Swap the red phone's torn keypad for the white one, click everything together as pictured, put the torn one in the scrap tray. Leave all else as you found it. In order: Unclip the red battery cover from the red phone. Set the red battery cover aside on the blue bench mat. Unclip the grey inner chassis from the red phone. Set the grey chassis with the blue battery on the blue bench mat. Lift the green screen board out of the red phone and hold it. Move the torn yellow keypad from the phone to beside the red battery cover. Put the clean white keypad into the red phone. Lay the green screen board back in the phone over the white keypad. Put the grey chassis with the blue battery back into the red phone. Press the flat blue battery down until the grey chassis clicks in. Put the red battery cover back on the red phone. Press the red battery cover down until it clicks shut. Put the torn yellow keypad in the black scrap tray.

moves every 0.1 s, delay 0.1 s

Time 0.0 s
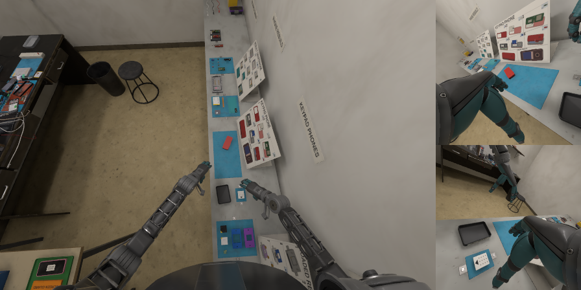C569 R544726264495600500430497571096t515488623i521606624m504606625r487607622e597633179 L479730291505600501454503411096t515512623i521394624m504394625r487393622e420646200

hold
Lm500502500
Li498500500m500519499r500511501
Li496500500m500544485r500542494
Li495500500m502554462r502563467
Lm502539457r503549448
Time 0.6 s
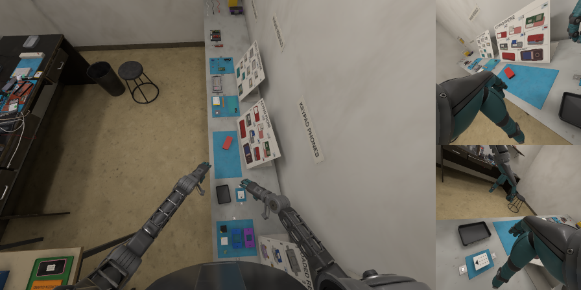C569 R544726264495600500430497571096t515488623i521606624m504606625r487607622e597633179 L479730291505600501454503411085t515512623i518395624m504429616r487425619e420646200

Li498500500m502516470r502522457
Lr501503478
Lm500501494r500500492
Lm500500496
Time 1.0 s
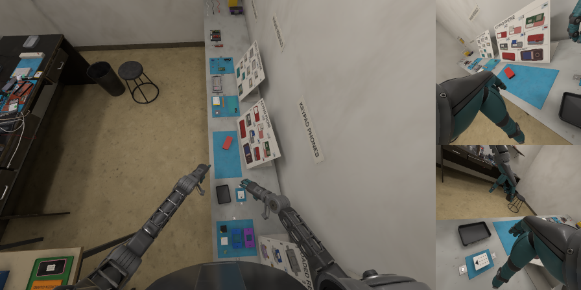C569 R544726264495600500430497571096t515488623i521606624m504606625r487607622e597633179 L479730291505600501454503411072t515512623i515395624m506456578r490461568e420646200

Rm500498500 Lm500500497
Ri498500500m500481499r500489501
Ri496500500m500456485r500458494
Ri495500500m502446462r502437467
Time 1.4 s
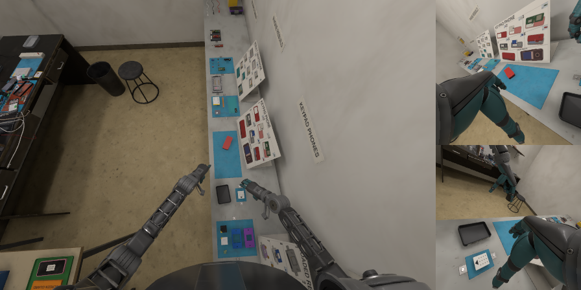C569 R544726264495600500430497571096t515488623i520606624m504593625r487598622e597633179 L479730291505600501454503411072t515512623i515394624m506456575r490460566e420646200

Rm502460457r503451448
Ri498500500m502484470r502480458
Rr501497480
Rm500499494r500499493
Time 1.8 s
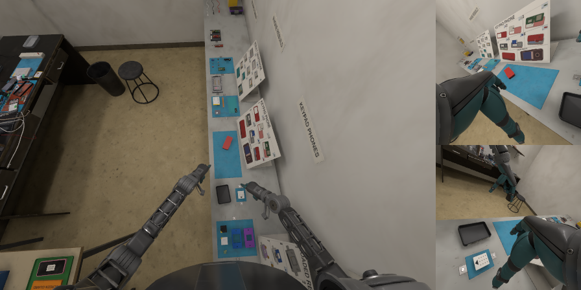C569 R544726264495600500430497571072t515488623i516605624m506544579r490540572e597633179 L479730291505600501454503411072t515512623i515394624m506456574r490460566e420646200

Rt500501500i500499500m500500496r500500495 Lt500499500i500501500
R499500496500504501500t500512501i500489501m500500497 L499500493500498499500t500488501i500511501
R496501489500511504500t500515501i500487501 L499500482499496497500t500488501i500513501
R494503483500516506500t500513499i500485495 L498501472498495495500t500487499i500515495
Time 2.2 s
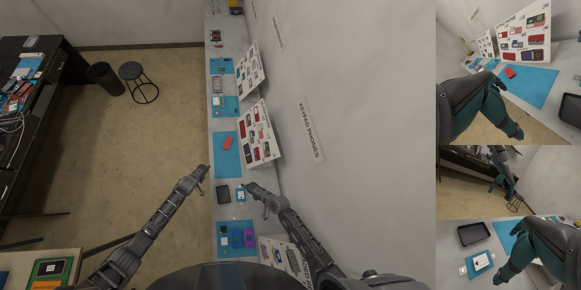C569 R544726264494600500433496574061t515495624i515598625m506544575r490540566e597633178 L479730289506600501456504410060t515505624i515402625m506456574r490460566e420646199

R495503482500518506500t500511493i500486487 L498500471498494495500t500489493i500514487
R495502483500518505500t500509490i500494492 L497500472499494495500t500488486i500506493
R495502482499518505500t500503494i500497492 L499500471499494495500t500496494i500503492
R495502483499518506500t500503493i500498495e476491478 L497501471499494495500t500497493i500502495
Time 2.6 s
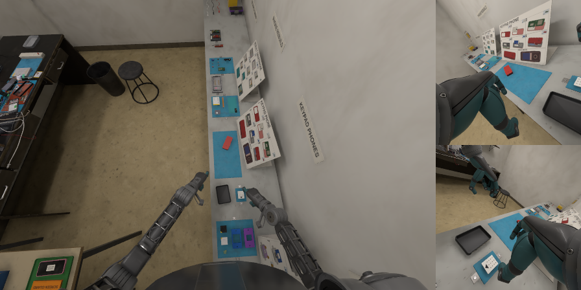C569 R541727256486599502454491588038t515511616i515583615m506544575r490540566e587631167 L479730277514599500464505407037t515489614i515417615m506456574r490460566e419645188

R495502484500518506500t500503498i500497499e478490480 L499500472498494495500t500496496i500502499
R496502483500518505500t500513496i501490499m500500497r500500498e474490480 L498500472498494495500t500490494i500506501m500500497r500499498
R494503482500518505500t500503500i500497499m500500499r501500500 L498500472499494495500t500500498i500500499m500501500r500499500
R494502482500518505500t500506499i501493497m500500498r500500498 L498501472499494495500m500500501
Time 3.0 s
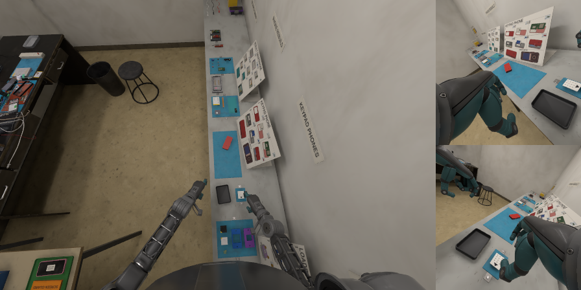C569 R539727249479597506480489597026t515518612i516575611m506544573r490540565e576627158 L478730265521598499473505404028t515483609i515422613m506456573r490460565e420641176

R495502483500518505500t501509498i501491496m500500497r500500497 L499500472499494495500r500500501
R494502483500517506500t500495497i499506500m500500502r500500501 L497500472498494495500t500501500
R494502483500517506500 L498500471498495495500
R494502482500518506500m500500503 L498501472499494495500
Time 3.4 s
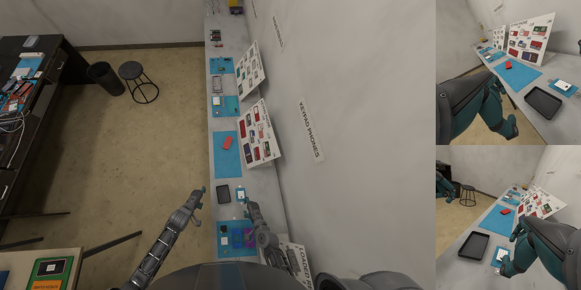C569 R536728242473595512506489599025t516519610i516574609m506544573r490540564e565622151 L477730253528596499481504402033t516487609i515420611m506456575r490459566e421637166

R494502482500518506500 L498501472499494495500
R494502482500518505500e484491494 L499501472498494495500
R494502483499517505500e488492495 L498500472498494495500
R494503483499517506500e492493496 L498500471499494495500
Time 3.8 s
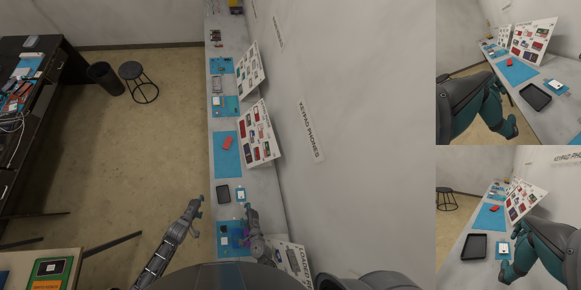C569 R533728235469593520532491594034t515513609i515580610m506544574r490540566e558618148 L477730242535594500490503401033t516486609i515420611m506456575r490459566e422632157

R494503483500518506500e496495496 L498501471499494495500
R493502483500518506500e499496497 L498501472498494495500
R494502482500518505500e501497498 L498501472498494495500
R494502483500517505500e502498499 L498500471499494495500
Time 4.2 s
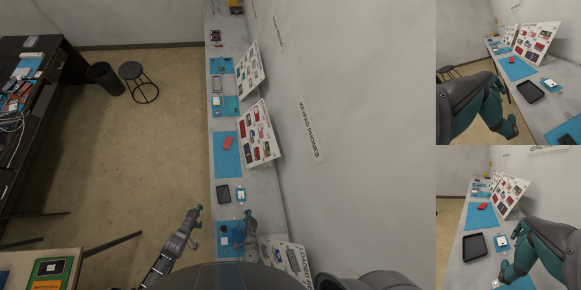C569 R531729228467590527556495583034t515513609i515580610m506544574r490540566e556616146 L476730230542591501499502400033t516486609i515420611m506456575r490459566e423626149

R494502483499517506500e502500499 L498501471499494495500
R495502487499513504500e501500500 L498501479499496496500
R498501494500506502500 L499500491
R499500500 L500500499
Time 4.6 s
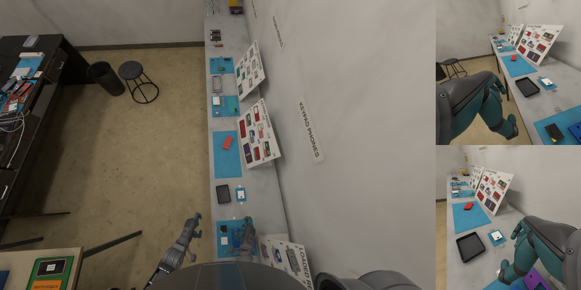C569 R529730222468589534572500569034t515513609i515580610m506544574r490540566e556615146 L476730220547588503506500400033t516486609i515420611m506456575r490459566e423621144

R500500501500500500500
L500500500
hold
B501500498
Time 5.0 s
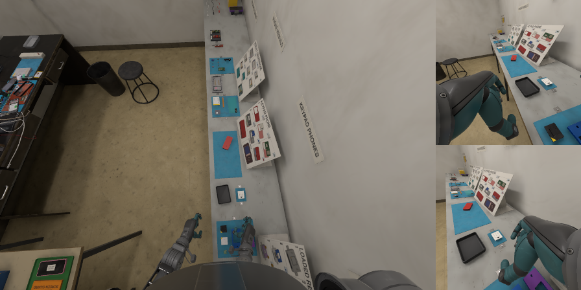C569 R529730223468588534572500569034t515513609i515580610m506544574r490540566e557616146 L476730220547588503506500400033t516486609i515420611m506456575r490459566e423621144

B502500494
B505500489
B508500482
B511500476
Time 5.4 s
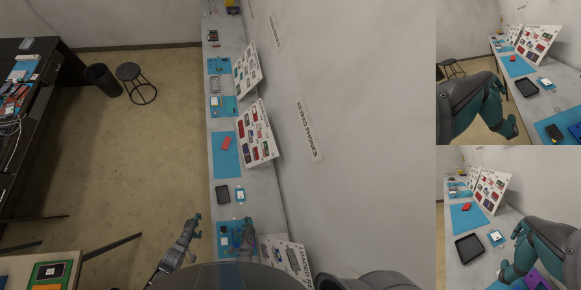C569 R529732223468588534573500568034t515513609i515580610m506544574r490540566e556618147 L476732221547588502505500400033t516486609i515420611m506456575r490459566e422623146

B514500470
B517501464
B520502459
B523502454
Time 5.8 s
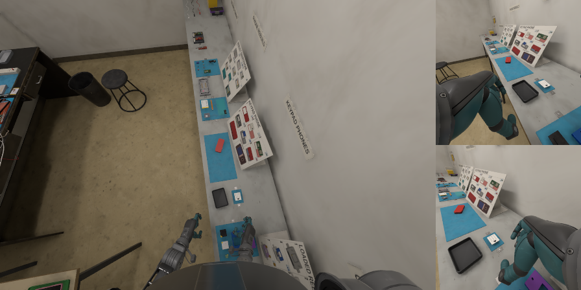C569 R531730219469588535574500567034t515513609i515580610m506544574r490540566e557615142 L478730218547588502503500400033t516486609i515420611m506456575r490459566e423620142

B526503449
B530505443
B533507438
B537509434
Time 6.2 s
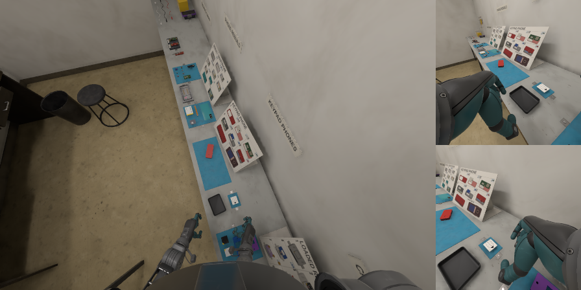C569 R529729225469588535574500567034t515513609i515580610m506544574r490540566e556614148 L476729224547588502503500400033t516486609i515420611m506456575r490459566e422619147

B540512431
B543516427
B545519423
B547522420
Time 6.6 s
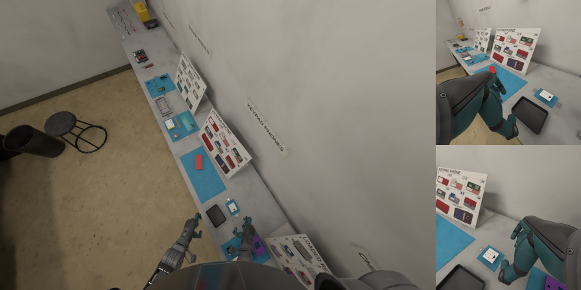C569 R530726222469588535574500567034t515513609i515580610m506544574r490540566e559612144 L477726221547588502503500400033t516486609i515420611m506456575r490459566e425617143

B549527418
B549532416
B549536414
B548539413
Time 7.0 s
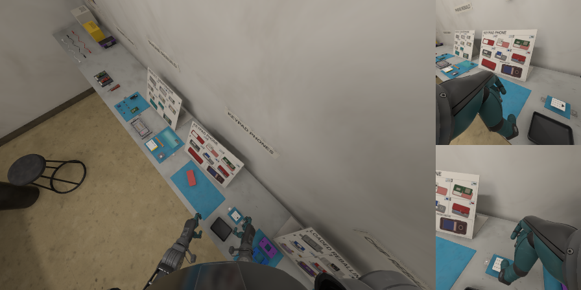C569 R529729223469588535575500566034t515513609i515580610m506544574r490540566e558614145 L476729222547588502503500400033t516486609i515420611m506456575r490459566e424620144

B547543412
B545547411
B541550410
B537552411
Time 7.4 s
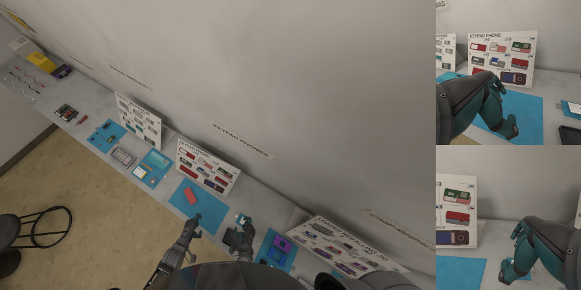C568 R523728221469588535575500566034t515513609i515580610m506544574r490540566e552613143 L469728220547588501502500400033t516486609i515420611m506456575r490459566e418618142

B534553412
B530554413
B525555414
B520554416
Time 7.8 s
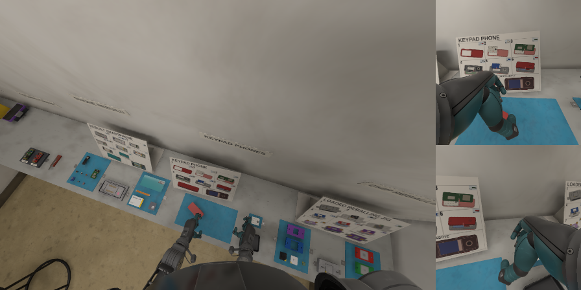C570 R529732212469588535575500566034t515513609i515580610m506544574r490540566e558617135 L476732212547588501502500400033t516486609i515420611m506456575r490459566e424622135

B516552418
B513550421
B509547425
B505544428
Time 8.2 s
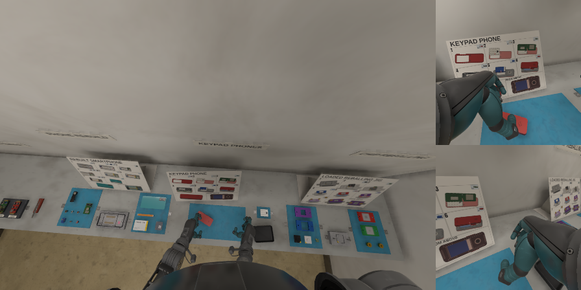C569 R525733220468588535574500567034t515513609i515580610m506544574r490540566e555618144 L472733218547588502504500400033t516486609i515420611m506456575r490459566e421623142

B503540432
B501537436
B499533440
B498530444
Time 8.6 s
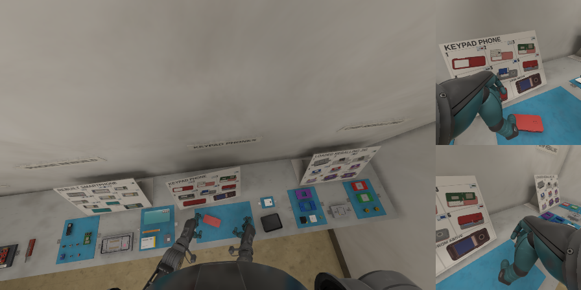C569 R530731221468588535574500567034t515513609i515580610m506544574r490540566e559616145 L477731219547588502504500400033t516486609i515420611m506456575r490459566e425621143

B497526450
B496522455
L501500499 B496518461
B497515466
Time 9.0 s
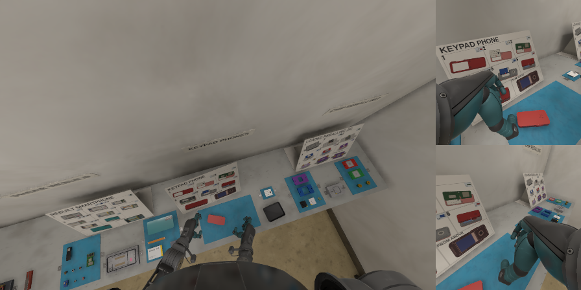C569 R529730223468588534573500568034t515513609i515580610m506544574r490540566e558615147 L476730220547588503505500400033t516486609i515420611m506456575r490459566e424620145

B497513472
B497510478
B498507484
B499504490
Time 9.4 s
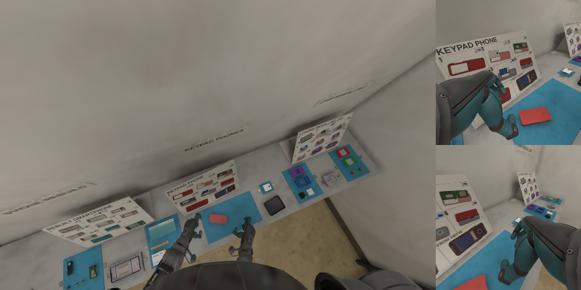C569 R527734223468588534573500569034t515513609i515580610m506544574r490540566e555619147 L474734220547588503506500400033t516486609i515420611m506456575r490459566e421624145

B499501495
hold
hold
hold
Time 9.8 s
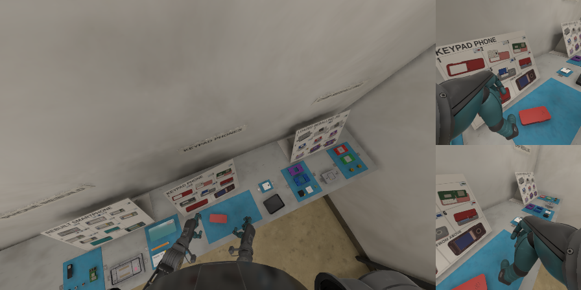C569 R527734224468588534572500569034t515513609i515580610m506544574r490540566e555619147 L474734221547588503506500400033t516486609i515420611m506456575r490459566e421624145

hold
hold
hold
R499500500500493500500e515502501
R498500501500486500500e529505502
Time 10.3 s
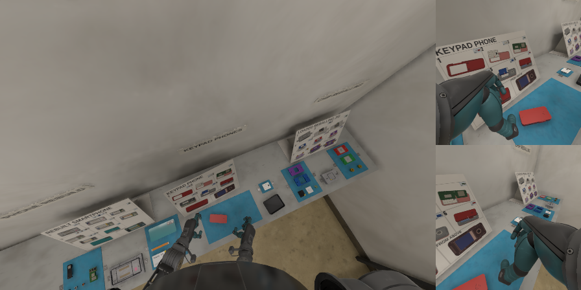C569 R527734224468588534572500569034t515513609i515580610m506544574r490540566e555619147 L474734221547588503506500400033t516486609i515420611m506456575r490459566e421624145

R499500501500483500500e536506504
R497500501500483500500e536506507
R497499501500483500500e536505509
R497500502500483500500e534505511
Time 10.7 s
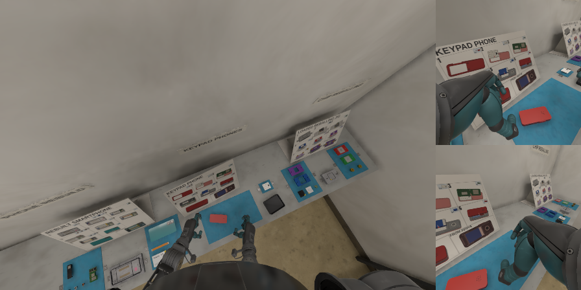C569 R526734223461588526556500583034t515513609i515580610m506544574r490540566e568621149 L474734220547588503506500400033t516486609i515420611m506456575r490459566e421624145

R497500501500483501500
R497500501500482501500
R498500501500483500500
R497500501500483500500
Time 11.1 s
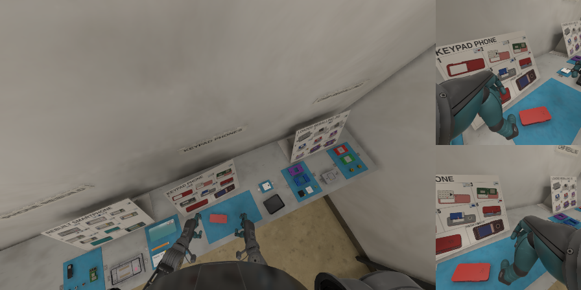C569 R524734224456588516533500594034t515513609i515580610m506544574r490540566e580623153 L474734221547588503506500400033t516486609i515420611m506456575r490459566e421625145

R497500501500483500500
R497499502500483500500
R496499502500483500500
R497500501500484500500
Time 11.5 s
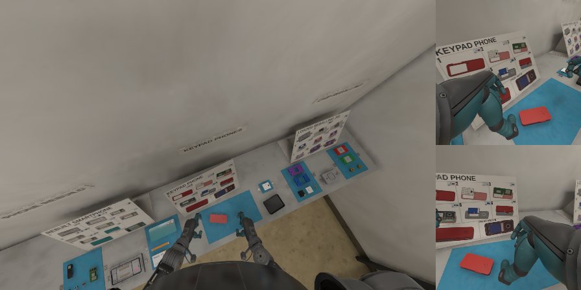C569 R523734224454588505509500600034t515513609i515580610m506544574r490540566e586624156 L474734221547588503506500400033t516486609i515420611m506456575r490459566e421625145

R499500501500490500500
R500500500
L500500499
hold
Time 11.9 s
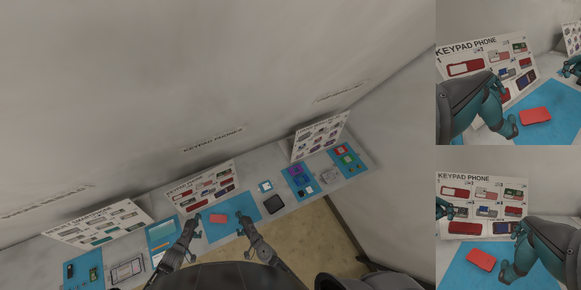C569 R522734223454589497494500600034t515513609i515580610m506544574r490540566e588625158 L474734221547588503506500400033t516486609i515420611m506456575r490459566e421625145

hold
hold
R500500501
hold
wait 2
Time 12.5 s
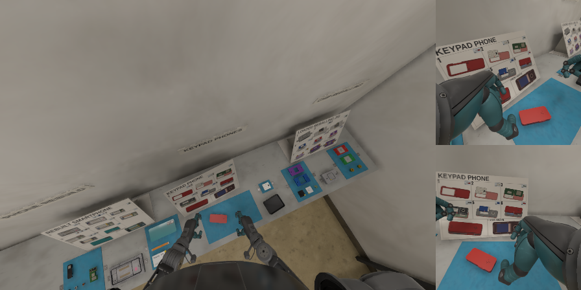C569 R522734224453588498494500600034t515513609i515580610m506544574r490540566e588625158 L474734220547588503506500400033t516486609i515420611m506456575r490459566e421625145

R500502500e499502499 L500502500
R499507500e499508499 L500507500e500508500
R500515500e500515500 L500515500e500515500
R500522500e503522503 L500522500e500521501
R500528500e506526508 L500527500e500525503
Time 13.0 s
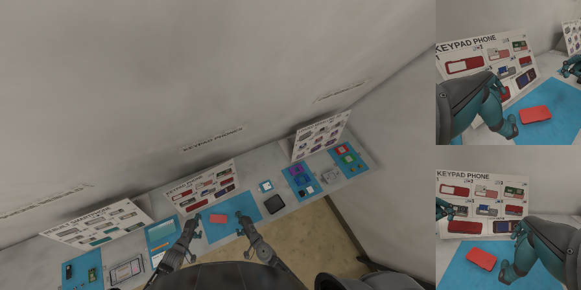C568 R527729225453588497494500600034t515513609i515580610m506544574r490540566e593620160 L479729221547588503507500400033t516486609i515420611m506456575r490459566e426619146

R500525500e504524505 L500525500e500524502
R500522500e502522502 L500523500e500522501
R500520500e499520499 L500520500e500521499
R500521500e499521499 L500520500e500521499
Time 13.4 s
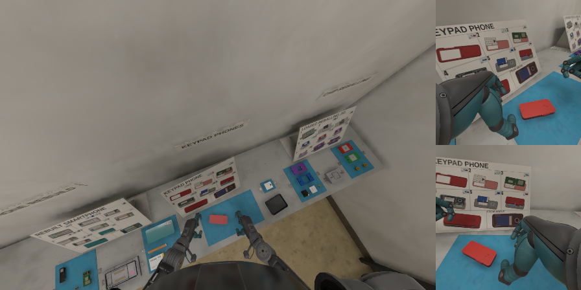C569 R528735218453588498495500600034t515513609i515580610m506544574r490540566e595625155 L480735215547588503506500400033t516486609i515420611m506456575r490459566e426624142

R500521500e499521499 L500521500e500521499
R501522500e500521500 L500522500e500522500
R500518500e497519496 L500518500e500520499
R500512500e494513491 L500512500e500515496
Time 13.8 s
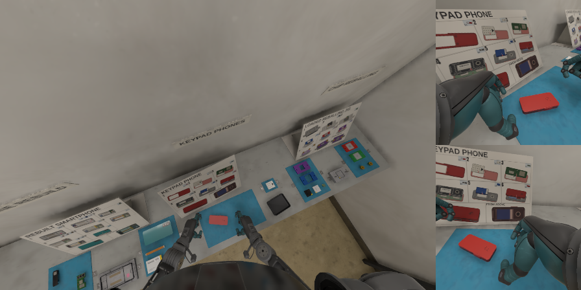C568 R525732224453588498494500600034t515513609i515580610m506544574r490540566e592622160 L477732220547588503506500400033t516486609i515420611m506456575r490459566e424622146

Re495506493
hold
hold
hold
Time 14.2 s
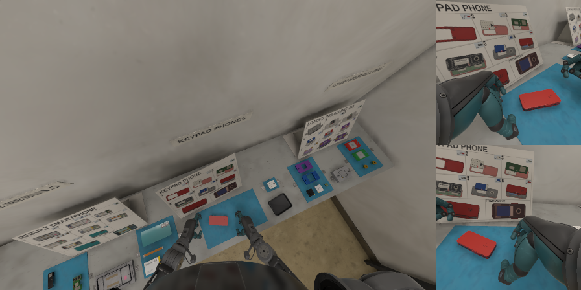C569 R523728221453588498496500600034t515513609i515580610m506544574r490540566e588619154 L475728218547588503505500400033t516486609i515420611m506456575r490459566e421619144

hold
hold
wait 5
Le505499498
hold
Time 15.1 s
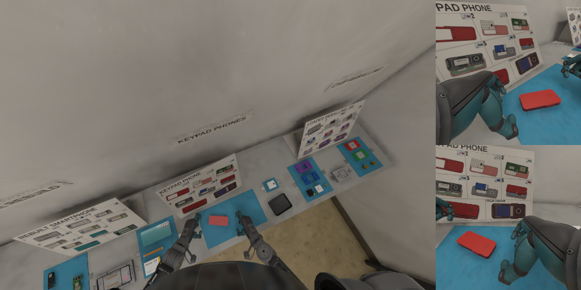C569 R523729221453588498495500600034t515513609i515580610m506544574r490540566e588620154 L475729218547588503505500400033t516486609i515420611m506456575r490459566e421619144

L500500500
hold
Le505499498
Re499500499
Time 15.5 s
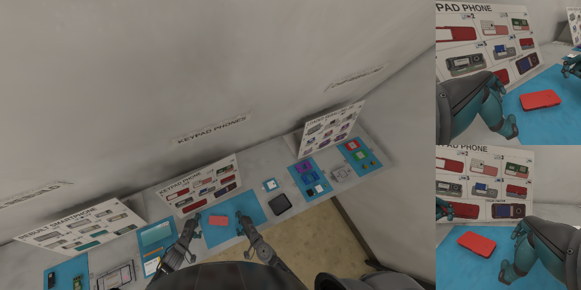C569 R523729221453588498495500600034t515513609i515580610m506544574r490540566e588620155 L475729218547588503505500400033t516486609i515420611m506456575r490459566e422619143

hold
Le508499497
R499500500
R493501501500502502500 L510501502500501505500
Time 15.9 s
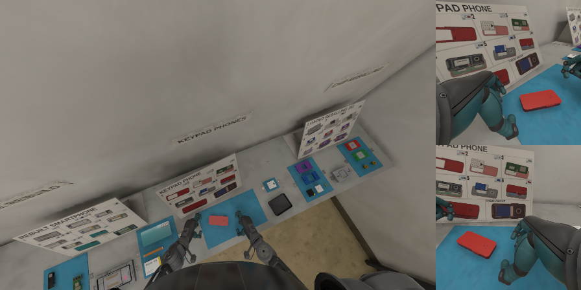C569 R523729221453588498496500600034t515513609i515580610m506544574r490540566e588620154 L475728219547588503505500400033t516486609i515420611m506456575r490459566e424619143

R484502502500504503500 L522502505500503511500e486511514
R480503503500506503500e484507500 L529502508500504515500
R477504502499506503500e481508499 L527502507500505516500
R479507501499505503500e486510505 L529502504499505516500
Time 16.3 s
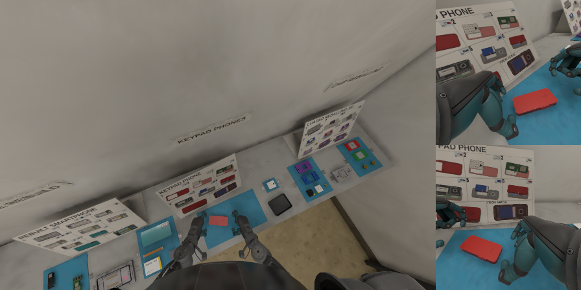C569 R516730222450587501502500600034t515513609i515580610m506544574r490540566e586622155 L483730221533595501501501400033t516486609i515420611m506456575r490459566e421623147

R484510502500503501500e491512509 L531503505500505515500
R487511502500502501500e493511510 L528509505500504512500e521516515
R490511501e495509509 L523516503500503509500e512519523
R494506500500500500500e498505506 L514513502500501505500e505514520
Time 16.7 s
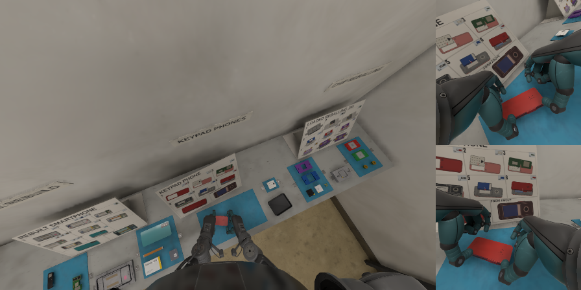C569 R509733223448585503506500600034t515513609i515580610m506544574r490540566e581626158 L494732222514599499494500400033t516486609i515420611m506456575r490459566e427629153

Re499502502 L506506501
R500501499
hold
hold
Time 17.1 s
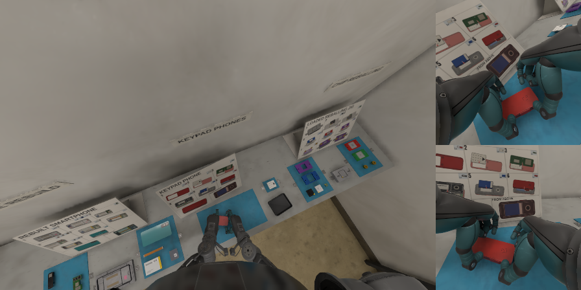C569 R508735223448586503506500600034t515513609i515580610m506544574r490540566e580628160 L497735223511599500493500400033t516486609i515420611m506456575r490459566e429633158

hold
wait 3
R500501499 L501502500500501501500
R500503498 L501504499e497504506
R501505499 L501505499e494505509
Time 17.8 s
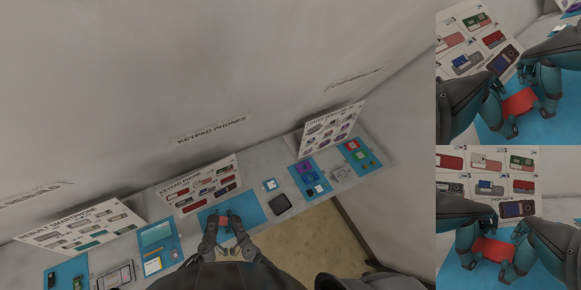C569 R508735223448586503506500600034t515513609i515580610m506544574r490540566e580628160 L497735223510599499493500400033t516486609i515420611m506456575r490459566e429633158

R501505500 L499506500e494505509
R500505500 L500505500e498503507
R500505499 L500505500
R500505500 L500505500
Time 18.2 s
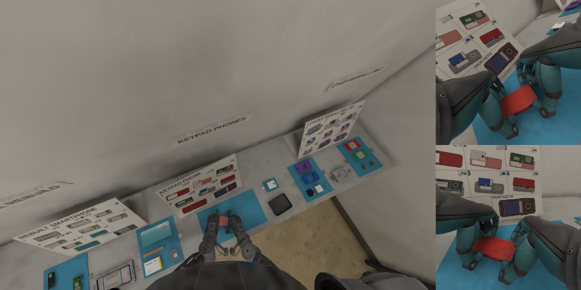C569 R509737222448586503506500600034t515513609i515580610m506544574r490540566e581629162 L497737223510599500493500400033t516486609i515420611m506456575r490459566e427635162

R500505501 L501506500
L501505500
R500501500 L500504501
R500500499 L500503500
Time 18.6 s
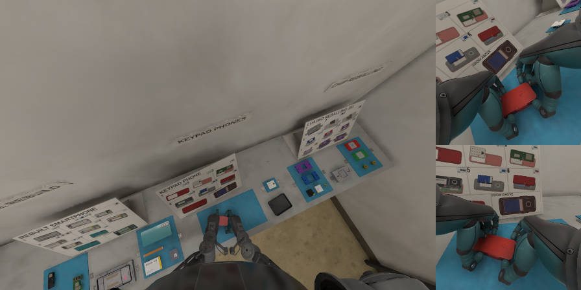C569 R509739223448586503506500600034t515513609i515580610m506544574r490540566e582630164 L497740222510600500493500400033t516486609i515420611m506456575r490459566e428636163

L500503500
L500503500
hold
L500502500
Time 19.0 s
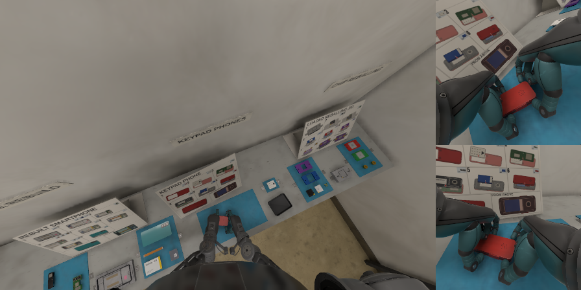C569 R509739222448586503506500600034t515513609i515580610m506544574r490540566e582630164 L497741222510599499493500400033t516486609i515420611m506456575r490459566e428636163

L500500500
hold
hold
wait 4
R500502500
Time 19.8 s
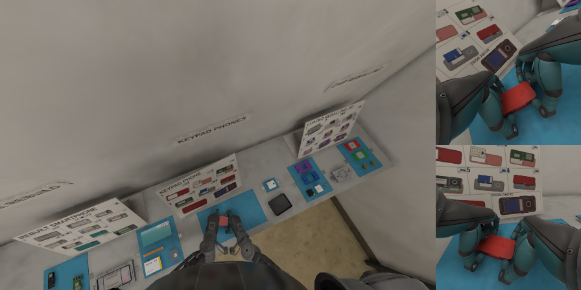C569 R509739222448586503506500600034t515513609i515580610m506544574r490540566e582630164 L497741223510599499493500400033t515486609i515420611m506456575r490459566e428636163

R500504500
R501504500
R501504499
R500503500
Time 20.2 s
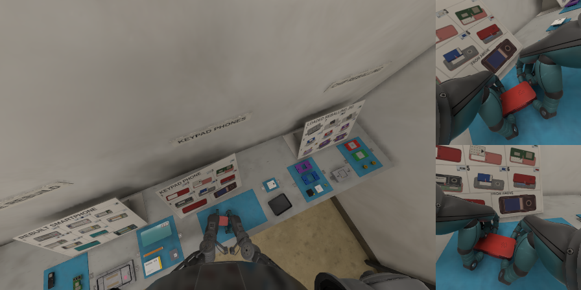C569 R509740222448586503506500600034t515513609i515580610m506544574r490540566e582631165 L497741223510599499493500400033t515486609i515420611m506456575r490459566e428636163

R499503501
R500500500
hold
hold
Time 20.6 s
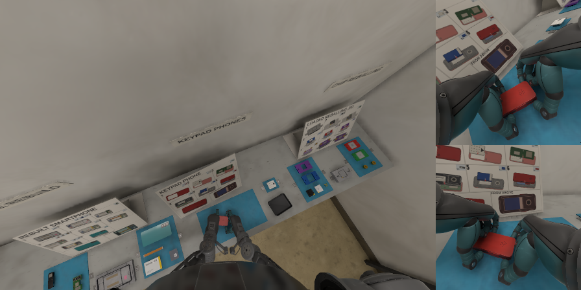C569 R509741222448586503506500600034t516513609i515580610m506544574r490540566e582631166 L497741223510599499493500400033t516486609i515420611m506456575r490459566e428636163

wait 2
Rt499501500i500500501
R499499500
R500496500
R500494500
R501495500
R500498500
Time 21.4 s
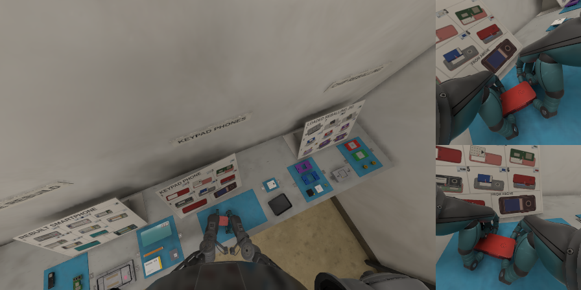C569 R509739222448586503506500600033t515514609i515580611m506544574r490540566e582630165 L497741223510599499493500400033t516486609i515420611m506456575r490459566e428636163

Ri500500499
hold
Rt502507497i502492497 Lt501495497i501505497
Rt501505500i501496500m500500499 L500501500
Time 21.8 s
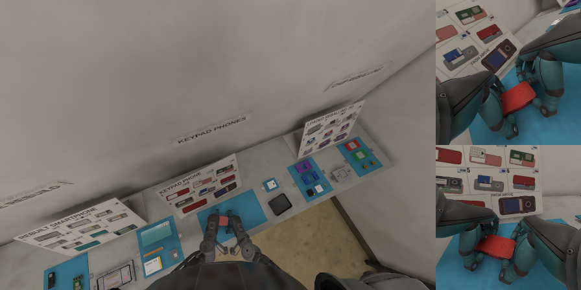C569 R509739222448586503506500600033t515514609i515580610m506544574r490540566e582630164 L497741223510599499493500400033t516486609i515420610m506456575r490459566e428636163

Rt500499499i500500498m501500500
Rt500507499i500494498m500500499r500500499 L500501500
Rt502519495i503482493m500500497r500500497 Lt500487497i502513495m500500497r500500498
Rt503529490i505474488 Lt502477493i504522490r500500497
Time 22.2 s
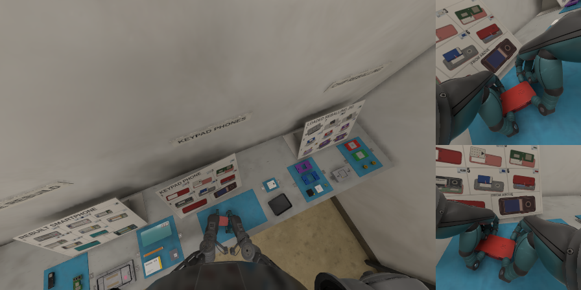C569 R509739222448586503506500600027t516518608i516575608m506544574r490540565e582630164 L497742223510599499493500400027t517482607i516423608m506456575r490459566e428636163

Rm500500497r500500497 Lt503472490i505526487m500500497r500500497
Rt503529487i505474486m500500497r500500497 Lm500500497r500500497
Rm500500497 Lt502471489i504528487m500500497r500500497
Ri500473485m500500497r500500497 Lm500500497r500500497
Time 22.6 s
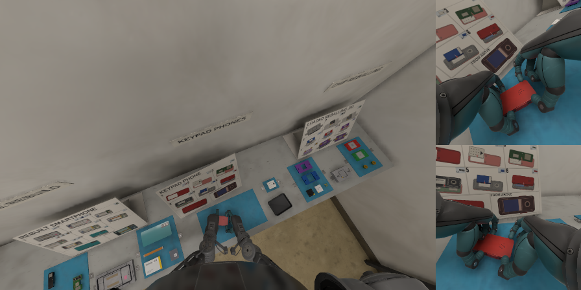C569 R510739223449586503507500600025t518520609i527575609m506544569r490540561e582630164 L496742223510600499493500400026t518481607i518424607m506456570r490459562e428636163

Rt499495501i490509505m500499500r500500499 Lt500473488i503529485m500500497r500499497
Rt500486505i495517510m500500506r500500506
Rt500484505i496516509r500499506 Lm500500497r500499497
Rt500494501i497508504r500500505
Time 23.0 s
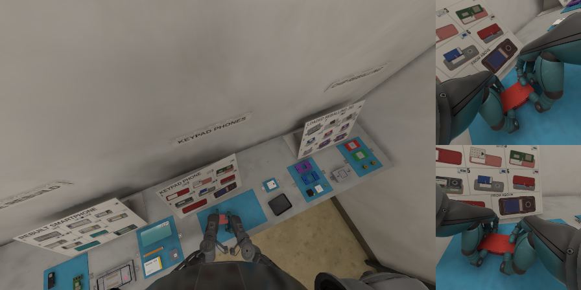C569 R509738222448586503506500600014t517525606i519565604m506543571r490540563e582630164 L497741223510599500494500400024t519479607i516422608m506456567r490458558e429636163

Rt500500499i497507504 Li506529486m500500497r500499498
R500500500t500503499i497507503m500500501 L500500500500500500500
Ri498508504
Ri498507503 Lt499474488m500499499
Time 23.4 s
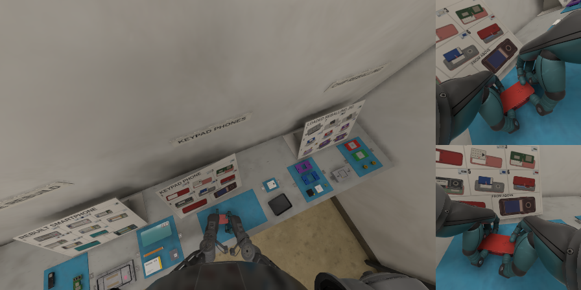C569 R509738222448586503506500600018t517523606i517569607m506544574r490540566e582630164 L497741223510599499494500400024t519479607i516422608m506456563r490457556e429636164

R501502500 L500500499
hold
R501502500t499495500i497510502 Lt499479491i504524490
R501501500t498489503i496518504 L500500499t499491497i501510498
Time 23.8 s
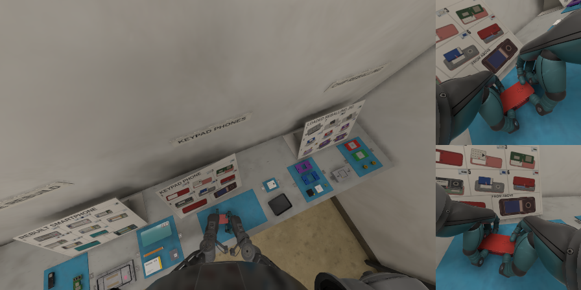C569 R509738222448586503506500600019t517524606i517570607m506544574r490540566e582630163 L497741223510599499494500400024t519479608i516423607m506455563r490457556e429636163

R501499500i495520504 L500499500t500501500i500499500
R500498500i496517504 L500498500t500503500i500497503
R500499501i497513503 L500498501t498505500i499495506
R501500502 Lt497509504i499494508m500501505r500501504
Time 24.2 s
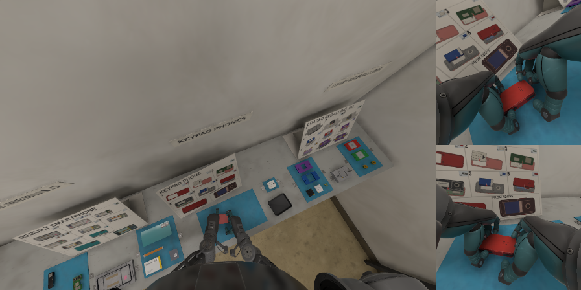C569 R509736222448586503506500600037t515513609i514586611m506544574r490540566e582629162 L497741223510599499493500400028t519481608i516421609m506455563r490457556e428636163

R501501501i498504501 Lt497506503m500501506r500502506
Ri500494500 Li500500501m500500506r500502507
Ri501490499 Li500499499m500500506r500501505
Ri501490498 Lm500500505r500500504
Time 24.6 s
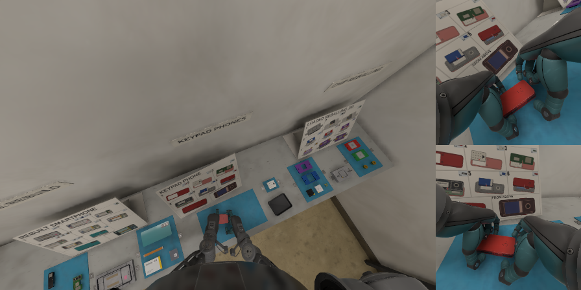C569 R509736222448586503506500600038t515513609i514589612m506544574r490540566e582629162 L497740223510599500493500400036t516487611i515417615m506456569r490460563e428636163

Ri501493498 Li500500499
Lm500500502
Ri500499500
Li500502498
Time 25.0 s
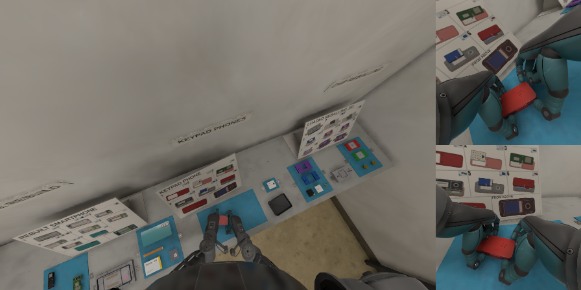C569 R509736222448586503506500600034t515513609i515580610m506544574r490540566e582629162 L497741224510599500493500400035t516488611i515418614m506456574r490459566e428636163

L500499501
Li500501498
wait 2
L500496500
L500491500
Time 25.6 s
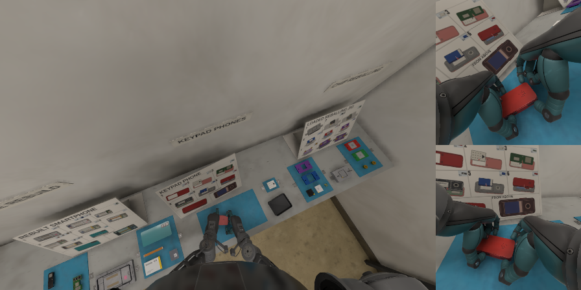C569 R509736222448586503506500600034t515513609i515580610m506544574r490540566e582629162 L497740224510599499493500400035t516488611i515419611m506456574r490459566e428636163

Re507502506 L500492499
Re513504512
Re515505515
Re515505516
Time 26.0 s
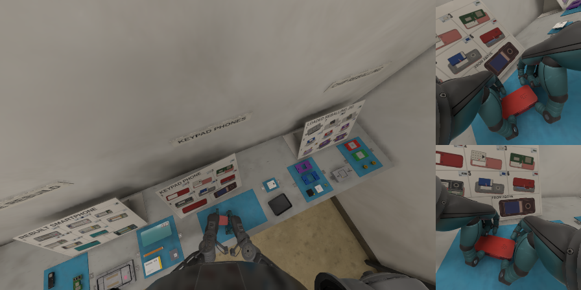C569 R509736222448586503506500600034t515513609i515580610m506544574r490540566e584629164 L497738224510599500493500400035t516488611i515419611m506456574r490459566e427635162

R500497500 L497496500500499497500
R500491501e507497500 L492489500500498491500
R495487500500499499500 L479486498500497488500
R491485501500498497500 L464488498500496487500
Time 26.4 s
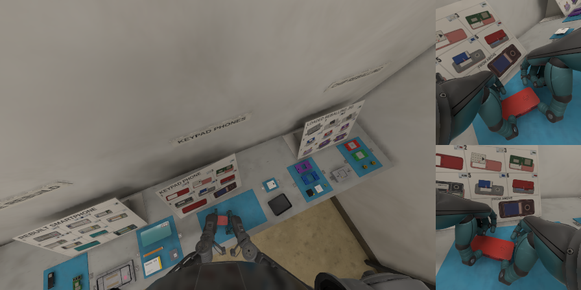C569 R509734222449586503506500600034t515513609i515580610m506544574r490540566e589630167 L495735223518598500495501400035t516488611i515419611m506456574r490459566e424634161

R486488503500497495500 L455490497500496486500
R483494503500496494500 L452491498500496486500
R483498504500496494500 L457492498500497488500e470480492
R486500504500496494500 L463494499500497490500e482483490
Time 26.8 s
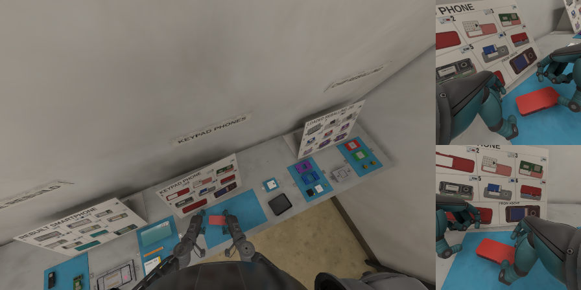C569 R503730223455589500501500600034t515513609i515580610m506544574r490540566e584628162 L477730223536593501501500400035t516488611i515419611m506456574r490459566e409626157

R488500503500497494500 L468495498501497491500e486485492
R490503502500497495500 L477497498500498493500e487490497
R491509502500498497500 L488498499
R496510502500499498500 L499499501
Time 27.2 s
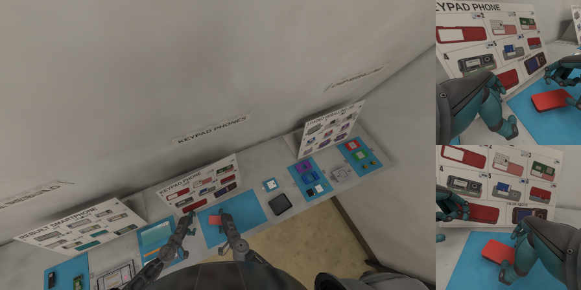C569 R499731224462592498496500600034t515513609i515580610m506544574r490540566e580630163 L466728222546589502504500400035t516488611i515419611m506456574r490459566e401620155

R498505500
R500501500
hold
hold
hold
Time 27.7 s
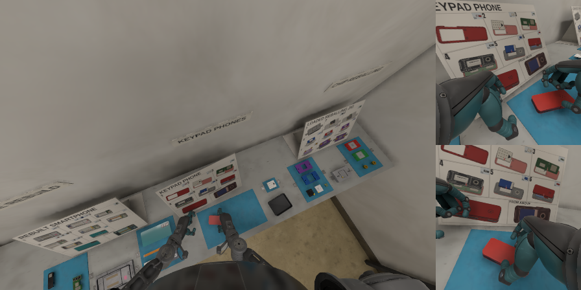C569 R498733224463593498496500600034t515513609i515580610m506544574r490540566e577632165 L466728222547588502505500400035t516488611i515419611m506456574r490459566e401620155

hold
R500500499500501500500
R499501497500505500500e496499499
R498502496501508500500e496501501
R498504498501506500500
R500505500
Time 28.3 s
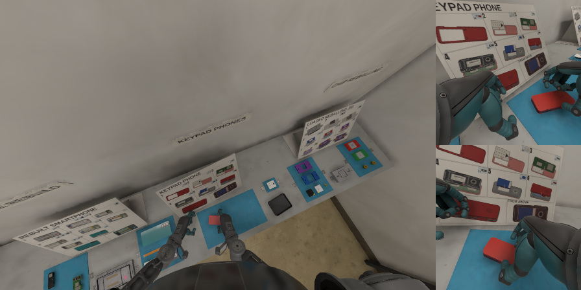C569 R497734224463593501502500600034t515513609i515580610m506544574r490540566e576632165 L466728222547588502505500400035t516488611i515419611m506456574r490459566e401620155

R500505500
R499505500
R499505500
R500505500
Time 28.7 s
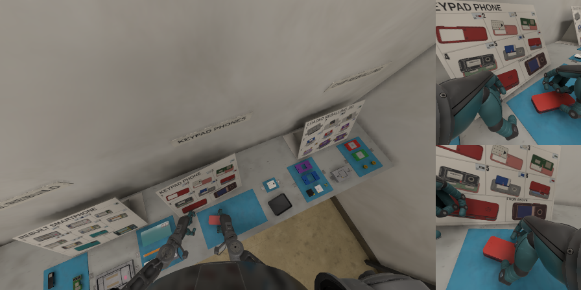C569 R497736224463593502504500600034t515513609i515580610m506544574r490540566e575633166 L466728222547588502505500400035t516488611i515419611m506456574r490459566e401620155

R501505500
R500505500
hold
hold
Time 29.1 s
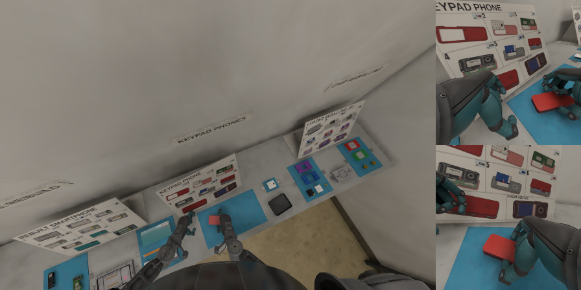C569 R497738224463593502504500600034t515513609i515580610m506544574r490540566e575634167 L466728222547588502505500400035t516488611i515419611m506456574r490459566e401620155

hold
Rt501506497i501495497
hold
Ri501496498
Ri500499499
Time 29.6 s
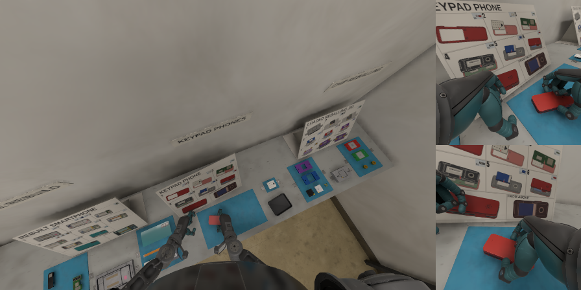C569 R497738224463593502504500600028t516517607i516577608m506544574r490540566e575634167 L466728222547588502505500400035t516488611i515419611m506456574r490459566e401620155

Rt500504499i500495499m500500499r500500499
Rm500500497r500500498
Rr500500497
Rt501505499i501495499m500500497
Rt500505499i501494498m500500497r500500498
Rt500506499i501493498m500500497r500501498
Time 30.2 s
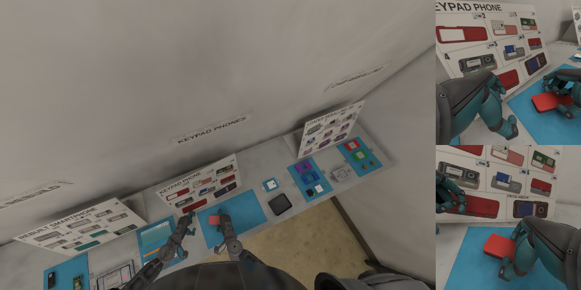C569 R497738224463593502504500600027t516518607i516576608m506544571r490540563e575634167 L466728222547588502505500400035t516488611i515419611m506456574r490459566e401620155

hold
Rt500508498i501492498m500500498r500501498
hold
Rt500509498i501491497m500500498r499501498
hold
Rt501510498i502489497m500500498r500500498
Rt501511497r500500498
Ri502488496m500501499
Rt500512497m500501499r500501499
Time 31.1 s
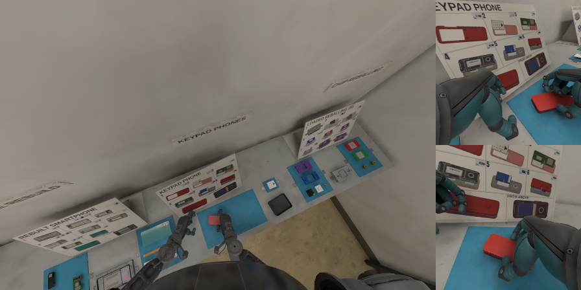C569 R497738224463593502504500600026t517519607i517576608m506544565r490542558e575634167 L466728222547588502505500400035t516488611i515419611m506456574r490459566e401620155

Rt500513496i502487495m500501499r500501499
R500499500
R500495500
R501489500
R502478500i501486495m500500499r500500499
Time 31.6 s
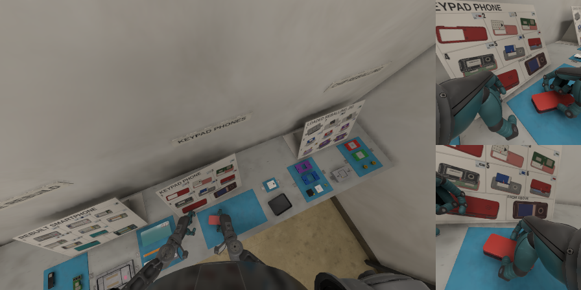C569 R497737224463593502504500600027t517519607i517576608m506545564r490543557e575633166 L466728222547588502505500400035t516488611i515419611m506456574r490459566e401620155

R507471500500500499500
R523474501500500497500
R540482503500501495500
R550489504500501495500
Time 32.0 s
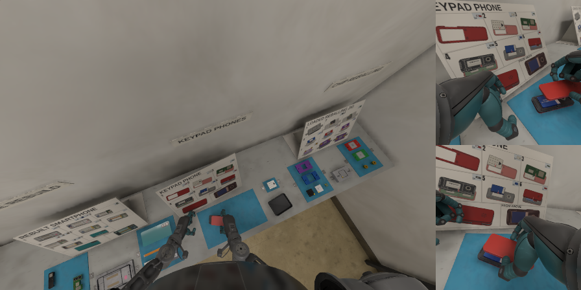C569 R504727224466594502504500600027t517519607i516576608m506545563r490543556e581628161 L466728222547588502505500400035t516488611i515419611m506456574r490459566e401620155

R551494503500501495500
R551500503500501496500
R550506503500501497500
R546515503
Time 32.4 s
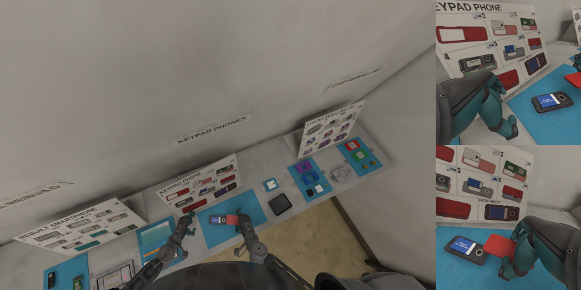C569 R525725225471596502506500600027t517519607i516576608m506545563r490543556e595622161 L466728222547588502505500400035t516488611i515419611m506456574r490459566e401620155

R538522502500500498500
R522527501
R508527500
R500518500
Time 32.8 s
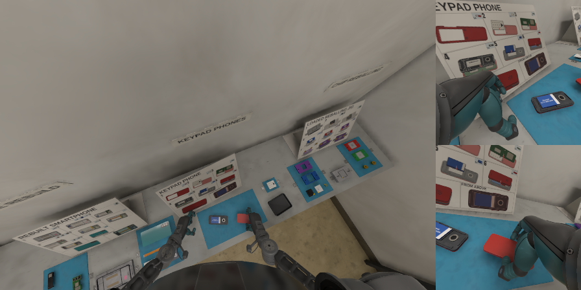C569 R539734226473596502506500600027t517519607i516576608m506545563r490543556e600621163 L466728222547588502505500400035t516488611i515419611m506456574r490459566e400620155

hold
hold
hold
hold
R500502500
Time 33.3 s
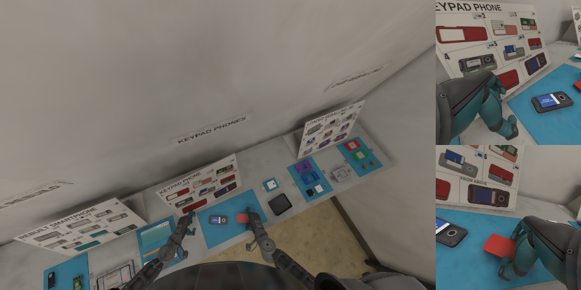C569 R539737226473596502506500600027t517519607i516576608m506545563r490543556e597623164 L466728222547588502505500400035t516488611i515419611m506456574r490459566e401620155

R500504500
R500504500
R500503500
R500503500
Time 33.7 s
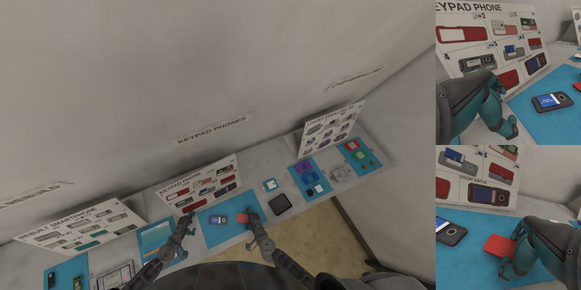C569 R539739226474596502506500600027t517519607i516576608m506545563r490543556e597624164 L466728222547588502505500400035t516488611i515419611m506456574r490459566e401620155

R500503500
R500500500
hold
hold
hold
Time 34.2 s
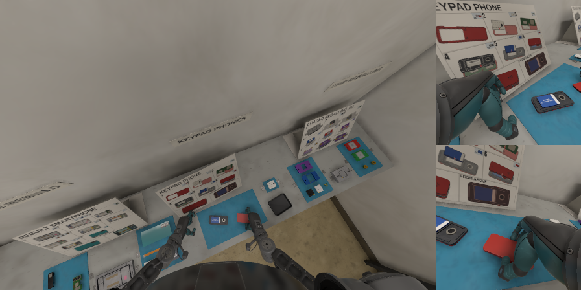C569 R539739226474596502506500600027t517519607i516576608m506545563r490543556e597624165 L466728222547588502505500400035t516488611i515419611m506456574r490459566e401620155

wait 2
Rt499513496i502487496m500500499
R500499500t499506498i501493498
Rt500499500i500501500m500500501
R500498500t500498501i500502500m500500501
Rt500495503i499505503
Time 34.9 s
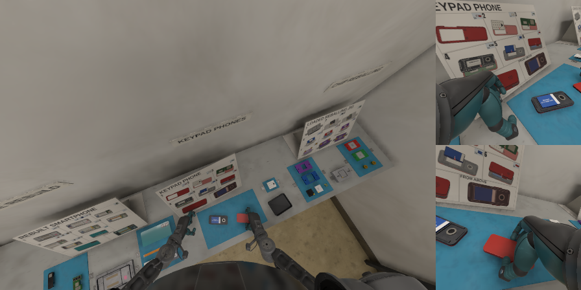C569 R539739226474596502506500600027t516518607i516576608m506545563r490543556e597624165 L466728222547588502505500400035t516488611i515419611m506456574r490459566e401620155

R500499500t499495504m500499502r500499502
Rt499497502m500499505r500498506
Rm500500506r500497507
Rm500500506r500499506
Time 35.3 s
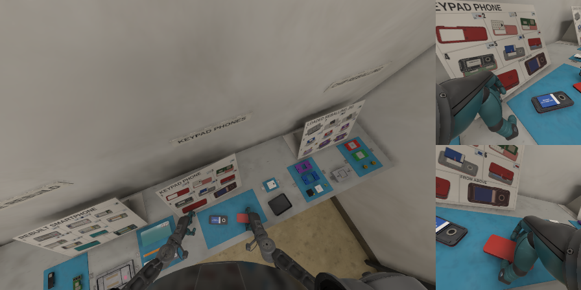C569 R539738226474596502506500600034t515513611i515581611m506544567r490541560e597624164 L466728222547588502505500400035t516488611i515419611m506456574r490459566e401620155

R500499500t500500499m500500505r500500504 L502500500t499499500i500501500
R500495500i500499500m500499504r500500503 L512500500500501504500t500499498i500501499e507504499
R500491500 L522501500500502508500
R497485499500500501500 L530502501500502510500t500500499
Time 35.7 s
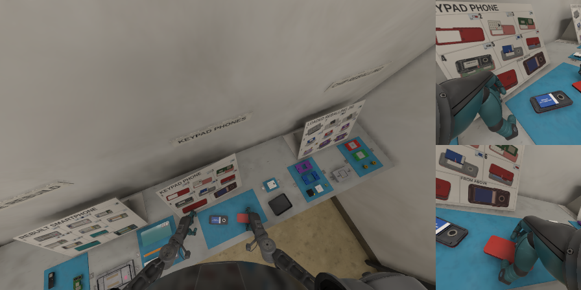C569 R539737226473596502506500600034t515513610i515580611m506544573r490540565e597623164 L469728222543590502504500400033t515487610i515420611m506456574r490459566e402620155

R490479499500500503500 L533502501500503512500
R477481497500499506500 L535502500499503513500
R463491497501499510500 L536502500499503513500
R453498496501499513500 L535502501500503512500
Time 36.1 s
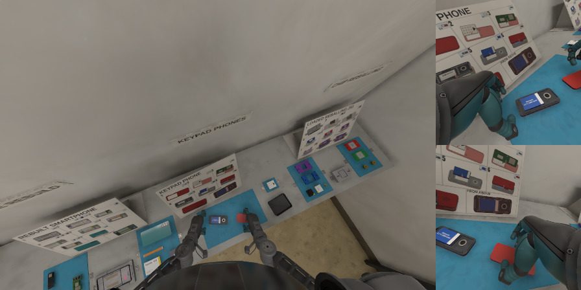C569 R532730225468595502505500600033t515513610i515580611m506543574r490540566e599620162 L482729222528596500500500400033t515487609i515420610m506456574r490459566e408626157

R450501495500499513500 L534503501500503512500
R456506496500499512500 L530507501500502511500e531513507
R466514497500499509500 L520515502500502507500
R479515499500499506500 L509516501500501503500
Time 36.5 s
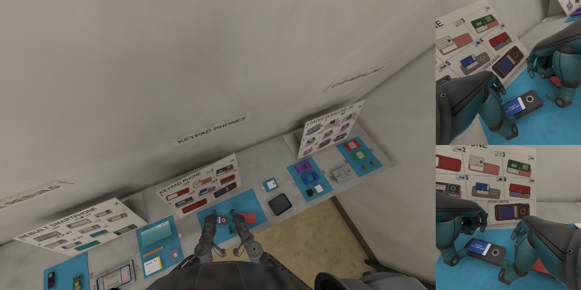C569 R512731223452588502504500600033t515513610i515580611m506543574r490540566e590626163 L495732223512599500496500400033t515487609i515420610m506456574r490459566e422632159

R490508499 L503509500
R499502499 L502502499500500500500
hold
hold
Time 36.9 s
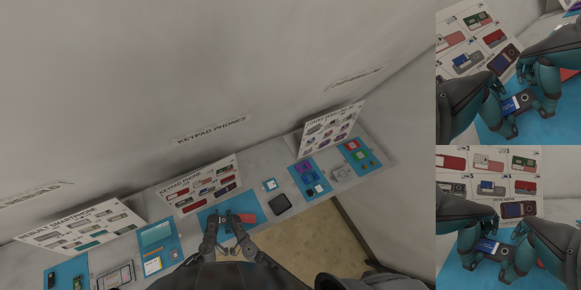C569 R508734223449586502503500600033t515513610i515580611m506543574r490540566e588630167 L497735223510599500495500400033t515487609i515420610m506456574r490459566e426634161

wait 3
R500501500 L500501501
R501503500 L500503502
R501504501 L500504502
R501504501 L500505501
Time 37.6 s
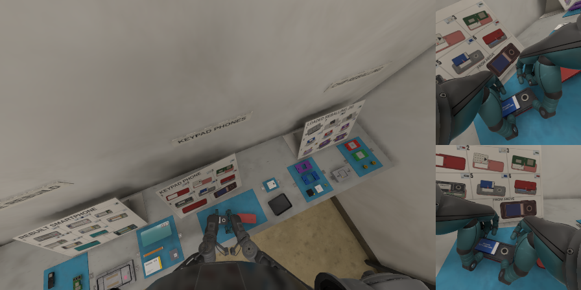C569 R508735223448586502503500600033t515513610i515580611m506543574r490540566e588630167 L496736223510599500495500400033t515487609i515420610m506456574r490459566e426634161

R500504500 L500505500
R500505500 L500505500
R500505500 L501505500
R500505500 L501505500
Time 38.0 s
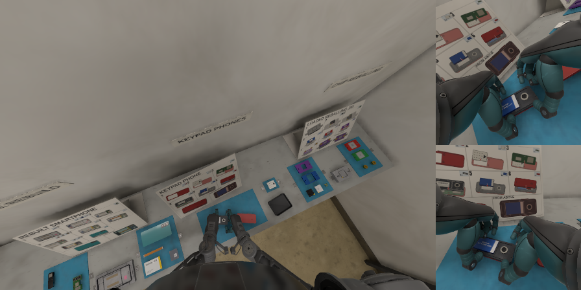C569 R509737223449586502503500600033t515513610i515580611m506543574r490540566e588631169 L496738223510599500495500400033t515487609i515420610m506456574r490459566e427635162

R500504500 L500505500
R500504500 L500505500
R500505500 L500505501
R500505500 L500506500
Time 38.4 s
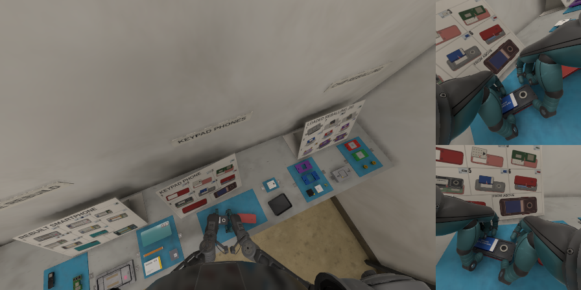C569 R509738223448586502504500600033t515513610i515580611m506543574r490540566e588632170 L497740223511599500495500400033t515487609i515420610m506456574r490459566e428636163

R500503500
R500502500 L499502500
hold
hold
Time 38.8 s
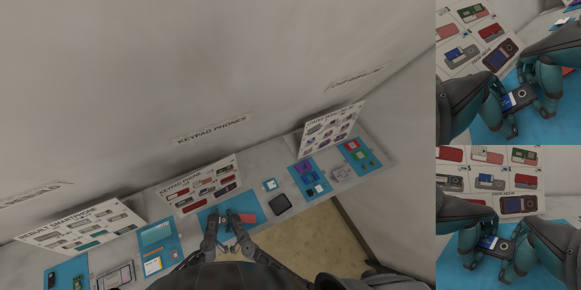C569 R509740223449586502503500600033t515513610i515580611m506543574r490540566e587633171 L497741223511599499495500400033t515487609i515420610m506456574r490459566e429636164

Lt500500501
Rt502510497i502490497 Lt501494498i501505497
Rt500507500i501493499m500500499r500500499 L500502500
Rt500502497i500498497m500500501r500500501
Rt500508498i501494498m500500499r500500499 L500501500t500497500i500503500
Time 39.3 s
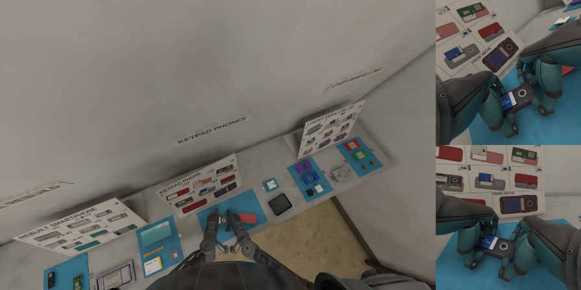C569 R508740223448586502503500600027t516518608i516575609m506543574r490540566e587633171 L496742223510599499496500400028t516483607i516423608m506456574r490459566e429636164

Rt500504499i500497499m500500498r500501498 Lt501485498i502514496m500500497r500500498
Rt500505498i500496498r500500497 Lt502475493i504524490r500500497
Rt501506498i501495498m500500498r500500498 Lt503472491i505525488m500500497r500500497
Rt501507498i501494498 Lt503470488i505527486m500500497r500500497
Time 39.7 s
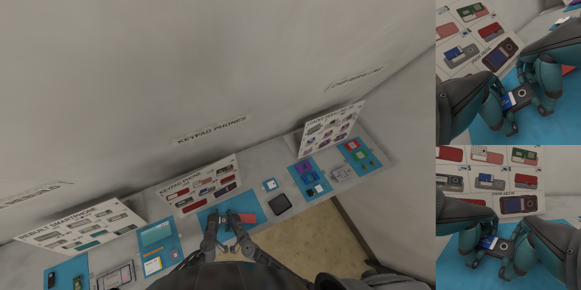C569 R509740223449586502503500600026t516518608i516575608m506543572r490541564e587633171 L497742223511599499495500400026t516482607i516425608m506456572r490459564e429636164

Rt501508498m500500499 Lt503470487m500500497r500500497
Lm500500497
Rt499510497i501493498m500500499r500501499 Li495524487m500500497r500499497
Lt504472486i494522489m500500497
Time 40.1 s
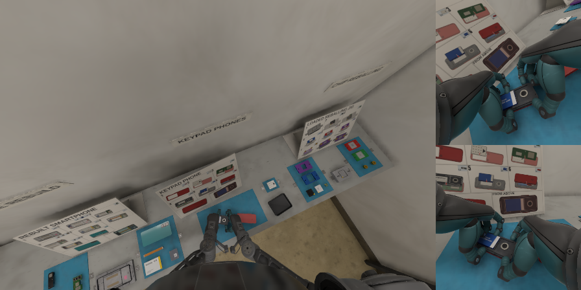C569 R509740223449586502503500600027t518518607i516575607m506543571r490540563e587633171 L496741224510599500496501400018t516477607i527431606m506456568r490459560e429636164

L503503497499501500500t503471485i493520494m500500497r500499497
Rt499512496i501491498m500500499r500500499
Li498522492m500499498r500499498
hold
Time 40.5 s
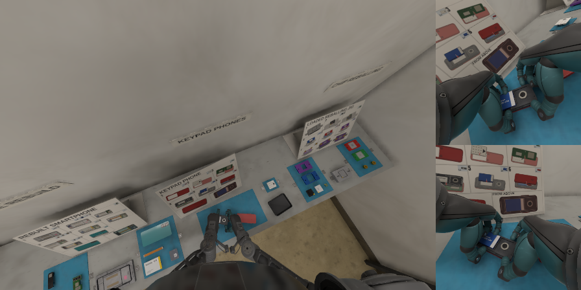C569 R509740223449586502504500600027t517518608i516575607m506543570r490541562e587633171 L497741224511599500496500400019t513477608i522430604m506456565r490458557e429636164

R500501501500500500500t500513496i502489498
hold
Rt500514495i502488497m500500499r500500499
R500501500 L497504498t505478491i500518495
Rt500516494i502487496 L497502498t502493498i500506499
L497501498t500501500i500499500
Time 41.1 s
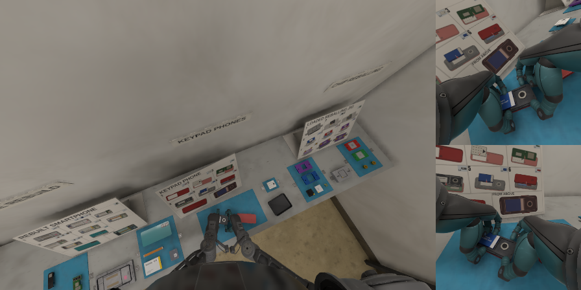C569 R509740223449586502504500600026t517518608i517575608m506543568r490541561e587633171 L497741224511599500495500400020t512477608i520430605m506455563r490457556e429636164

Rt500517494i502485495m500501499 L497500497t500503500i501497500
L498499498t499506500i500496500m500500501
Ri501483494r500500499 L499498499t500511502i498491508m500501505r500502505
Rt501518494i501482494m500500499 L499496500t502507501i497490509m500500506r500503506
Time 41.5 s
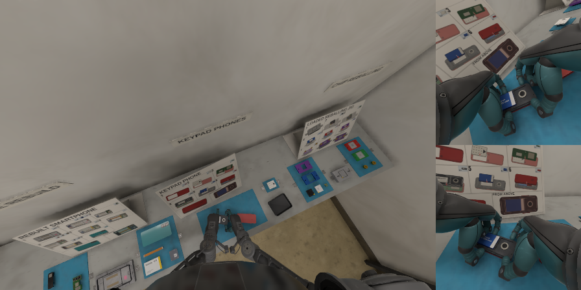C569 R508740223448586502504500600026t516519608i518576608m506544568r490541560e587633171 L497741223510599499496500400025t512481608i520426605m506455564r490457556e428636163

L500494500t503502501i496490508m500500506r500502506
Rt502519493i503481493r500501499 L499494500t502499500i496490505m500500505r500500505
L499492501i495492503m500501504
Rt502520492i503480492m500500499 L500490502500500498500i498503497m500501503r500500503
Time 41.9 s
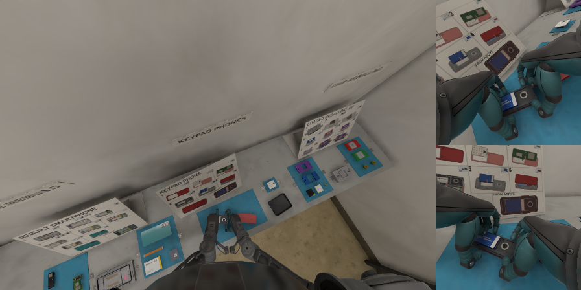C569 R508740223448586502503500600026t516519608i517576608m506544567r490541559e587633171 L496738223510599500496500400036t515487610i516415615m506456571r490460563e427635162

L499492508499502493500i500506495
Rt502521491i503479491 L497496514499503487500i501505496
L496501519499504484500
Rt502523491i503478491m500500499r500500499 L496504517499503484500
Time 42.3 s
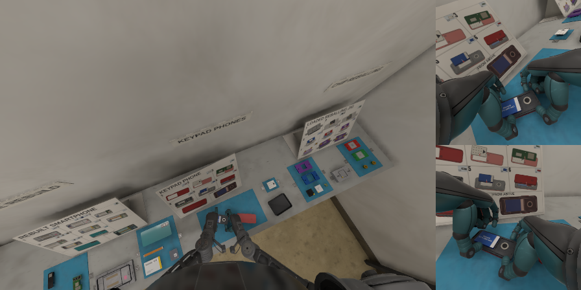C569 R509740223449586502504500600026t517519608i517576608m506544566r490542559e587633171 L496735226519598498493500400034t515487610i515419611m506457574r490460566e423635163

L497503511500502490500
Rt501523490i502476490
Rt502524489
Rt502525489i504475489r500500499
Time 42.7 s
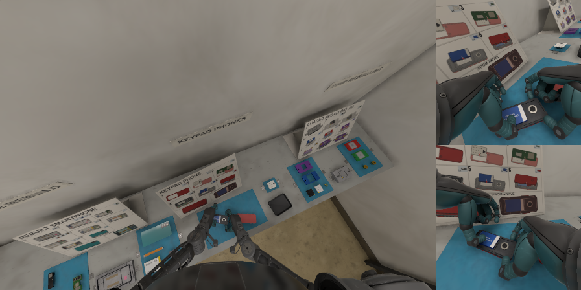C569 R508740223448586502504500600026t516519608i517576608m506544565r490542558e587633171 L496736231534594497490500400034t515487610i515419611m506457574r490460566e418636167

hold
Rt502526488m500501499
Ri504474488r500501499
Rt502527487m500500499
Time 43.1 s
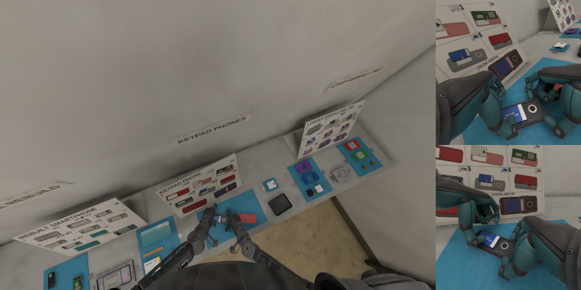C569 R509740223449586502504500600026t517519608i517576608m506544565r490542557e587633171 L496736231534594497490500400034t515487610i515419611m506457574r490460566e418636167

hold
hold
Rm500500499
L500500501
Ri505474489 L500501503
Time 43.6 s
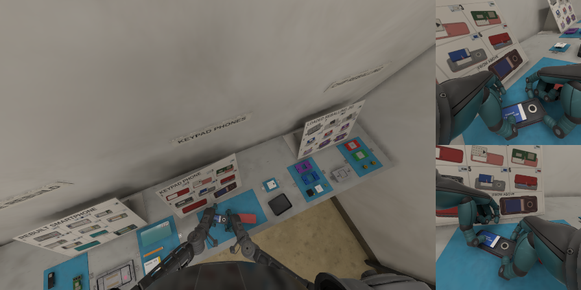C569 R508740223449586502504499600026t517519608i516576608m506545563r490543556e587633171 L496736231534594497490500400034t515487610i515419611m506457574r490460566e418636167

Rt501524488i504476490r500500499 L500503504
Rt501525488 L500504503
Rt501526487i504475489 L500504502
L500504501t501500500
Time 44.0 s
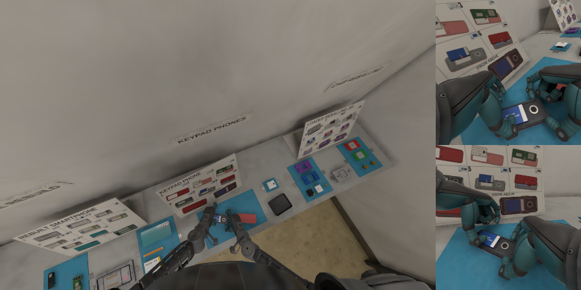C569 R508740223449586502504499600026t517520608i516576608m506545563r490543555e587633171 L496737232534594497490500400034t515487610i515419611m506457574r490460566e419636168

L500505501
L500506501500500500500
L501507501
L501508501
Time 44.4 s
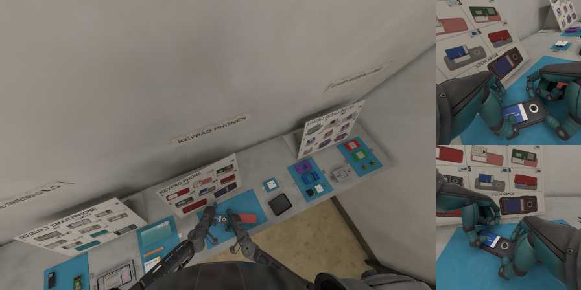C569 R509740223449586503504499600026t517520608i516576608m506545563r490543555e587633171 L496738232534594496490499400033t516487608i515419611m506457574r490460566e419637168

L501509502
L501510502
R501500500500500500500 L501500502501500500500t498501503
Lt498502504
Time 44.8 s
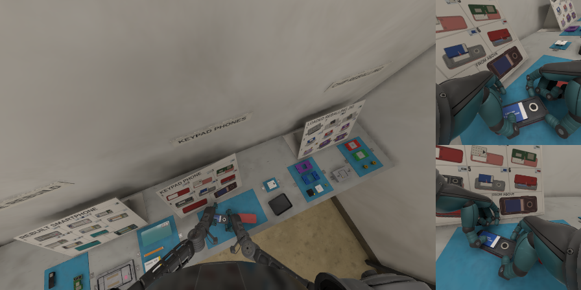C569 R509740224449586503504499600026t517520608i516576608m506545563r490543555e588633171 L496739231534594494490498401032t517485607i515419611m506457574r490460566e419637169

L501500501502499500500
Lt497501502
hold
hold
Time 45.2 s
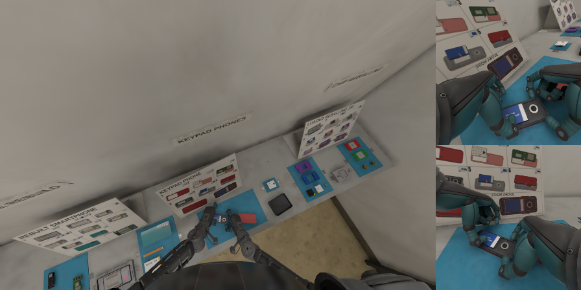C569 R509739223449586503504499600026t517520608i516576608m506545563r490543555e588633171 L496738232534594495490499400033t515486610i515419611m506457574r490460566e418637169

L500498501
L500493501
L500489501
L500487500501500500500t501500499
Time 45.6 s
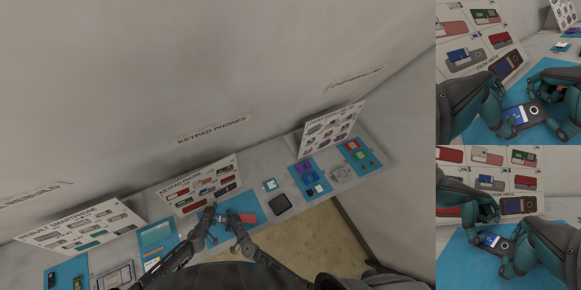C569 R509739223449586503504499600026t517520608i516577608m506545563r490543555e587633171 L496736232534594496490499400034t514487611i515419611m506457574r490460566e418636168

L501491500
Rt501524487i505475489
L500500500
Rt501526486i505472487
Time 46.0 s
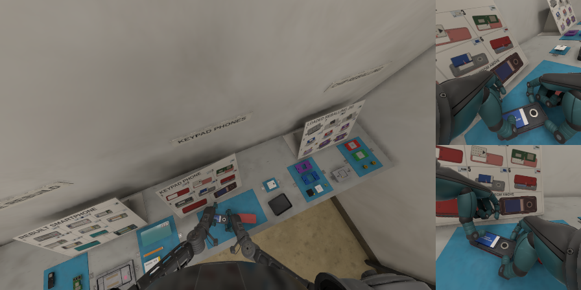C569 R509740223449586503504499600025t517521608i518577609m506545563r490543555e588633171 L496733232534594497490500400034t515487610i515419611m506457574r490460566e416635167

Rt502527486i503470485
Ri497470483
Rt506524488i493471484 L500500499500500501500
Rt505522490i501472486 L502502492500498506500
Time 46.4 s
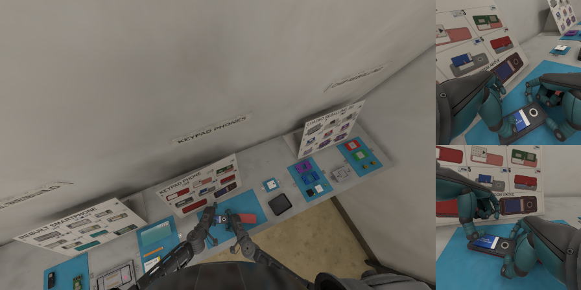C569 R509739224449586503504499600024t515523607i518579610m506545563r490543555e587633171 L496733232534594497490500400034t515487610i515419611m506457574r490460566e416635167

Rt503520491i502473488 L504504484501497512500
Rt503520491i503474488 L505506479501496516500
Rt502519491i505476489 L504506480501496516500
Rt501519492i504476490 L503503487501498511500e516499494
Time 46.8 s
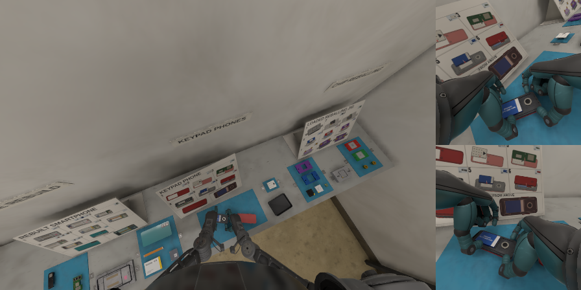C569 R509739224449586503504499600025t517522607i517578610m506545563r490543555e588633171 L496735226517599499495500400034t515487610i515419611m506457574r490460566e423634162

Rt501518492 L502501495
Ri502477490 L499500500500500501500
hold
L500500500
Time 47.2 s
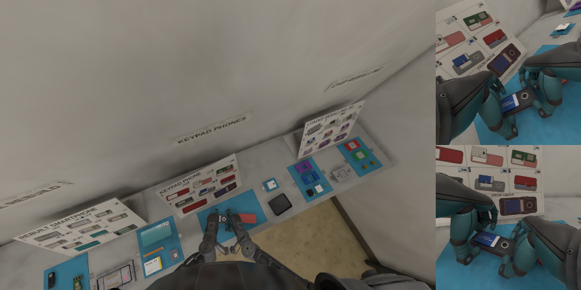C569 R509739224449586503504499600025t517522607i517578610m506545563r490543555e588633171 L497735223510599500496500400034t515487610i515419611m506457574r490460566e427634160

hold
hold
Rt501517493
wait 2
R501501499t500510497i501487496
R501500500t500501500i500499500
Rt500498500i500502503
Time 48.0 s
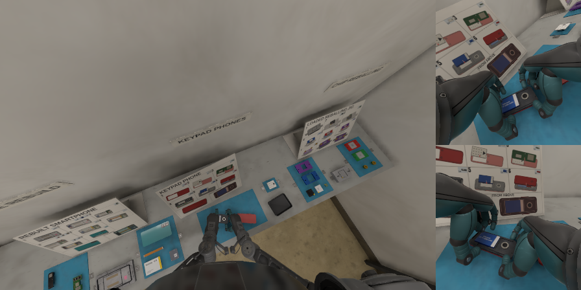C569 R509739224449586503504499600025t517521607i517578610m506545563r490543555e588633171 L496735223510599500496500400034t515487610i515419611m506457574r490460566e427634160

R501499501t499496500i500505507
Rt500496500
R499499502t500495501i500502503m500500501r500499501
R499499501t499495503i499498496m500499505r500499505
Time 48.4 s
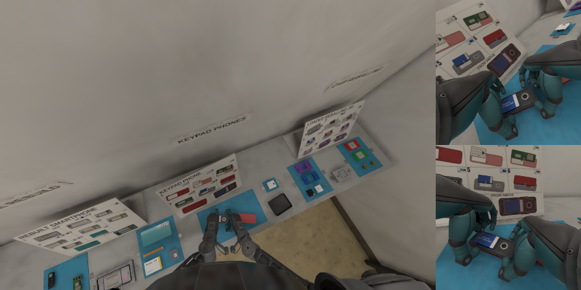C569 R509739224449586503504499600032t517517607i516583616m506545563r490543555e588632171 L496735223510599500496500400034t515487610i515419611m506457574r490460566e427634160

Rt499497502i499497494m500498507r500497506
Rm500499507r500498507
Rm500500506r500499505
Rr500500504
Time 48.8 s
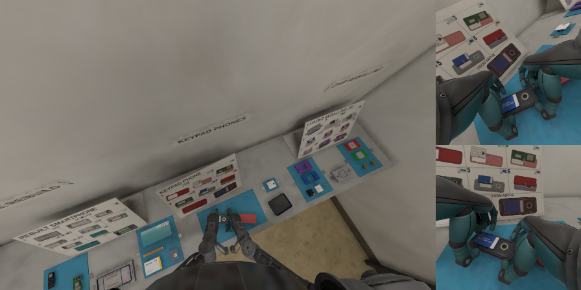C569 R509739224449586503504499600033t516513609i516579611m506543571r490540563e587632171 L496735223510599499496500400034t515487610i515419611m506457574r490460566e427634160

Ri500501500
Rm500500501
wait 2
R500494500 L498499502500501499500
R502487500 L496499503500503498500
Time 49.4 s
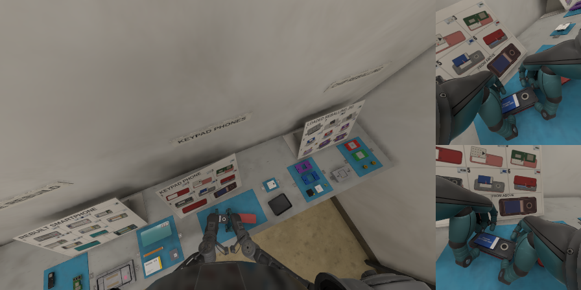C569 R509739224449586503504499600033t516513609i515580610m506543574r490540566e587632171 L496735223511599499496500400034t515487610i515419611m506457574r490460566e427634160

R512481501500497498500 L495499504500504497500
R525479502500495497500 L495499503500504497500
R538479503500494497500 L496498504500503496500
R542482503500495497500 L496499503499503497500
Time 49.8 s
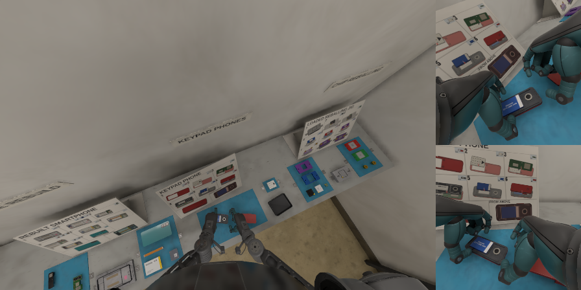C569 R516731225451587500499500600033t516513609i516580610m506543574r490540566e591627165 L495735225515599499490500400034t515487610i515419611m506457574r490460566e423634162

R528489502500497498500 L497500502499502498500
L499500501
R499500500
hold
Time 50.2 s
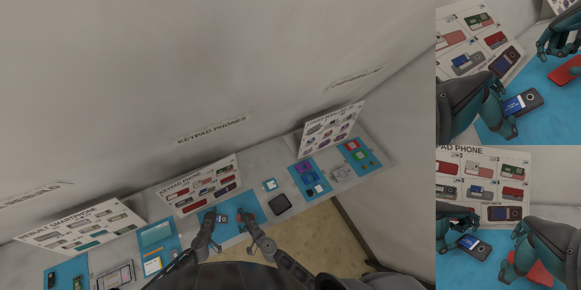C569 R525727225453588498495500600033t516513609i516580610m506543574r490540566e600621164 L494735226517599498488500401034t515487610i515419611m506457574r490460566e420634163

hold
hold
hold
L500501500
L500503500
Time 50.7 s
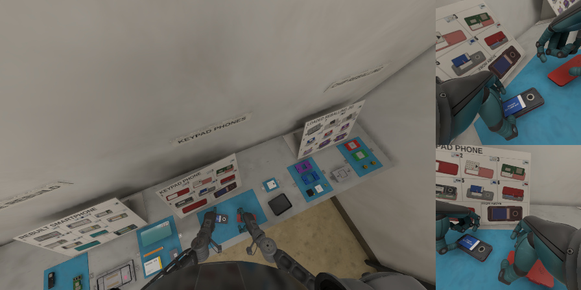C569 R526727225453588498495500600033t516513609i516580610m506543574r490540566e600621164 L494735226517599498488500401034t515487610i515419611m506457574r490460566e420634163

L500505501
L500506501
L500506500
L500506500
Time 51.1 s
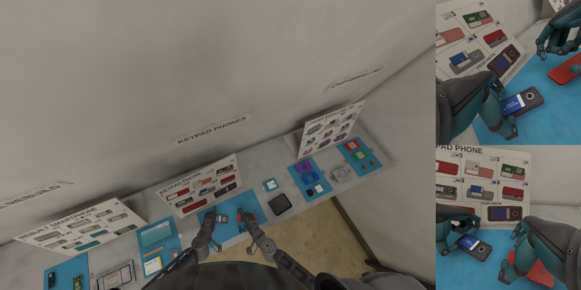C569 R526727225453588498495500600033t516513609i516580610m506543574r490540566e600621164 L494737226517598498488500401034t515487610i515419611m506457574r490460566e421635163

L500506500
L500506500
L500506500
L500506500
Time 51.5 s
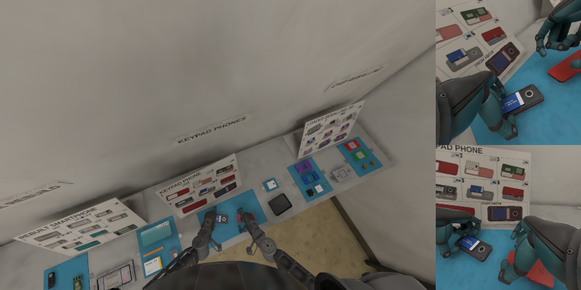C569 R526727225453588498495500600033t516513609i515580610m506543574r490540566e600621164 L494739226517598498488500401034t515487610i515419611m506457574r490460566e422635164

L500504500
hold
hold
Lt501495497i501505497
hold
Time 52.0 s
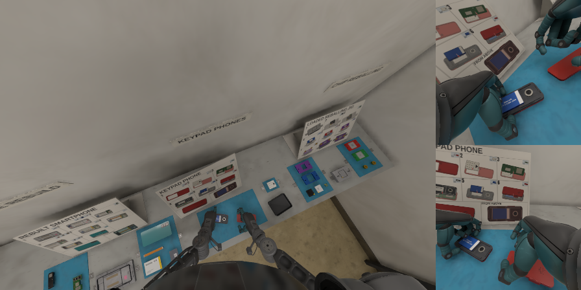C569 R526727225453588498495500600033t516513609i515580610m506543574r490540566e600621164 L494740226517598498488500401034t515487610i515420611m506457574r490460566e423636165

Lt501496497
Lt501497499i501505500
Lt501495500i501505500
Lt500497499i500503499
L500501499t500495499i500504498m500500499r500500498
Lm500500498
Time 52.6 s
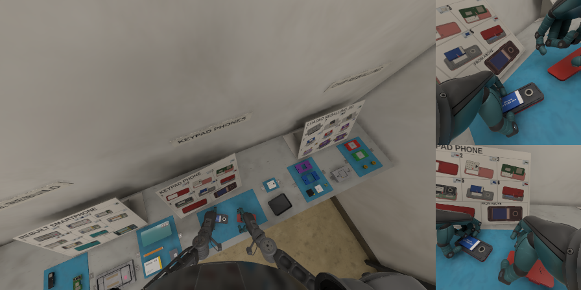C569 R526727225453588498495500600033t516513609i516580610m506543574r490540566e600621164 L494740226517598498488500401026t516482607i516425608m506457574r490460566e423636165

Lt501494498i501506498m500500497r500500497
Lm500500497r500499498
hold
Lt500493498i501508498m500500498r500499498
hold
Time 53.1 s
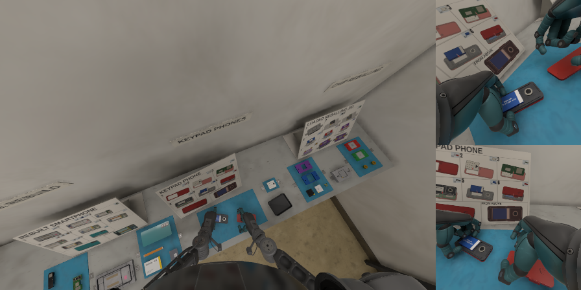C569 R526727225453588498495500600033t516513609i516580610m506543574r490540566e600621164 L494740226517598498488500401026t517481607i516424608m506457570r490459562e423636164

Lt500492498i502510497
hold
Lt500490498i502511497m500500499r500500499
hold
Lt500489497i501512496m500500498r500500499
hold
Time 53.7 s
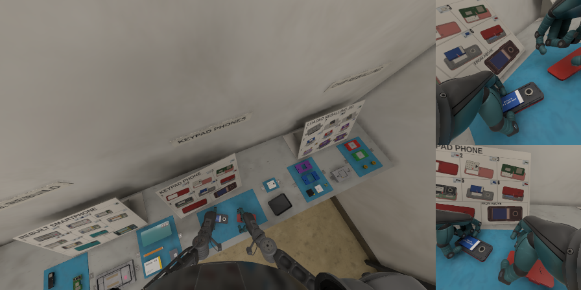C569 R526727225453588498495500600033t516513609i515580610m506543574r490540566e600621164 L494740226517598498488500401026t517482607i517425608m506456568r490459560e423636164

Lt500487496i502513495r500500499
L500500500
L501496500t500486496i502515495m500499499r500499499
L501490500
L500481500t500485495i502516494m500499499r500499499
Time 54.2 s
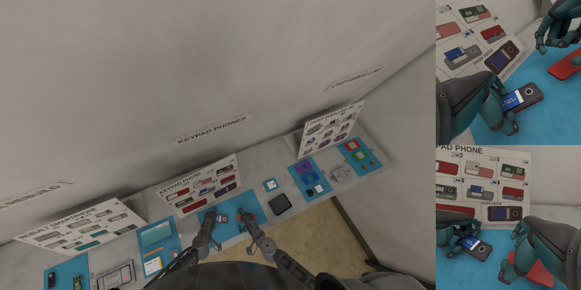C569 R526727225453588498495500600033t516513609i516580610m506543574r490540566e600621164 L494740226517599497488500401026t517481607i517424608m506456567r490458559e423636164

L499475497
L497474484500499501500t500484494i503517493m500500499r500500499e487487485
L495479469500498501500
L493488457500498501500t500483494i503519493m500500499r500500499
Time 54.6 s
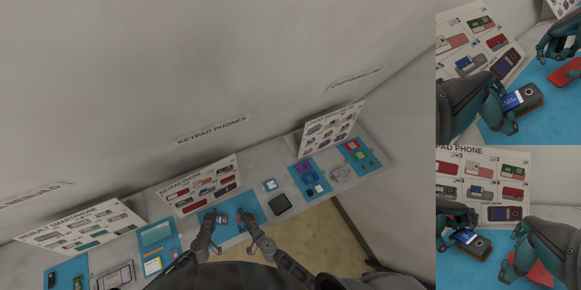C569 R526727225453588498495500600033t516513609i516580610m506543574r490540566e600621164 L493731223517599498489499401026t517481607i517424608m506455566r490457558e418632160

L492498454500498501500
L492511458500498502500t500481493i503520492m500500499r500500499
L494522466500498502500
L498527480
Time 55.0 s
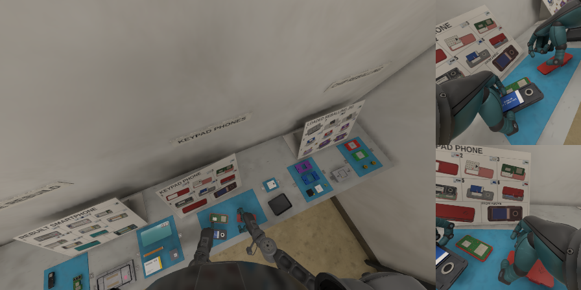C569 R525727225453588498495500600033t516513609i515580610m506543574r490540566e600621164 L490729205515599498491499400026t517481608i517424608m506455565r490458557e417625151

L499526493i503521491m500500499r500499499
R500500501 L500516501
L500506501500500500500
hold
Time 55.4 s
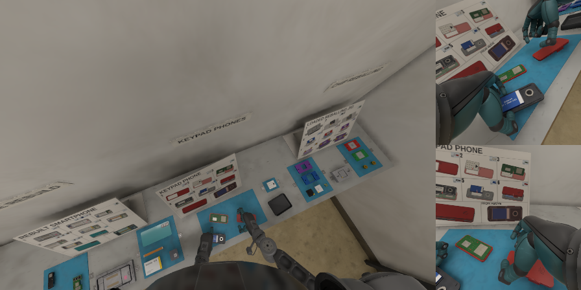C569 R526727225453588498496500600033t516513609i515580610m506543574r490540566e600621164 L489739201514599498493499400026t516481608i518424608m506455564r490457556e420627153

hold
hold
L500502500
L500504500
L500504500
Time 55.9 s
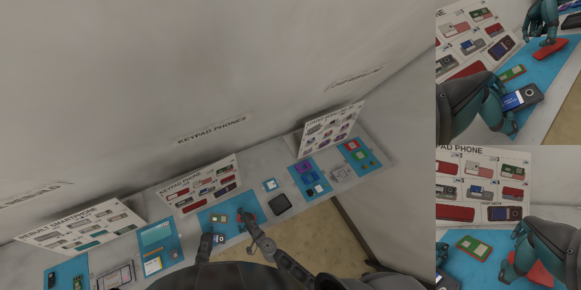C569 R526727225453588498495500600033t516513609i516580610m506543574r490540566e600621164 L489740200514599498493499400026t516481608i518424608m506455563r490457556e420628153

L500503500
L500503499
L500503500t501480492m500499499
L500500500
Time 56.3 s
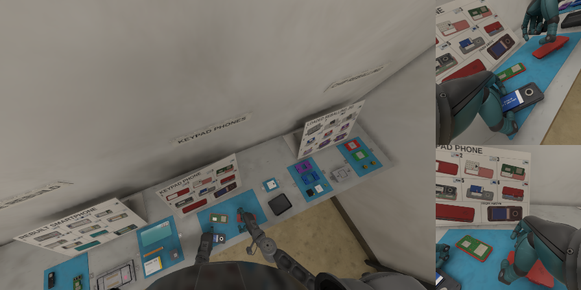C569 R526727225453588498495500600033t516513609i515580610m506543574r490540566e600621164 L489741200514599498493499400026t516481608i518424608m506455563r490457556e421628154

hold
hold
hold
hold
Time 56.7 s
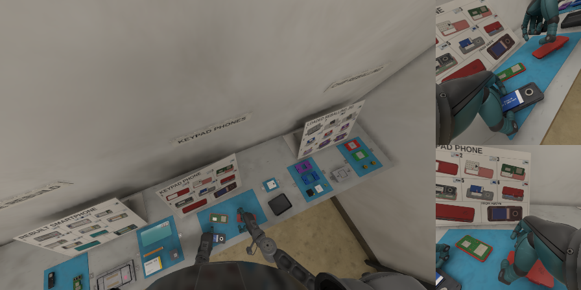C569 R526727225453588498495500600033t516513609i516580610m506543574r490540566e600621164 L489741200514599498493499400026t516481608i518424609m506454562r490457556e421628154

hold
L500499500t501487496i501514495
Lt500497499i500504499
L500498500t500502500i500498500
L500498500t499503500i500496501
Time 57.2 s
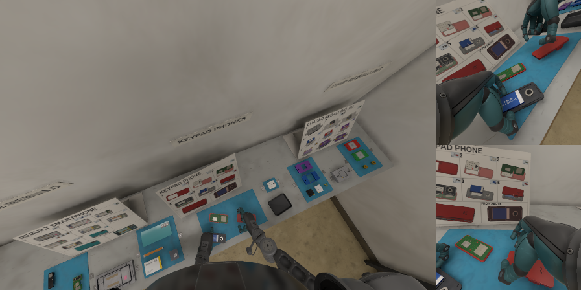C569 R526727225453588498495500600033t516513609i516580610m506543574r490540566e600621164 L489741200514599498493499400026t517481608i517424609m506454562r490457556e421628154

Lt498507503i499493505m500500501r500501501
Lt499506503i499496503m500501505r500502505
Li499499501m500501506r500501505
Lt500501500i499501499m500500506r500501505
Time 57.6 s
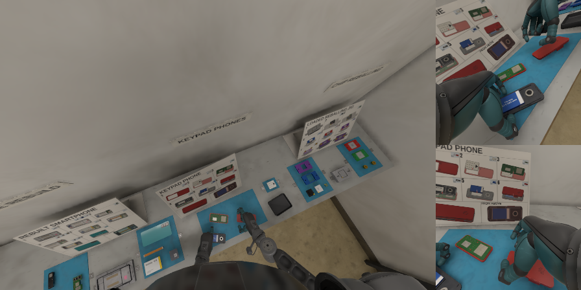C569 R526727225453588498495500600033t516513609i516580610m506543574r490540566e600621164 L489740200514599498493499400035t515487610i517418612m506455564r490458558e420628154

R502500500 L500499500t501494496i500505496m500501507r500501506
R512500500 L500494500i500505496m500501506
R522500501 L500488500i500504497r500501503
R518500501 L503479504500500501500t500496499i500504498m500500501r500501500
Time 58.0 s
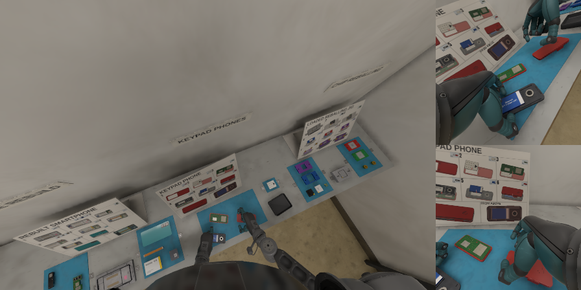C569 R527727225453588498496500600033t516513609i516580610m506543574r490540566e601620164 L489739200514599498493499400028t516483607i516423608m506456573r490459565e420628153

R507500501 L505475511500501502500t500499500i500501500r500501500
L510482525501501504500t500501500r500499500
R500500500 L517493538501502506500r500499500
L523499547501502507500t500501500
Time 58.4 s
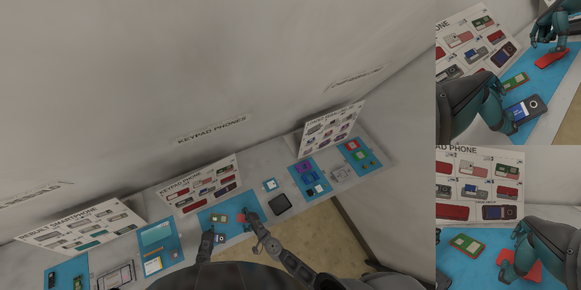C569 R532727225453588498495500600033t516513609i516580610m506543574r490540566e604619165 L491731205511599498492499400025t516481607i516425608m506456574r490460566e420625150

L522502545501502508500
L515511533501502506500
L509519520500502503500
L503516509
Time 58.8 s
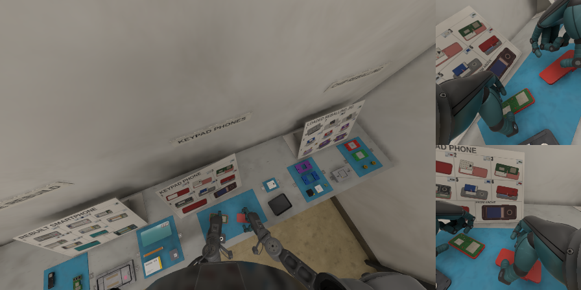C569 R532727226453588498496500600033t516513609i516580610m506543574r490540566e604619165 L499733223501600500489500401026t516482607i516425608m506456574r490459566e432633157

L501506503500500501500
hold
hold
hold
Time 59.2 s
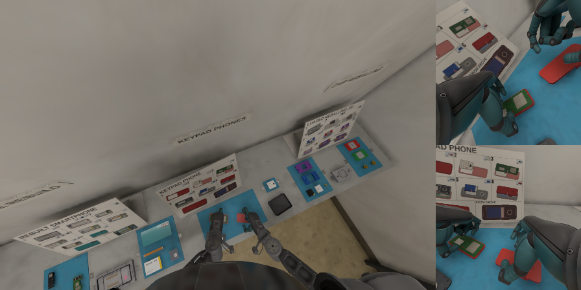C569 R532727225453588498496500600033t516513609i516580610m506543574r490540566e604619165 L500737225499600499488499401026t516482607i516425608m506456574r490459566e435635161

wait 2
L501502500
L501504501500500499500
L501505501
L500505501
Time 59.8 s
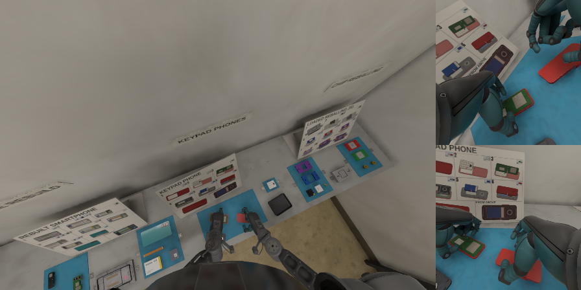C569 R532727225453588498495500600033t516513609i516580610m506543574r490540566e604619165 L501737225500600499488499401026t516482607i516425608m506456574r490459566e435635161

L500506500
L500506500
L500505500
L500504500
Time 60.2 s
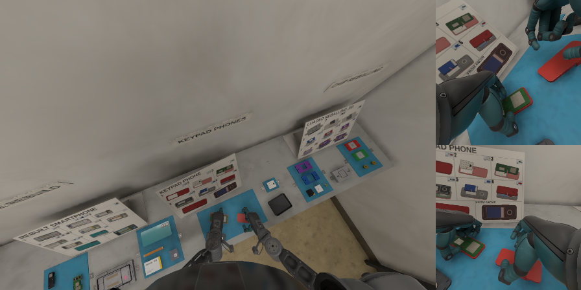C569 R532727226453588498496500600033t516513609i516580610m506543574r490540566e604619165 L501740225500600499488500401026t516482607i516425608m506456574r490459566e436636162

L500504500
L500503500
L500503500
L500503500
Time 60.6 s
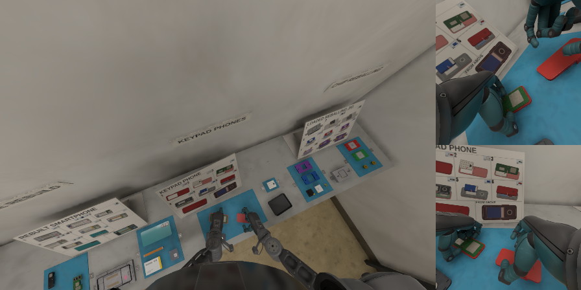C569 R532727225453588498496500600033t516513609i516580610m506543574r490540566e604619165 L501741225500600500488500401026t516482607i516425608m506456574r490459566e436637163

L500500500
hold
hold
hold
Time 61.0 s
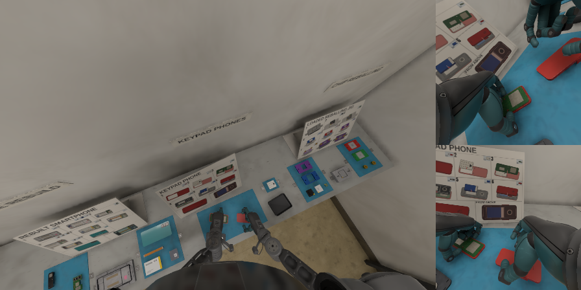C569 R532727226453588498496500600033t516513609i516580610m506543574r490540566e604619165 L501741225500600499488499401026t516482607i516425608m506456574r490459566e436637163

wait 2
Lt501495500i501505500
hold
Li500500499
Lt500500499i500502499
L500501500t500498499i501504499m500500498r500500498
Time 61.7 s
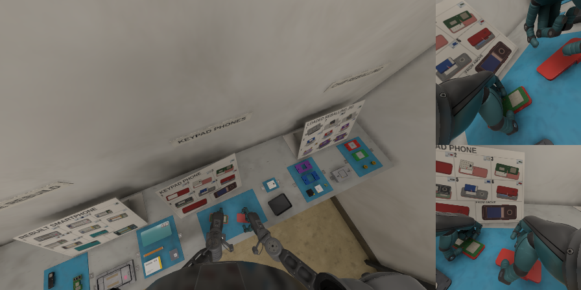C569 R532727225453588498495500600033t516513609i516580610m506543574r490540566e604619165 L501741225500600499488500401023t517479607i517426607m506456574r490459566e436637163

Lt500497499i501505499m500500497r500500497
Lt500496499m500500497r500500497
Lt500495499i500505499m500500497r500500497
Lm500500497r500500497
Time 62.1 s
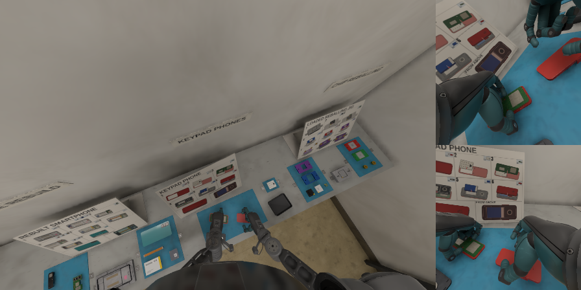C569 R532727225453588498495500600033t516513609i516580610m506543574r490540566e604619165 L501741225500600500488500401022t516479606i517428607m506456571r490459563e436637163

Lm500500497r500500497
Lm500500497r500499497
hold
Lm500500497r500499497
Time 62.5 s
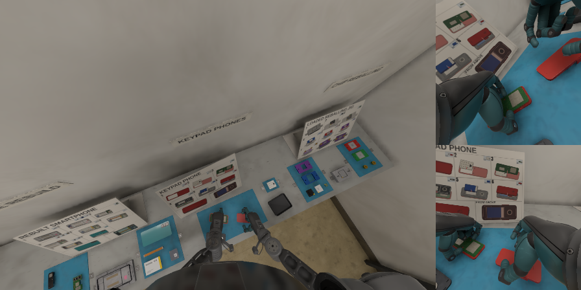C569 R532727225453588498495500600033t516513609i516580610m506543574r490540566e604619165 L501741225500600500488500401022t516479607i517428607m506456567r490459559e436637163

hold
Lt501495499m500500497r500499498
Rt500503498i500497497 L500500500
Rt500505499i500495499 L500496500500499499500
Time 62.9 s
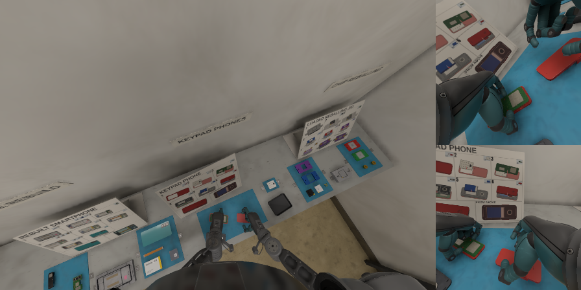C569 R532727225453588498495500600033t516514609i516580610m506543574r490540566e604619165 L501741225500600500488500401022t517479607i517428607m506456564r490457556e436637163

R499500500t500502498i500498498 L499490500500499497500t500496498i500504499m500499500r500500501
R490499500500501497500t500505499i500495499m500500499r500500499e491503496 L494487500500498494500e483496495
R478499500500503494500t500499499i500501499m500500501r500500501e487508498 L487487499500497492500t500496499m500500502r500500502e475495495
R470499499500504492500r500500501 L483488498500497491500
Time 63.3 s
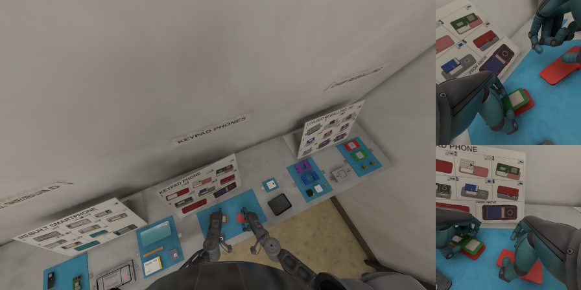C569 R529727226455589499497500600026t516519607i516575608m506543573r490540565e602619164 L499737225506600500490500400022t517479606i517428608m506455564r490457557e433636162

R468499500500504489500 L478488498500497490500
R461499500500504487500 L464487498500496487500
R453501500500505485500 L448487497500495485500
R451503499499505484500 L442487497499495484500
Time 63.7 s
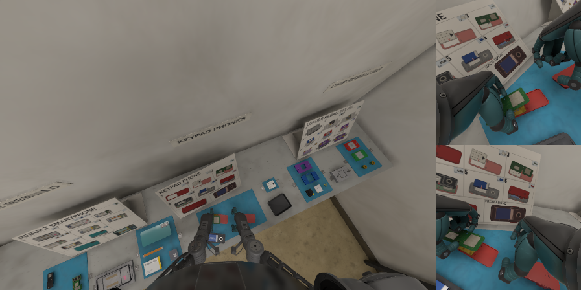C569 R515727226470596501503500600029t516516607i516577608m506543575r490540566e593625164 L488732224522597500496501400022t517479607i517428608m506456565r490457558e420631158

R455504500499505484500e447519503 L445487497500495485500
R461506501499505485500e451518510 L451487499500495486500
R465508501499504486500e452514512 L456489498500496487500
R474516500499503490500 L470493499500498492500
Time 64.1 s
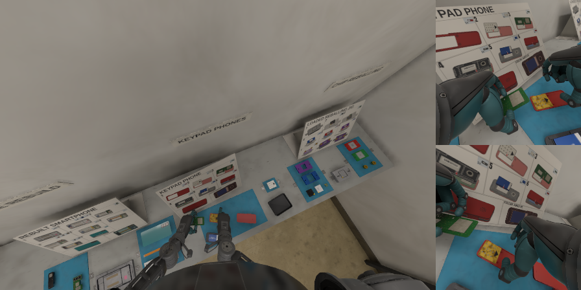C569 R498729226492600501510500599029t516516607i516577608m506543575r490540566e572633165 L466726224542591502503500400022t517479607i517428608m506456565r490457558e404620153

R486524501499502494500 L488499496
R496519501
R499508501 L502500501500499500500
hold
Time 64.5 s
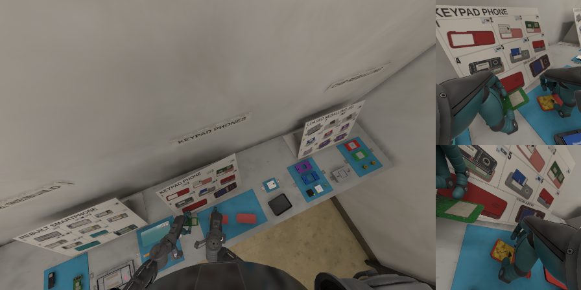C569 R493737227500600501512499599029t516516607i516577608m506543575r490540566e559637170 L461725223547588502504500400021t517479607i517428608m506456565r490457558e408617147

L500500500
hold
hold
hold
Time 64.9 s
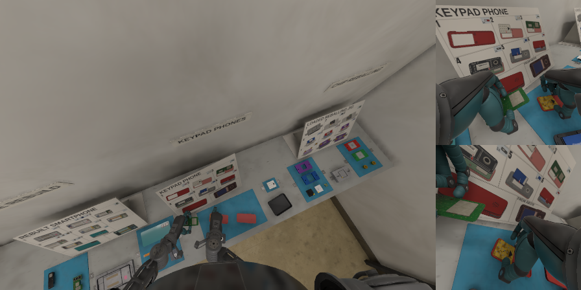C569 R493737226500600500512500599029t516516607i516577608m506543575r490540566e558637170 L461725223547588502505500400021t517479607i517428608m506456565r490457558e408617147

hold
R500501500500499500500
R500503501
R500505502500499500500
R500505502500499500500
R500505501
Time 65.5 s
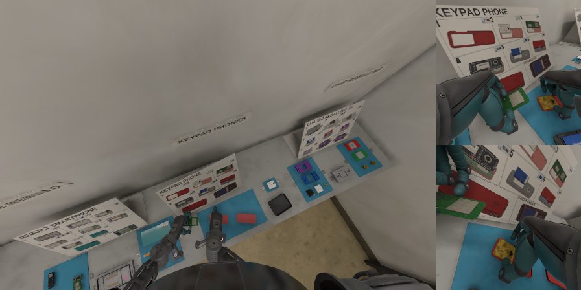C569 R493738227500600500511500599029t516516607i516577608m506543575r490540566e558637171 L461725223547588502505500400021t517479607i517428608m506456565r490457558e408617147

R500506500
R500505500
R500504500
R500504499
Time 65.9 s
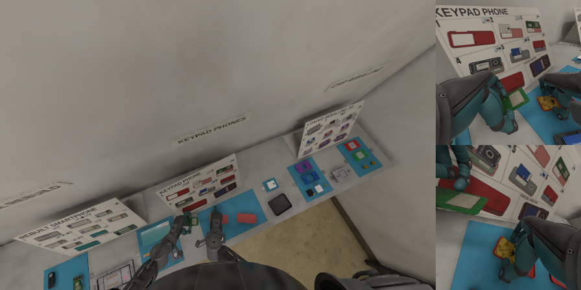C569 R493740227500600500511500599029t516516607i516577608m506543575r490540566e558638172 L461725223547588502505500400021t517479607i517428608m506456565r490457558e408617147

R500503500
R500502500
R500503500
hold
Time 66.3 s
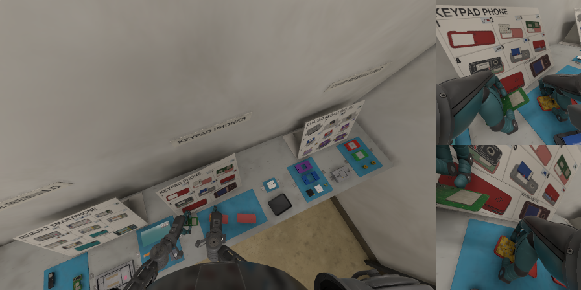C569 R493742227500600500511500599029t516516607i516577608m506543575r490540566e557638173 L461725223547588502505500400021t517479607i517428608m506456565r490457558e408617147

R500500500
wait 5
R500499500
R500498501
hold
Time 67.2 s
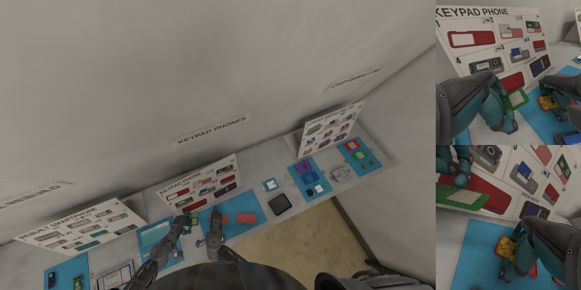C569 R493741227500600500511500599029t516516607i516578608m506543575r490540566e557638173 L461725223547588502505500400021t517479607i517428608m506456565r490457558e408617147

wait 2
Rt501505500i501495500
hold
Ri501495500
Rt500503500i500495500
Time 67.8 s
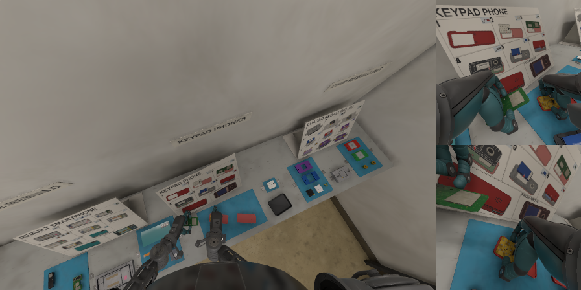C569 R493741227500600500511500599024t516520607i517574608m506543575r490540566e557638173 L461725223547588502505500400021t517479607i517428608m506456565r490457558e408617147

Rt500499499i500499499m500500499
Rt500502499i500497499m500500498r500500498
Rm500500497r500500497
Rt500504499i500497499m500500497r500500497
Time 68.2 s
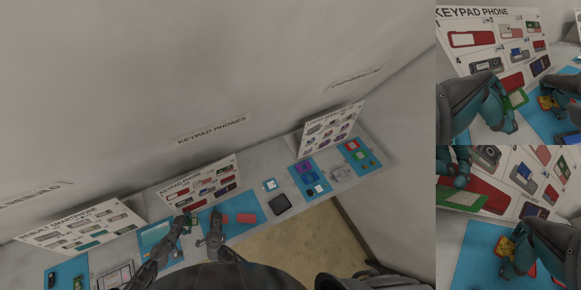C569 R493741227500600500511500599023t516519606i517572607m506543574r490540566e557638173 L461725223547588502505500400021t517479607i517428608m506456565r490457558e408617147

Rt500505499i500495499m500500497r500500497
Rm500500497r500500497
Ri501495499m500500497r500500497
R500497500m500500497r500500497
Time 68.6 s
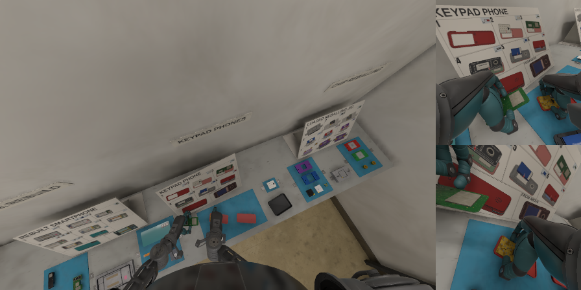C569 R493741227500600500511500599023t516520607i517572608m506543570r490540562e557638173 L461725223547588502505500400021t517479607i517428608m506456565r490457558e408617147

R500492500
R500484500m500500497r500501498
R501475499
R510471502501500504500
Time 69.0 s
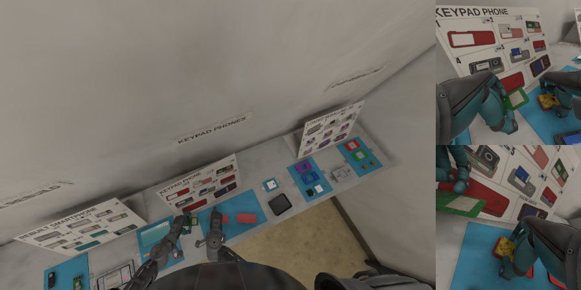C569 R493738227500600500511500599023t516520607i517572608m506543566r490541559e558637171 L461725223547588502505500400021t517479607i517428608m506456565r490457558e408617147

R525473508501500510500m500501499r500501499e542491488
R539479513502499514500e560491498
R547487516502499517500
R549493517502499517500
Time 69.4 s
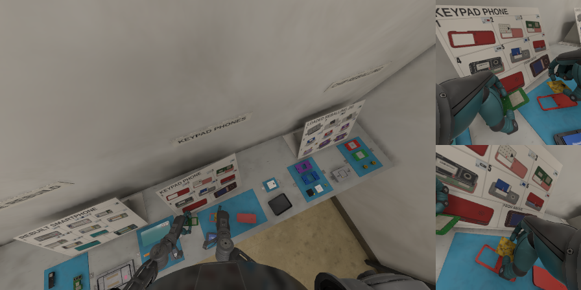C569 R501727230488599502510500599023t516520607i517572608m506544564r490542557e574633166 L461725223547588502505500400021t517479607i517428608m506456565r490457558e409617147

R551496518501499513500
R552499519501499505500 L500500500
R552501519500499497500
R549503518500499491500
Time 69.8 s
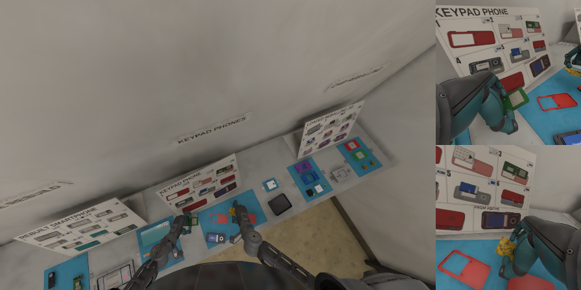C569 R522725237471596503509500600023t516520607i517572608m506544564r490542557e597628170 L461725223547588502505500400021t517479607i517428608m506456565r490457558e409617146

R545504518499499485500
R541510516499499483500
R535520514499499483500
R526528509499499488500
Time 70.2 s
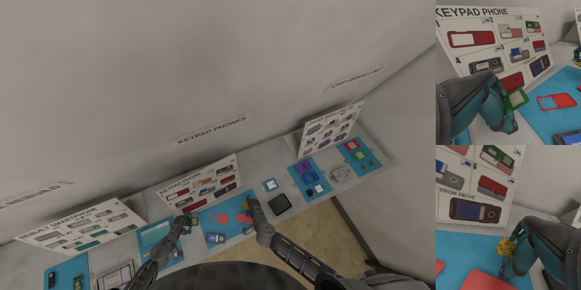C569 R542727244489599502507499600023t516520607i517572608m506544564r490542557e606625176 L461726223547588502505500400021t517479607i517428608m506456565r490457558e409617146

R512530504500500494500
R503524501500500498500e485511501
R499512499
hold
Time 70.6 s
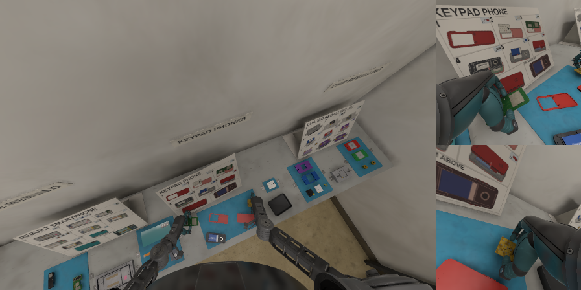C569 R549739246500600501506499600023t516520607i517572608m506544564r490542557e602630179 L461726223547588502505500400021t517479607i517428608m506456565r490457558e409617146

hold
hold
R500502500
R500504500
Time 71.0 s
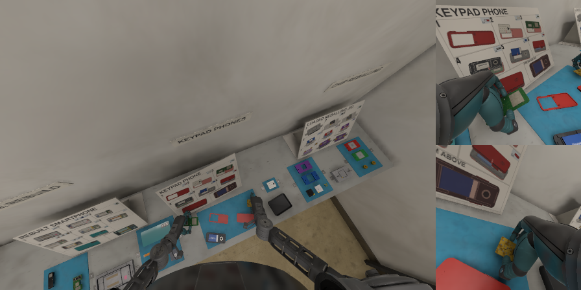C569 R549739246500600501506499600023t516520607i517572608m506544564r490542557e601630179 L461725223547588502505500400021t517479607i517428608m506456565r490457558e409617146

R500504501
R500503501
R500503500
R500503499
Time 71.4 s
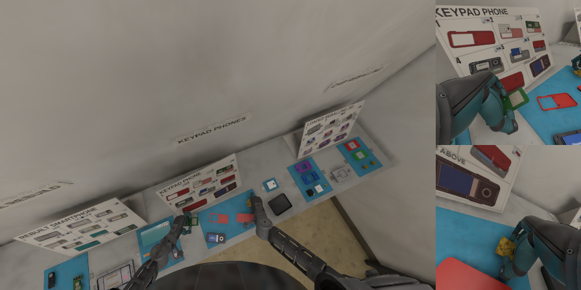C569 R549740247500600501506499600023t516520607i517572608m506544564r490542557e600631180 L461725223547588502505500400021t517479607i517428608m506456565r490457558e409617146

R499503499
R500503500
R500503500
R500500500
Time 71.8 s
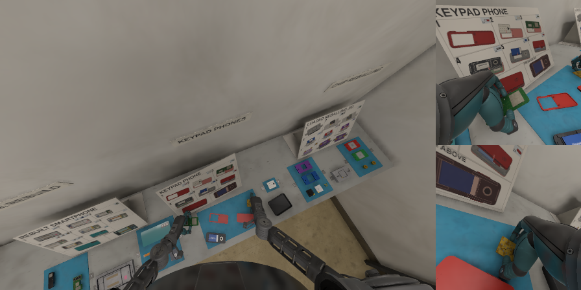C569 R549742246500600501506499600023t516520607i517572608m506544564r490542557e600631180 L461725223547588502505500400021t517479607i517428608m506456565r490457558e409617146

hold
hold
hold
hold
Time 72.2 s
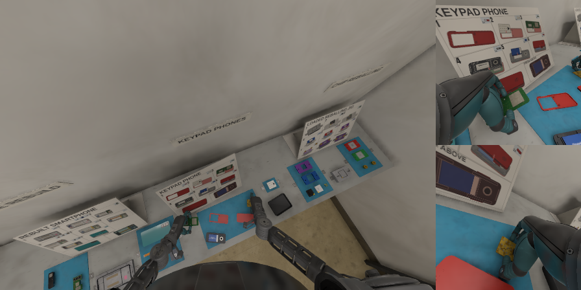C569 R549742246500600501506499600023t516520607i517572608m506544564r490542557e600631180 L461725223547588502505500400021t517479607i517428608m506456565r490457558e409617146

hold
R500499500t501502499i500497499
R500498500t500501500i500499500
R500498500t500498500i500502500
R500498500t498496500i500504500
R500499500t499495500i499506500m500500501r500500501
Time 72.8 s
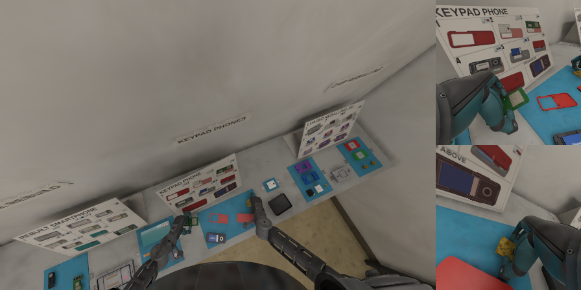C569 R549741246500600501506499600024t516520607i517572608m506544564r490542557e600631180 L461725223547588502505500400021t517479607i517428608m506456565r490457558e409617146

Rt500497500m500499505r500499504
Rm500499507r500499505
Rm500500506r500499505
R500499500t500501500m500500505r500499505
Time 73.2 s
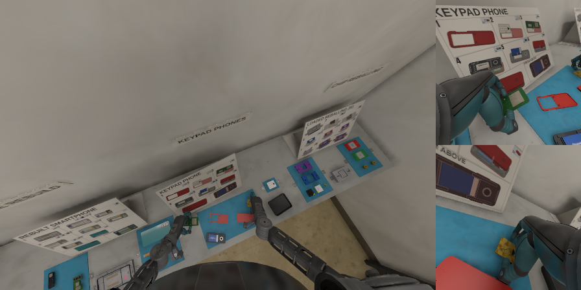C569 R549741246500600501506499600030t516516607i516578608m506543569r490541561e600631180 L461725223547588502505500400021t517479607i517428608m506456565r490457558e409617146

R500493500i500499500
R500486500
R500477500r500500501
R502472502500500501500
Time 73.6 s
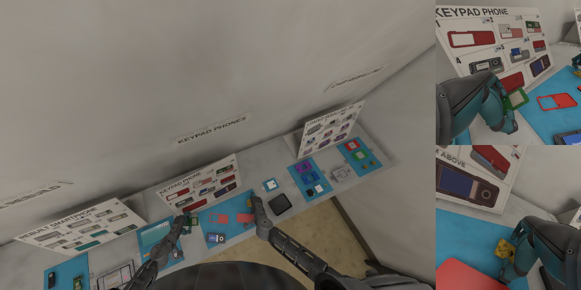C569 R549738246500600501506499600029t516516607i516578608m506543574r490540565e602630179 L461725223547588502505500400021t517479607i517428608m506456565r490457558e409617146

R511469508500497505500
R521470515499493509500
R529478522499490513500
R532487526499488514500 L501500500
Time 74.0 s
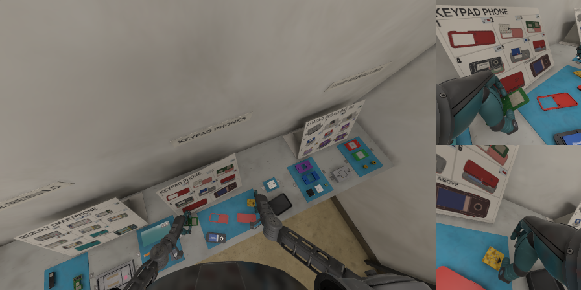C569 R553726249494600500502500600029t516516607i516577608m506543574r490540566e614622181 L461725223547588502505500400021t517479607i517428608m506456565r490457558e409617146

R536494531500486511500
R540497534501485505500e527476541
R539501533502486497500e521481543
R536505530503487491500e513486540
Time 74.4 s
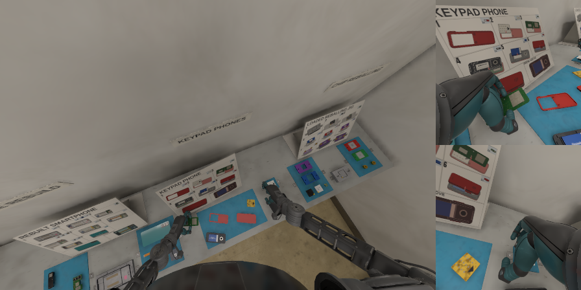C569 R567722261480598497482499598029t516516607i516577608m506543574r490540566e628610196 L461725223547588502505500400021t517479607i517428608m506456565r490457558e409617146

R531511526504488487500e506494533
R527516523504489486500e499502524
R516526514502494490500
R506530506501497496500
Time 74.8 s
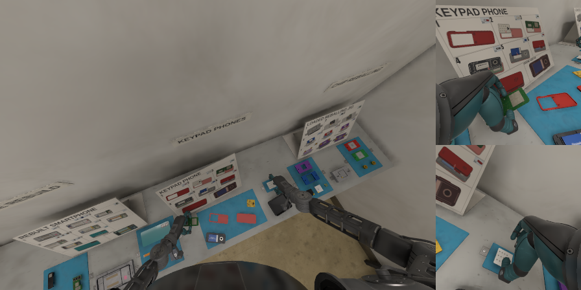C569 R582726273496600500465499594029t516516607i516577608m506543574r490540566e631608210 L461725223547588502505500400021t517479607i517428608m506456565r490457558e409617146

R501522500500499499500
R501508499
hold
hold
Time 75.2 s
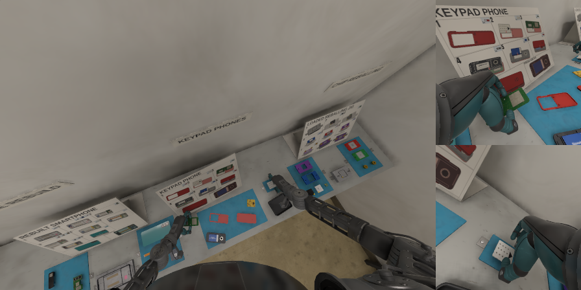C569 R584735274500600500463500593029t516516607i516577608m506543574r490540566e627614210 L461725223547588502505500400021t517479607i517428608m506456565r490457558e409617146

hold
hold
hold
R499501499
R499502498
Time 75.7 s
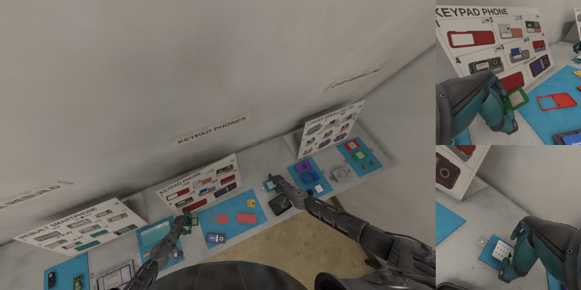C569 R584735274500600500463500593029t516516607i516577608m506543574r490540566e627614210 L461725223547588502505500400021t517479607i517428608m506456565r490457558e409617146

R500504497
R500505498
R499506499
R499506500
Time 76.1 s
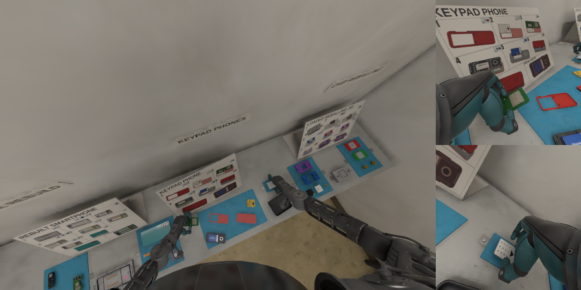C569 R584736273500600500463500593029t516516607i516577608m506543574r490540566e626615209 L461725223547588502505500400021t517479607i517428608m506456565r490457558e409617146

R500506500
R501506500
R500505500
R500506500
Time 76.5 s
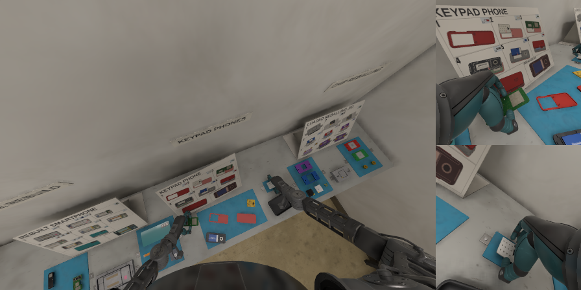C569 R583739273500600500463500593029t516516607i516577608m506543574r490540566e624617209 L461725223547588502505500400021t517479607i517428608m506456565r490457558e409617146

R500505500
R500504500
R501503500
R500503500
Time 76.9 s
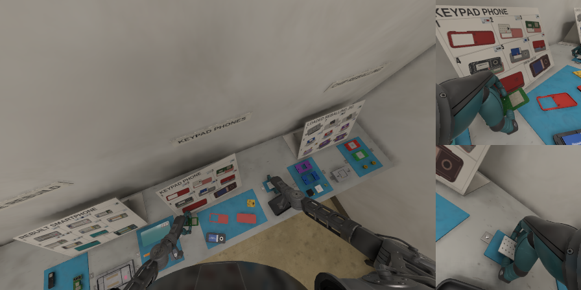C569 R583741273500600500463500593029t516516607i516577608m506543574r490540566e623619208 L461725223547588502505500400021t517479607i517428608m506456565r490457558e409617146

R500503500 Li501505498r500501500
R500503500
R500502500
R500500500
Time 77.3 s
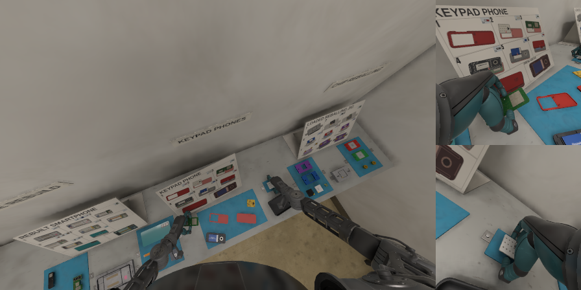C569 R584742273500600500463500593029t516516607i516577608m506543574r490540566e622620208 L461725223547588502505500400021t517479607i517428607m506456565r490458558e409617146

Ri500501500
hold
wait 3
R500497500t500499500
R500495500
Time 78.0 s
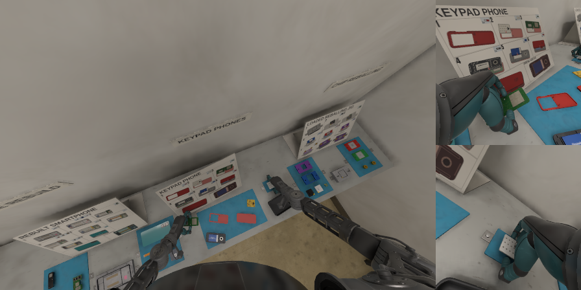C569 R584742273500600500463500593029t516516607i516578608m506543574r490540566e622620208 L461725223547588502505500400021t517479607i517428607m506456565r490458558e409617146

R500493501
R500494501
R500496500
Rt500501500
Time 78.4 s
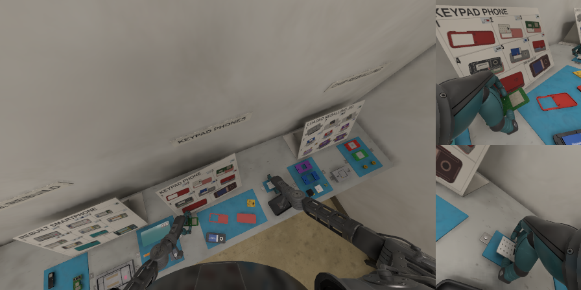C569 R584739273500600500463500593030t516516607i516578608m506543574r490540566e624618209 L461725223547588502505500400021t517479607i517428607m506456565r490458558e409617146

L500500499
hold
hold
Rt501506500i501494500
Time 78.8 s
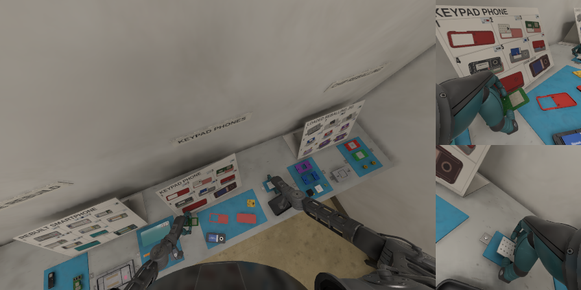C569 R584739273500600500463500593029t516517607i516578608m506543574r490540566e624618209 L461725223547588502505500400021t517479607i517428607m506456565r490458558e409616146

Rt501506499i501490500
Ri501495500
Rt500501500i500498500
Rt499500500i500498499r500500499
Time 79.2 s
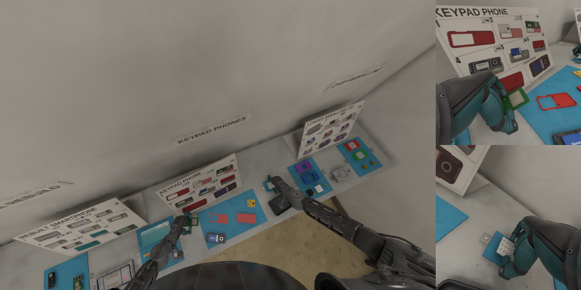C569 R584739273500600500463500593022t517520607i517572608m506543574r490540566e624618209 L461725223547588502505500400021t517479607i517428607m506456565r490458558e409616146

Rt500502499i501496498m500500497r500500497
hold
Rt501504499i501495499m500500497r500500497
Rt500504499m500500497r500500497
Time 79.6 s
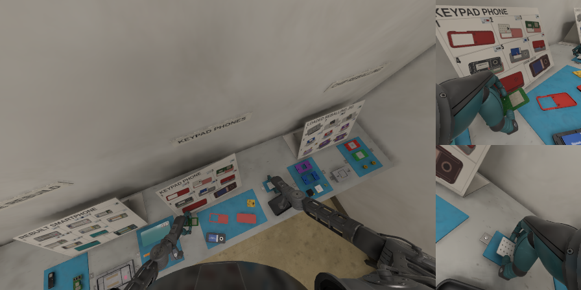C569 R584739273500600500463500593023t517520607i517572608m506543571r490540563e624618209 L461725223547588502505500400021t517479607i517428607m506456565r490458558e409616146

Rm500500497
Rm500500497r500500497
R500499500
R500495501m500500497r500501498
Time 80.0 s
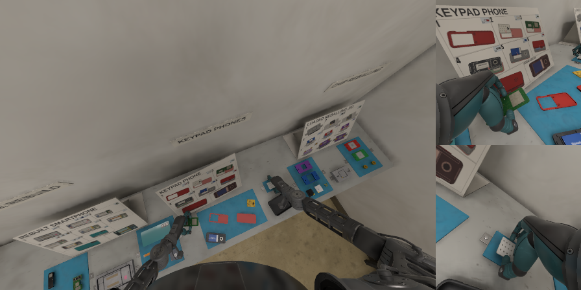C569 R584739273500600500463500593023t517520607i517572608m506543568r490540560e624618209 L461725223547588502505500400021t517479607i517428607m506456565r490458558e409616146

R500489501
R501480500
R498474498500500501500m500501499r500501499
R487472493499502504500
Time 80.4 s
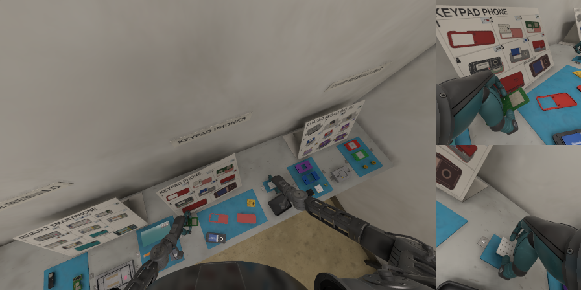C569 R584733273500600500463500593023t517520607i517572608m506543565r490541558e627613210 L461725223547588502505500400021t517479607i517428607m506456565r490458558e409616146

R473474487498504508500
R462482480497506511500
R458491477496507513500e495508483
R455496476496507514500
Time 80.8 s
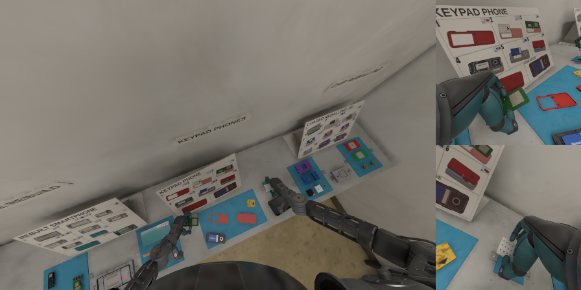C569 R571724267488599498469498595023t517520607i517572608m506544564r490542558e631607209 L461725223547588502505500400021t517479607i517428607m506456565r490458558e409616146

R454497476497507514500
R454497476497508512500
R454497476497508510500
R454498476498507507500
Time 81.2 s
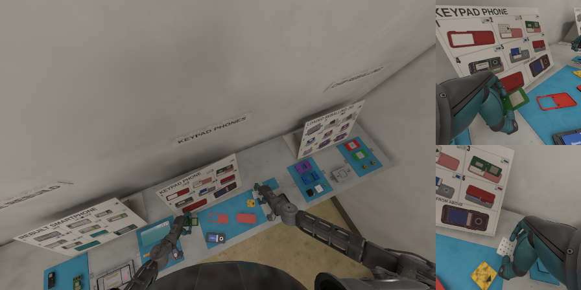C569 R551722257470595495480499598023t517520607i517572608m506544564r490542558e627614200 L461725223547588502505500400021t517479607i517428607m506456565r490458558e409616146

R453499476498507503500e477520478
R453500475498508499500e473523478
R452501475499508496500e468524478
R451503475500507493500e462526478
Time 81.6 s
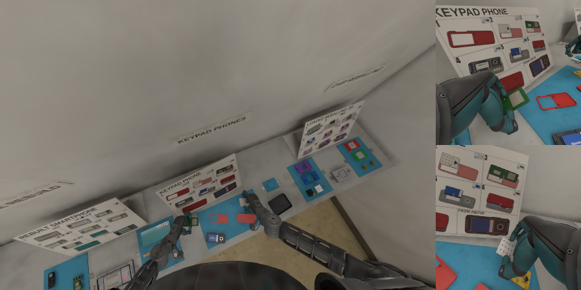C569 R532722247466594496491501600023t517520607i517572608m506544564r490542558e617622192 L461726223547588502505500400021t517479607i517428607m506456565r490458558e409617146

R451504475500507490500e454526477
R451504475500507487500
R450504475500507486500
R450505475500507486500
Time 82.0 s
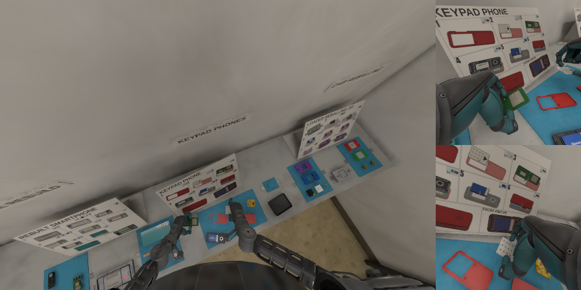C569 R512723237481598499502501600023t517520607i517572608m506544564r490542558e599633182 L461725223547588502505500400021t517479607i517428607m506456565r490458558e409616146

R452507476500507486500
R462518481500506488500
R474529487500504492500
R488533494500502496500
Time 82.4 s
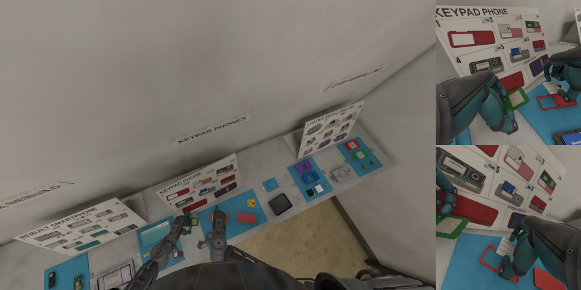C569 R494729228499600500511500599023t517520607i517572608m506544564r490542558e573639177 L461725223547588502505500400021t517479607i517428607m506456565r490458558e409616146

R497529498
R501517500
hold
hold
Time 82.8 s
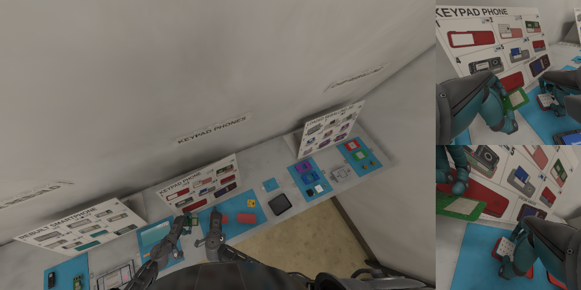C569 R493739227501600501512499599023t517520607i517572608m506544564r490542558e564642180 L461725223547588502505500400021t517479607i517428607m506456565r490458558e409616146

R500500500
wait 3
R500501499
R499503498501500500500
R499504498
R499504499
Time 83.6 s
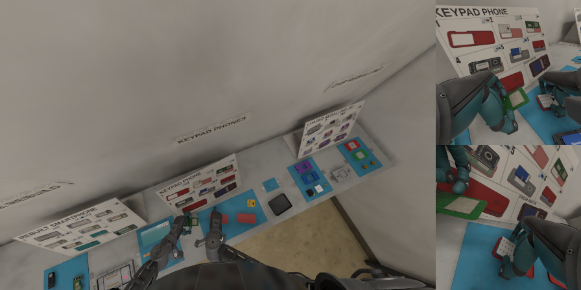C569 R492739227501600501512499599023t517520607i517572608m506544564r490542558e563642180 L461725223547588502505500400021t517479607i517428607m506456565r490458558e409616146

R500504500
R500503500
R500503500
R501503500
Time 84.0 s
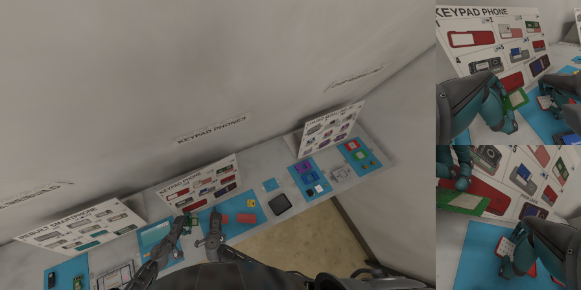C569 R492741227501600501512499599023t517520607i517572608m506544564r490542558e562642181 L461725223547588502505500400021t517479607i517428607m506456565r490458558e409616146

R500500500
hold
hold
hold
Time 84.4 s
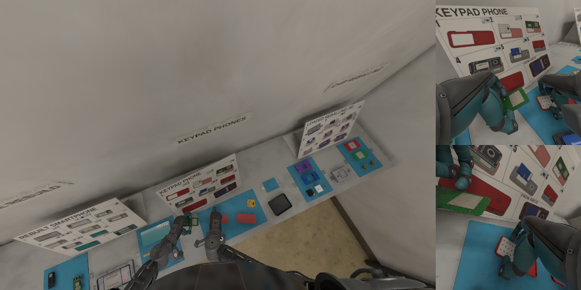C569 R492741227501600501512499599023t517520607i517572608m506544564r490542558e562642181 L461725223547588502505500400021t517479607i517428607m506456565r490458558e409616146

hold
hold
hold
R500499500
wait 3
R501501500
hold
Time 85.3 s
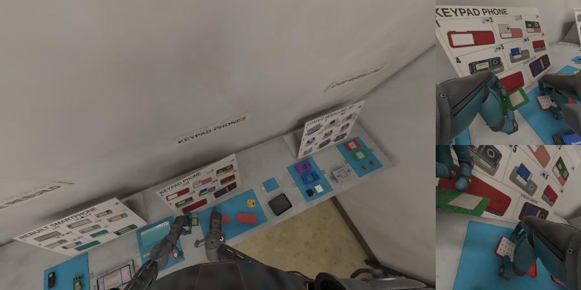C569 R492741227501600501512499599023t517520607i517572608m506544564r490542558e562642181 L461725223547588502505500400021t517479607i517428607m506456565r490458558e409616146

R500502500
R500502500
R500500500
hold
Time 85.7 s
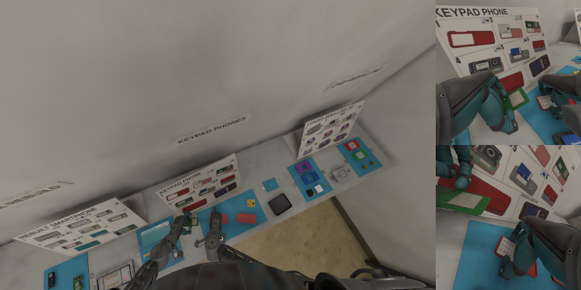C569 R492741227501600501512499599023t517520607i517572608m506544564r490542558e562642181 L461725223547588502505500400021t517479607i517428607m506456565r490458558e409616146

hold
hold
hold
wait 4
R500499500
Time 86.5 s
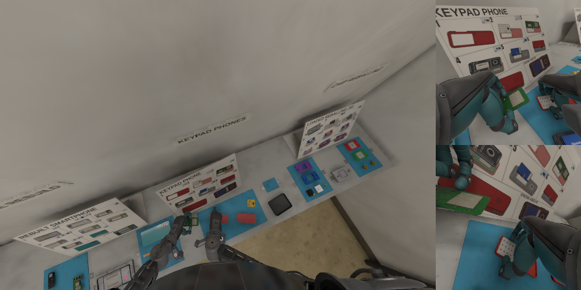C569 R492741227501600501512499599023t517520607i517572608m506544564r490542558e562642181 L461725223547588502505500400021t517479607i517428607m506456565r490458558e409616146

hold
R500500500
R500502500501501501500
hold
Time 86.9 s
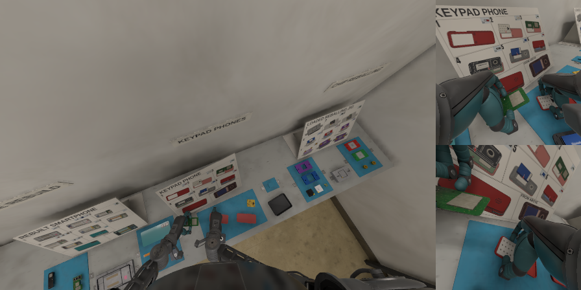C569 R492741227501600501512499599023t517520607i517572608m506544564r490542558e562642181 L461725223547588502505500400021t517479607i517428607m506456565r490458558e409616146

R500502500500500500500
R500500500
hold
hold
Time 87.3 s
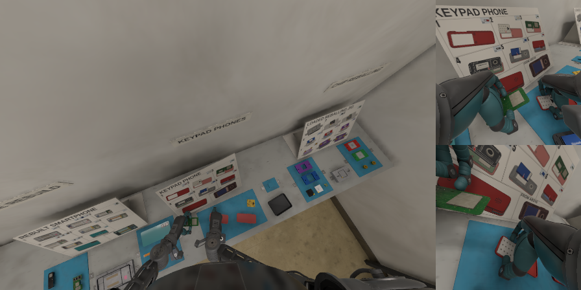C569 R492741227500600502513498599023t517520607i517572608m506544564r490542558e562642181 L461725223547588502505500400021t517479607i517428607m506456565r490458558e409616146

hold
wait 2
Rt500502499i500496498
Rt500501500i500499500
Rt500498500i500502500
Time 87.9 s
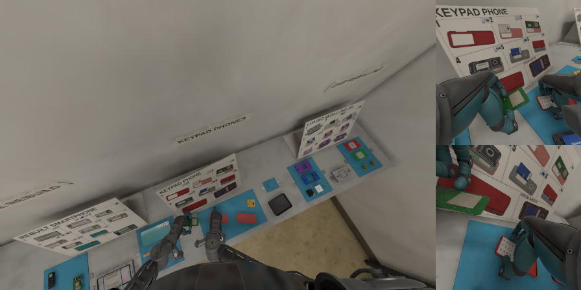C569 R492741227500600502513498599023t517520607i517572608m506544564r490542558e562642181 L461725223547588502505500400021t517479607i517428607m506456565r490458558e409616146

Rt499496500i500504500
Rt499495500i499506500
Rt499497500m500499505r500499504
Rt500499500m500500506r500499505
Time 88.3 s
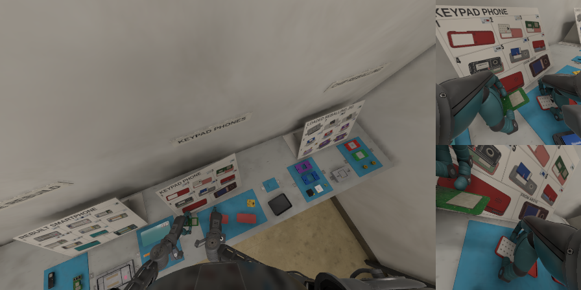C569 R492741227500600502513498599029t516517607i517576608m506544564r490542558e562642181 L461725223547588502505500400021t517479607i517428607m506456565r490458558e409616146

Rm500500506r500499506
Rm500500505r500499504
Rt500501500r500499503
Rr500500502
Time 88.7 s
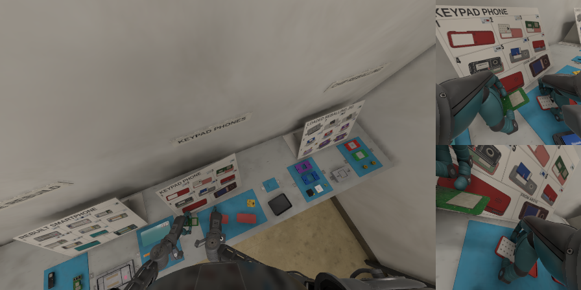C569 R492741227500600502513498599031t516516607i516578608m506544572r490540564e562642181 L461725223547588502505500400021t517479607i517428607m506456565r490458558e409616146

Ri500500499m500500501
hold
hold
R500492500500500501500
R502486500500499503500
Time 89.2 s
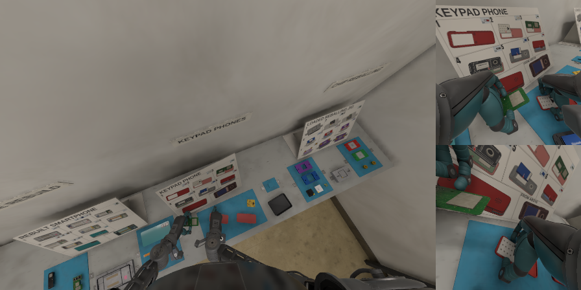C569 R492741227500600502512498599029t516516607i516578607m506543574r490540566e562642181 L461725223547588502505500400021t517479607i517428607m506456565r490458558e409616146

R511484501500497508500
R521486502500495513500 L504500500500500501500
R533488502500495515500 L518500502500502504500e480506517
R540491502501495514500 L531500503500504509500e474513529
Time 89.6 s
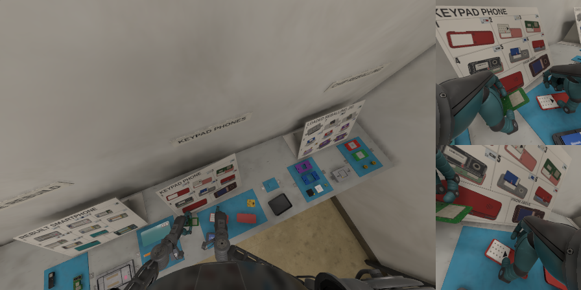C569 R498734227487599501508500600029t516516607i516578607m506543574r490540566e574640178 L462725223546589502505500400021t517479607i517428607m506456565r490458558e408617147

R545492504501496513500 L539502502500505512500e486519529
R552491504500495514500 L545503501500505514500
R557490503500494516500 L549504501500506516500
R560490505501494516500 L550506503500506517500m500499499r500499499
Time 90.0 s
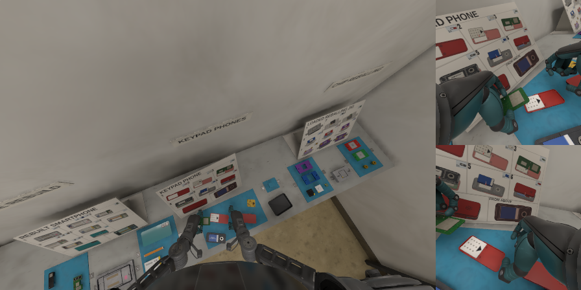C569 R516730228467594500501500600029t516516607i516578607m506543574r490540566e598632180 L479726224529596500498501400021t517479607i517429607m506456565r490458558e404624157

R549493503500496514500 L547509503500505517500e544523510
R527496501499498508500 L545511503500505516500e547521513
L537516503501505514500m500500498r500500499e541519517
L522524502501503509500e530515518
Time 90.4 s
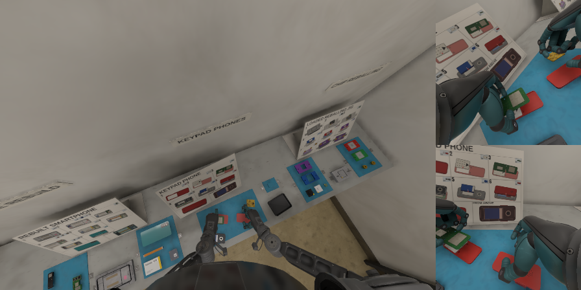C569 R532728229453588498495500600029t516516607i516578607m506543574r490540566e615621184 L497731225506600499490500401022t517479607i517429607m506455564r490457557e422633161

L508526501500501504500
L502516500
hold
hold
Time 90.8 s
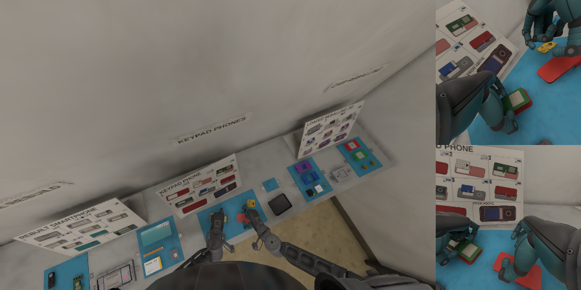C569 R532728229453588498496500600029t516516607i516578607m506543574r490540566e615621184 L501739225500600499488499401022t517479607i517429607m506455563r490457556e431638167

hold
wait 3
L499500500500501498500
L498502500499502493500
L497504500499502490500
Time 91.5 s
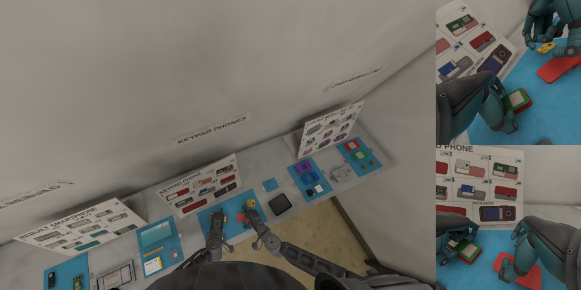C569 R532728229453588498496500600029t516516607i516578607m506543574r490540566e615621184 L501739225502600499487499401022t517479607i517429607m506455563r490457556e431638167

L497504500
L499504499
R501500500 L501503500
L501503501
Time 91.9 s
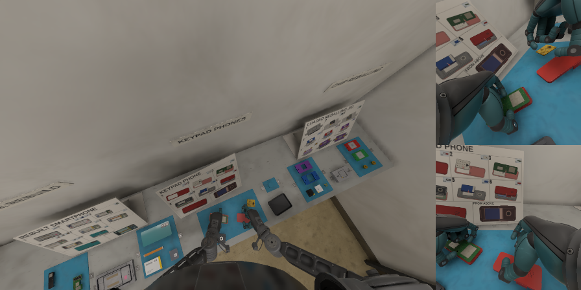C569 R532728229453588498496500600029t516516607i516578607m506543574r490540566e615621184 L501741225510600498486500401022t517479607i517429607m506455563r490457556e427638168

L500502500
L500502499
L500502499
L500502500
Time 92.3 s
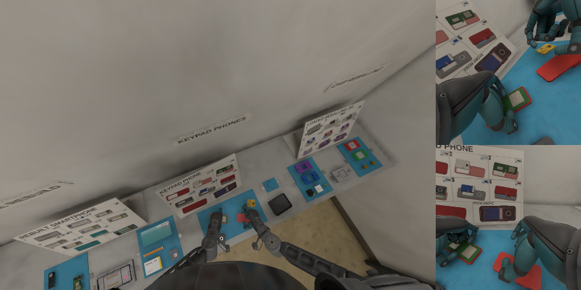C569 R532728229453588498496500600029t516516607i516578607m506543574r490540566e615621184 L501741225510600498486500401022t517479607i517429607m506455563r490457556e428638168

L500500500
hold
hold
hold
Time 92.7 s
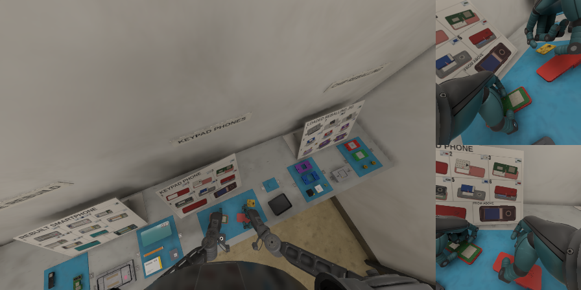C569 R532728229453588498496500600029t516516607i516578607m506543574r490540566e615621184 L501741225510600498486500401022t517479607i517429607m506455563r490457556e428638168

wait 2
Li500504499m500500501
Lt500500499i500500499m500501504r500501503
Lt498503500i499496500m500501506r500501506
Lt499505500i499494500m500502508r500502509
Li499494501m500501507
Lm500500505
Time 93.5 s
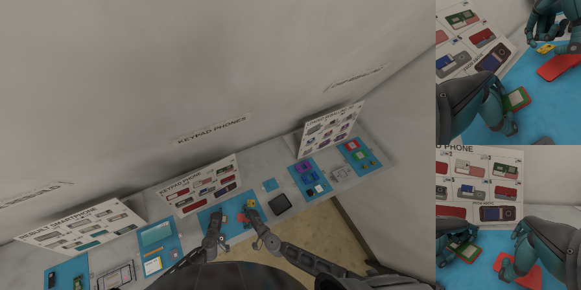C569 R532728229453588498496500600029t516516607i516578607m506543574r490540566e615621184 L501742225510600498486500401026t516482607i516424607m506457570r490459564e428638168

L500499500
hold
Li500501500
hold
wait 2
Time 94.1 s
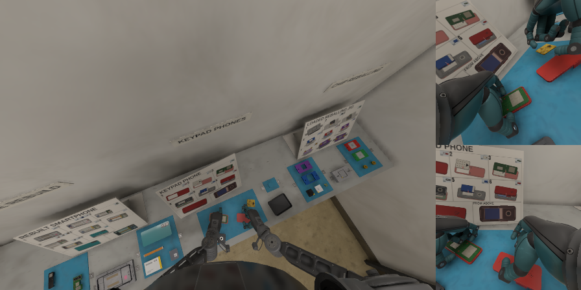C569 R532728229453588498496500600029t516516607i516578607m506543574r490540566e615621184 L501741225510600498486500401028t516484607i516423608m506457574r490460566e427638168

L500494500t499503503i499497503
L500488500
R500500499 L499479498
L497474494500500499500
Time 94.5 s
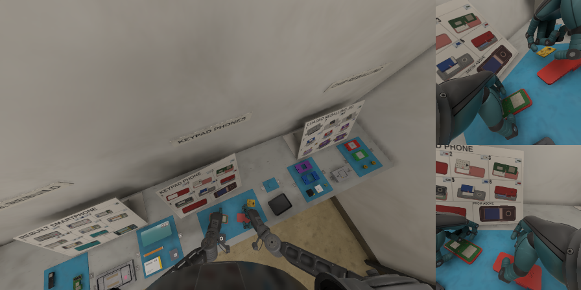C569 R532728229453588498496500600029t516516607i516578607m506543574r490540566e615621184 L501738225510600498486500401032t515486609i515420610m506457574r490460566e427638167

L491480479500498498500
L485490465500497497500
L482497455500496496500
L481501456500496496500e481483483
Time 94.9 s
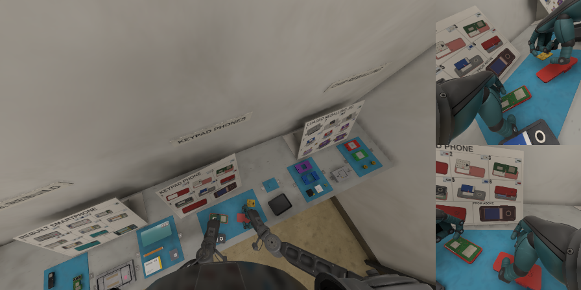C569 R532728229453588498496500600029t516516607i516578607m506543574r490540566e615621184 L496731215513599498488500401033t515487610i515420611m506457574r490460566e420632159

L484508463500497497500
L488514473500498498500
L495511486
L498505495
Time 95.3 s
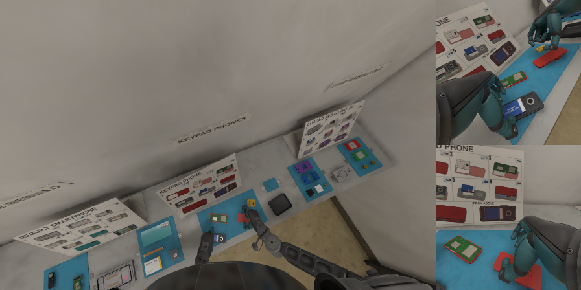C569 R532728229453588498496500600029t516516607i516578607m506543574r490540566e615621184 L490734201517599499493500400033t515487610i515420611m506457574r490460566e415627155

hold
hold
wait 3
L500501500
L500503501500501500500
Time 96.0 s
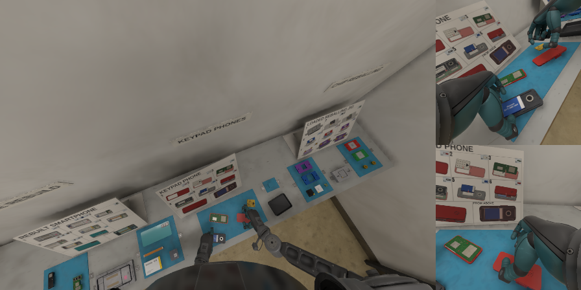C569 R532728229453588498496500600029t516516607i516578607m506543574r490540566e615621184 L490735200517599499493500400033t515487610i515420611m506457574r490460566e415627155

L500505501500502500500
L500506501
L500506500
L501505500
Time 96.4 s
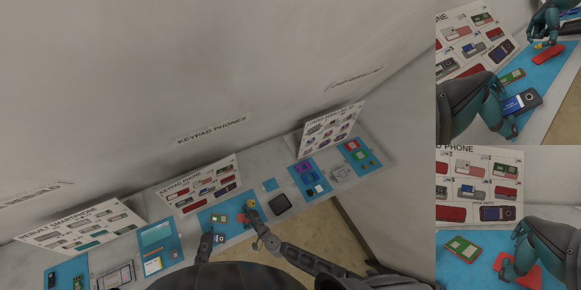C569 R532728229453588498496500600029t516516607i516578607m506543574r490540566e615621184 L490736200517599499491500400033t515487610i515420611m506457574r490460566e415628156

L501505500
L500505500
L500506500
L500506500
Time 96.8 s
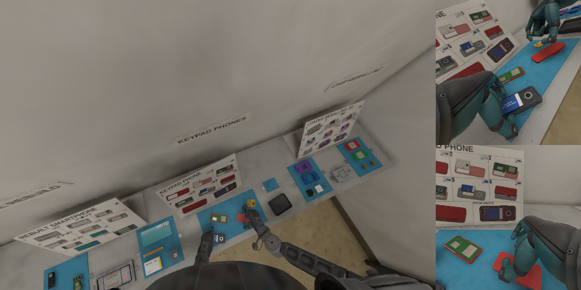C569 R532728229453588498496500600029t516516607i516578607m506543574r490540566e615621184 L490739201517599499491500400033t515487610i515420611m506457574r490460566e416629157

L500505500
L500504500
L500503500
L500502500
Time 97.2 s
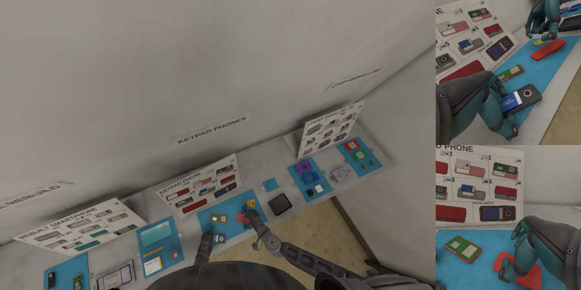C569 R532728229453588498496500600029t516516607i516578607m506543574r490540566e615621184 L490741200517599499491500400033t515487610i515420611m506457574r490460566e417630158

L500500500
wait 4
Lt501500500
Lt501500499i500501498
Lt501496497i501505497
hold
L500501500t501495498i501504499
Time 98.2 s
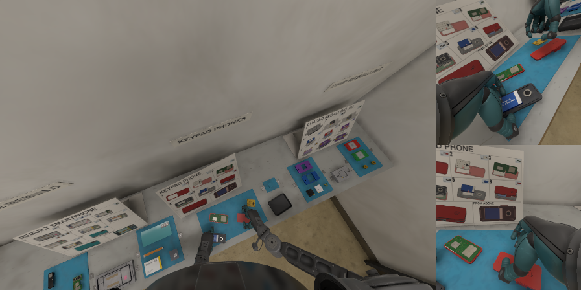C569 R532728229453588498496500600029t516516607i516578607m506543574r490540566e615621184 L490741201517599499491500400029t516484608i516423608m506457574r490460566e417630158

Lt501495499i501505500
Lt500499500i500501500
Lt500496499i500504498m500500499r500500499
Lt500495499i500505498m500500498r500500498
hold
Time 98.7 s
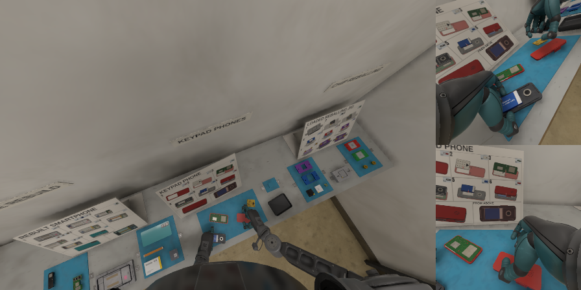C569 R532728229453588498496500600029t516516607i516578607m506543574r490540566e615621184 L490741200517599499491500400026t516482607i516424607m506457573r490460565e417630158

Lt500495499i501506499m500500498r500500498
hold
L500501500t500494498i501507498m500500498r500499498
hold
Lt500492498i501508498m500500498
hold
Lt500491498i502510497r500500499
hold
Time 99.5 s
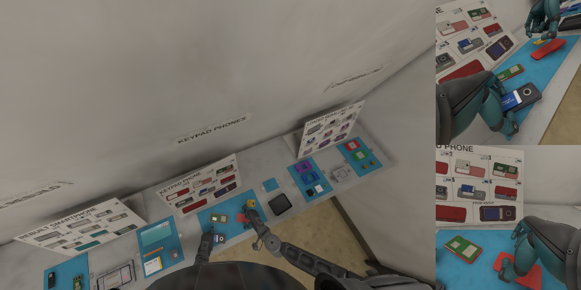C569 R532728229453588498496500600029t516516607i516578607m506543574r490540566e615621184 L490741200517599499491500400026t517481607i516424608m506457569r490459562e417630158

Lt500490498i502511497m500499499r500500498
hold
Lt500489497i501512496m500500498
hold
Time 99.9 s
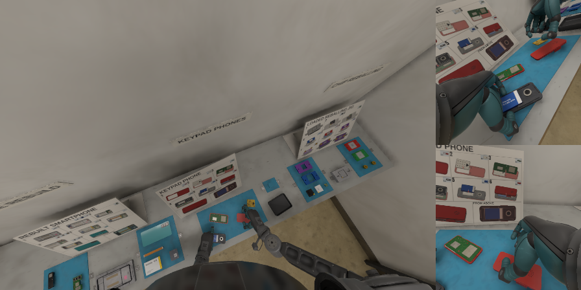C569 R532728229453588498496500600029t516516607i516578607m506543574r490540566e615621184 L490741200517599499491500400026t517482607i517424608m506456568r490459560e417630158

Lt500487497i501514496r500500499
hold
Lt500486496i502515495m500499499r500499499
hold
Lt501484495i503516494m500500499r500499499
hold
L500498500t501483495i503517494m500500499r500500499
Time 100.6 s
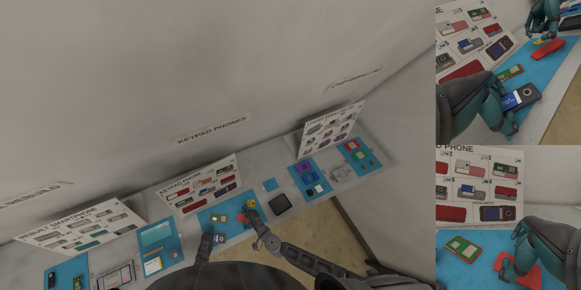C569 R532728229453588498496500600029t516516607i516578607m506543574r490540566e615621184 L490741200517599499491500400026t516481607i516424608m506456566r490458558e417630158

L500493500i503518493
L500483501
R500500499 L500473502t501481493i503519492m500500499r500500499
L503472514500501500500
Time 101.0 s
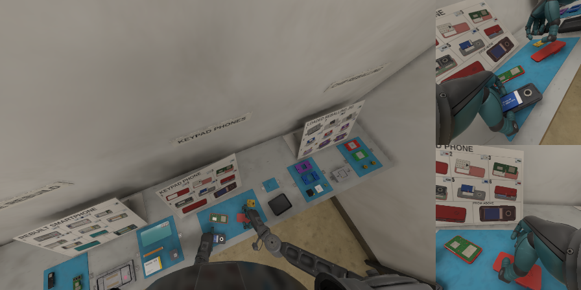C569 R532728229453588498496500600029t516516607i516578607m506543574r490540566e615621184 L490738201517599499491500400026t517481607i517424608m506456565r490458557e416629156

L506480532500502499500
L508490548500503499500i502520492m500499499r500499499
L509496553500503500500
L508506544500503500500e506519525
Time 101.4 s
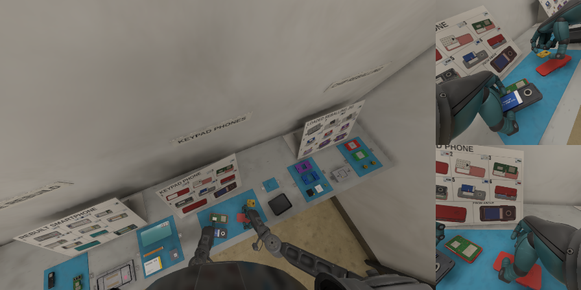C569 R532728229453588498496500600029t516516607i516578607m506543574r490540566e615621184 L492729212518598498488500401026t517481608i517424608m506455564r490457556e414628157

L505518529e509517523
L502520514e509511515
L501511505e505505507
hold
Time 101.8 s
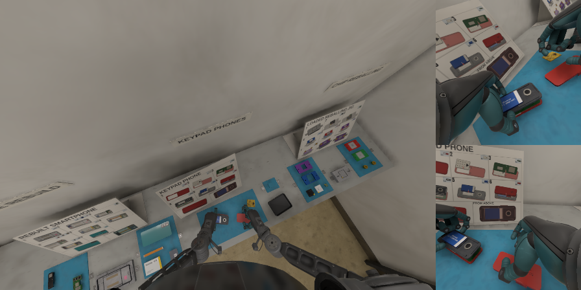C569 R532728229453588498496500600029t516516607i516578607m506543574r490540566e615621184 L495735225518598497486500401026t518481608i516424608m506455563r490457556e418635165

hold
hold
hold
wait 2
L499502500500502498500
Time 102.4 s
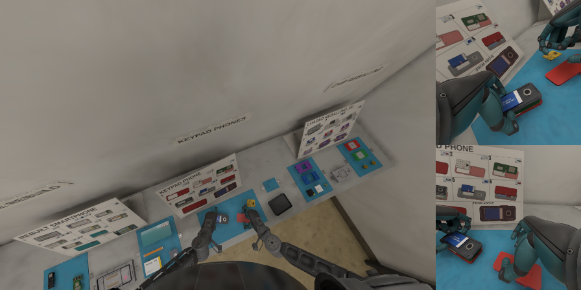C569 R532728229453588498496500600029t516516607i516578607m506543574r490540566e615621184 L495735226518598497486500401026t518481608i516424608m506455563r490457556e418635166

L498504500500503496500
L498506500t499481492m500500499
L500506500500501499500
L501505500
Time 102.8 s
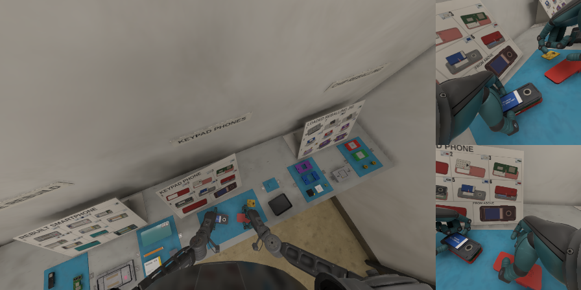C569 R532728229453588498496500600029t516516607i516578607m506543574r490540566e615621184 L494737226521598497483500401026t517481608i516424608m506455563r490457556e417635167

L500505500
L500505500t499481493i504521491
L501504500
L500503501
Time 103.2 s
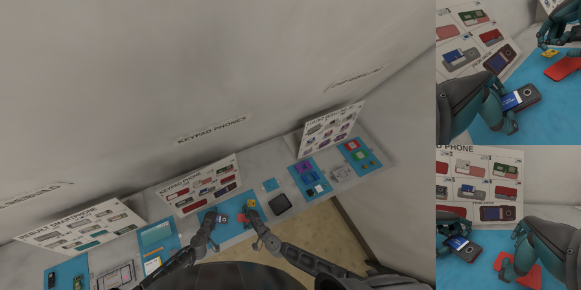C569 R532728229453588498496500600029t516516607i516578607m506543574r490540566e615621184 L495739226521598497483500402026t516480608i516424609m506455562r490457556e418636168

L499503500
L500503500
L500500500
hold
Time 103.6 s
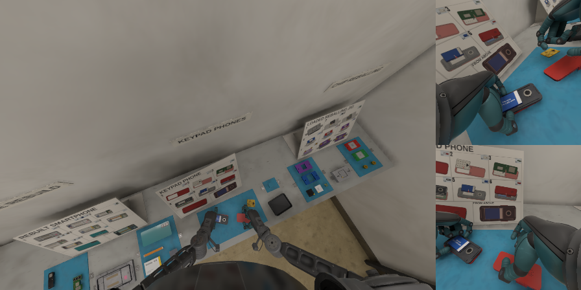C569 R532728229453588498496500600029t516516607i516578607m506543574r490540566e615621184 L495740226521598497483500401026t515480607i517424609m506455562r490457556e418636168

hold
hold
hold
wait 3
L500499500
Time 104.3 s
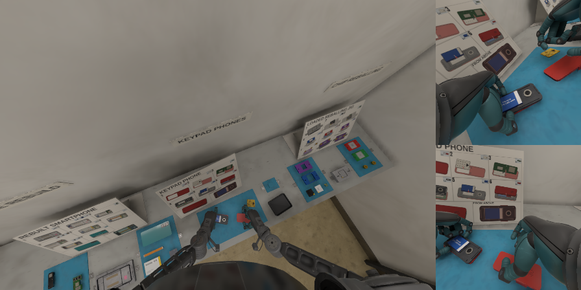C569 R532728229453588498496500600029t516516607i516578607m506543574r490540566e615621184 L495740226521598497483500401026t515480607i517424609m506455562r490457556e418636168

L500499499500498501500
L500500499500496501500
L501501499500496501500
L500501500500497501500
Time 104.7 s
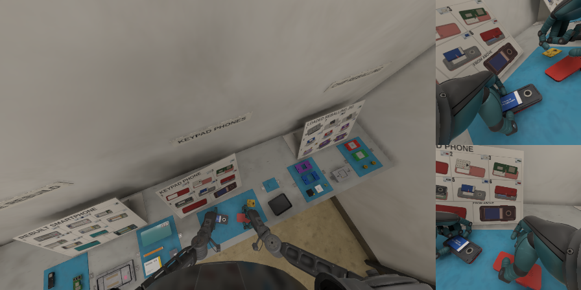C569 R532728228453588498496500600029t516516607i516578607m506543574r490540566e615621184 L495740225520598497486500401026t515480607i517424609m506455562r490457556e419636167

R500500500 L500502500
L500503500t502481493
L500503500
L500500500
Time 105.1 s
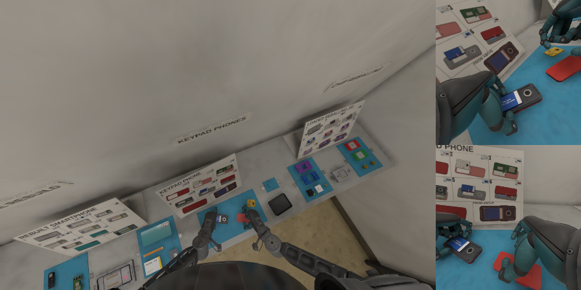C569 R532728228453588498496500600029t516516607i516578607m506543574r490540566e615621184 L495740225520598498488500401026t515480607i517424609m506455562r490457556e421636166

hold
hold
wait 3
Lt501488496i501514495
L500499500t500498499i500503499
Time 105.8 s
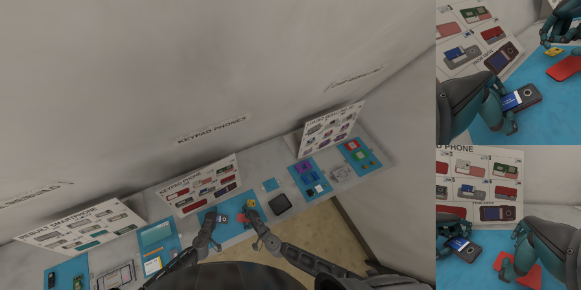C569 R532728228453588498496500600029t516516607i516578607m506543574r490540566e615621184 L495740225520598498488500401026t516480607i517424609m506455562r490457556e421636166

Lt500502500i500498500
L500499500t499504500i500496501
L500499500t497508504i499492506m500501502r500501502
Lt499506504i499496504m500501505r500501505
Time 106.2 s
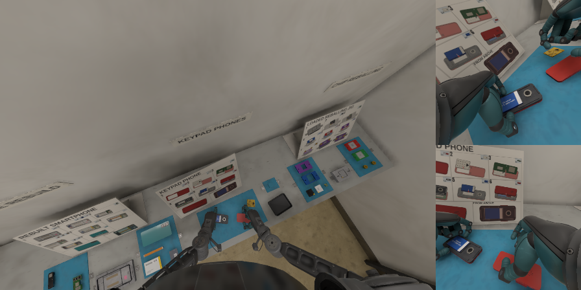C569 R532728228453588498496500600029t516516607i516578607m506543574r490540566e615621184 L495740225520598498488500401030t515484607i517421610m506455562r490457556e421636166

Li499499501m500500506r500501505
Lm500500506r500501505
Lt501500500m500500506r500501505
Lm500501505r500502504
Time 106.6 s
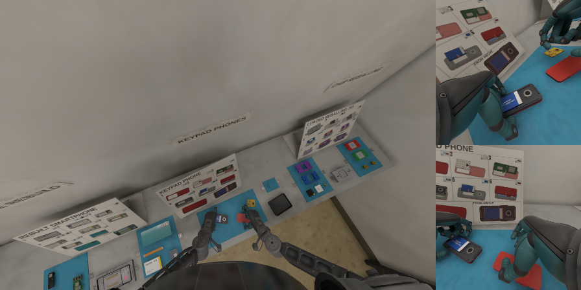C569 R532728228453588498496500600029t516516607i516578607m506543574r490540566e615621184 L495740225520598498488500401036t515488611i515418612m506456570r490458562e421636166

Lr500501503
hold
L500499500t500499500i500501500m500500501
L500492500t500496500i500504500m500500499r500500499
L500486501499500499500t500499499i500501500m500500501r500501500
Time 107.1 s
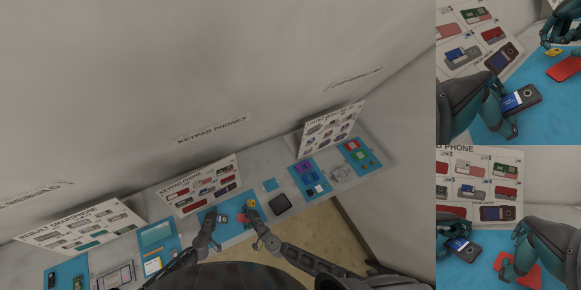C569 R532728229453588498496500600029t516516607i516578607m506543574r490540566e615621184 L495740225520598498488500401035t515488611i515418612m506456574r490460566e421636166

L501488506499500496500t500497500i500503500m500500499r500500499
R500500500 L502494513499500492500t500494499i501506498m500500497r500500497
L503500518499501490500t500492499i501509498
L503503517499501490500t500503499i500497499m500500502r500500502
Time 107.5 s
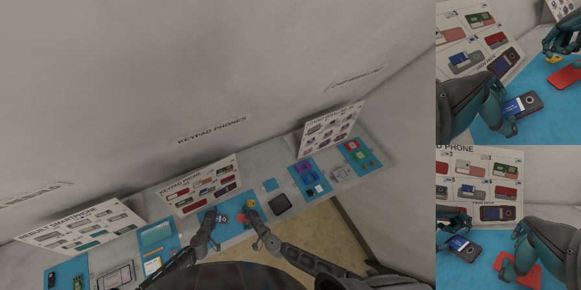C569 R532728228453588498496500600029t516516607i516578607m506543574r490540566e615621184 L495735228525597497488500401029t515484611i516423612m506456573r490460564e417635166

L502503510m500500503r500500503
L500501503500500498500
L500500500
hold
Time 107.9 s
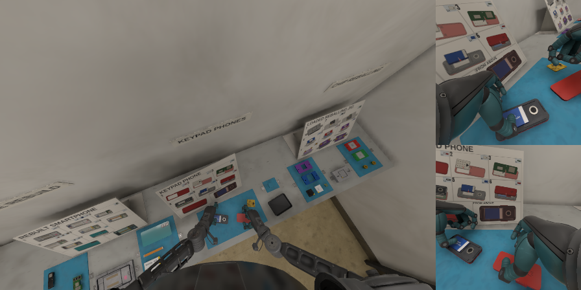C569 R532728228453588498496500600029t516516607i516578607m506543574r490540566e615621184 L497736232534594496487500401032t515486610i516421611m506456574r490460566e416637170

hold
L500503500
L500505500
L500505500
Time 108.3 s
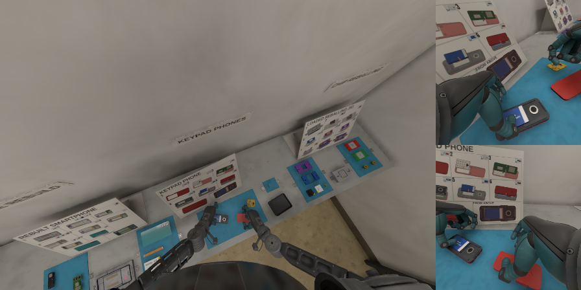C569 R532728228453588498496500600029t516516607i516578607m506543574r490540566e615621184 L496737232534594496487500401033t515486610i516420611m506456574r490460566e417637170

L501504500
L500505500
L500507500
L500508500
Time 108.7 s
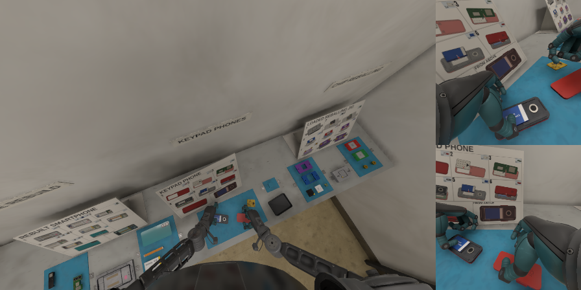C569 R532728228453588498496500600029t516516607i516578607m506543574r490540566e615621184 L497738232534594495487500401032t516486608i516420611m506456574r490460566e418637170

L500509501
L500510501
L500511502t498503503
L501512502
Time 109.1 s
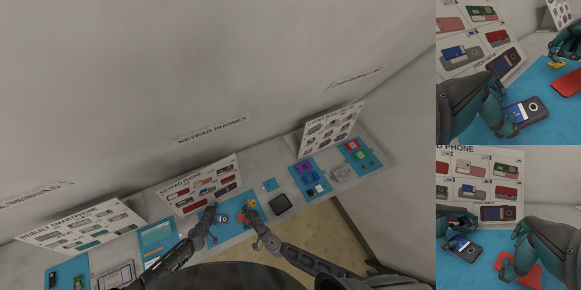C569 R532728228453588498496500600029t516516607i516578607m506543574r490540566e615621184 L496739232534594494487499401031t517485607i516420611m506456574r490460566e418638171

L502500501501500500500t497504504
Lt496504505
Lt496505504
hold
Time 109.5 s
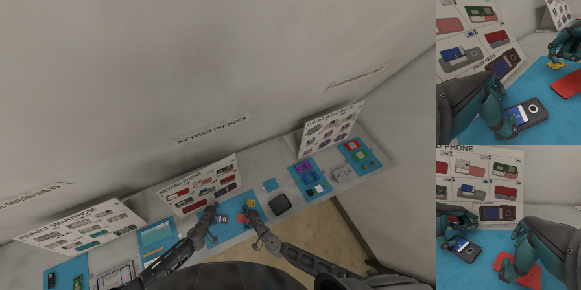C569 R532728229453588498496500600029t516516607i516578607m506543574r490540566e615621184 L497738232534594494487498401033t515486609i516420611m506456574r490460566e416638172

hold
Lt498503502
L499503499502499500500
L499499499
L499494499
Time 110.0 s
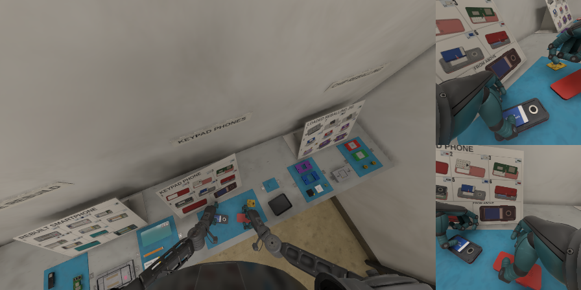C569 R532728229453588498496500600029t516516607i516578607m506543574r490540566e615621184 L497738233534594495487499401034t515487610i516420611m506456574r490460566e417637171

L500488499t499503501
L500484500t501499499
L500489499t502498498
L500495500t502498498
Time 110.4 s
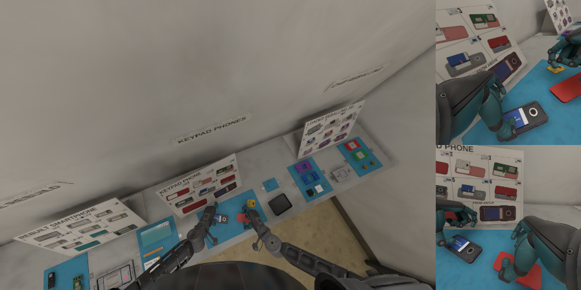C569 R532728228453588498496500600029t516516607i516578607m506543574r490540566e615621184 L497733233534594496488500401036t513489611i516420611m506456574r490460566e415636169

Lt501499499
hold
R500501499500500499500t499497502i499502503 L500500500500499500500
R504502497500503495500 L499497500500495496500
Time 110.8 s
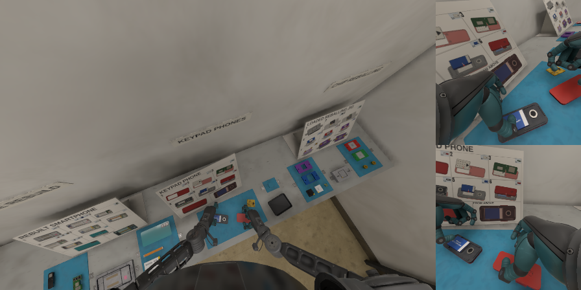C569 R532728228453588498496500600029t516516607i516578607m506543574r490540566e615621184 L497732233534594496488500401033t515487610i516420611m506456574r490460566e414636169

R508503494500505491500 L499494499500491492500
R509504492500506489500t500499501 L499492499500489491500
R509506493500506488500 L499492500500489491500
R507512495500505490500 L499495500500493494500
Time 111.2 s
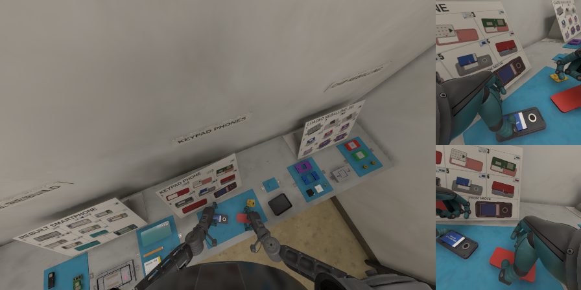C569 R535729226462593500501500600033t515514609i515580610m506543574r490540566e614621181 L497730232542591500498500400033t515487610i516420611m506456574r490460566e418633163

R505517496500503493500 L499498499500497498500
R503512498500502496500
L500500501
hold
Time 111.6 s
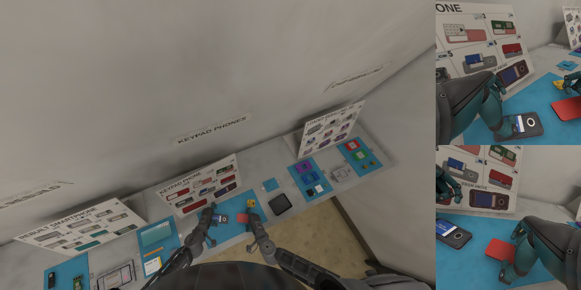C569 R538734225472596502507500600034t515513610i515580610m506543574r490540566e610623179 L496728232547588503505500400033t515487610i516420611m506456574r490460566e421632159

hold
hold
R500501500
hold
hold
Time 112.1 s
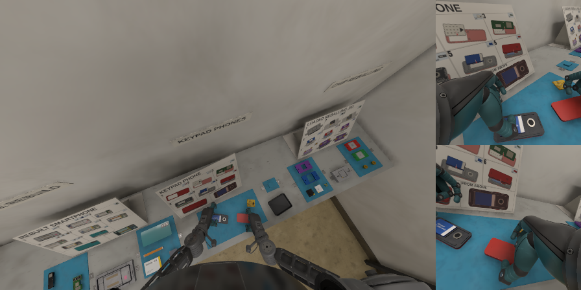C569 R538734225473596502507500600034t515513610i515580610m506543574r490540566e610623179 L496728233547588503505500400033t515487610i516420611m506456574r490460566e421632159

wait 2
R501502501
R501504502
R501505501
R500505500
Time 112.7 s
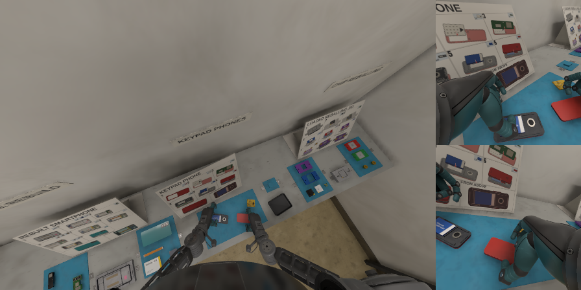C569 R538735225473596502507500600034t515513610i515580610m506543574r490540566e609624179 L496728233547588503505500400033t515487610i516420611m506456574r490460566e421632159

R500505500
R501505500
R501505500
R500505500
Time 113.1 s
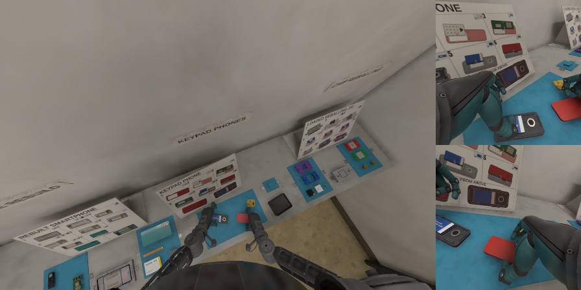C569 R539737225473596502507500600034t515513610i515580610m506543574r490540566e608625179 L496728233547588503505500400033t515487610i516420611m506456574r490460566e421632159

R500505500
R500504500
hold
hold
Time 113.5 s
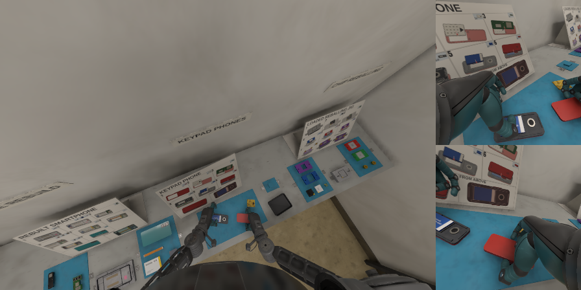C569 R539739225473596502507500600034t515513610i515580610m506543574r490540566e607626180 L496728233547588503505500400033t515487610i516420611m506456574r490460566e421632159

hold
R501500500t501505497i501495497
hold
Ri501496498
Rt501505499i501495500
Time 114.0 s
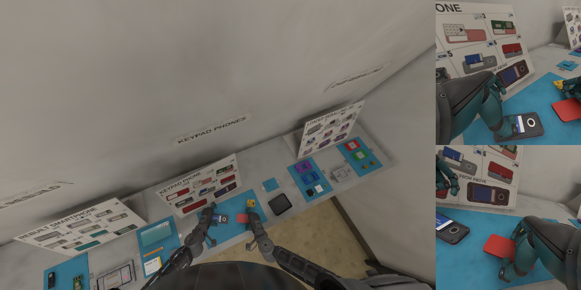C569 R539739225473596502507500600027t516518607i516576608m506543574r490540566e607626180 L496728233547588503505500400033t515487610i516420611m506456574r490460566e421632159

Rt500503499i500498499
Rt500504499i500496499m500500498r500500498
Rt500505499i500495499m500500497r500500497
Rt500506499i501494499m500500497r500500497
Ri501493498m500500497r500500497
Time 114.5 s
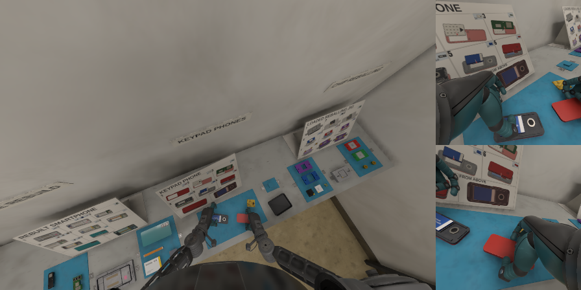C569 R539739225473596502507500600027t516518607i516576608m506544572r490540564e607626180 L496728233547588503505500400033t515487610i516420611m506456574r490460566e421632159

hold
Rt500508498i501492498m500500497r500501498
hold
Rt500509498i501491498m500501498r500501498
Rt501510498i502490497m500501498
hold
Rt501511497i502489496m500500498r500501498
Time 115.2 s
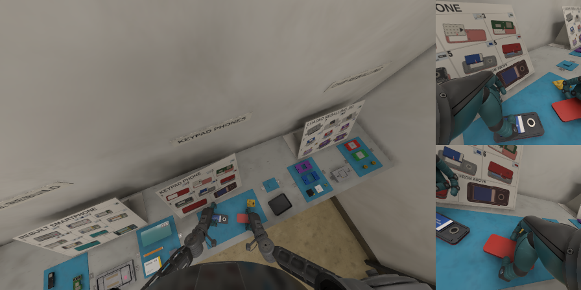C569 R539739225473596502507500600027t516518607i517576608m506545566r490542559e607626180 L496728233547588503505500400033t515487610i516420611m506456574r490460566e421632159

hold
Rt500513497i501488496
hold
Rt501514496i502486495m500500498r500500499
R500498500 L490500498e491497500
R500493500 L471500496e479492497
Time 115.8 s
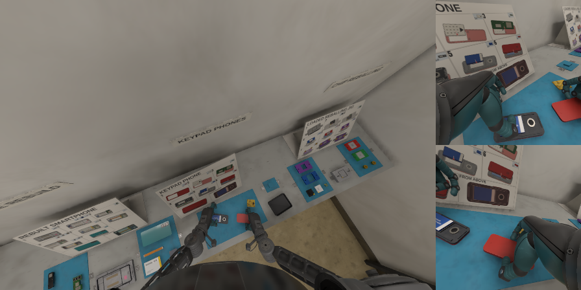C569 R539739225473596502507500600027t516518607i516576608m507544564r490543557e607626180 L496728232547588503505500400033t515487610i516420611m506456574r490460566e421632159

R498483500 L455500494e473487493
R496473499500501500500 L451500494e475484491
R486470500 L453500494e480483490
R468477501500501500500 L453500494
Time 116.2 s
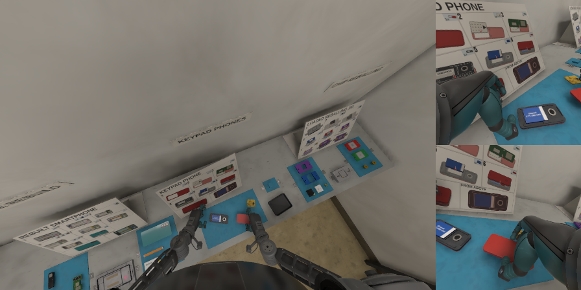C569 R538731225473596502508500600027t517518607i517576608m507544563r490543557e611623179 L479728230547588502505500400033t515487610i516420611m506456574r490460566e411627157

R453486501501501502500 L462500495
R447493500502502505500 L480500497
R448498501503502508500
R449503501505502511500
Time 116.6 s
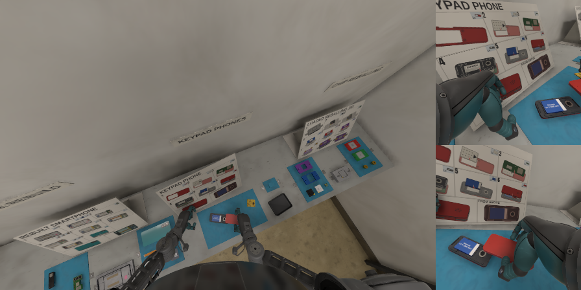C569 R519726226469595504510499599027t517518607i517576608m507544563r490543557e604627176 L466728229547588502505500400033t515487610i516420611m506456574r490460566e407622153

R453510500505501513500
R462517499505501512500
R475517500503500509500
R489509500
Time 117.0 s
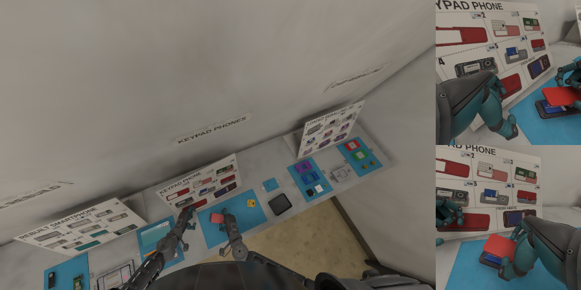C569 R500730226454588512512493599027t517518607i517576608m507544563r490543557e590634176 L466728229547588503505500400033t515487610i516420611m506456574r490460566e407622153

R498502500500500501500
hold
hold
hold
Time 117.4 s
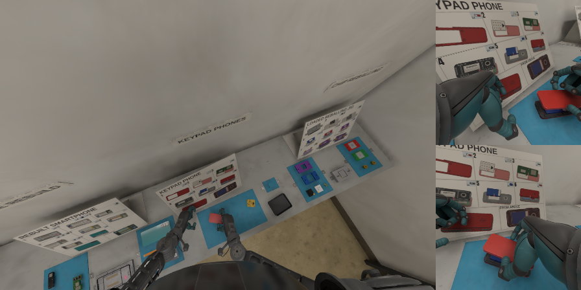C569 R498731226452587512512493599027t517518607i517576608m507544563r490543557e587636177 L466728229547588503505500400033t515487610i516420611m506456574r490460566e407622153

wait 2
R501501499501500500500
R501503497502499499500
R500505496503499499500
R499505496503499499500
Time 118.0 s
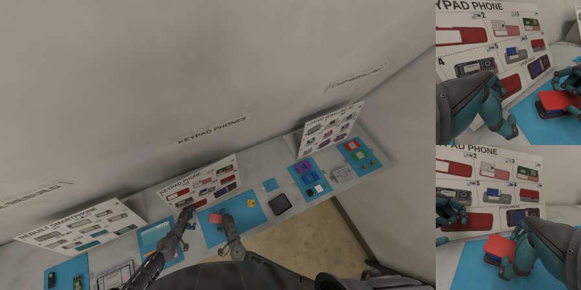C569 R499732226452587513512492599027t517518607i517576608m507544563r490543557e587636177 L466728229547588503505500400033t515487610i516420611m506456574r490460566e407622153

R500504497503499499500
R500505498502499499500
R501506500
R500506500
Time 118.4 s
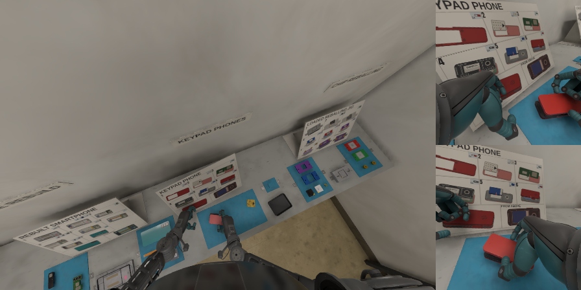C569 R499734225453587516510488599027t517518607i517576608m507544563r490543557e586637178 L466728229547588503505500400033t515487610i516420611m506456574r490460566e407622153

R500506500
hold
R500501500
R500501501
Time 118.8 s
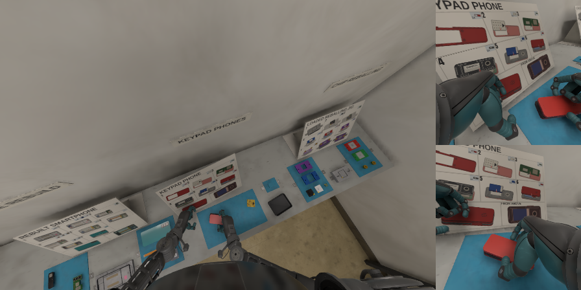C569 R499736225453587516510487599027t517518607i517576608m507544563r490543557e584638179 L466728229547588503505500400033t515487610i516420611m506456574r490460566e407622153

Rt499514495m500501500r500501499
R500500502
R501499502499500500500
R501500503496500500500
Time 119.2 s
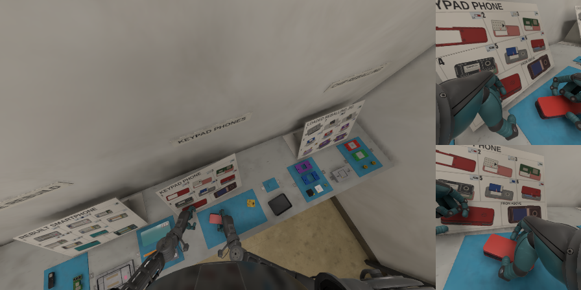C569 R499736225453587516510488599027t516519607i517576608m507545563r490543556e584638179 L466728229547588503505500400033t515487610i516420611m506456574r490460566e407622153

R500500503494499500500
R500501502493499500500
R500501501492499499500
R499502501494500498500
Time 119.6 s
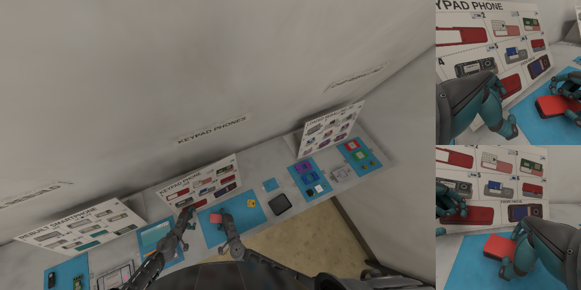C569 R499737226453588509509495599027t516519607i517576608m507545563r490544556e585637179 L466728229547588503505500400033t515487610i516420611m506456574r490460566e407622153

R498502501497500496500
R498503500499500495500
R498503500500500495500
R499504500500500496500
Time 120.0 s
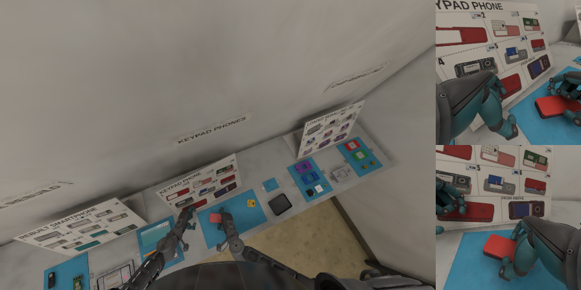C569 R498738226458590504509500600027t516519607i517576608m507545563r490544556e583637178 L466728229547588503505500400033t515487610i516420611m506456574r490460566e407622153

R499503500500500497500
R500500500500500500500
hold
R500500501500500500500
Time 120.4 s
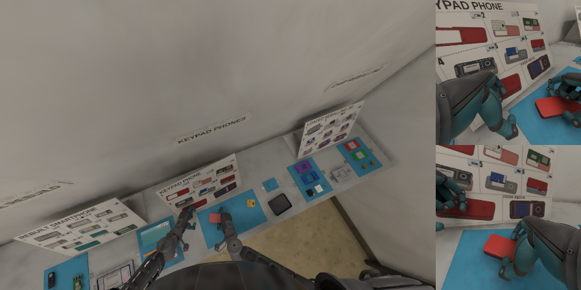C569 R498738226461592504509500600027t516519607i517576608m507545563r490544556e582637177 L466729229547588503505500400033t515487610i516420611m506456574r490460566e407622153

R499500500
hold
hold
Rt500509497i501490497
R500499500t500503499i500497499
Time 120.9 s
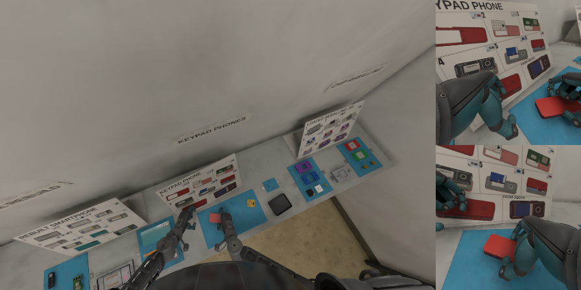C569 R498738226461592504509500600027t516519607i517576608m507545563r490544556e582637177 L466728229547588503505500400033t515487610i516420611m506456574r490460566e407622153

R500499500500500499500t500499500i500501500
R500499500t500496502i500504501
Rt499494505i499506505
Rt499495504i499504504m500499504r500498503
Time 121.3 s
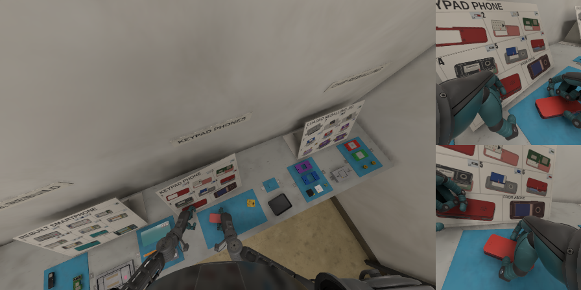C569 R498738226462592504509500600029t516518608i516577608m507545563r490544556e582637177 L466728229547588503505500400033t515487610i516420611m506456574r490460566e407622153

Rm500498507r500499505
Rt500499500m500498508r500499505
Rm500500506r500499505
Rm500500504r500499505
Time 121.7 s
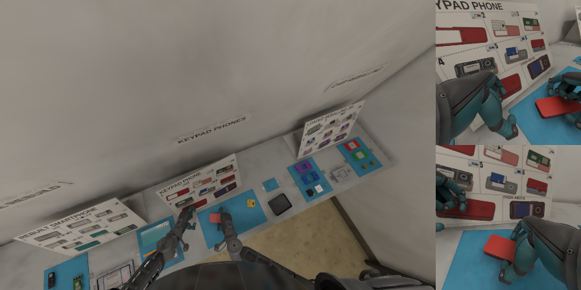C569 R498738226462592504509500600035t515512611i515581612m507543570r490542560e582637177 L466728229547588503505500400033t515487610i516420611m506456574r490460566e407622153

Rr500499504
hold
R500499500t500501500m500500501r500499501
R500494500t500504500i500496500m500501500
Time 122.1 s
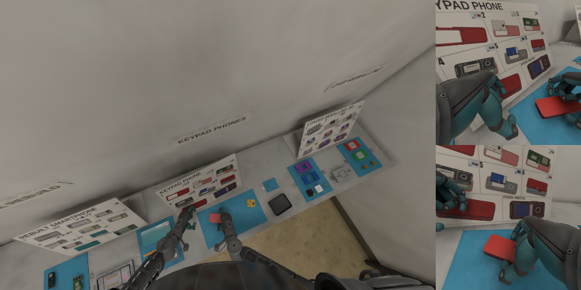C569 R498738226462592504509500600035t515512611i515581612m507543574r490541565e582637177 L466728229547588503505500400033t515487610i516420611m506456574r490460566e407622153

R501490501t500501499i500499500m500500501
R503491507500500499500t500503499i500497499m500500499r500500499
R504495513500500497500t500506499i500494498m500500497r500500497
R505500517500500496500t500508499i501492498m500500497 L500500500
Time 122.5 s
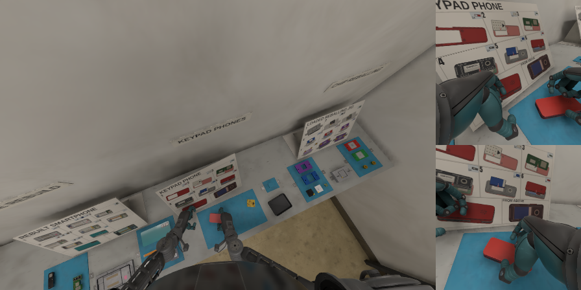C569 R499735227462593504509500600032t515515610i515579612m506543574r490540566e583636176 L466728229547588502505500400033t515487610i516420611m506456574r490460566e407622153

R505503515499500496500t500497499i500503499m500500502r500500501
R503503509r500500503
hold
Rr500500501
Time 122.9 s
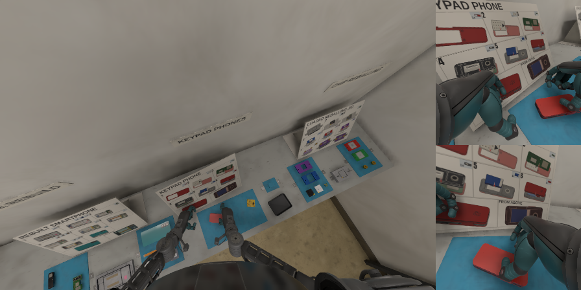C569 R501735233467594503509500600030t515516609i516578610m507543574r490540565e583637178 L466728229547588503505500400033t515487610i516420611m506456574r490460566e408622153

Rt500499500
hold
R500502500
R500504500
R500505500
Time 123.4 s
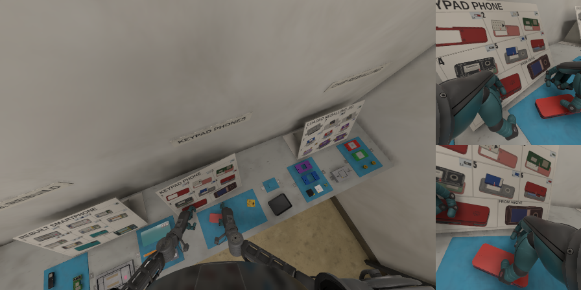C569 R501736233467594503509500600033t515514609i515580610m506544575r490540566e583638178 L466728229547588503505500400033t515487610i516420611m506456574r490460566e408622153

R500505500
R500505500
R500506500
R500507500
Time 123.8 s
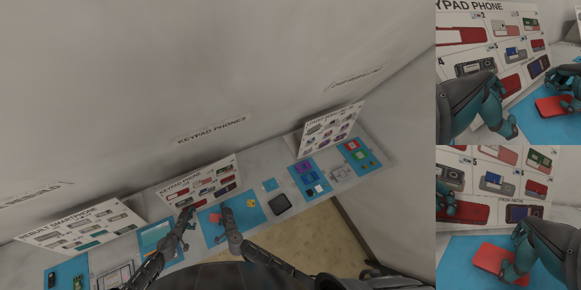C569 R501737233467594503509501600033t516514608i515580610m506544575r490540566e582638179 L466729228547588502505500400033t515487610i516420611m506456574r490460566e408622153

R500508501501500499500
R501509501t499498503
R501511501
R500512501t498497503
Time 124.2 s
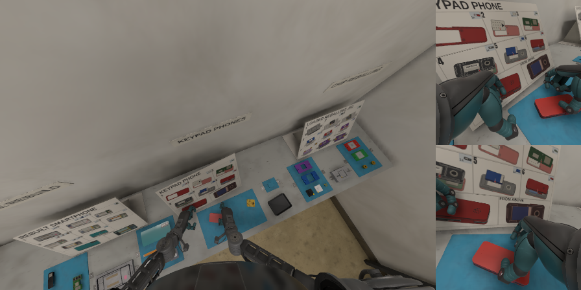C569 R501738232467594502509501600032t517515607i515580610m506544575r490540566e582638179 L466729228547588502505500400033t515487610i516420611m506456574r490460566e408622153

R500514501t498497504
R499500501501500500500t497496504
hold
Rt496495503
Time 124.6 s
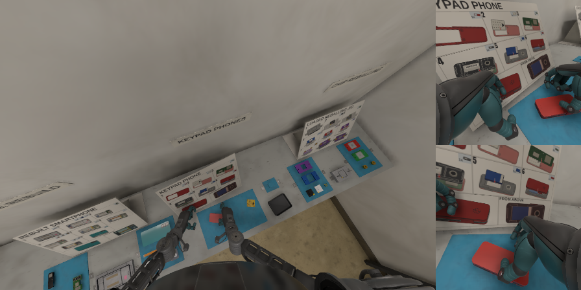C569 R501737233466594501508502600033t516514610i515580610m506544575r490540566e582638179 L466729229547588503505500400033t515487610i516420611m506456574r490460566e408622153

hold
hold
L500500499
R501502499501501499500
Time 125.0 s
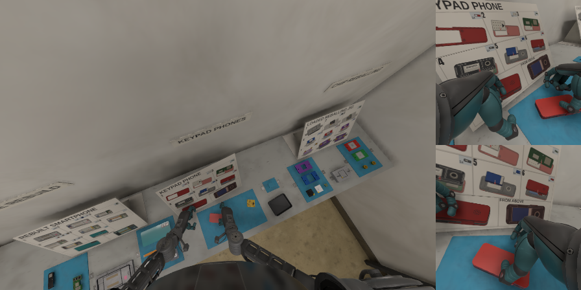C569 R500737233466594501508501600034t515513610i515580610m506544575r490540566e582638179 L466728229547588503505500400033t515487610i516420611m506456574r490460566e407622153

R501497499
R501492498501500499500
R501486499t500499500
R500485500501500500500t502502498
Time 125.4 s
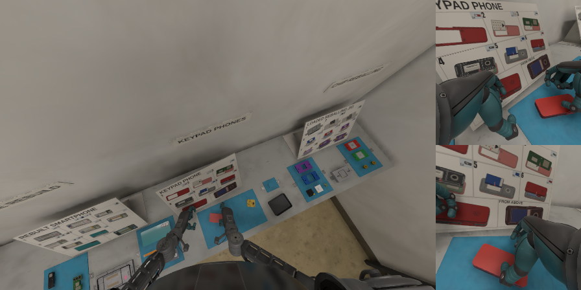C569 R501735232467595502509501600037t513510612i515580610m506544575r490540566e583637178 L466728228547588503505500400033t515487610i516420611m506456574r490460566e408622152

R500491501t502503498
R500497500
hold
hold
R519495505t500501501i500499500
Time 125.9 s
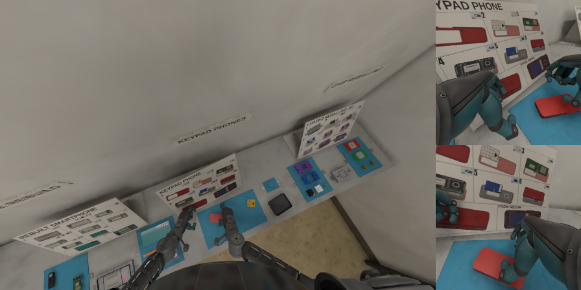C569 R501731233467594503509500600034t515513610i515580610m506544575r490540566e585636176 L466728228547588503505500400033t515487610i516420611m506456574r490460566e408622152

R538490511t500506500i500494499m500500498r500500498
R551489515500499499500t500502500i500498499m500500499r500500499
R548490515500499497500t501507499i501494499m500500498r500500498
R546493514500499494500t501510498i501491497m500500497r500500497
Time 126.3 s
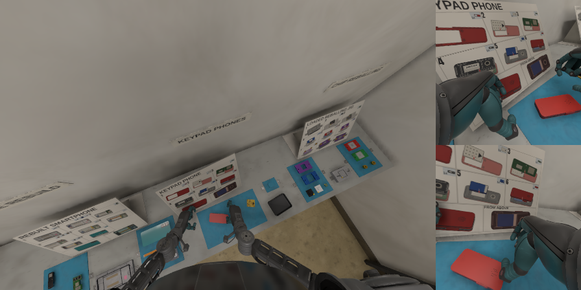C569 R514728236468595503508500600028t515517610i516576609m507544573r490540565e596632178 L467728228547588503505500400033t515487610i516420611m506456574r490460566e408622152

R546497514500499491500t501511497i502490496
R545500515499500487500t500495498i499506499m500500502r500500502
R543503515499500484500
R539508513499500483500r500500503
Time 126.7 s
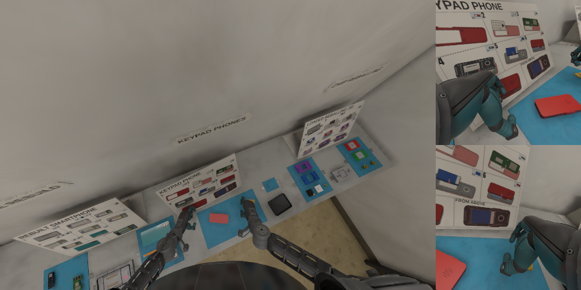C569 R534727242480598502507500600017t516525607i517569606m507544571r490540563e607627182 L466728228547588503505500400033t515487610i516420611m506456574r490460566e408622152

R535514511499499484500
R522522507499500489500
R509527503
R501519500500500499500
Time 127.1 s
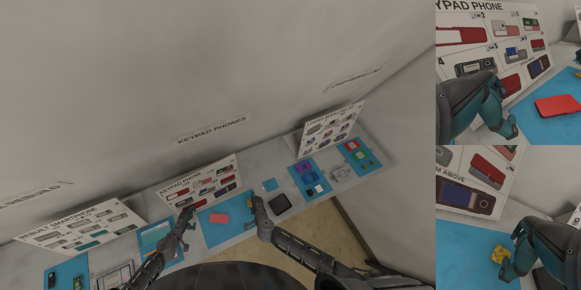C569 R549732247501600500507500600029t516517607i516578607m507544574r490540566e609627186 L467728228547588503505500400033t515487610i516420611m506456574r490460566e408622152

hold
hold
R500500500
hold
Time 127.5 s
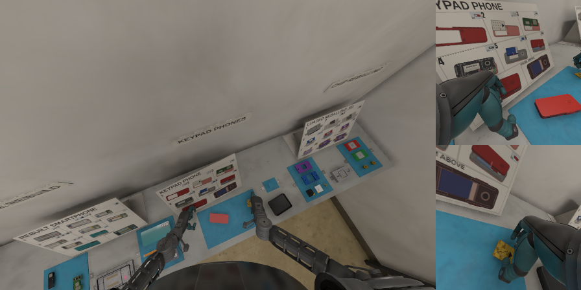C569 R549737247502600500507500600029t516516607i516578607m507544574r490540566e606629186 L466728228547588503505500400033t515487610i516420611m506456574r490460566e408622152

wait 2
R500501500
R500503499
R499505498500499501500
R499506499
R500506500500500500500
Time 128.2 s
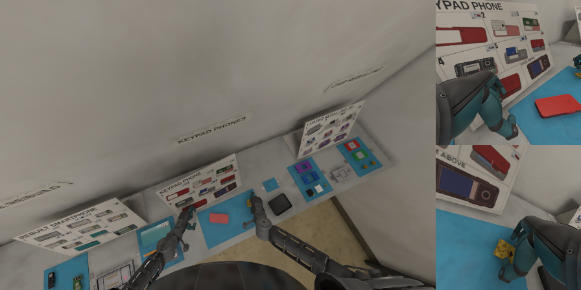C569 R549738246501600500506500600029t516516607i516578607m507544574r490540566e606630186 L466728228547588503505500400033t515487610i516420611m506456574r490460566e408622152

R500506500
R500505499
R500504500
R500503500
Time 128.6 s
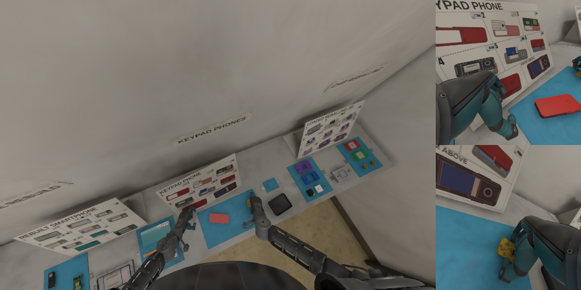C569 R549741246501600500506500600029t516516607i516578607m507544574r490540566e604631186 L466728228547588503505500400033t515487610i516420611m506456574r490460566e408622152

R500503500
R500503500
R500503500
R500502500
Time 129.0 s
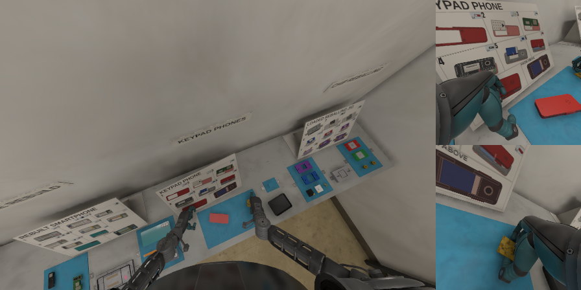C569 R549742246501600500506500600029t516516607i516578607m507544574r490540566e604631187 L466728228547588503505500400033t515487610i516420611m506456574r490460566e408622152

R500500500
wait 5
R500499500t501506499i500495500
hold
R501499501i501495500
Ri500495500
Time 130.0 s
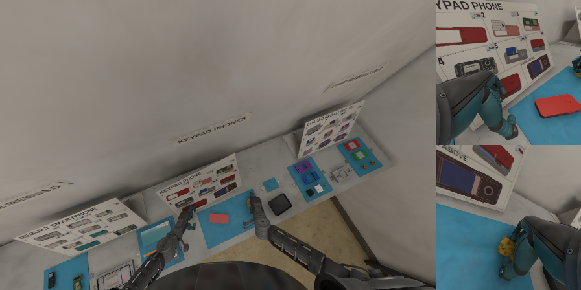C569 R549742246501600500506500600023t516521606i516574607m507544574r490540566e604631187 L466728228547588503505500400033t515487610i516420611m506456574r490460566e408622152

Rt500499500i500498500
Rt500502500i501497499m500500497r500500497
Rt500503499
R500495500t500505499i500496499m500500497r500500497
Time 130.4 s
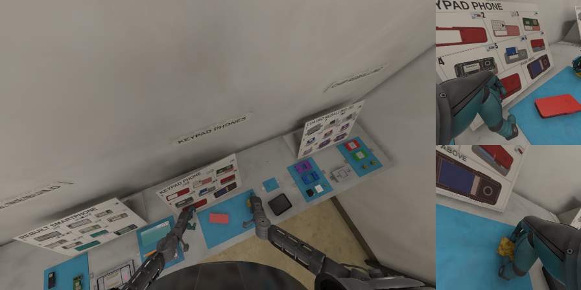C569 R549742246501600500506500600023t516520607i517572608m507544573r490540565e604631187 L466728228547588503505500400033t515487610i516420611m506456574r490460566e408622152

R499488500m500500497r500500497
R500479500m500500497
R502473499500500501500m500500497r500500497
R512470500501504504500m500500497r500501497
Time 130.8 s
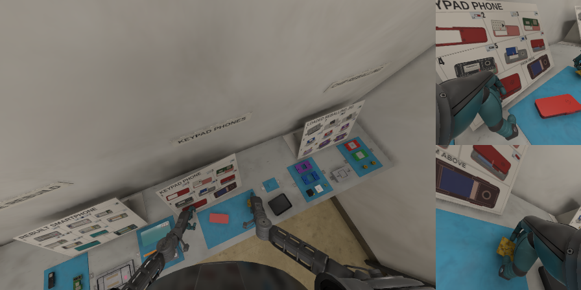C569 R549737246501600500506500600023t516521607i516573608m507544569r490540561e607629186 L466728228547588503505500400033t515487610i516420611m506456574r490460566e408622152

R524471499502508508500
R532479499502510512500m500501498 L501500499
R537488499502512513500m500501498r500501499
R542495500502515511500 L500500500
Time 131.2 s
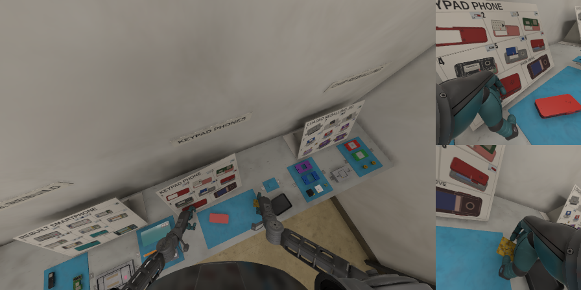C569 R557726246491600502516499599023t516521607i516573608m507544566r490541558e617619184 L466728228547588502505500400033t515487610i516420611m506456574r490460566e408622152

R546498499501516507500
R546500499499516501500
R544503500497516495500
R539505501495515490500
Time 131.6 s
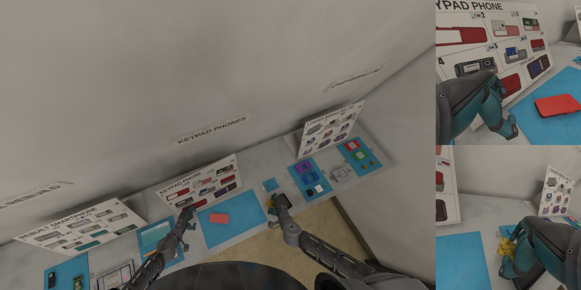C569 R575724246482598507537501593023t516521607i516573608m507545564r490542557e624610182 L467728228547588502505500400033t515487610i516420611m506456574r490460566e408622152

R533507501494513487500
R527512500494511488500
R520517500495508491500
R512513500497504495500
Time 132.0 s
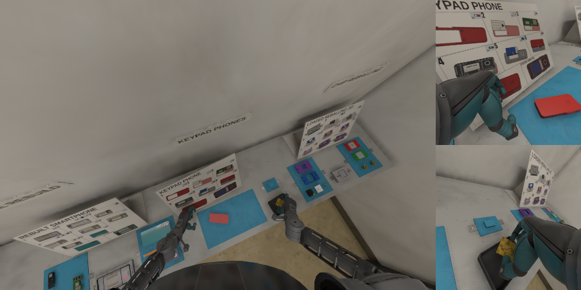C569 R590727246497600501554500584023t516521607i516573608m507545564r490542557e623612183 L466728228547588503505500400033t515487610i516420611m506456574r490460566e408622152

hold
R501501500
hold
hold
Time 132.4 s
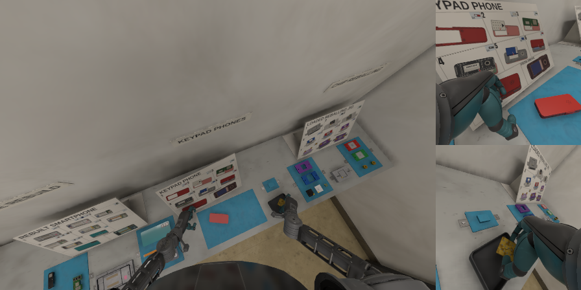C569 R593731246502600499557500582023t516521607i516573608m507545564r490542557e621614184 L466728228547588503505500400033t515487610i516420611m506456574r490460566e408622152

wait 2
R499504500500501500500
R498509499
R498512499
R499511499
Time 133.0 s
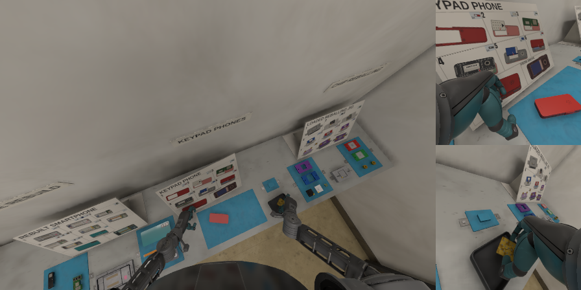C569 R593733246502600499558500582023t516521607i516573608m507545564r490542557e620616184 L466728228547588503505500400033t515487610i516420611m506456574r490460566e408622152

R500506500
hold
hold
hold
R501502500
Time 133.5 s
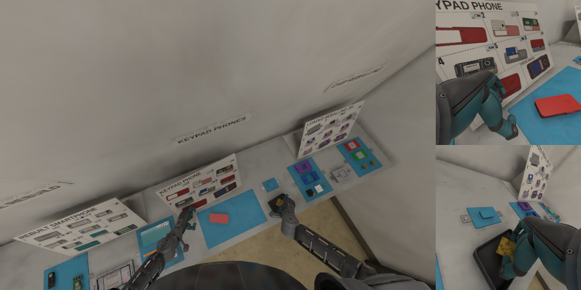C569 R593735245502600499558500582023t516521607i516573608m507545564r490542557e618618184 L466728228547588503505500400033t515487610i516420611m506456574r490460566e408622152

R501505500
R500506500
R500506500
R500506500
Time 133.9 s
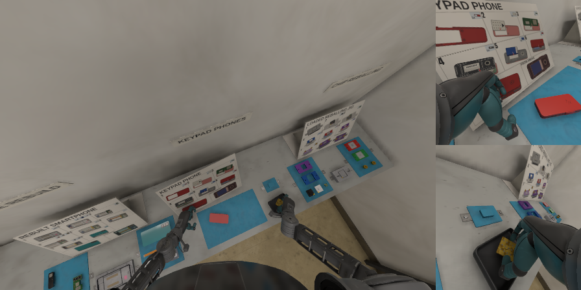C569 R593737245502600499558500582023t516521607i516573608m507545564r490542557e618619184 L466728228547588503505500400033t515487610i516420611m506456574r490460566e408622152

R500506500
R500505500
R500505500
R500504500
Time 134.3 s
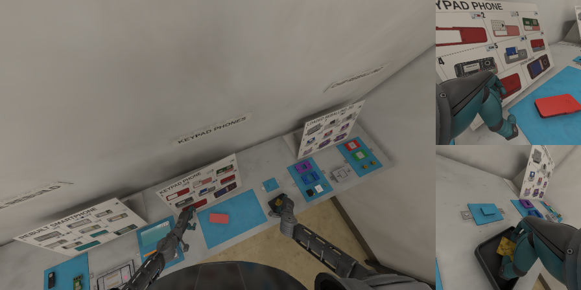C569 R593740245502600499558500582023t516521607i516573608m507545564r490542557e616620184 L466728228547588503505500400033t515487610i516420611m506456574r490460566e408622152

R500503500
R500502500
R500503500
R499503500
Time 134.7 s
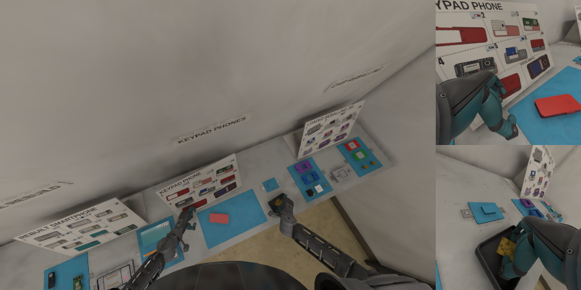C569 R593741246502600499558500582023t516521607i516573608m507545564r490542557e615621184 L466728228547588503505500400033t515487610i516420611m506456574r490460566e408622152

R500503500
R500500500
hold
hold
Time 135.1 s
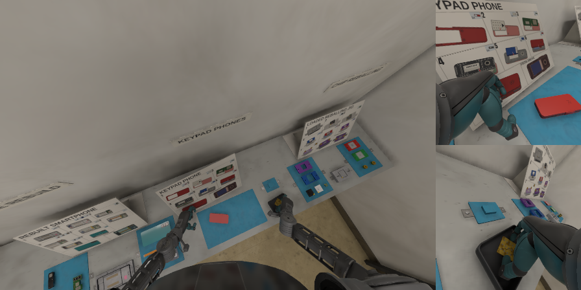C569 R593741246502600499558500582023t516521607i516573608m507545564r490542557e615622184 L466729228547588503505500400033t515487610i516420611m506456574r490460566e408622152

hold
R500500499
hold
Rt501503499
Rt500501500i500498500
Rt500499500i500501500
Rt499497500i500503500
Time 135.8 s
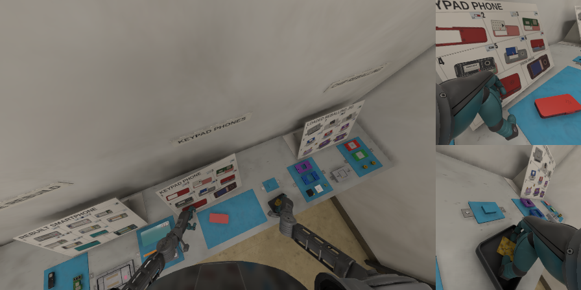C569 R593741245502600499558500582023t517520607i517572608m507545564r490542557e615622184 L466728228547588503505500400033t515487610i516420611m506456574r490460566e408622152

R500500500t498496500i500505500
Rt499497500i499504500m500499503r500499502
Rm500499505r500499505
Rm500500506r500499506
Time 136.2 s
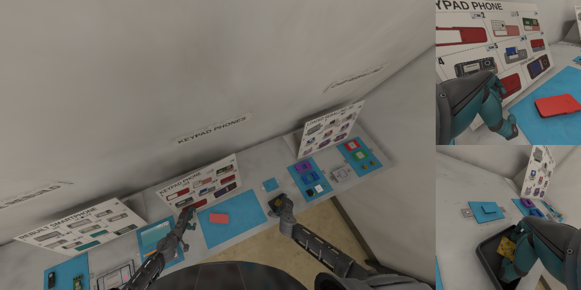C569 R593741245502600499558500582029t515517607i516577608m507544565r490542558e615621184 L466728228547588503505500400033t515487610i516420611m506456574r490460566e408622152

Rm500500506r500499505
Rr500500504
R500499500m500500503r500500502
hold
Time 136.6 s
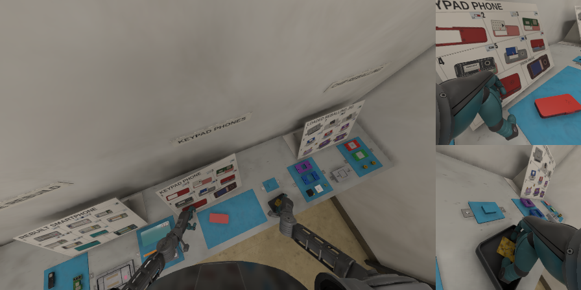C569 R593741245502600499558500582029t516516607i516577608m507544573r490540565e615621184 L466728228547588503505500400033t515487610i516420611m506456574r490460566e408622152

hold
hold
R500490500
R499479500
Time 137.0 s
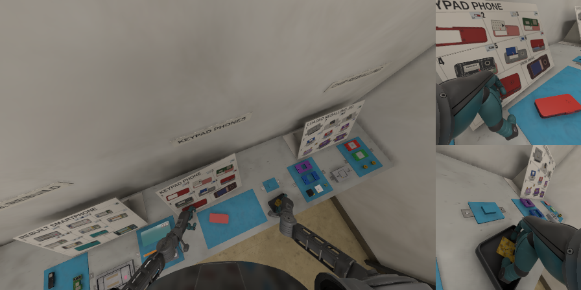C569 R593741245502600499558500582029t516516607i516577608m507544574r490540566e615621184 L466728228547588503505500400033t515487610i516420611m506456574r490460566e408622152

R499469502501497502500
R496466505502494504500
R493467508502490507500
R490472510503487510500
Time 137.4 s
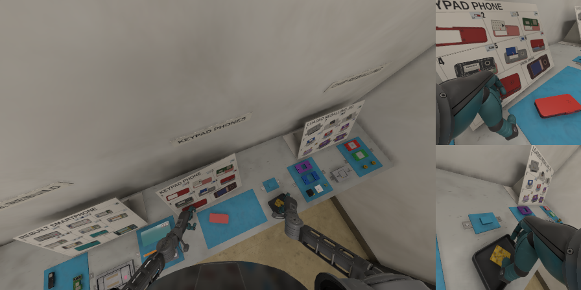C569 R591728247498600500553501585029t516516607i516577608m507544574r490540566e622613184 L467728228547588503505500400033t515487610i516420611m506456574r490460566e408622152

R489475511503486511500
R489477510503486511500
R492485507502491507500
hold
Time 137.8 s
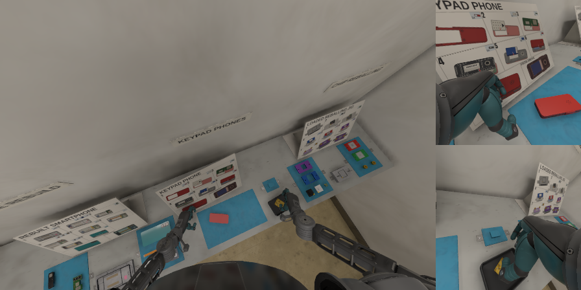C569 R587718251483599503535504594029t516516607i516577608m507544574r490540566e632602189 L466728228547588503505500400033t515487610i516420611m506456574r490460566e408622152

hold
hold
hold
hold
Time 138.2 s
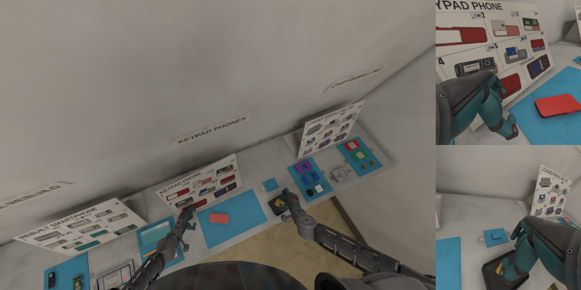C569 R586717251482598503535504594029t516516607i516577608m507544574r490540566e633600190 L466728228547588503505500400033t515487610i516420611m506456574r490460566e408622152

hold
hold
hold
hold
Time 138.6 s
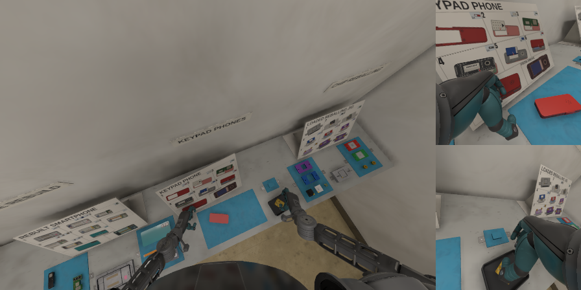C569 R586717251482598503535504594029t516516607i516577608m507544574r490540566e633600190 L466728228547588503505500400033t515487610i516420611m506456574r490460566e408622152

hold
hold
hold
hold
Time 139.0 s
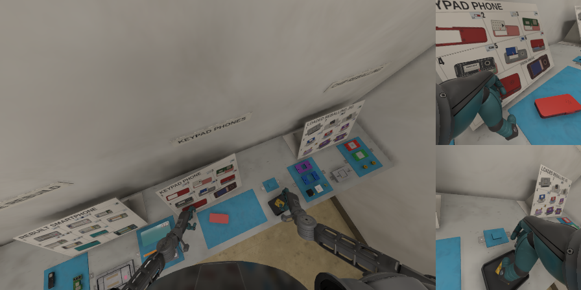C569 R586717251482598503535504594029t516516607i516577608m507544574r490540566e633600190 L466728228547588503505500400033t515487610i516420611m506456574r490460566e408622152

done
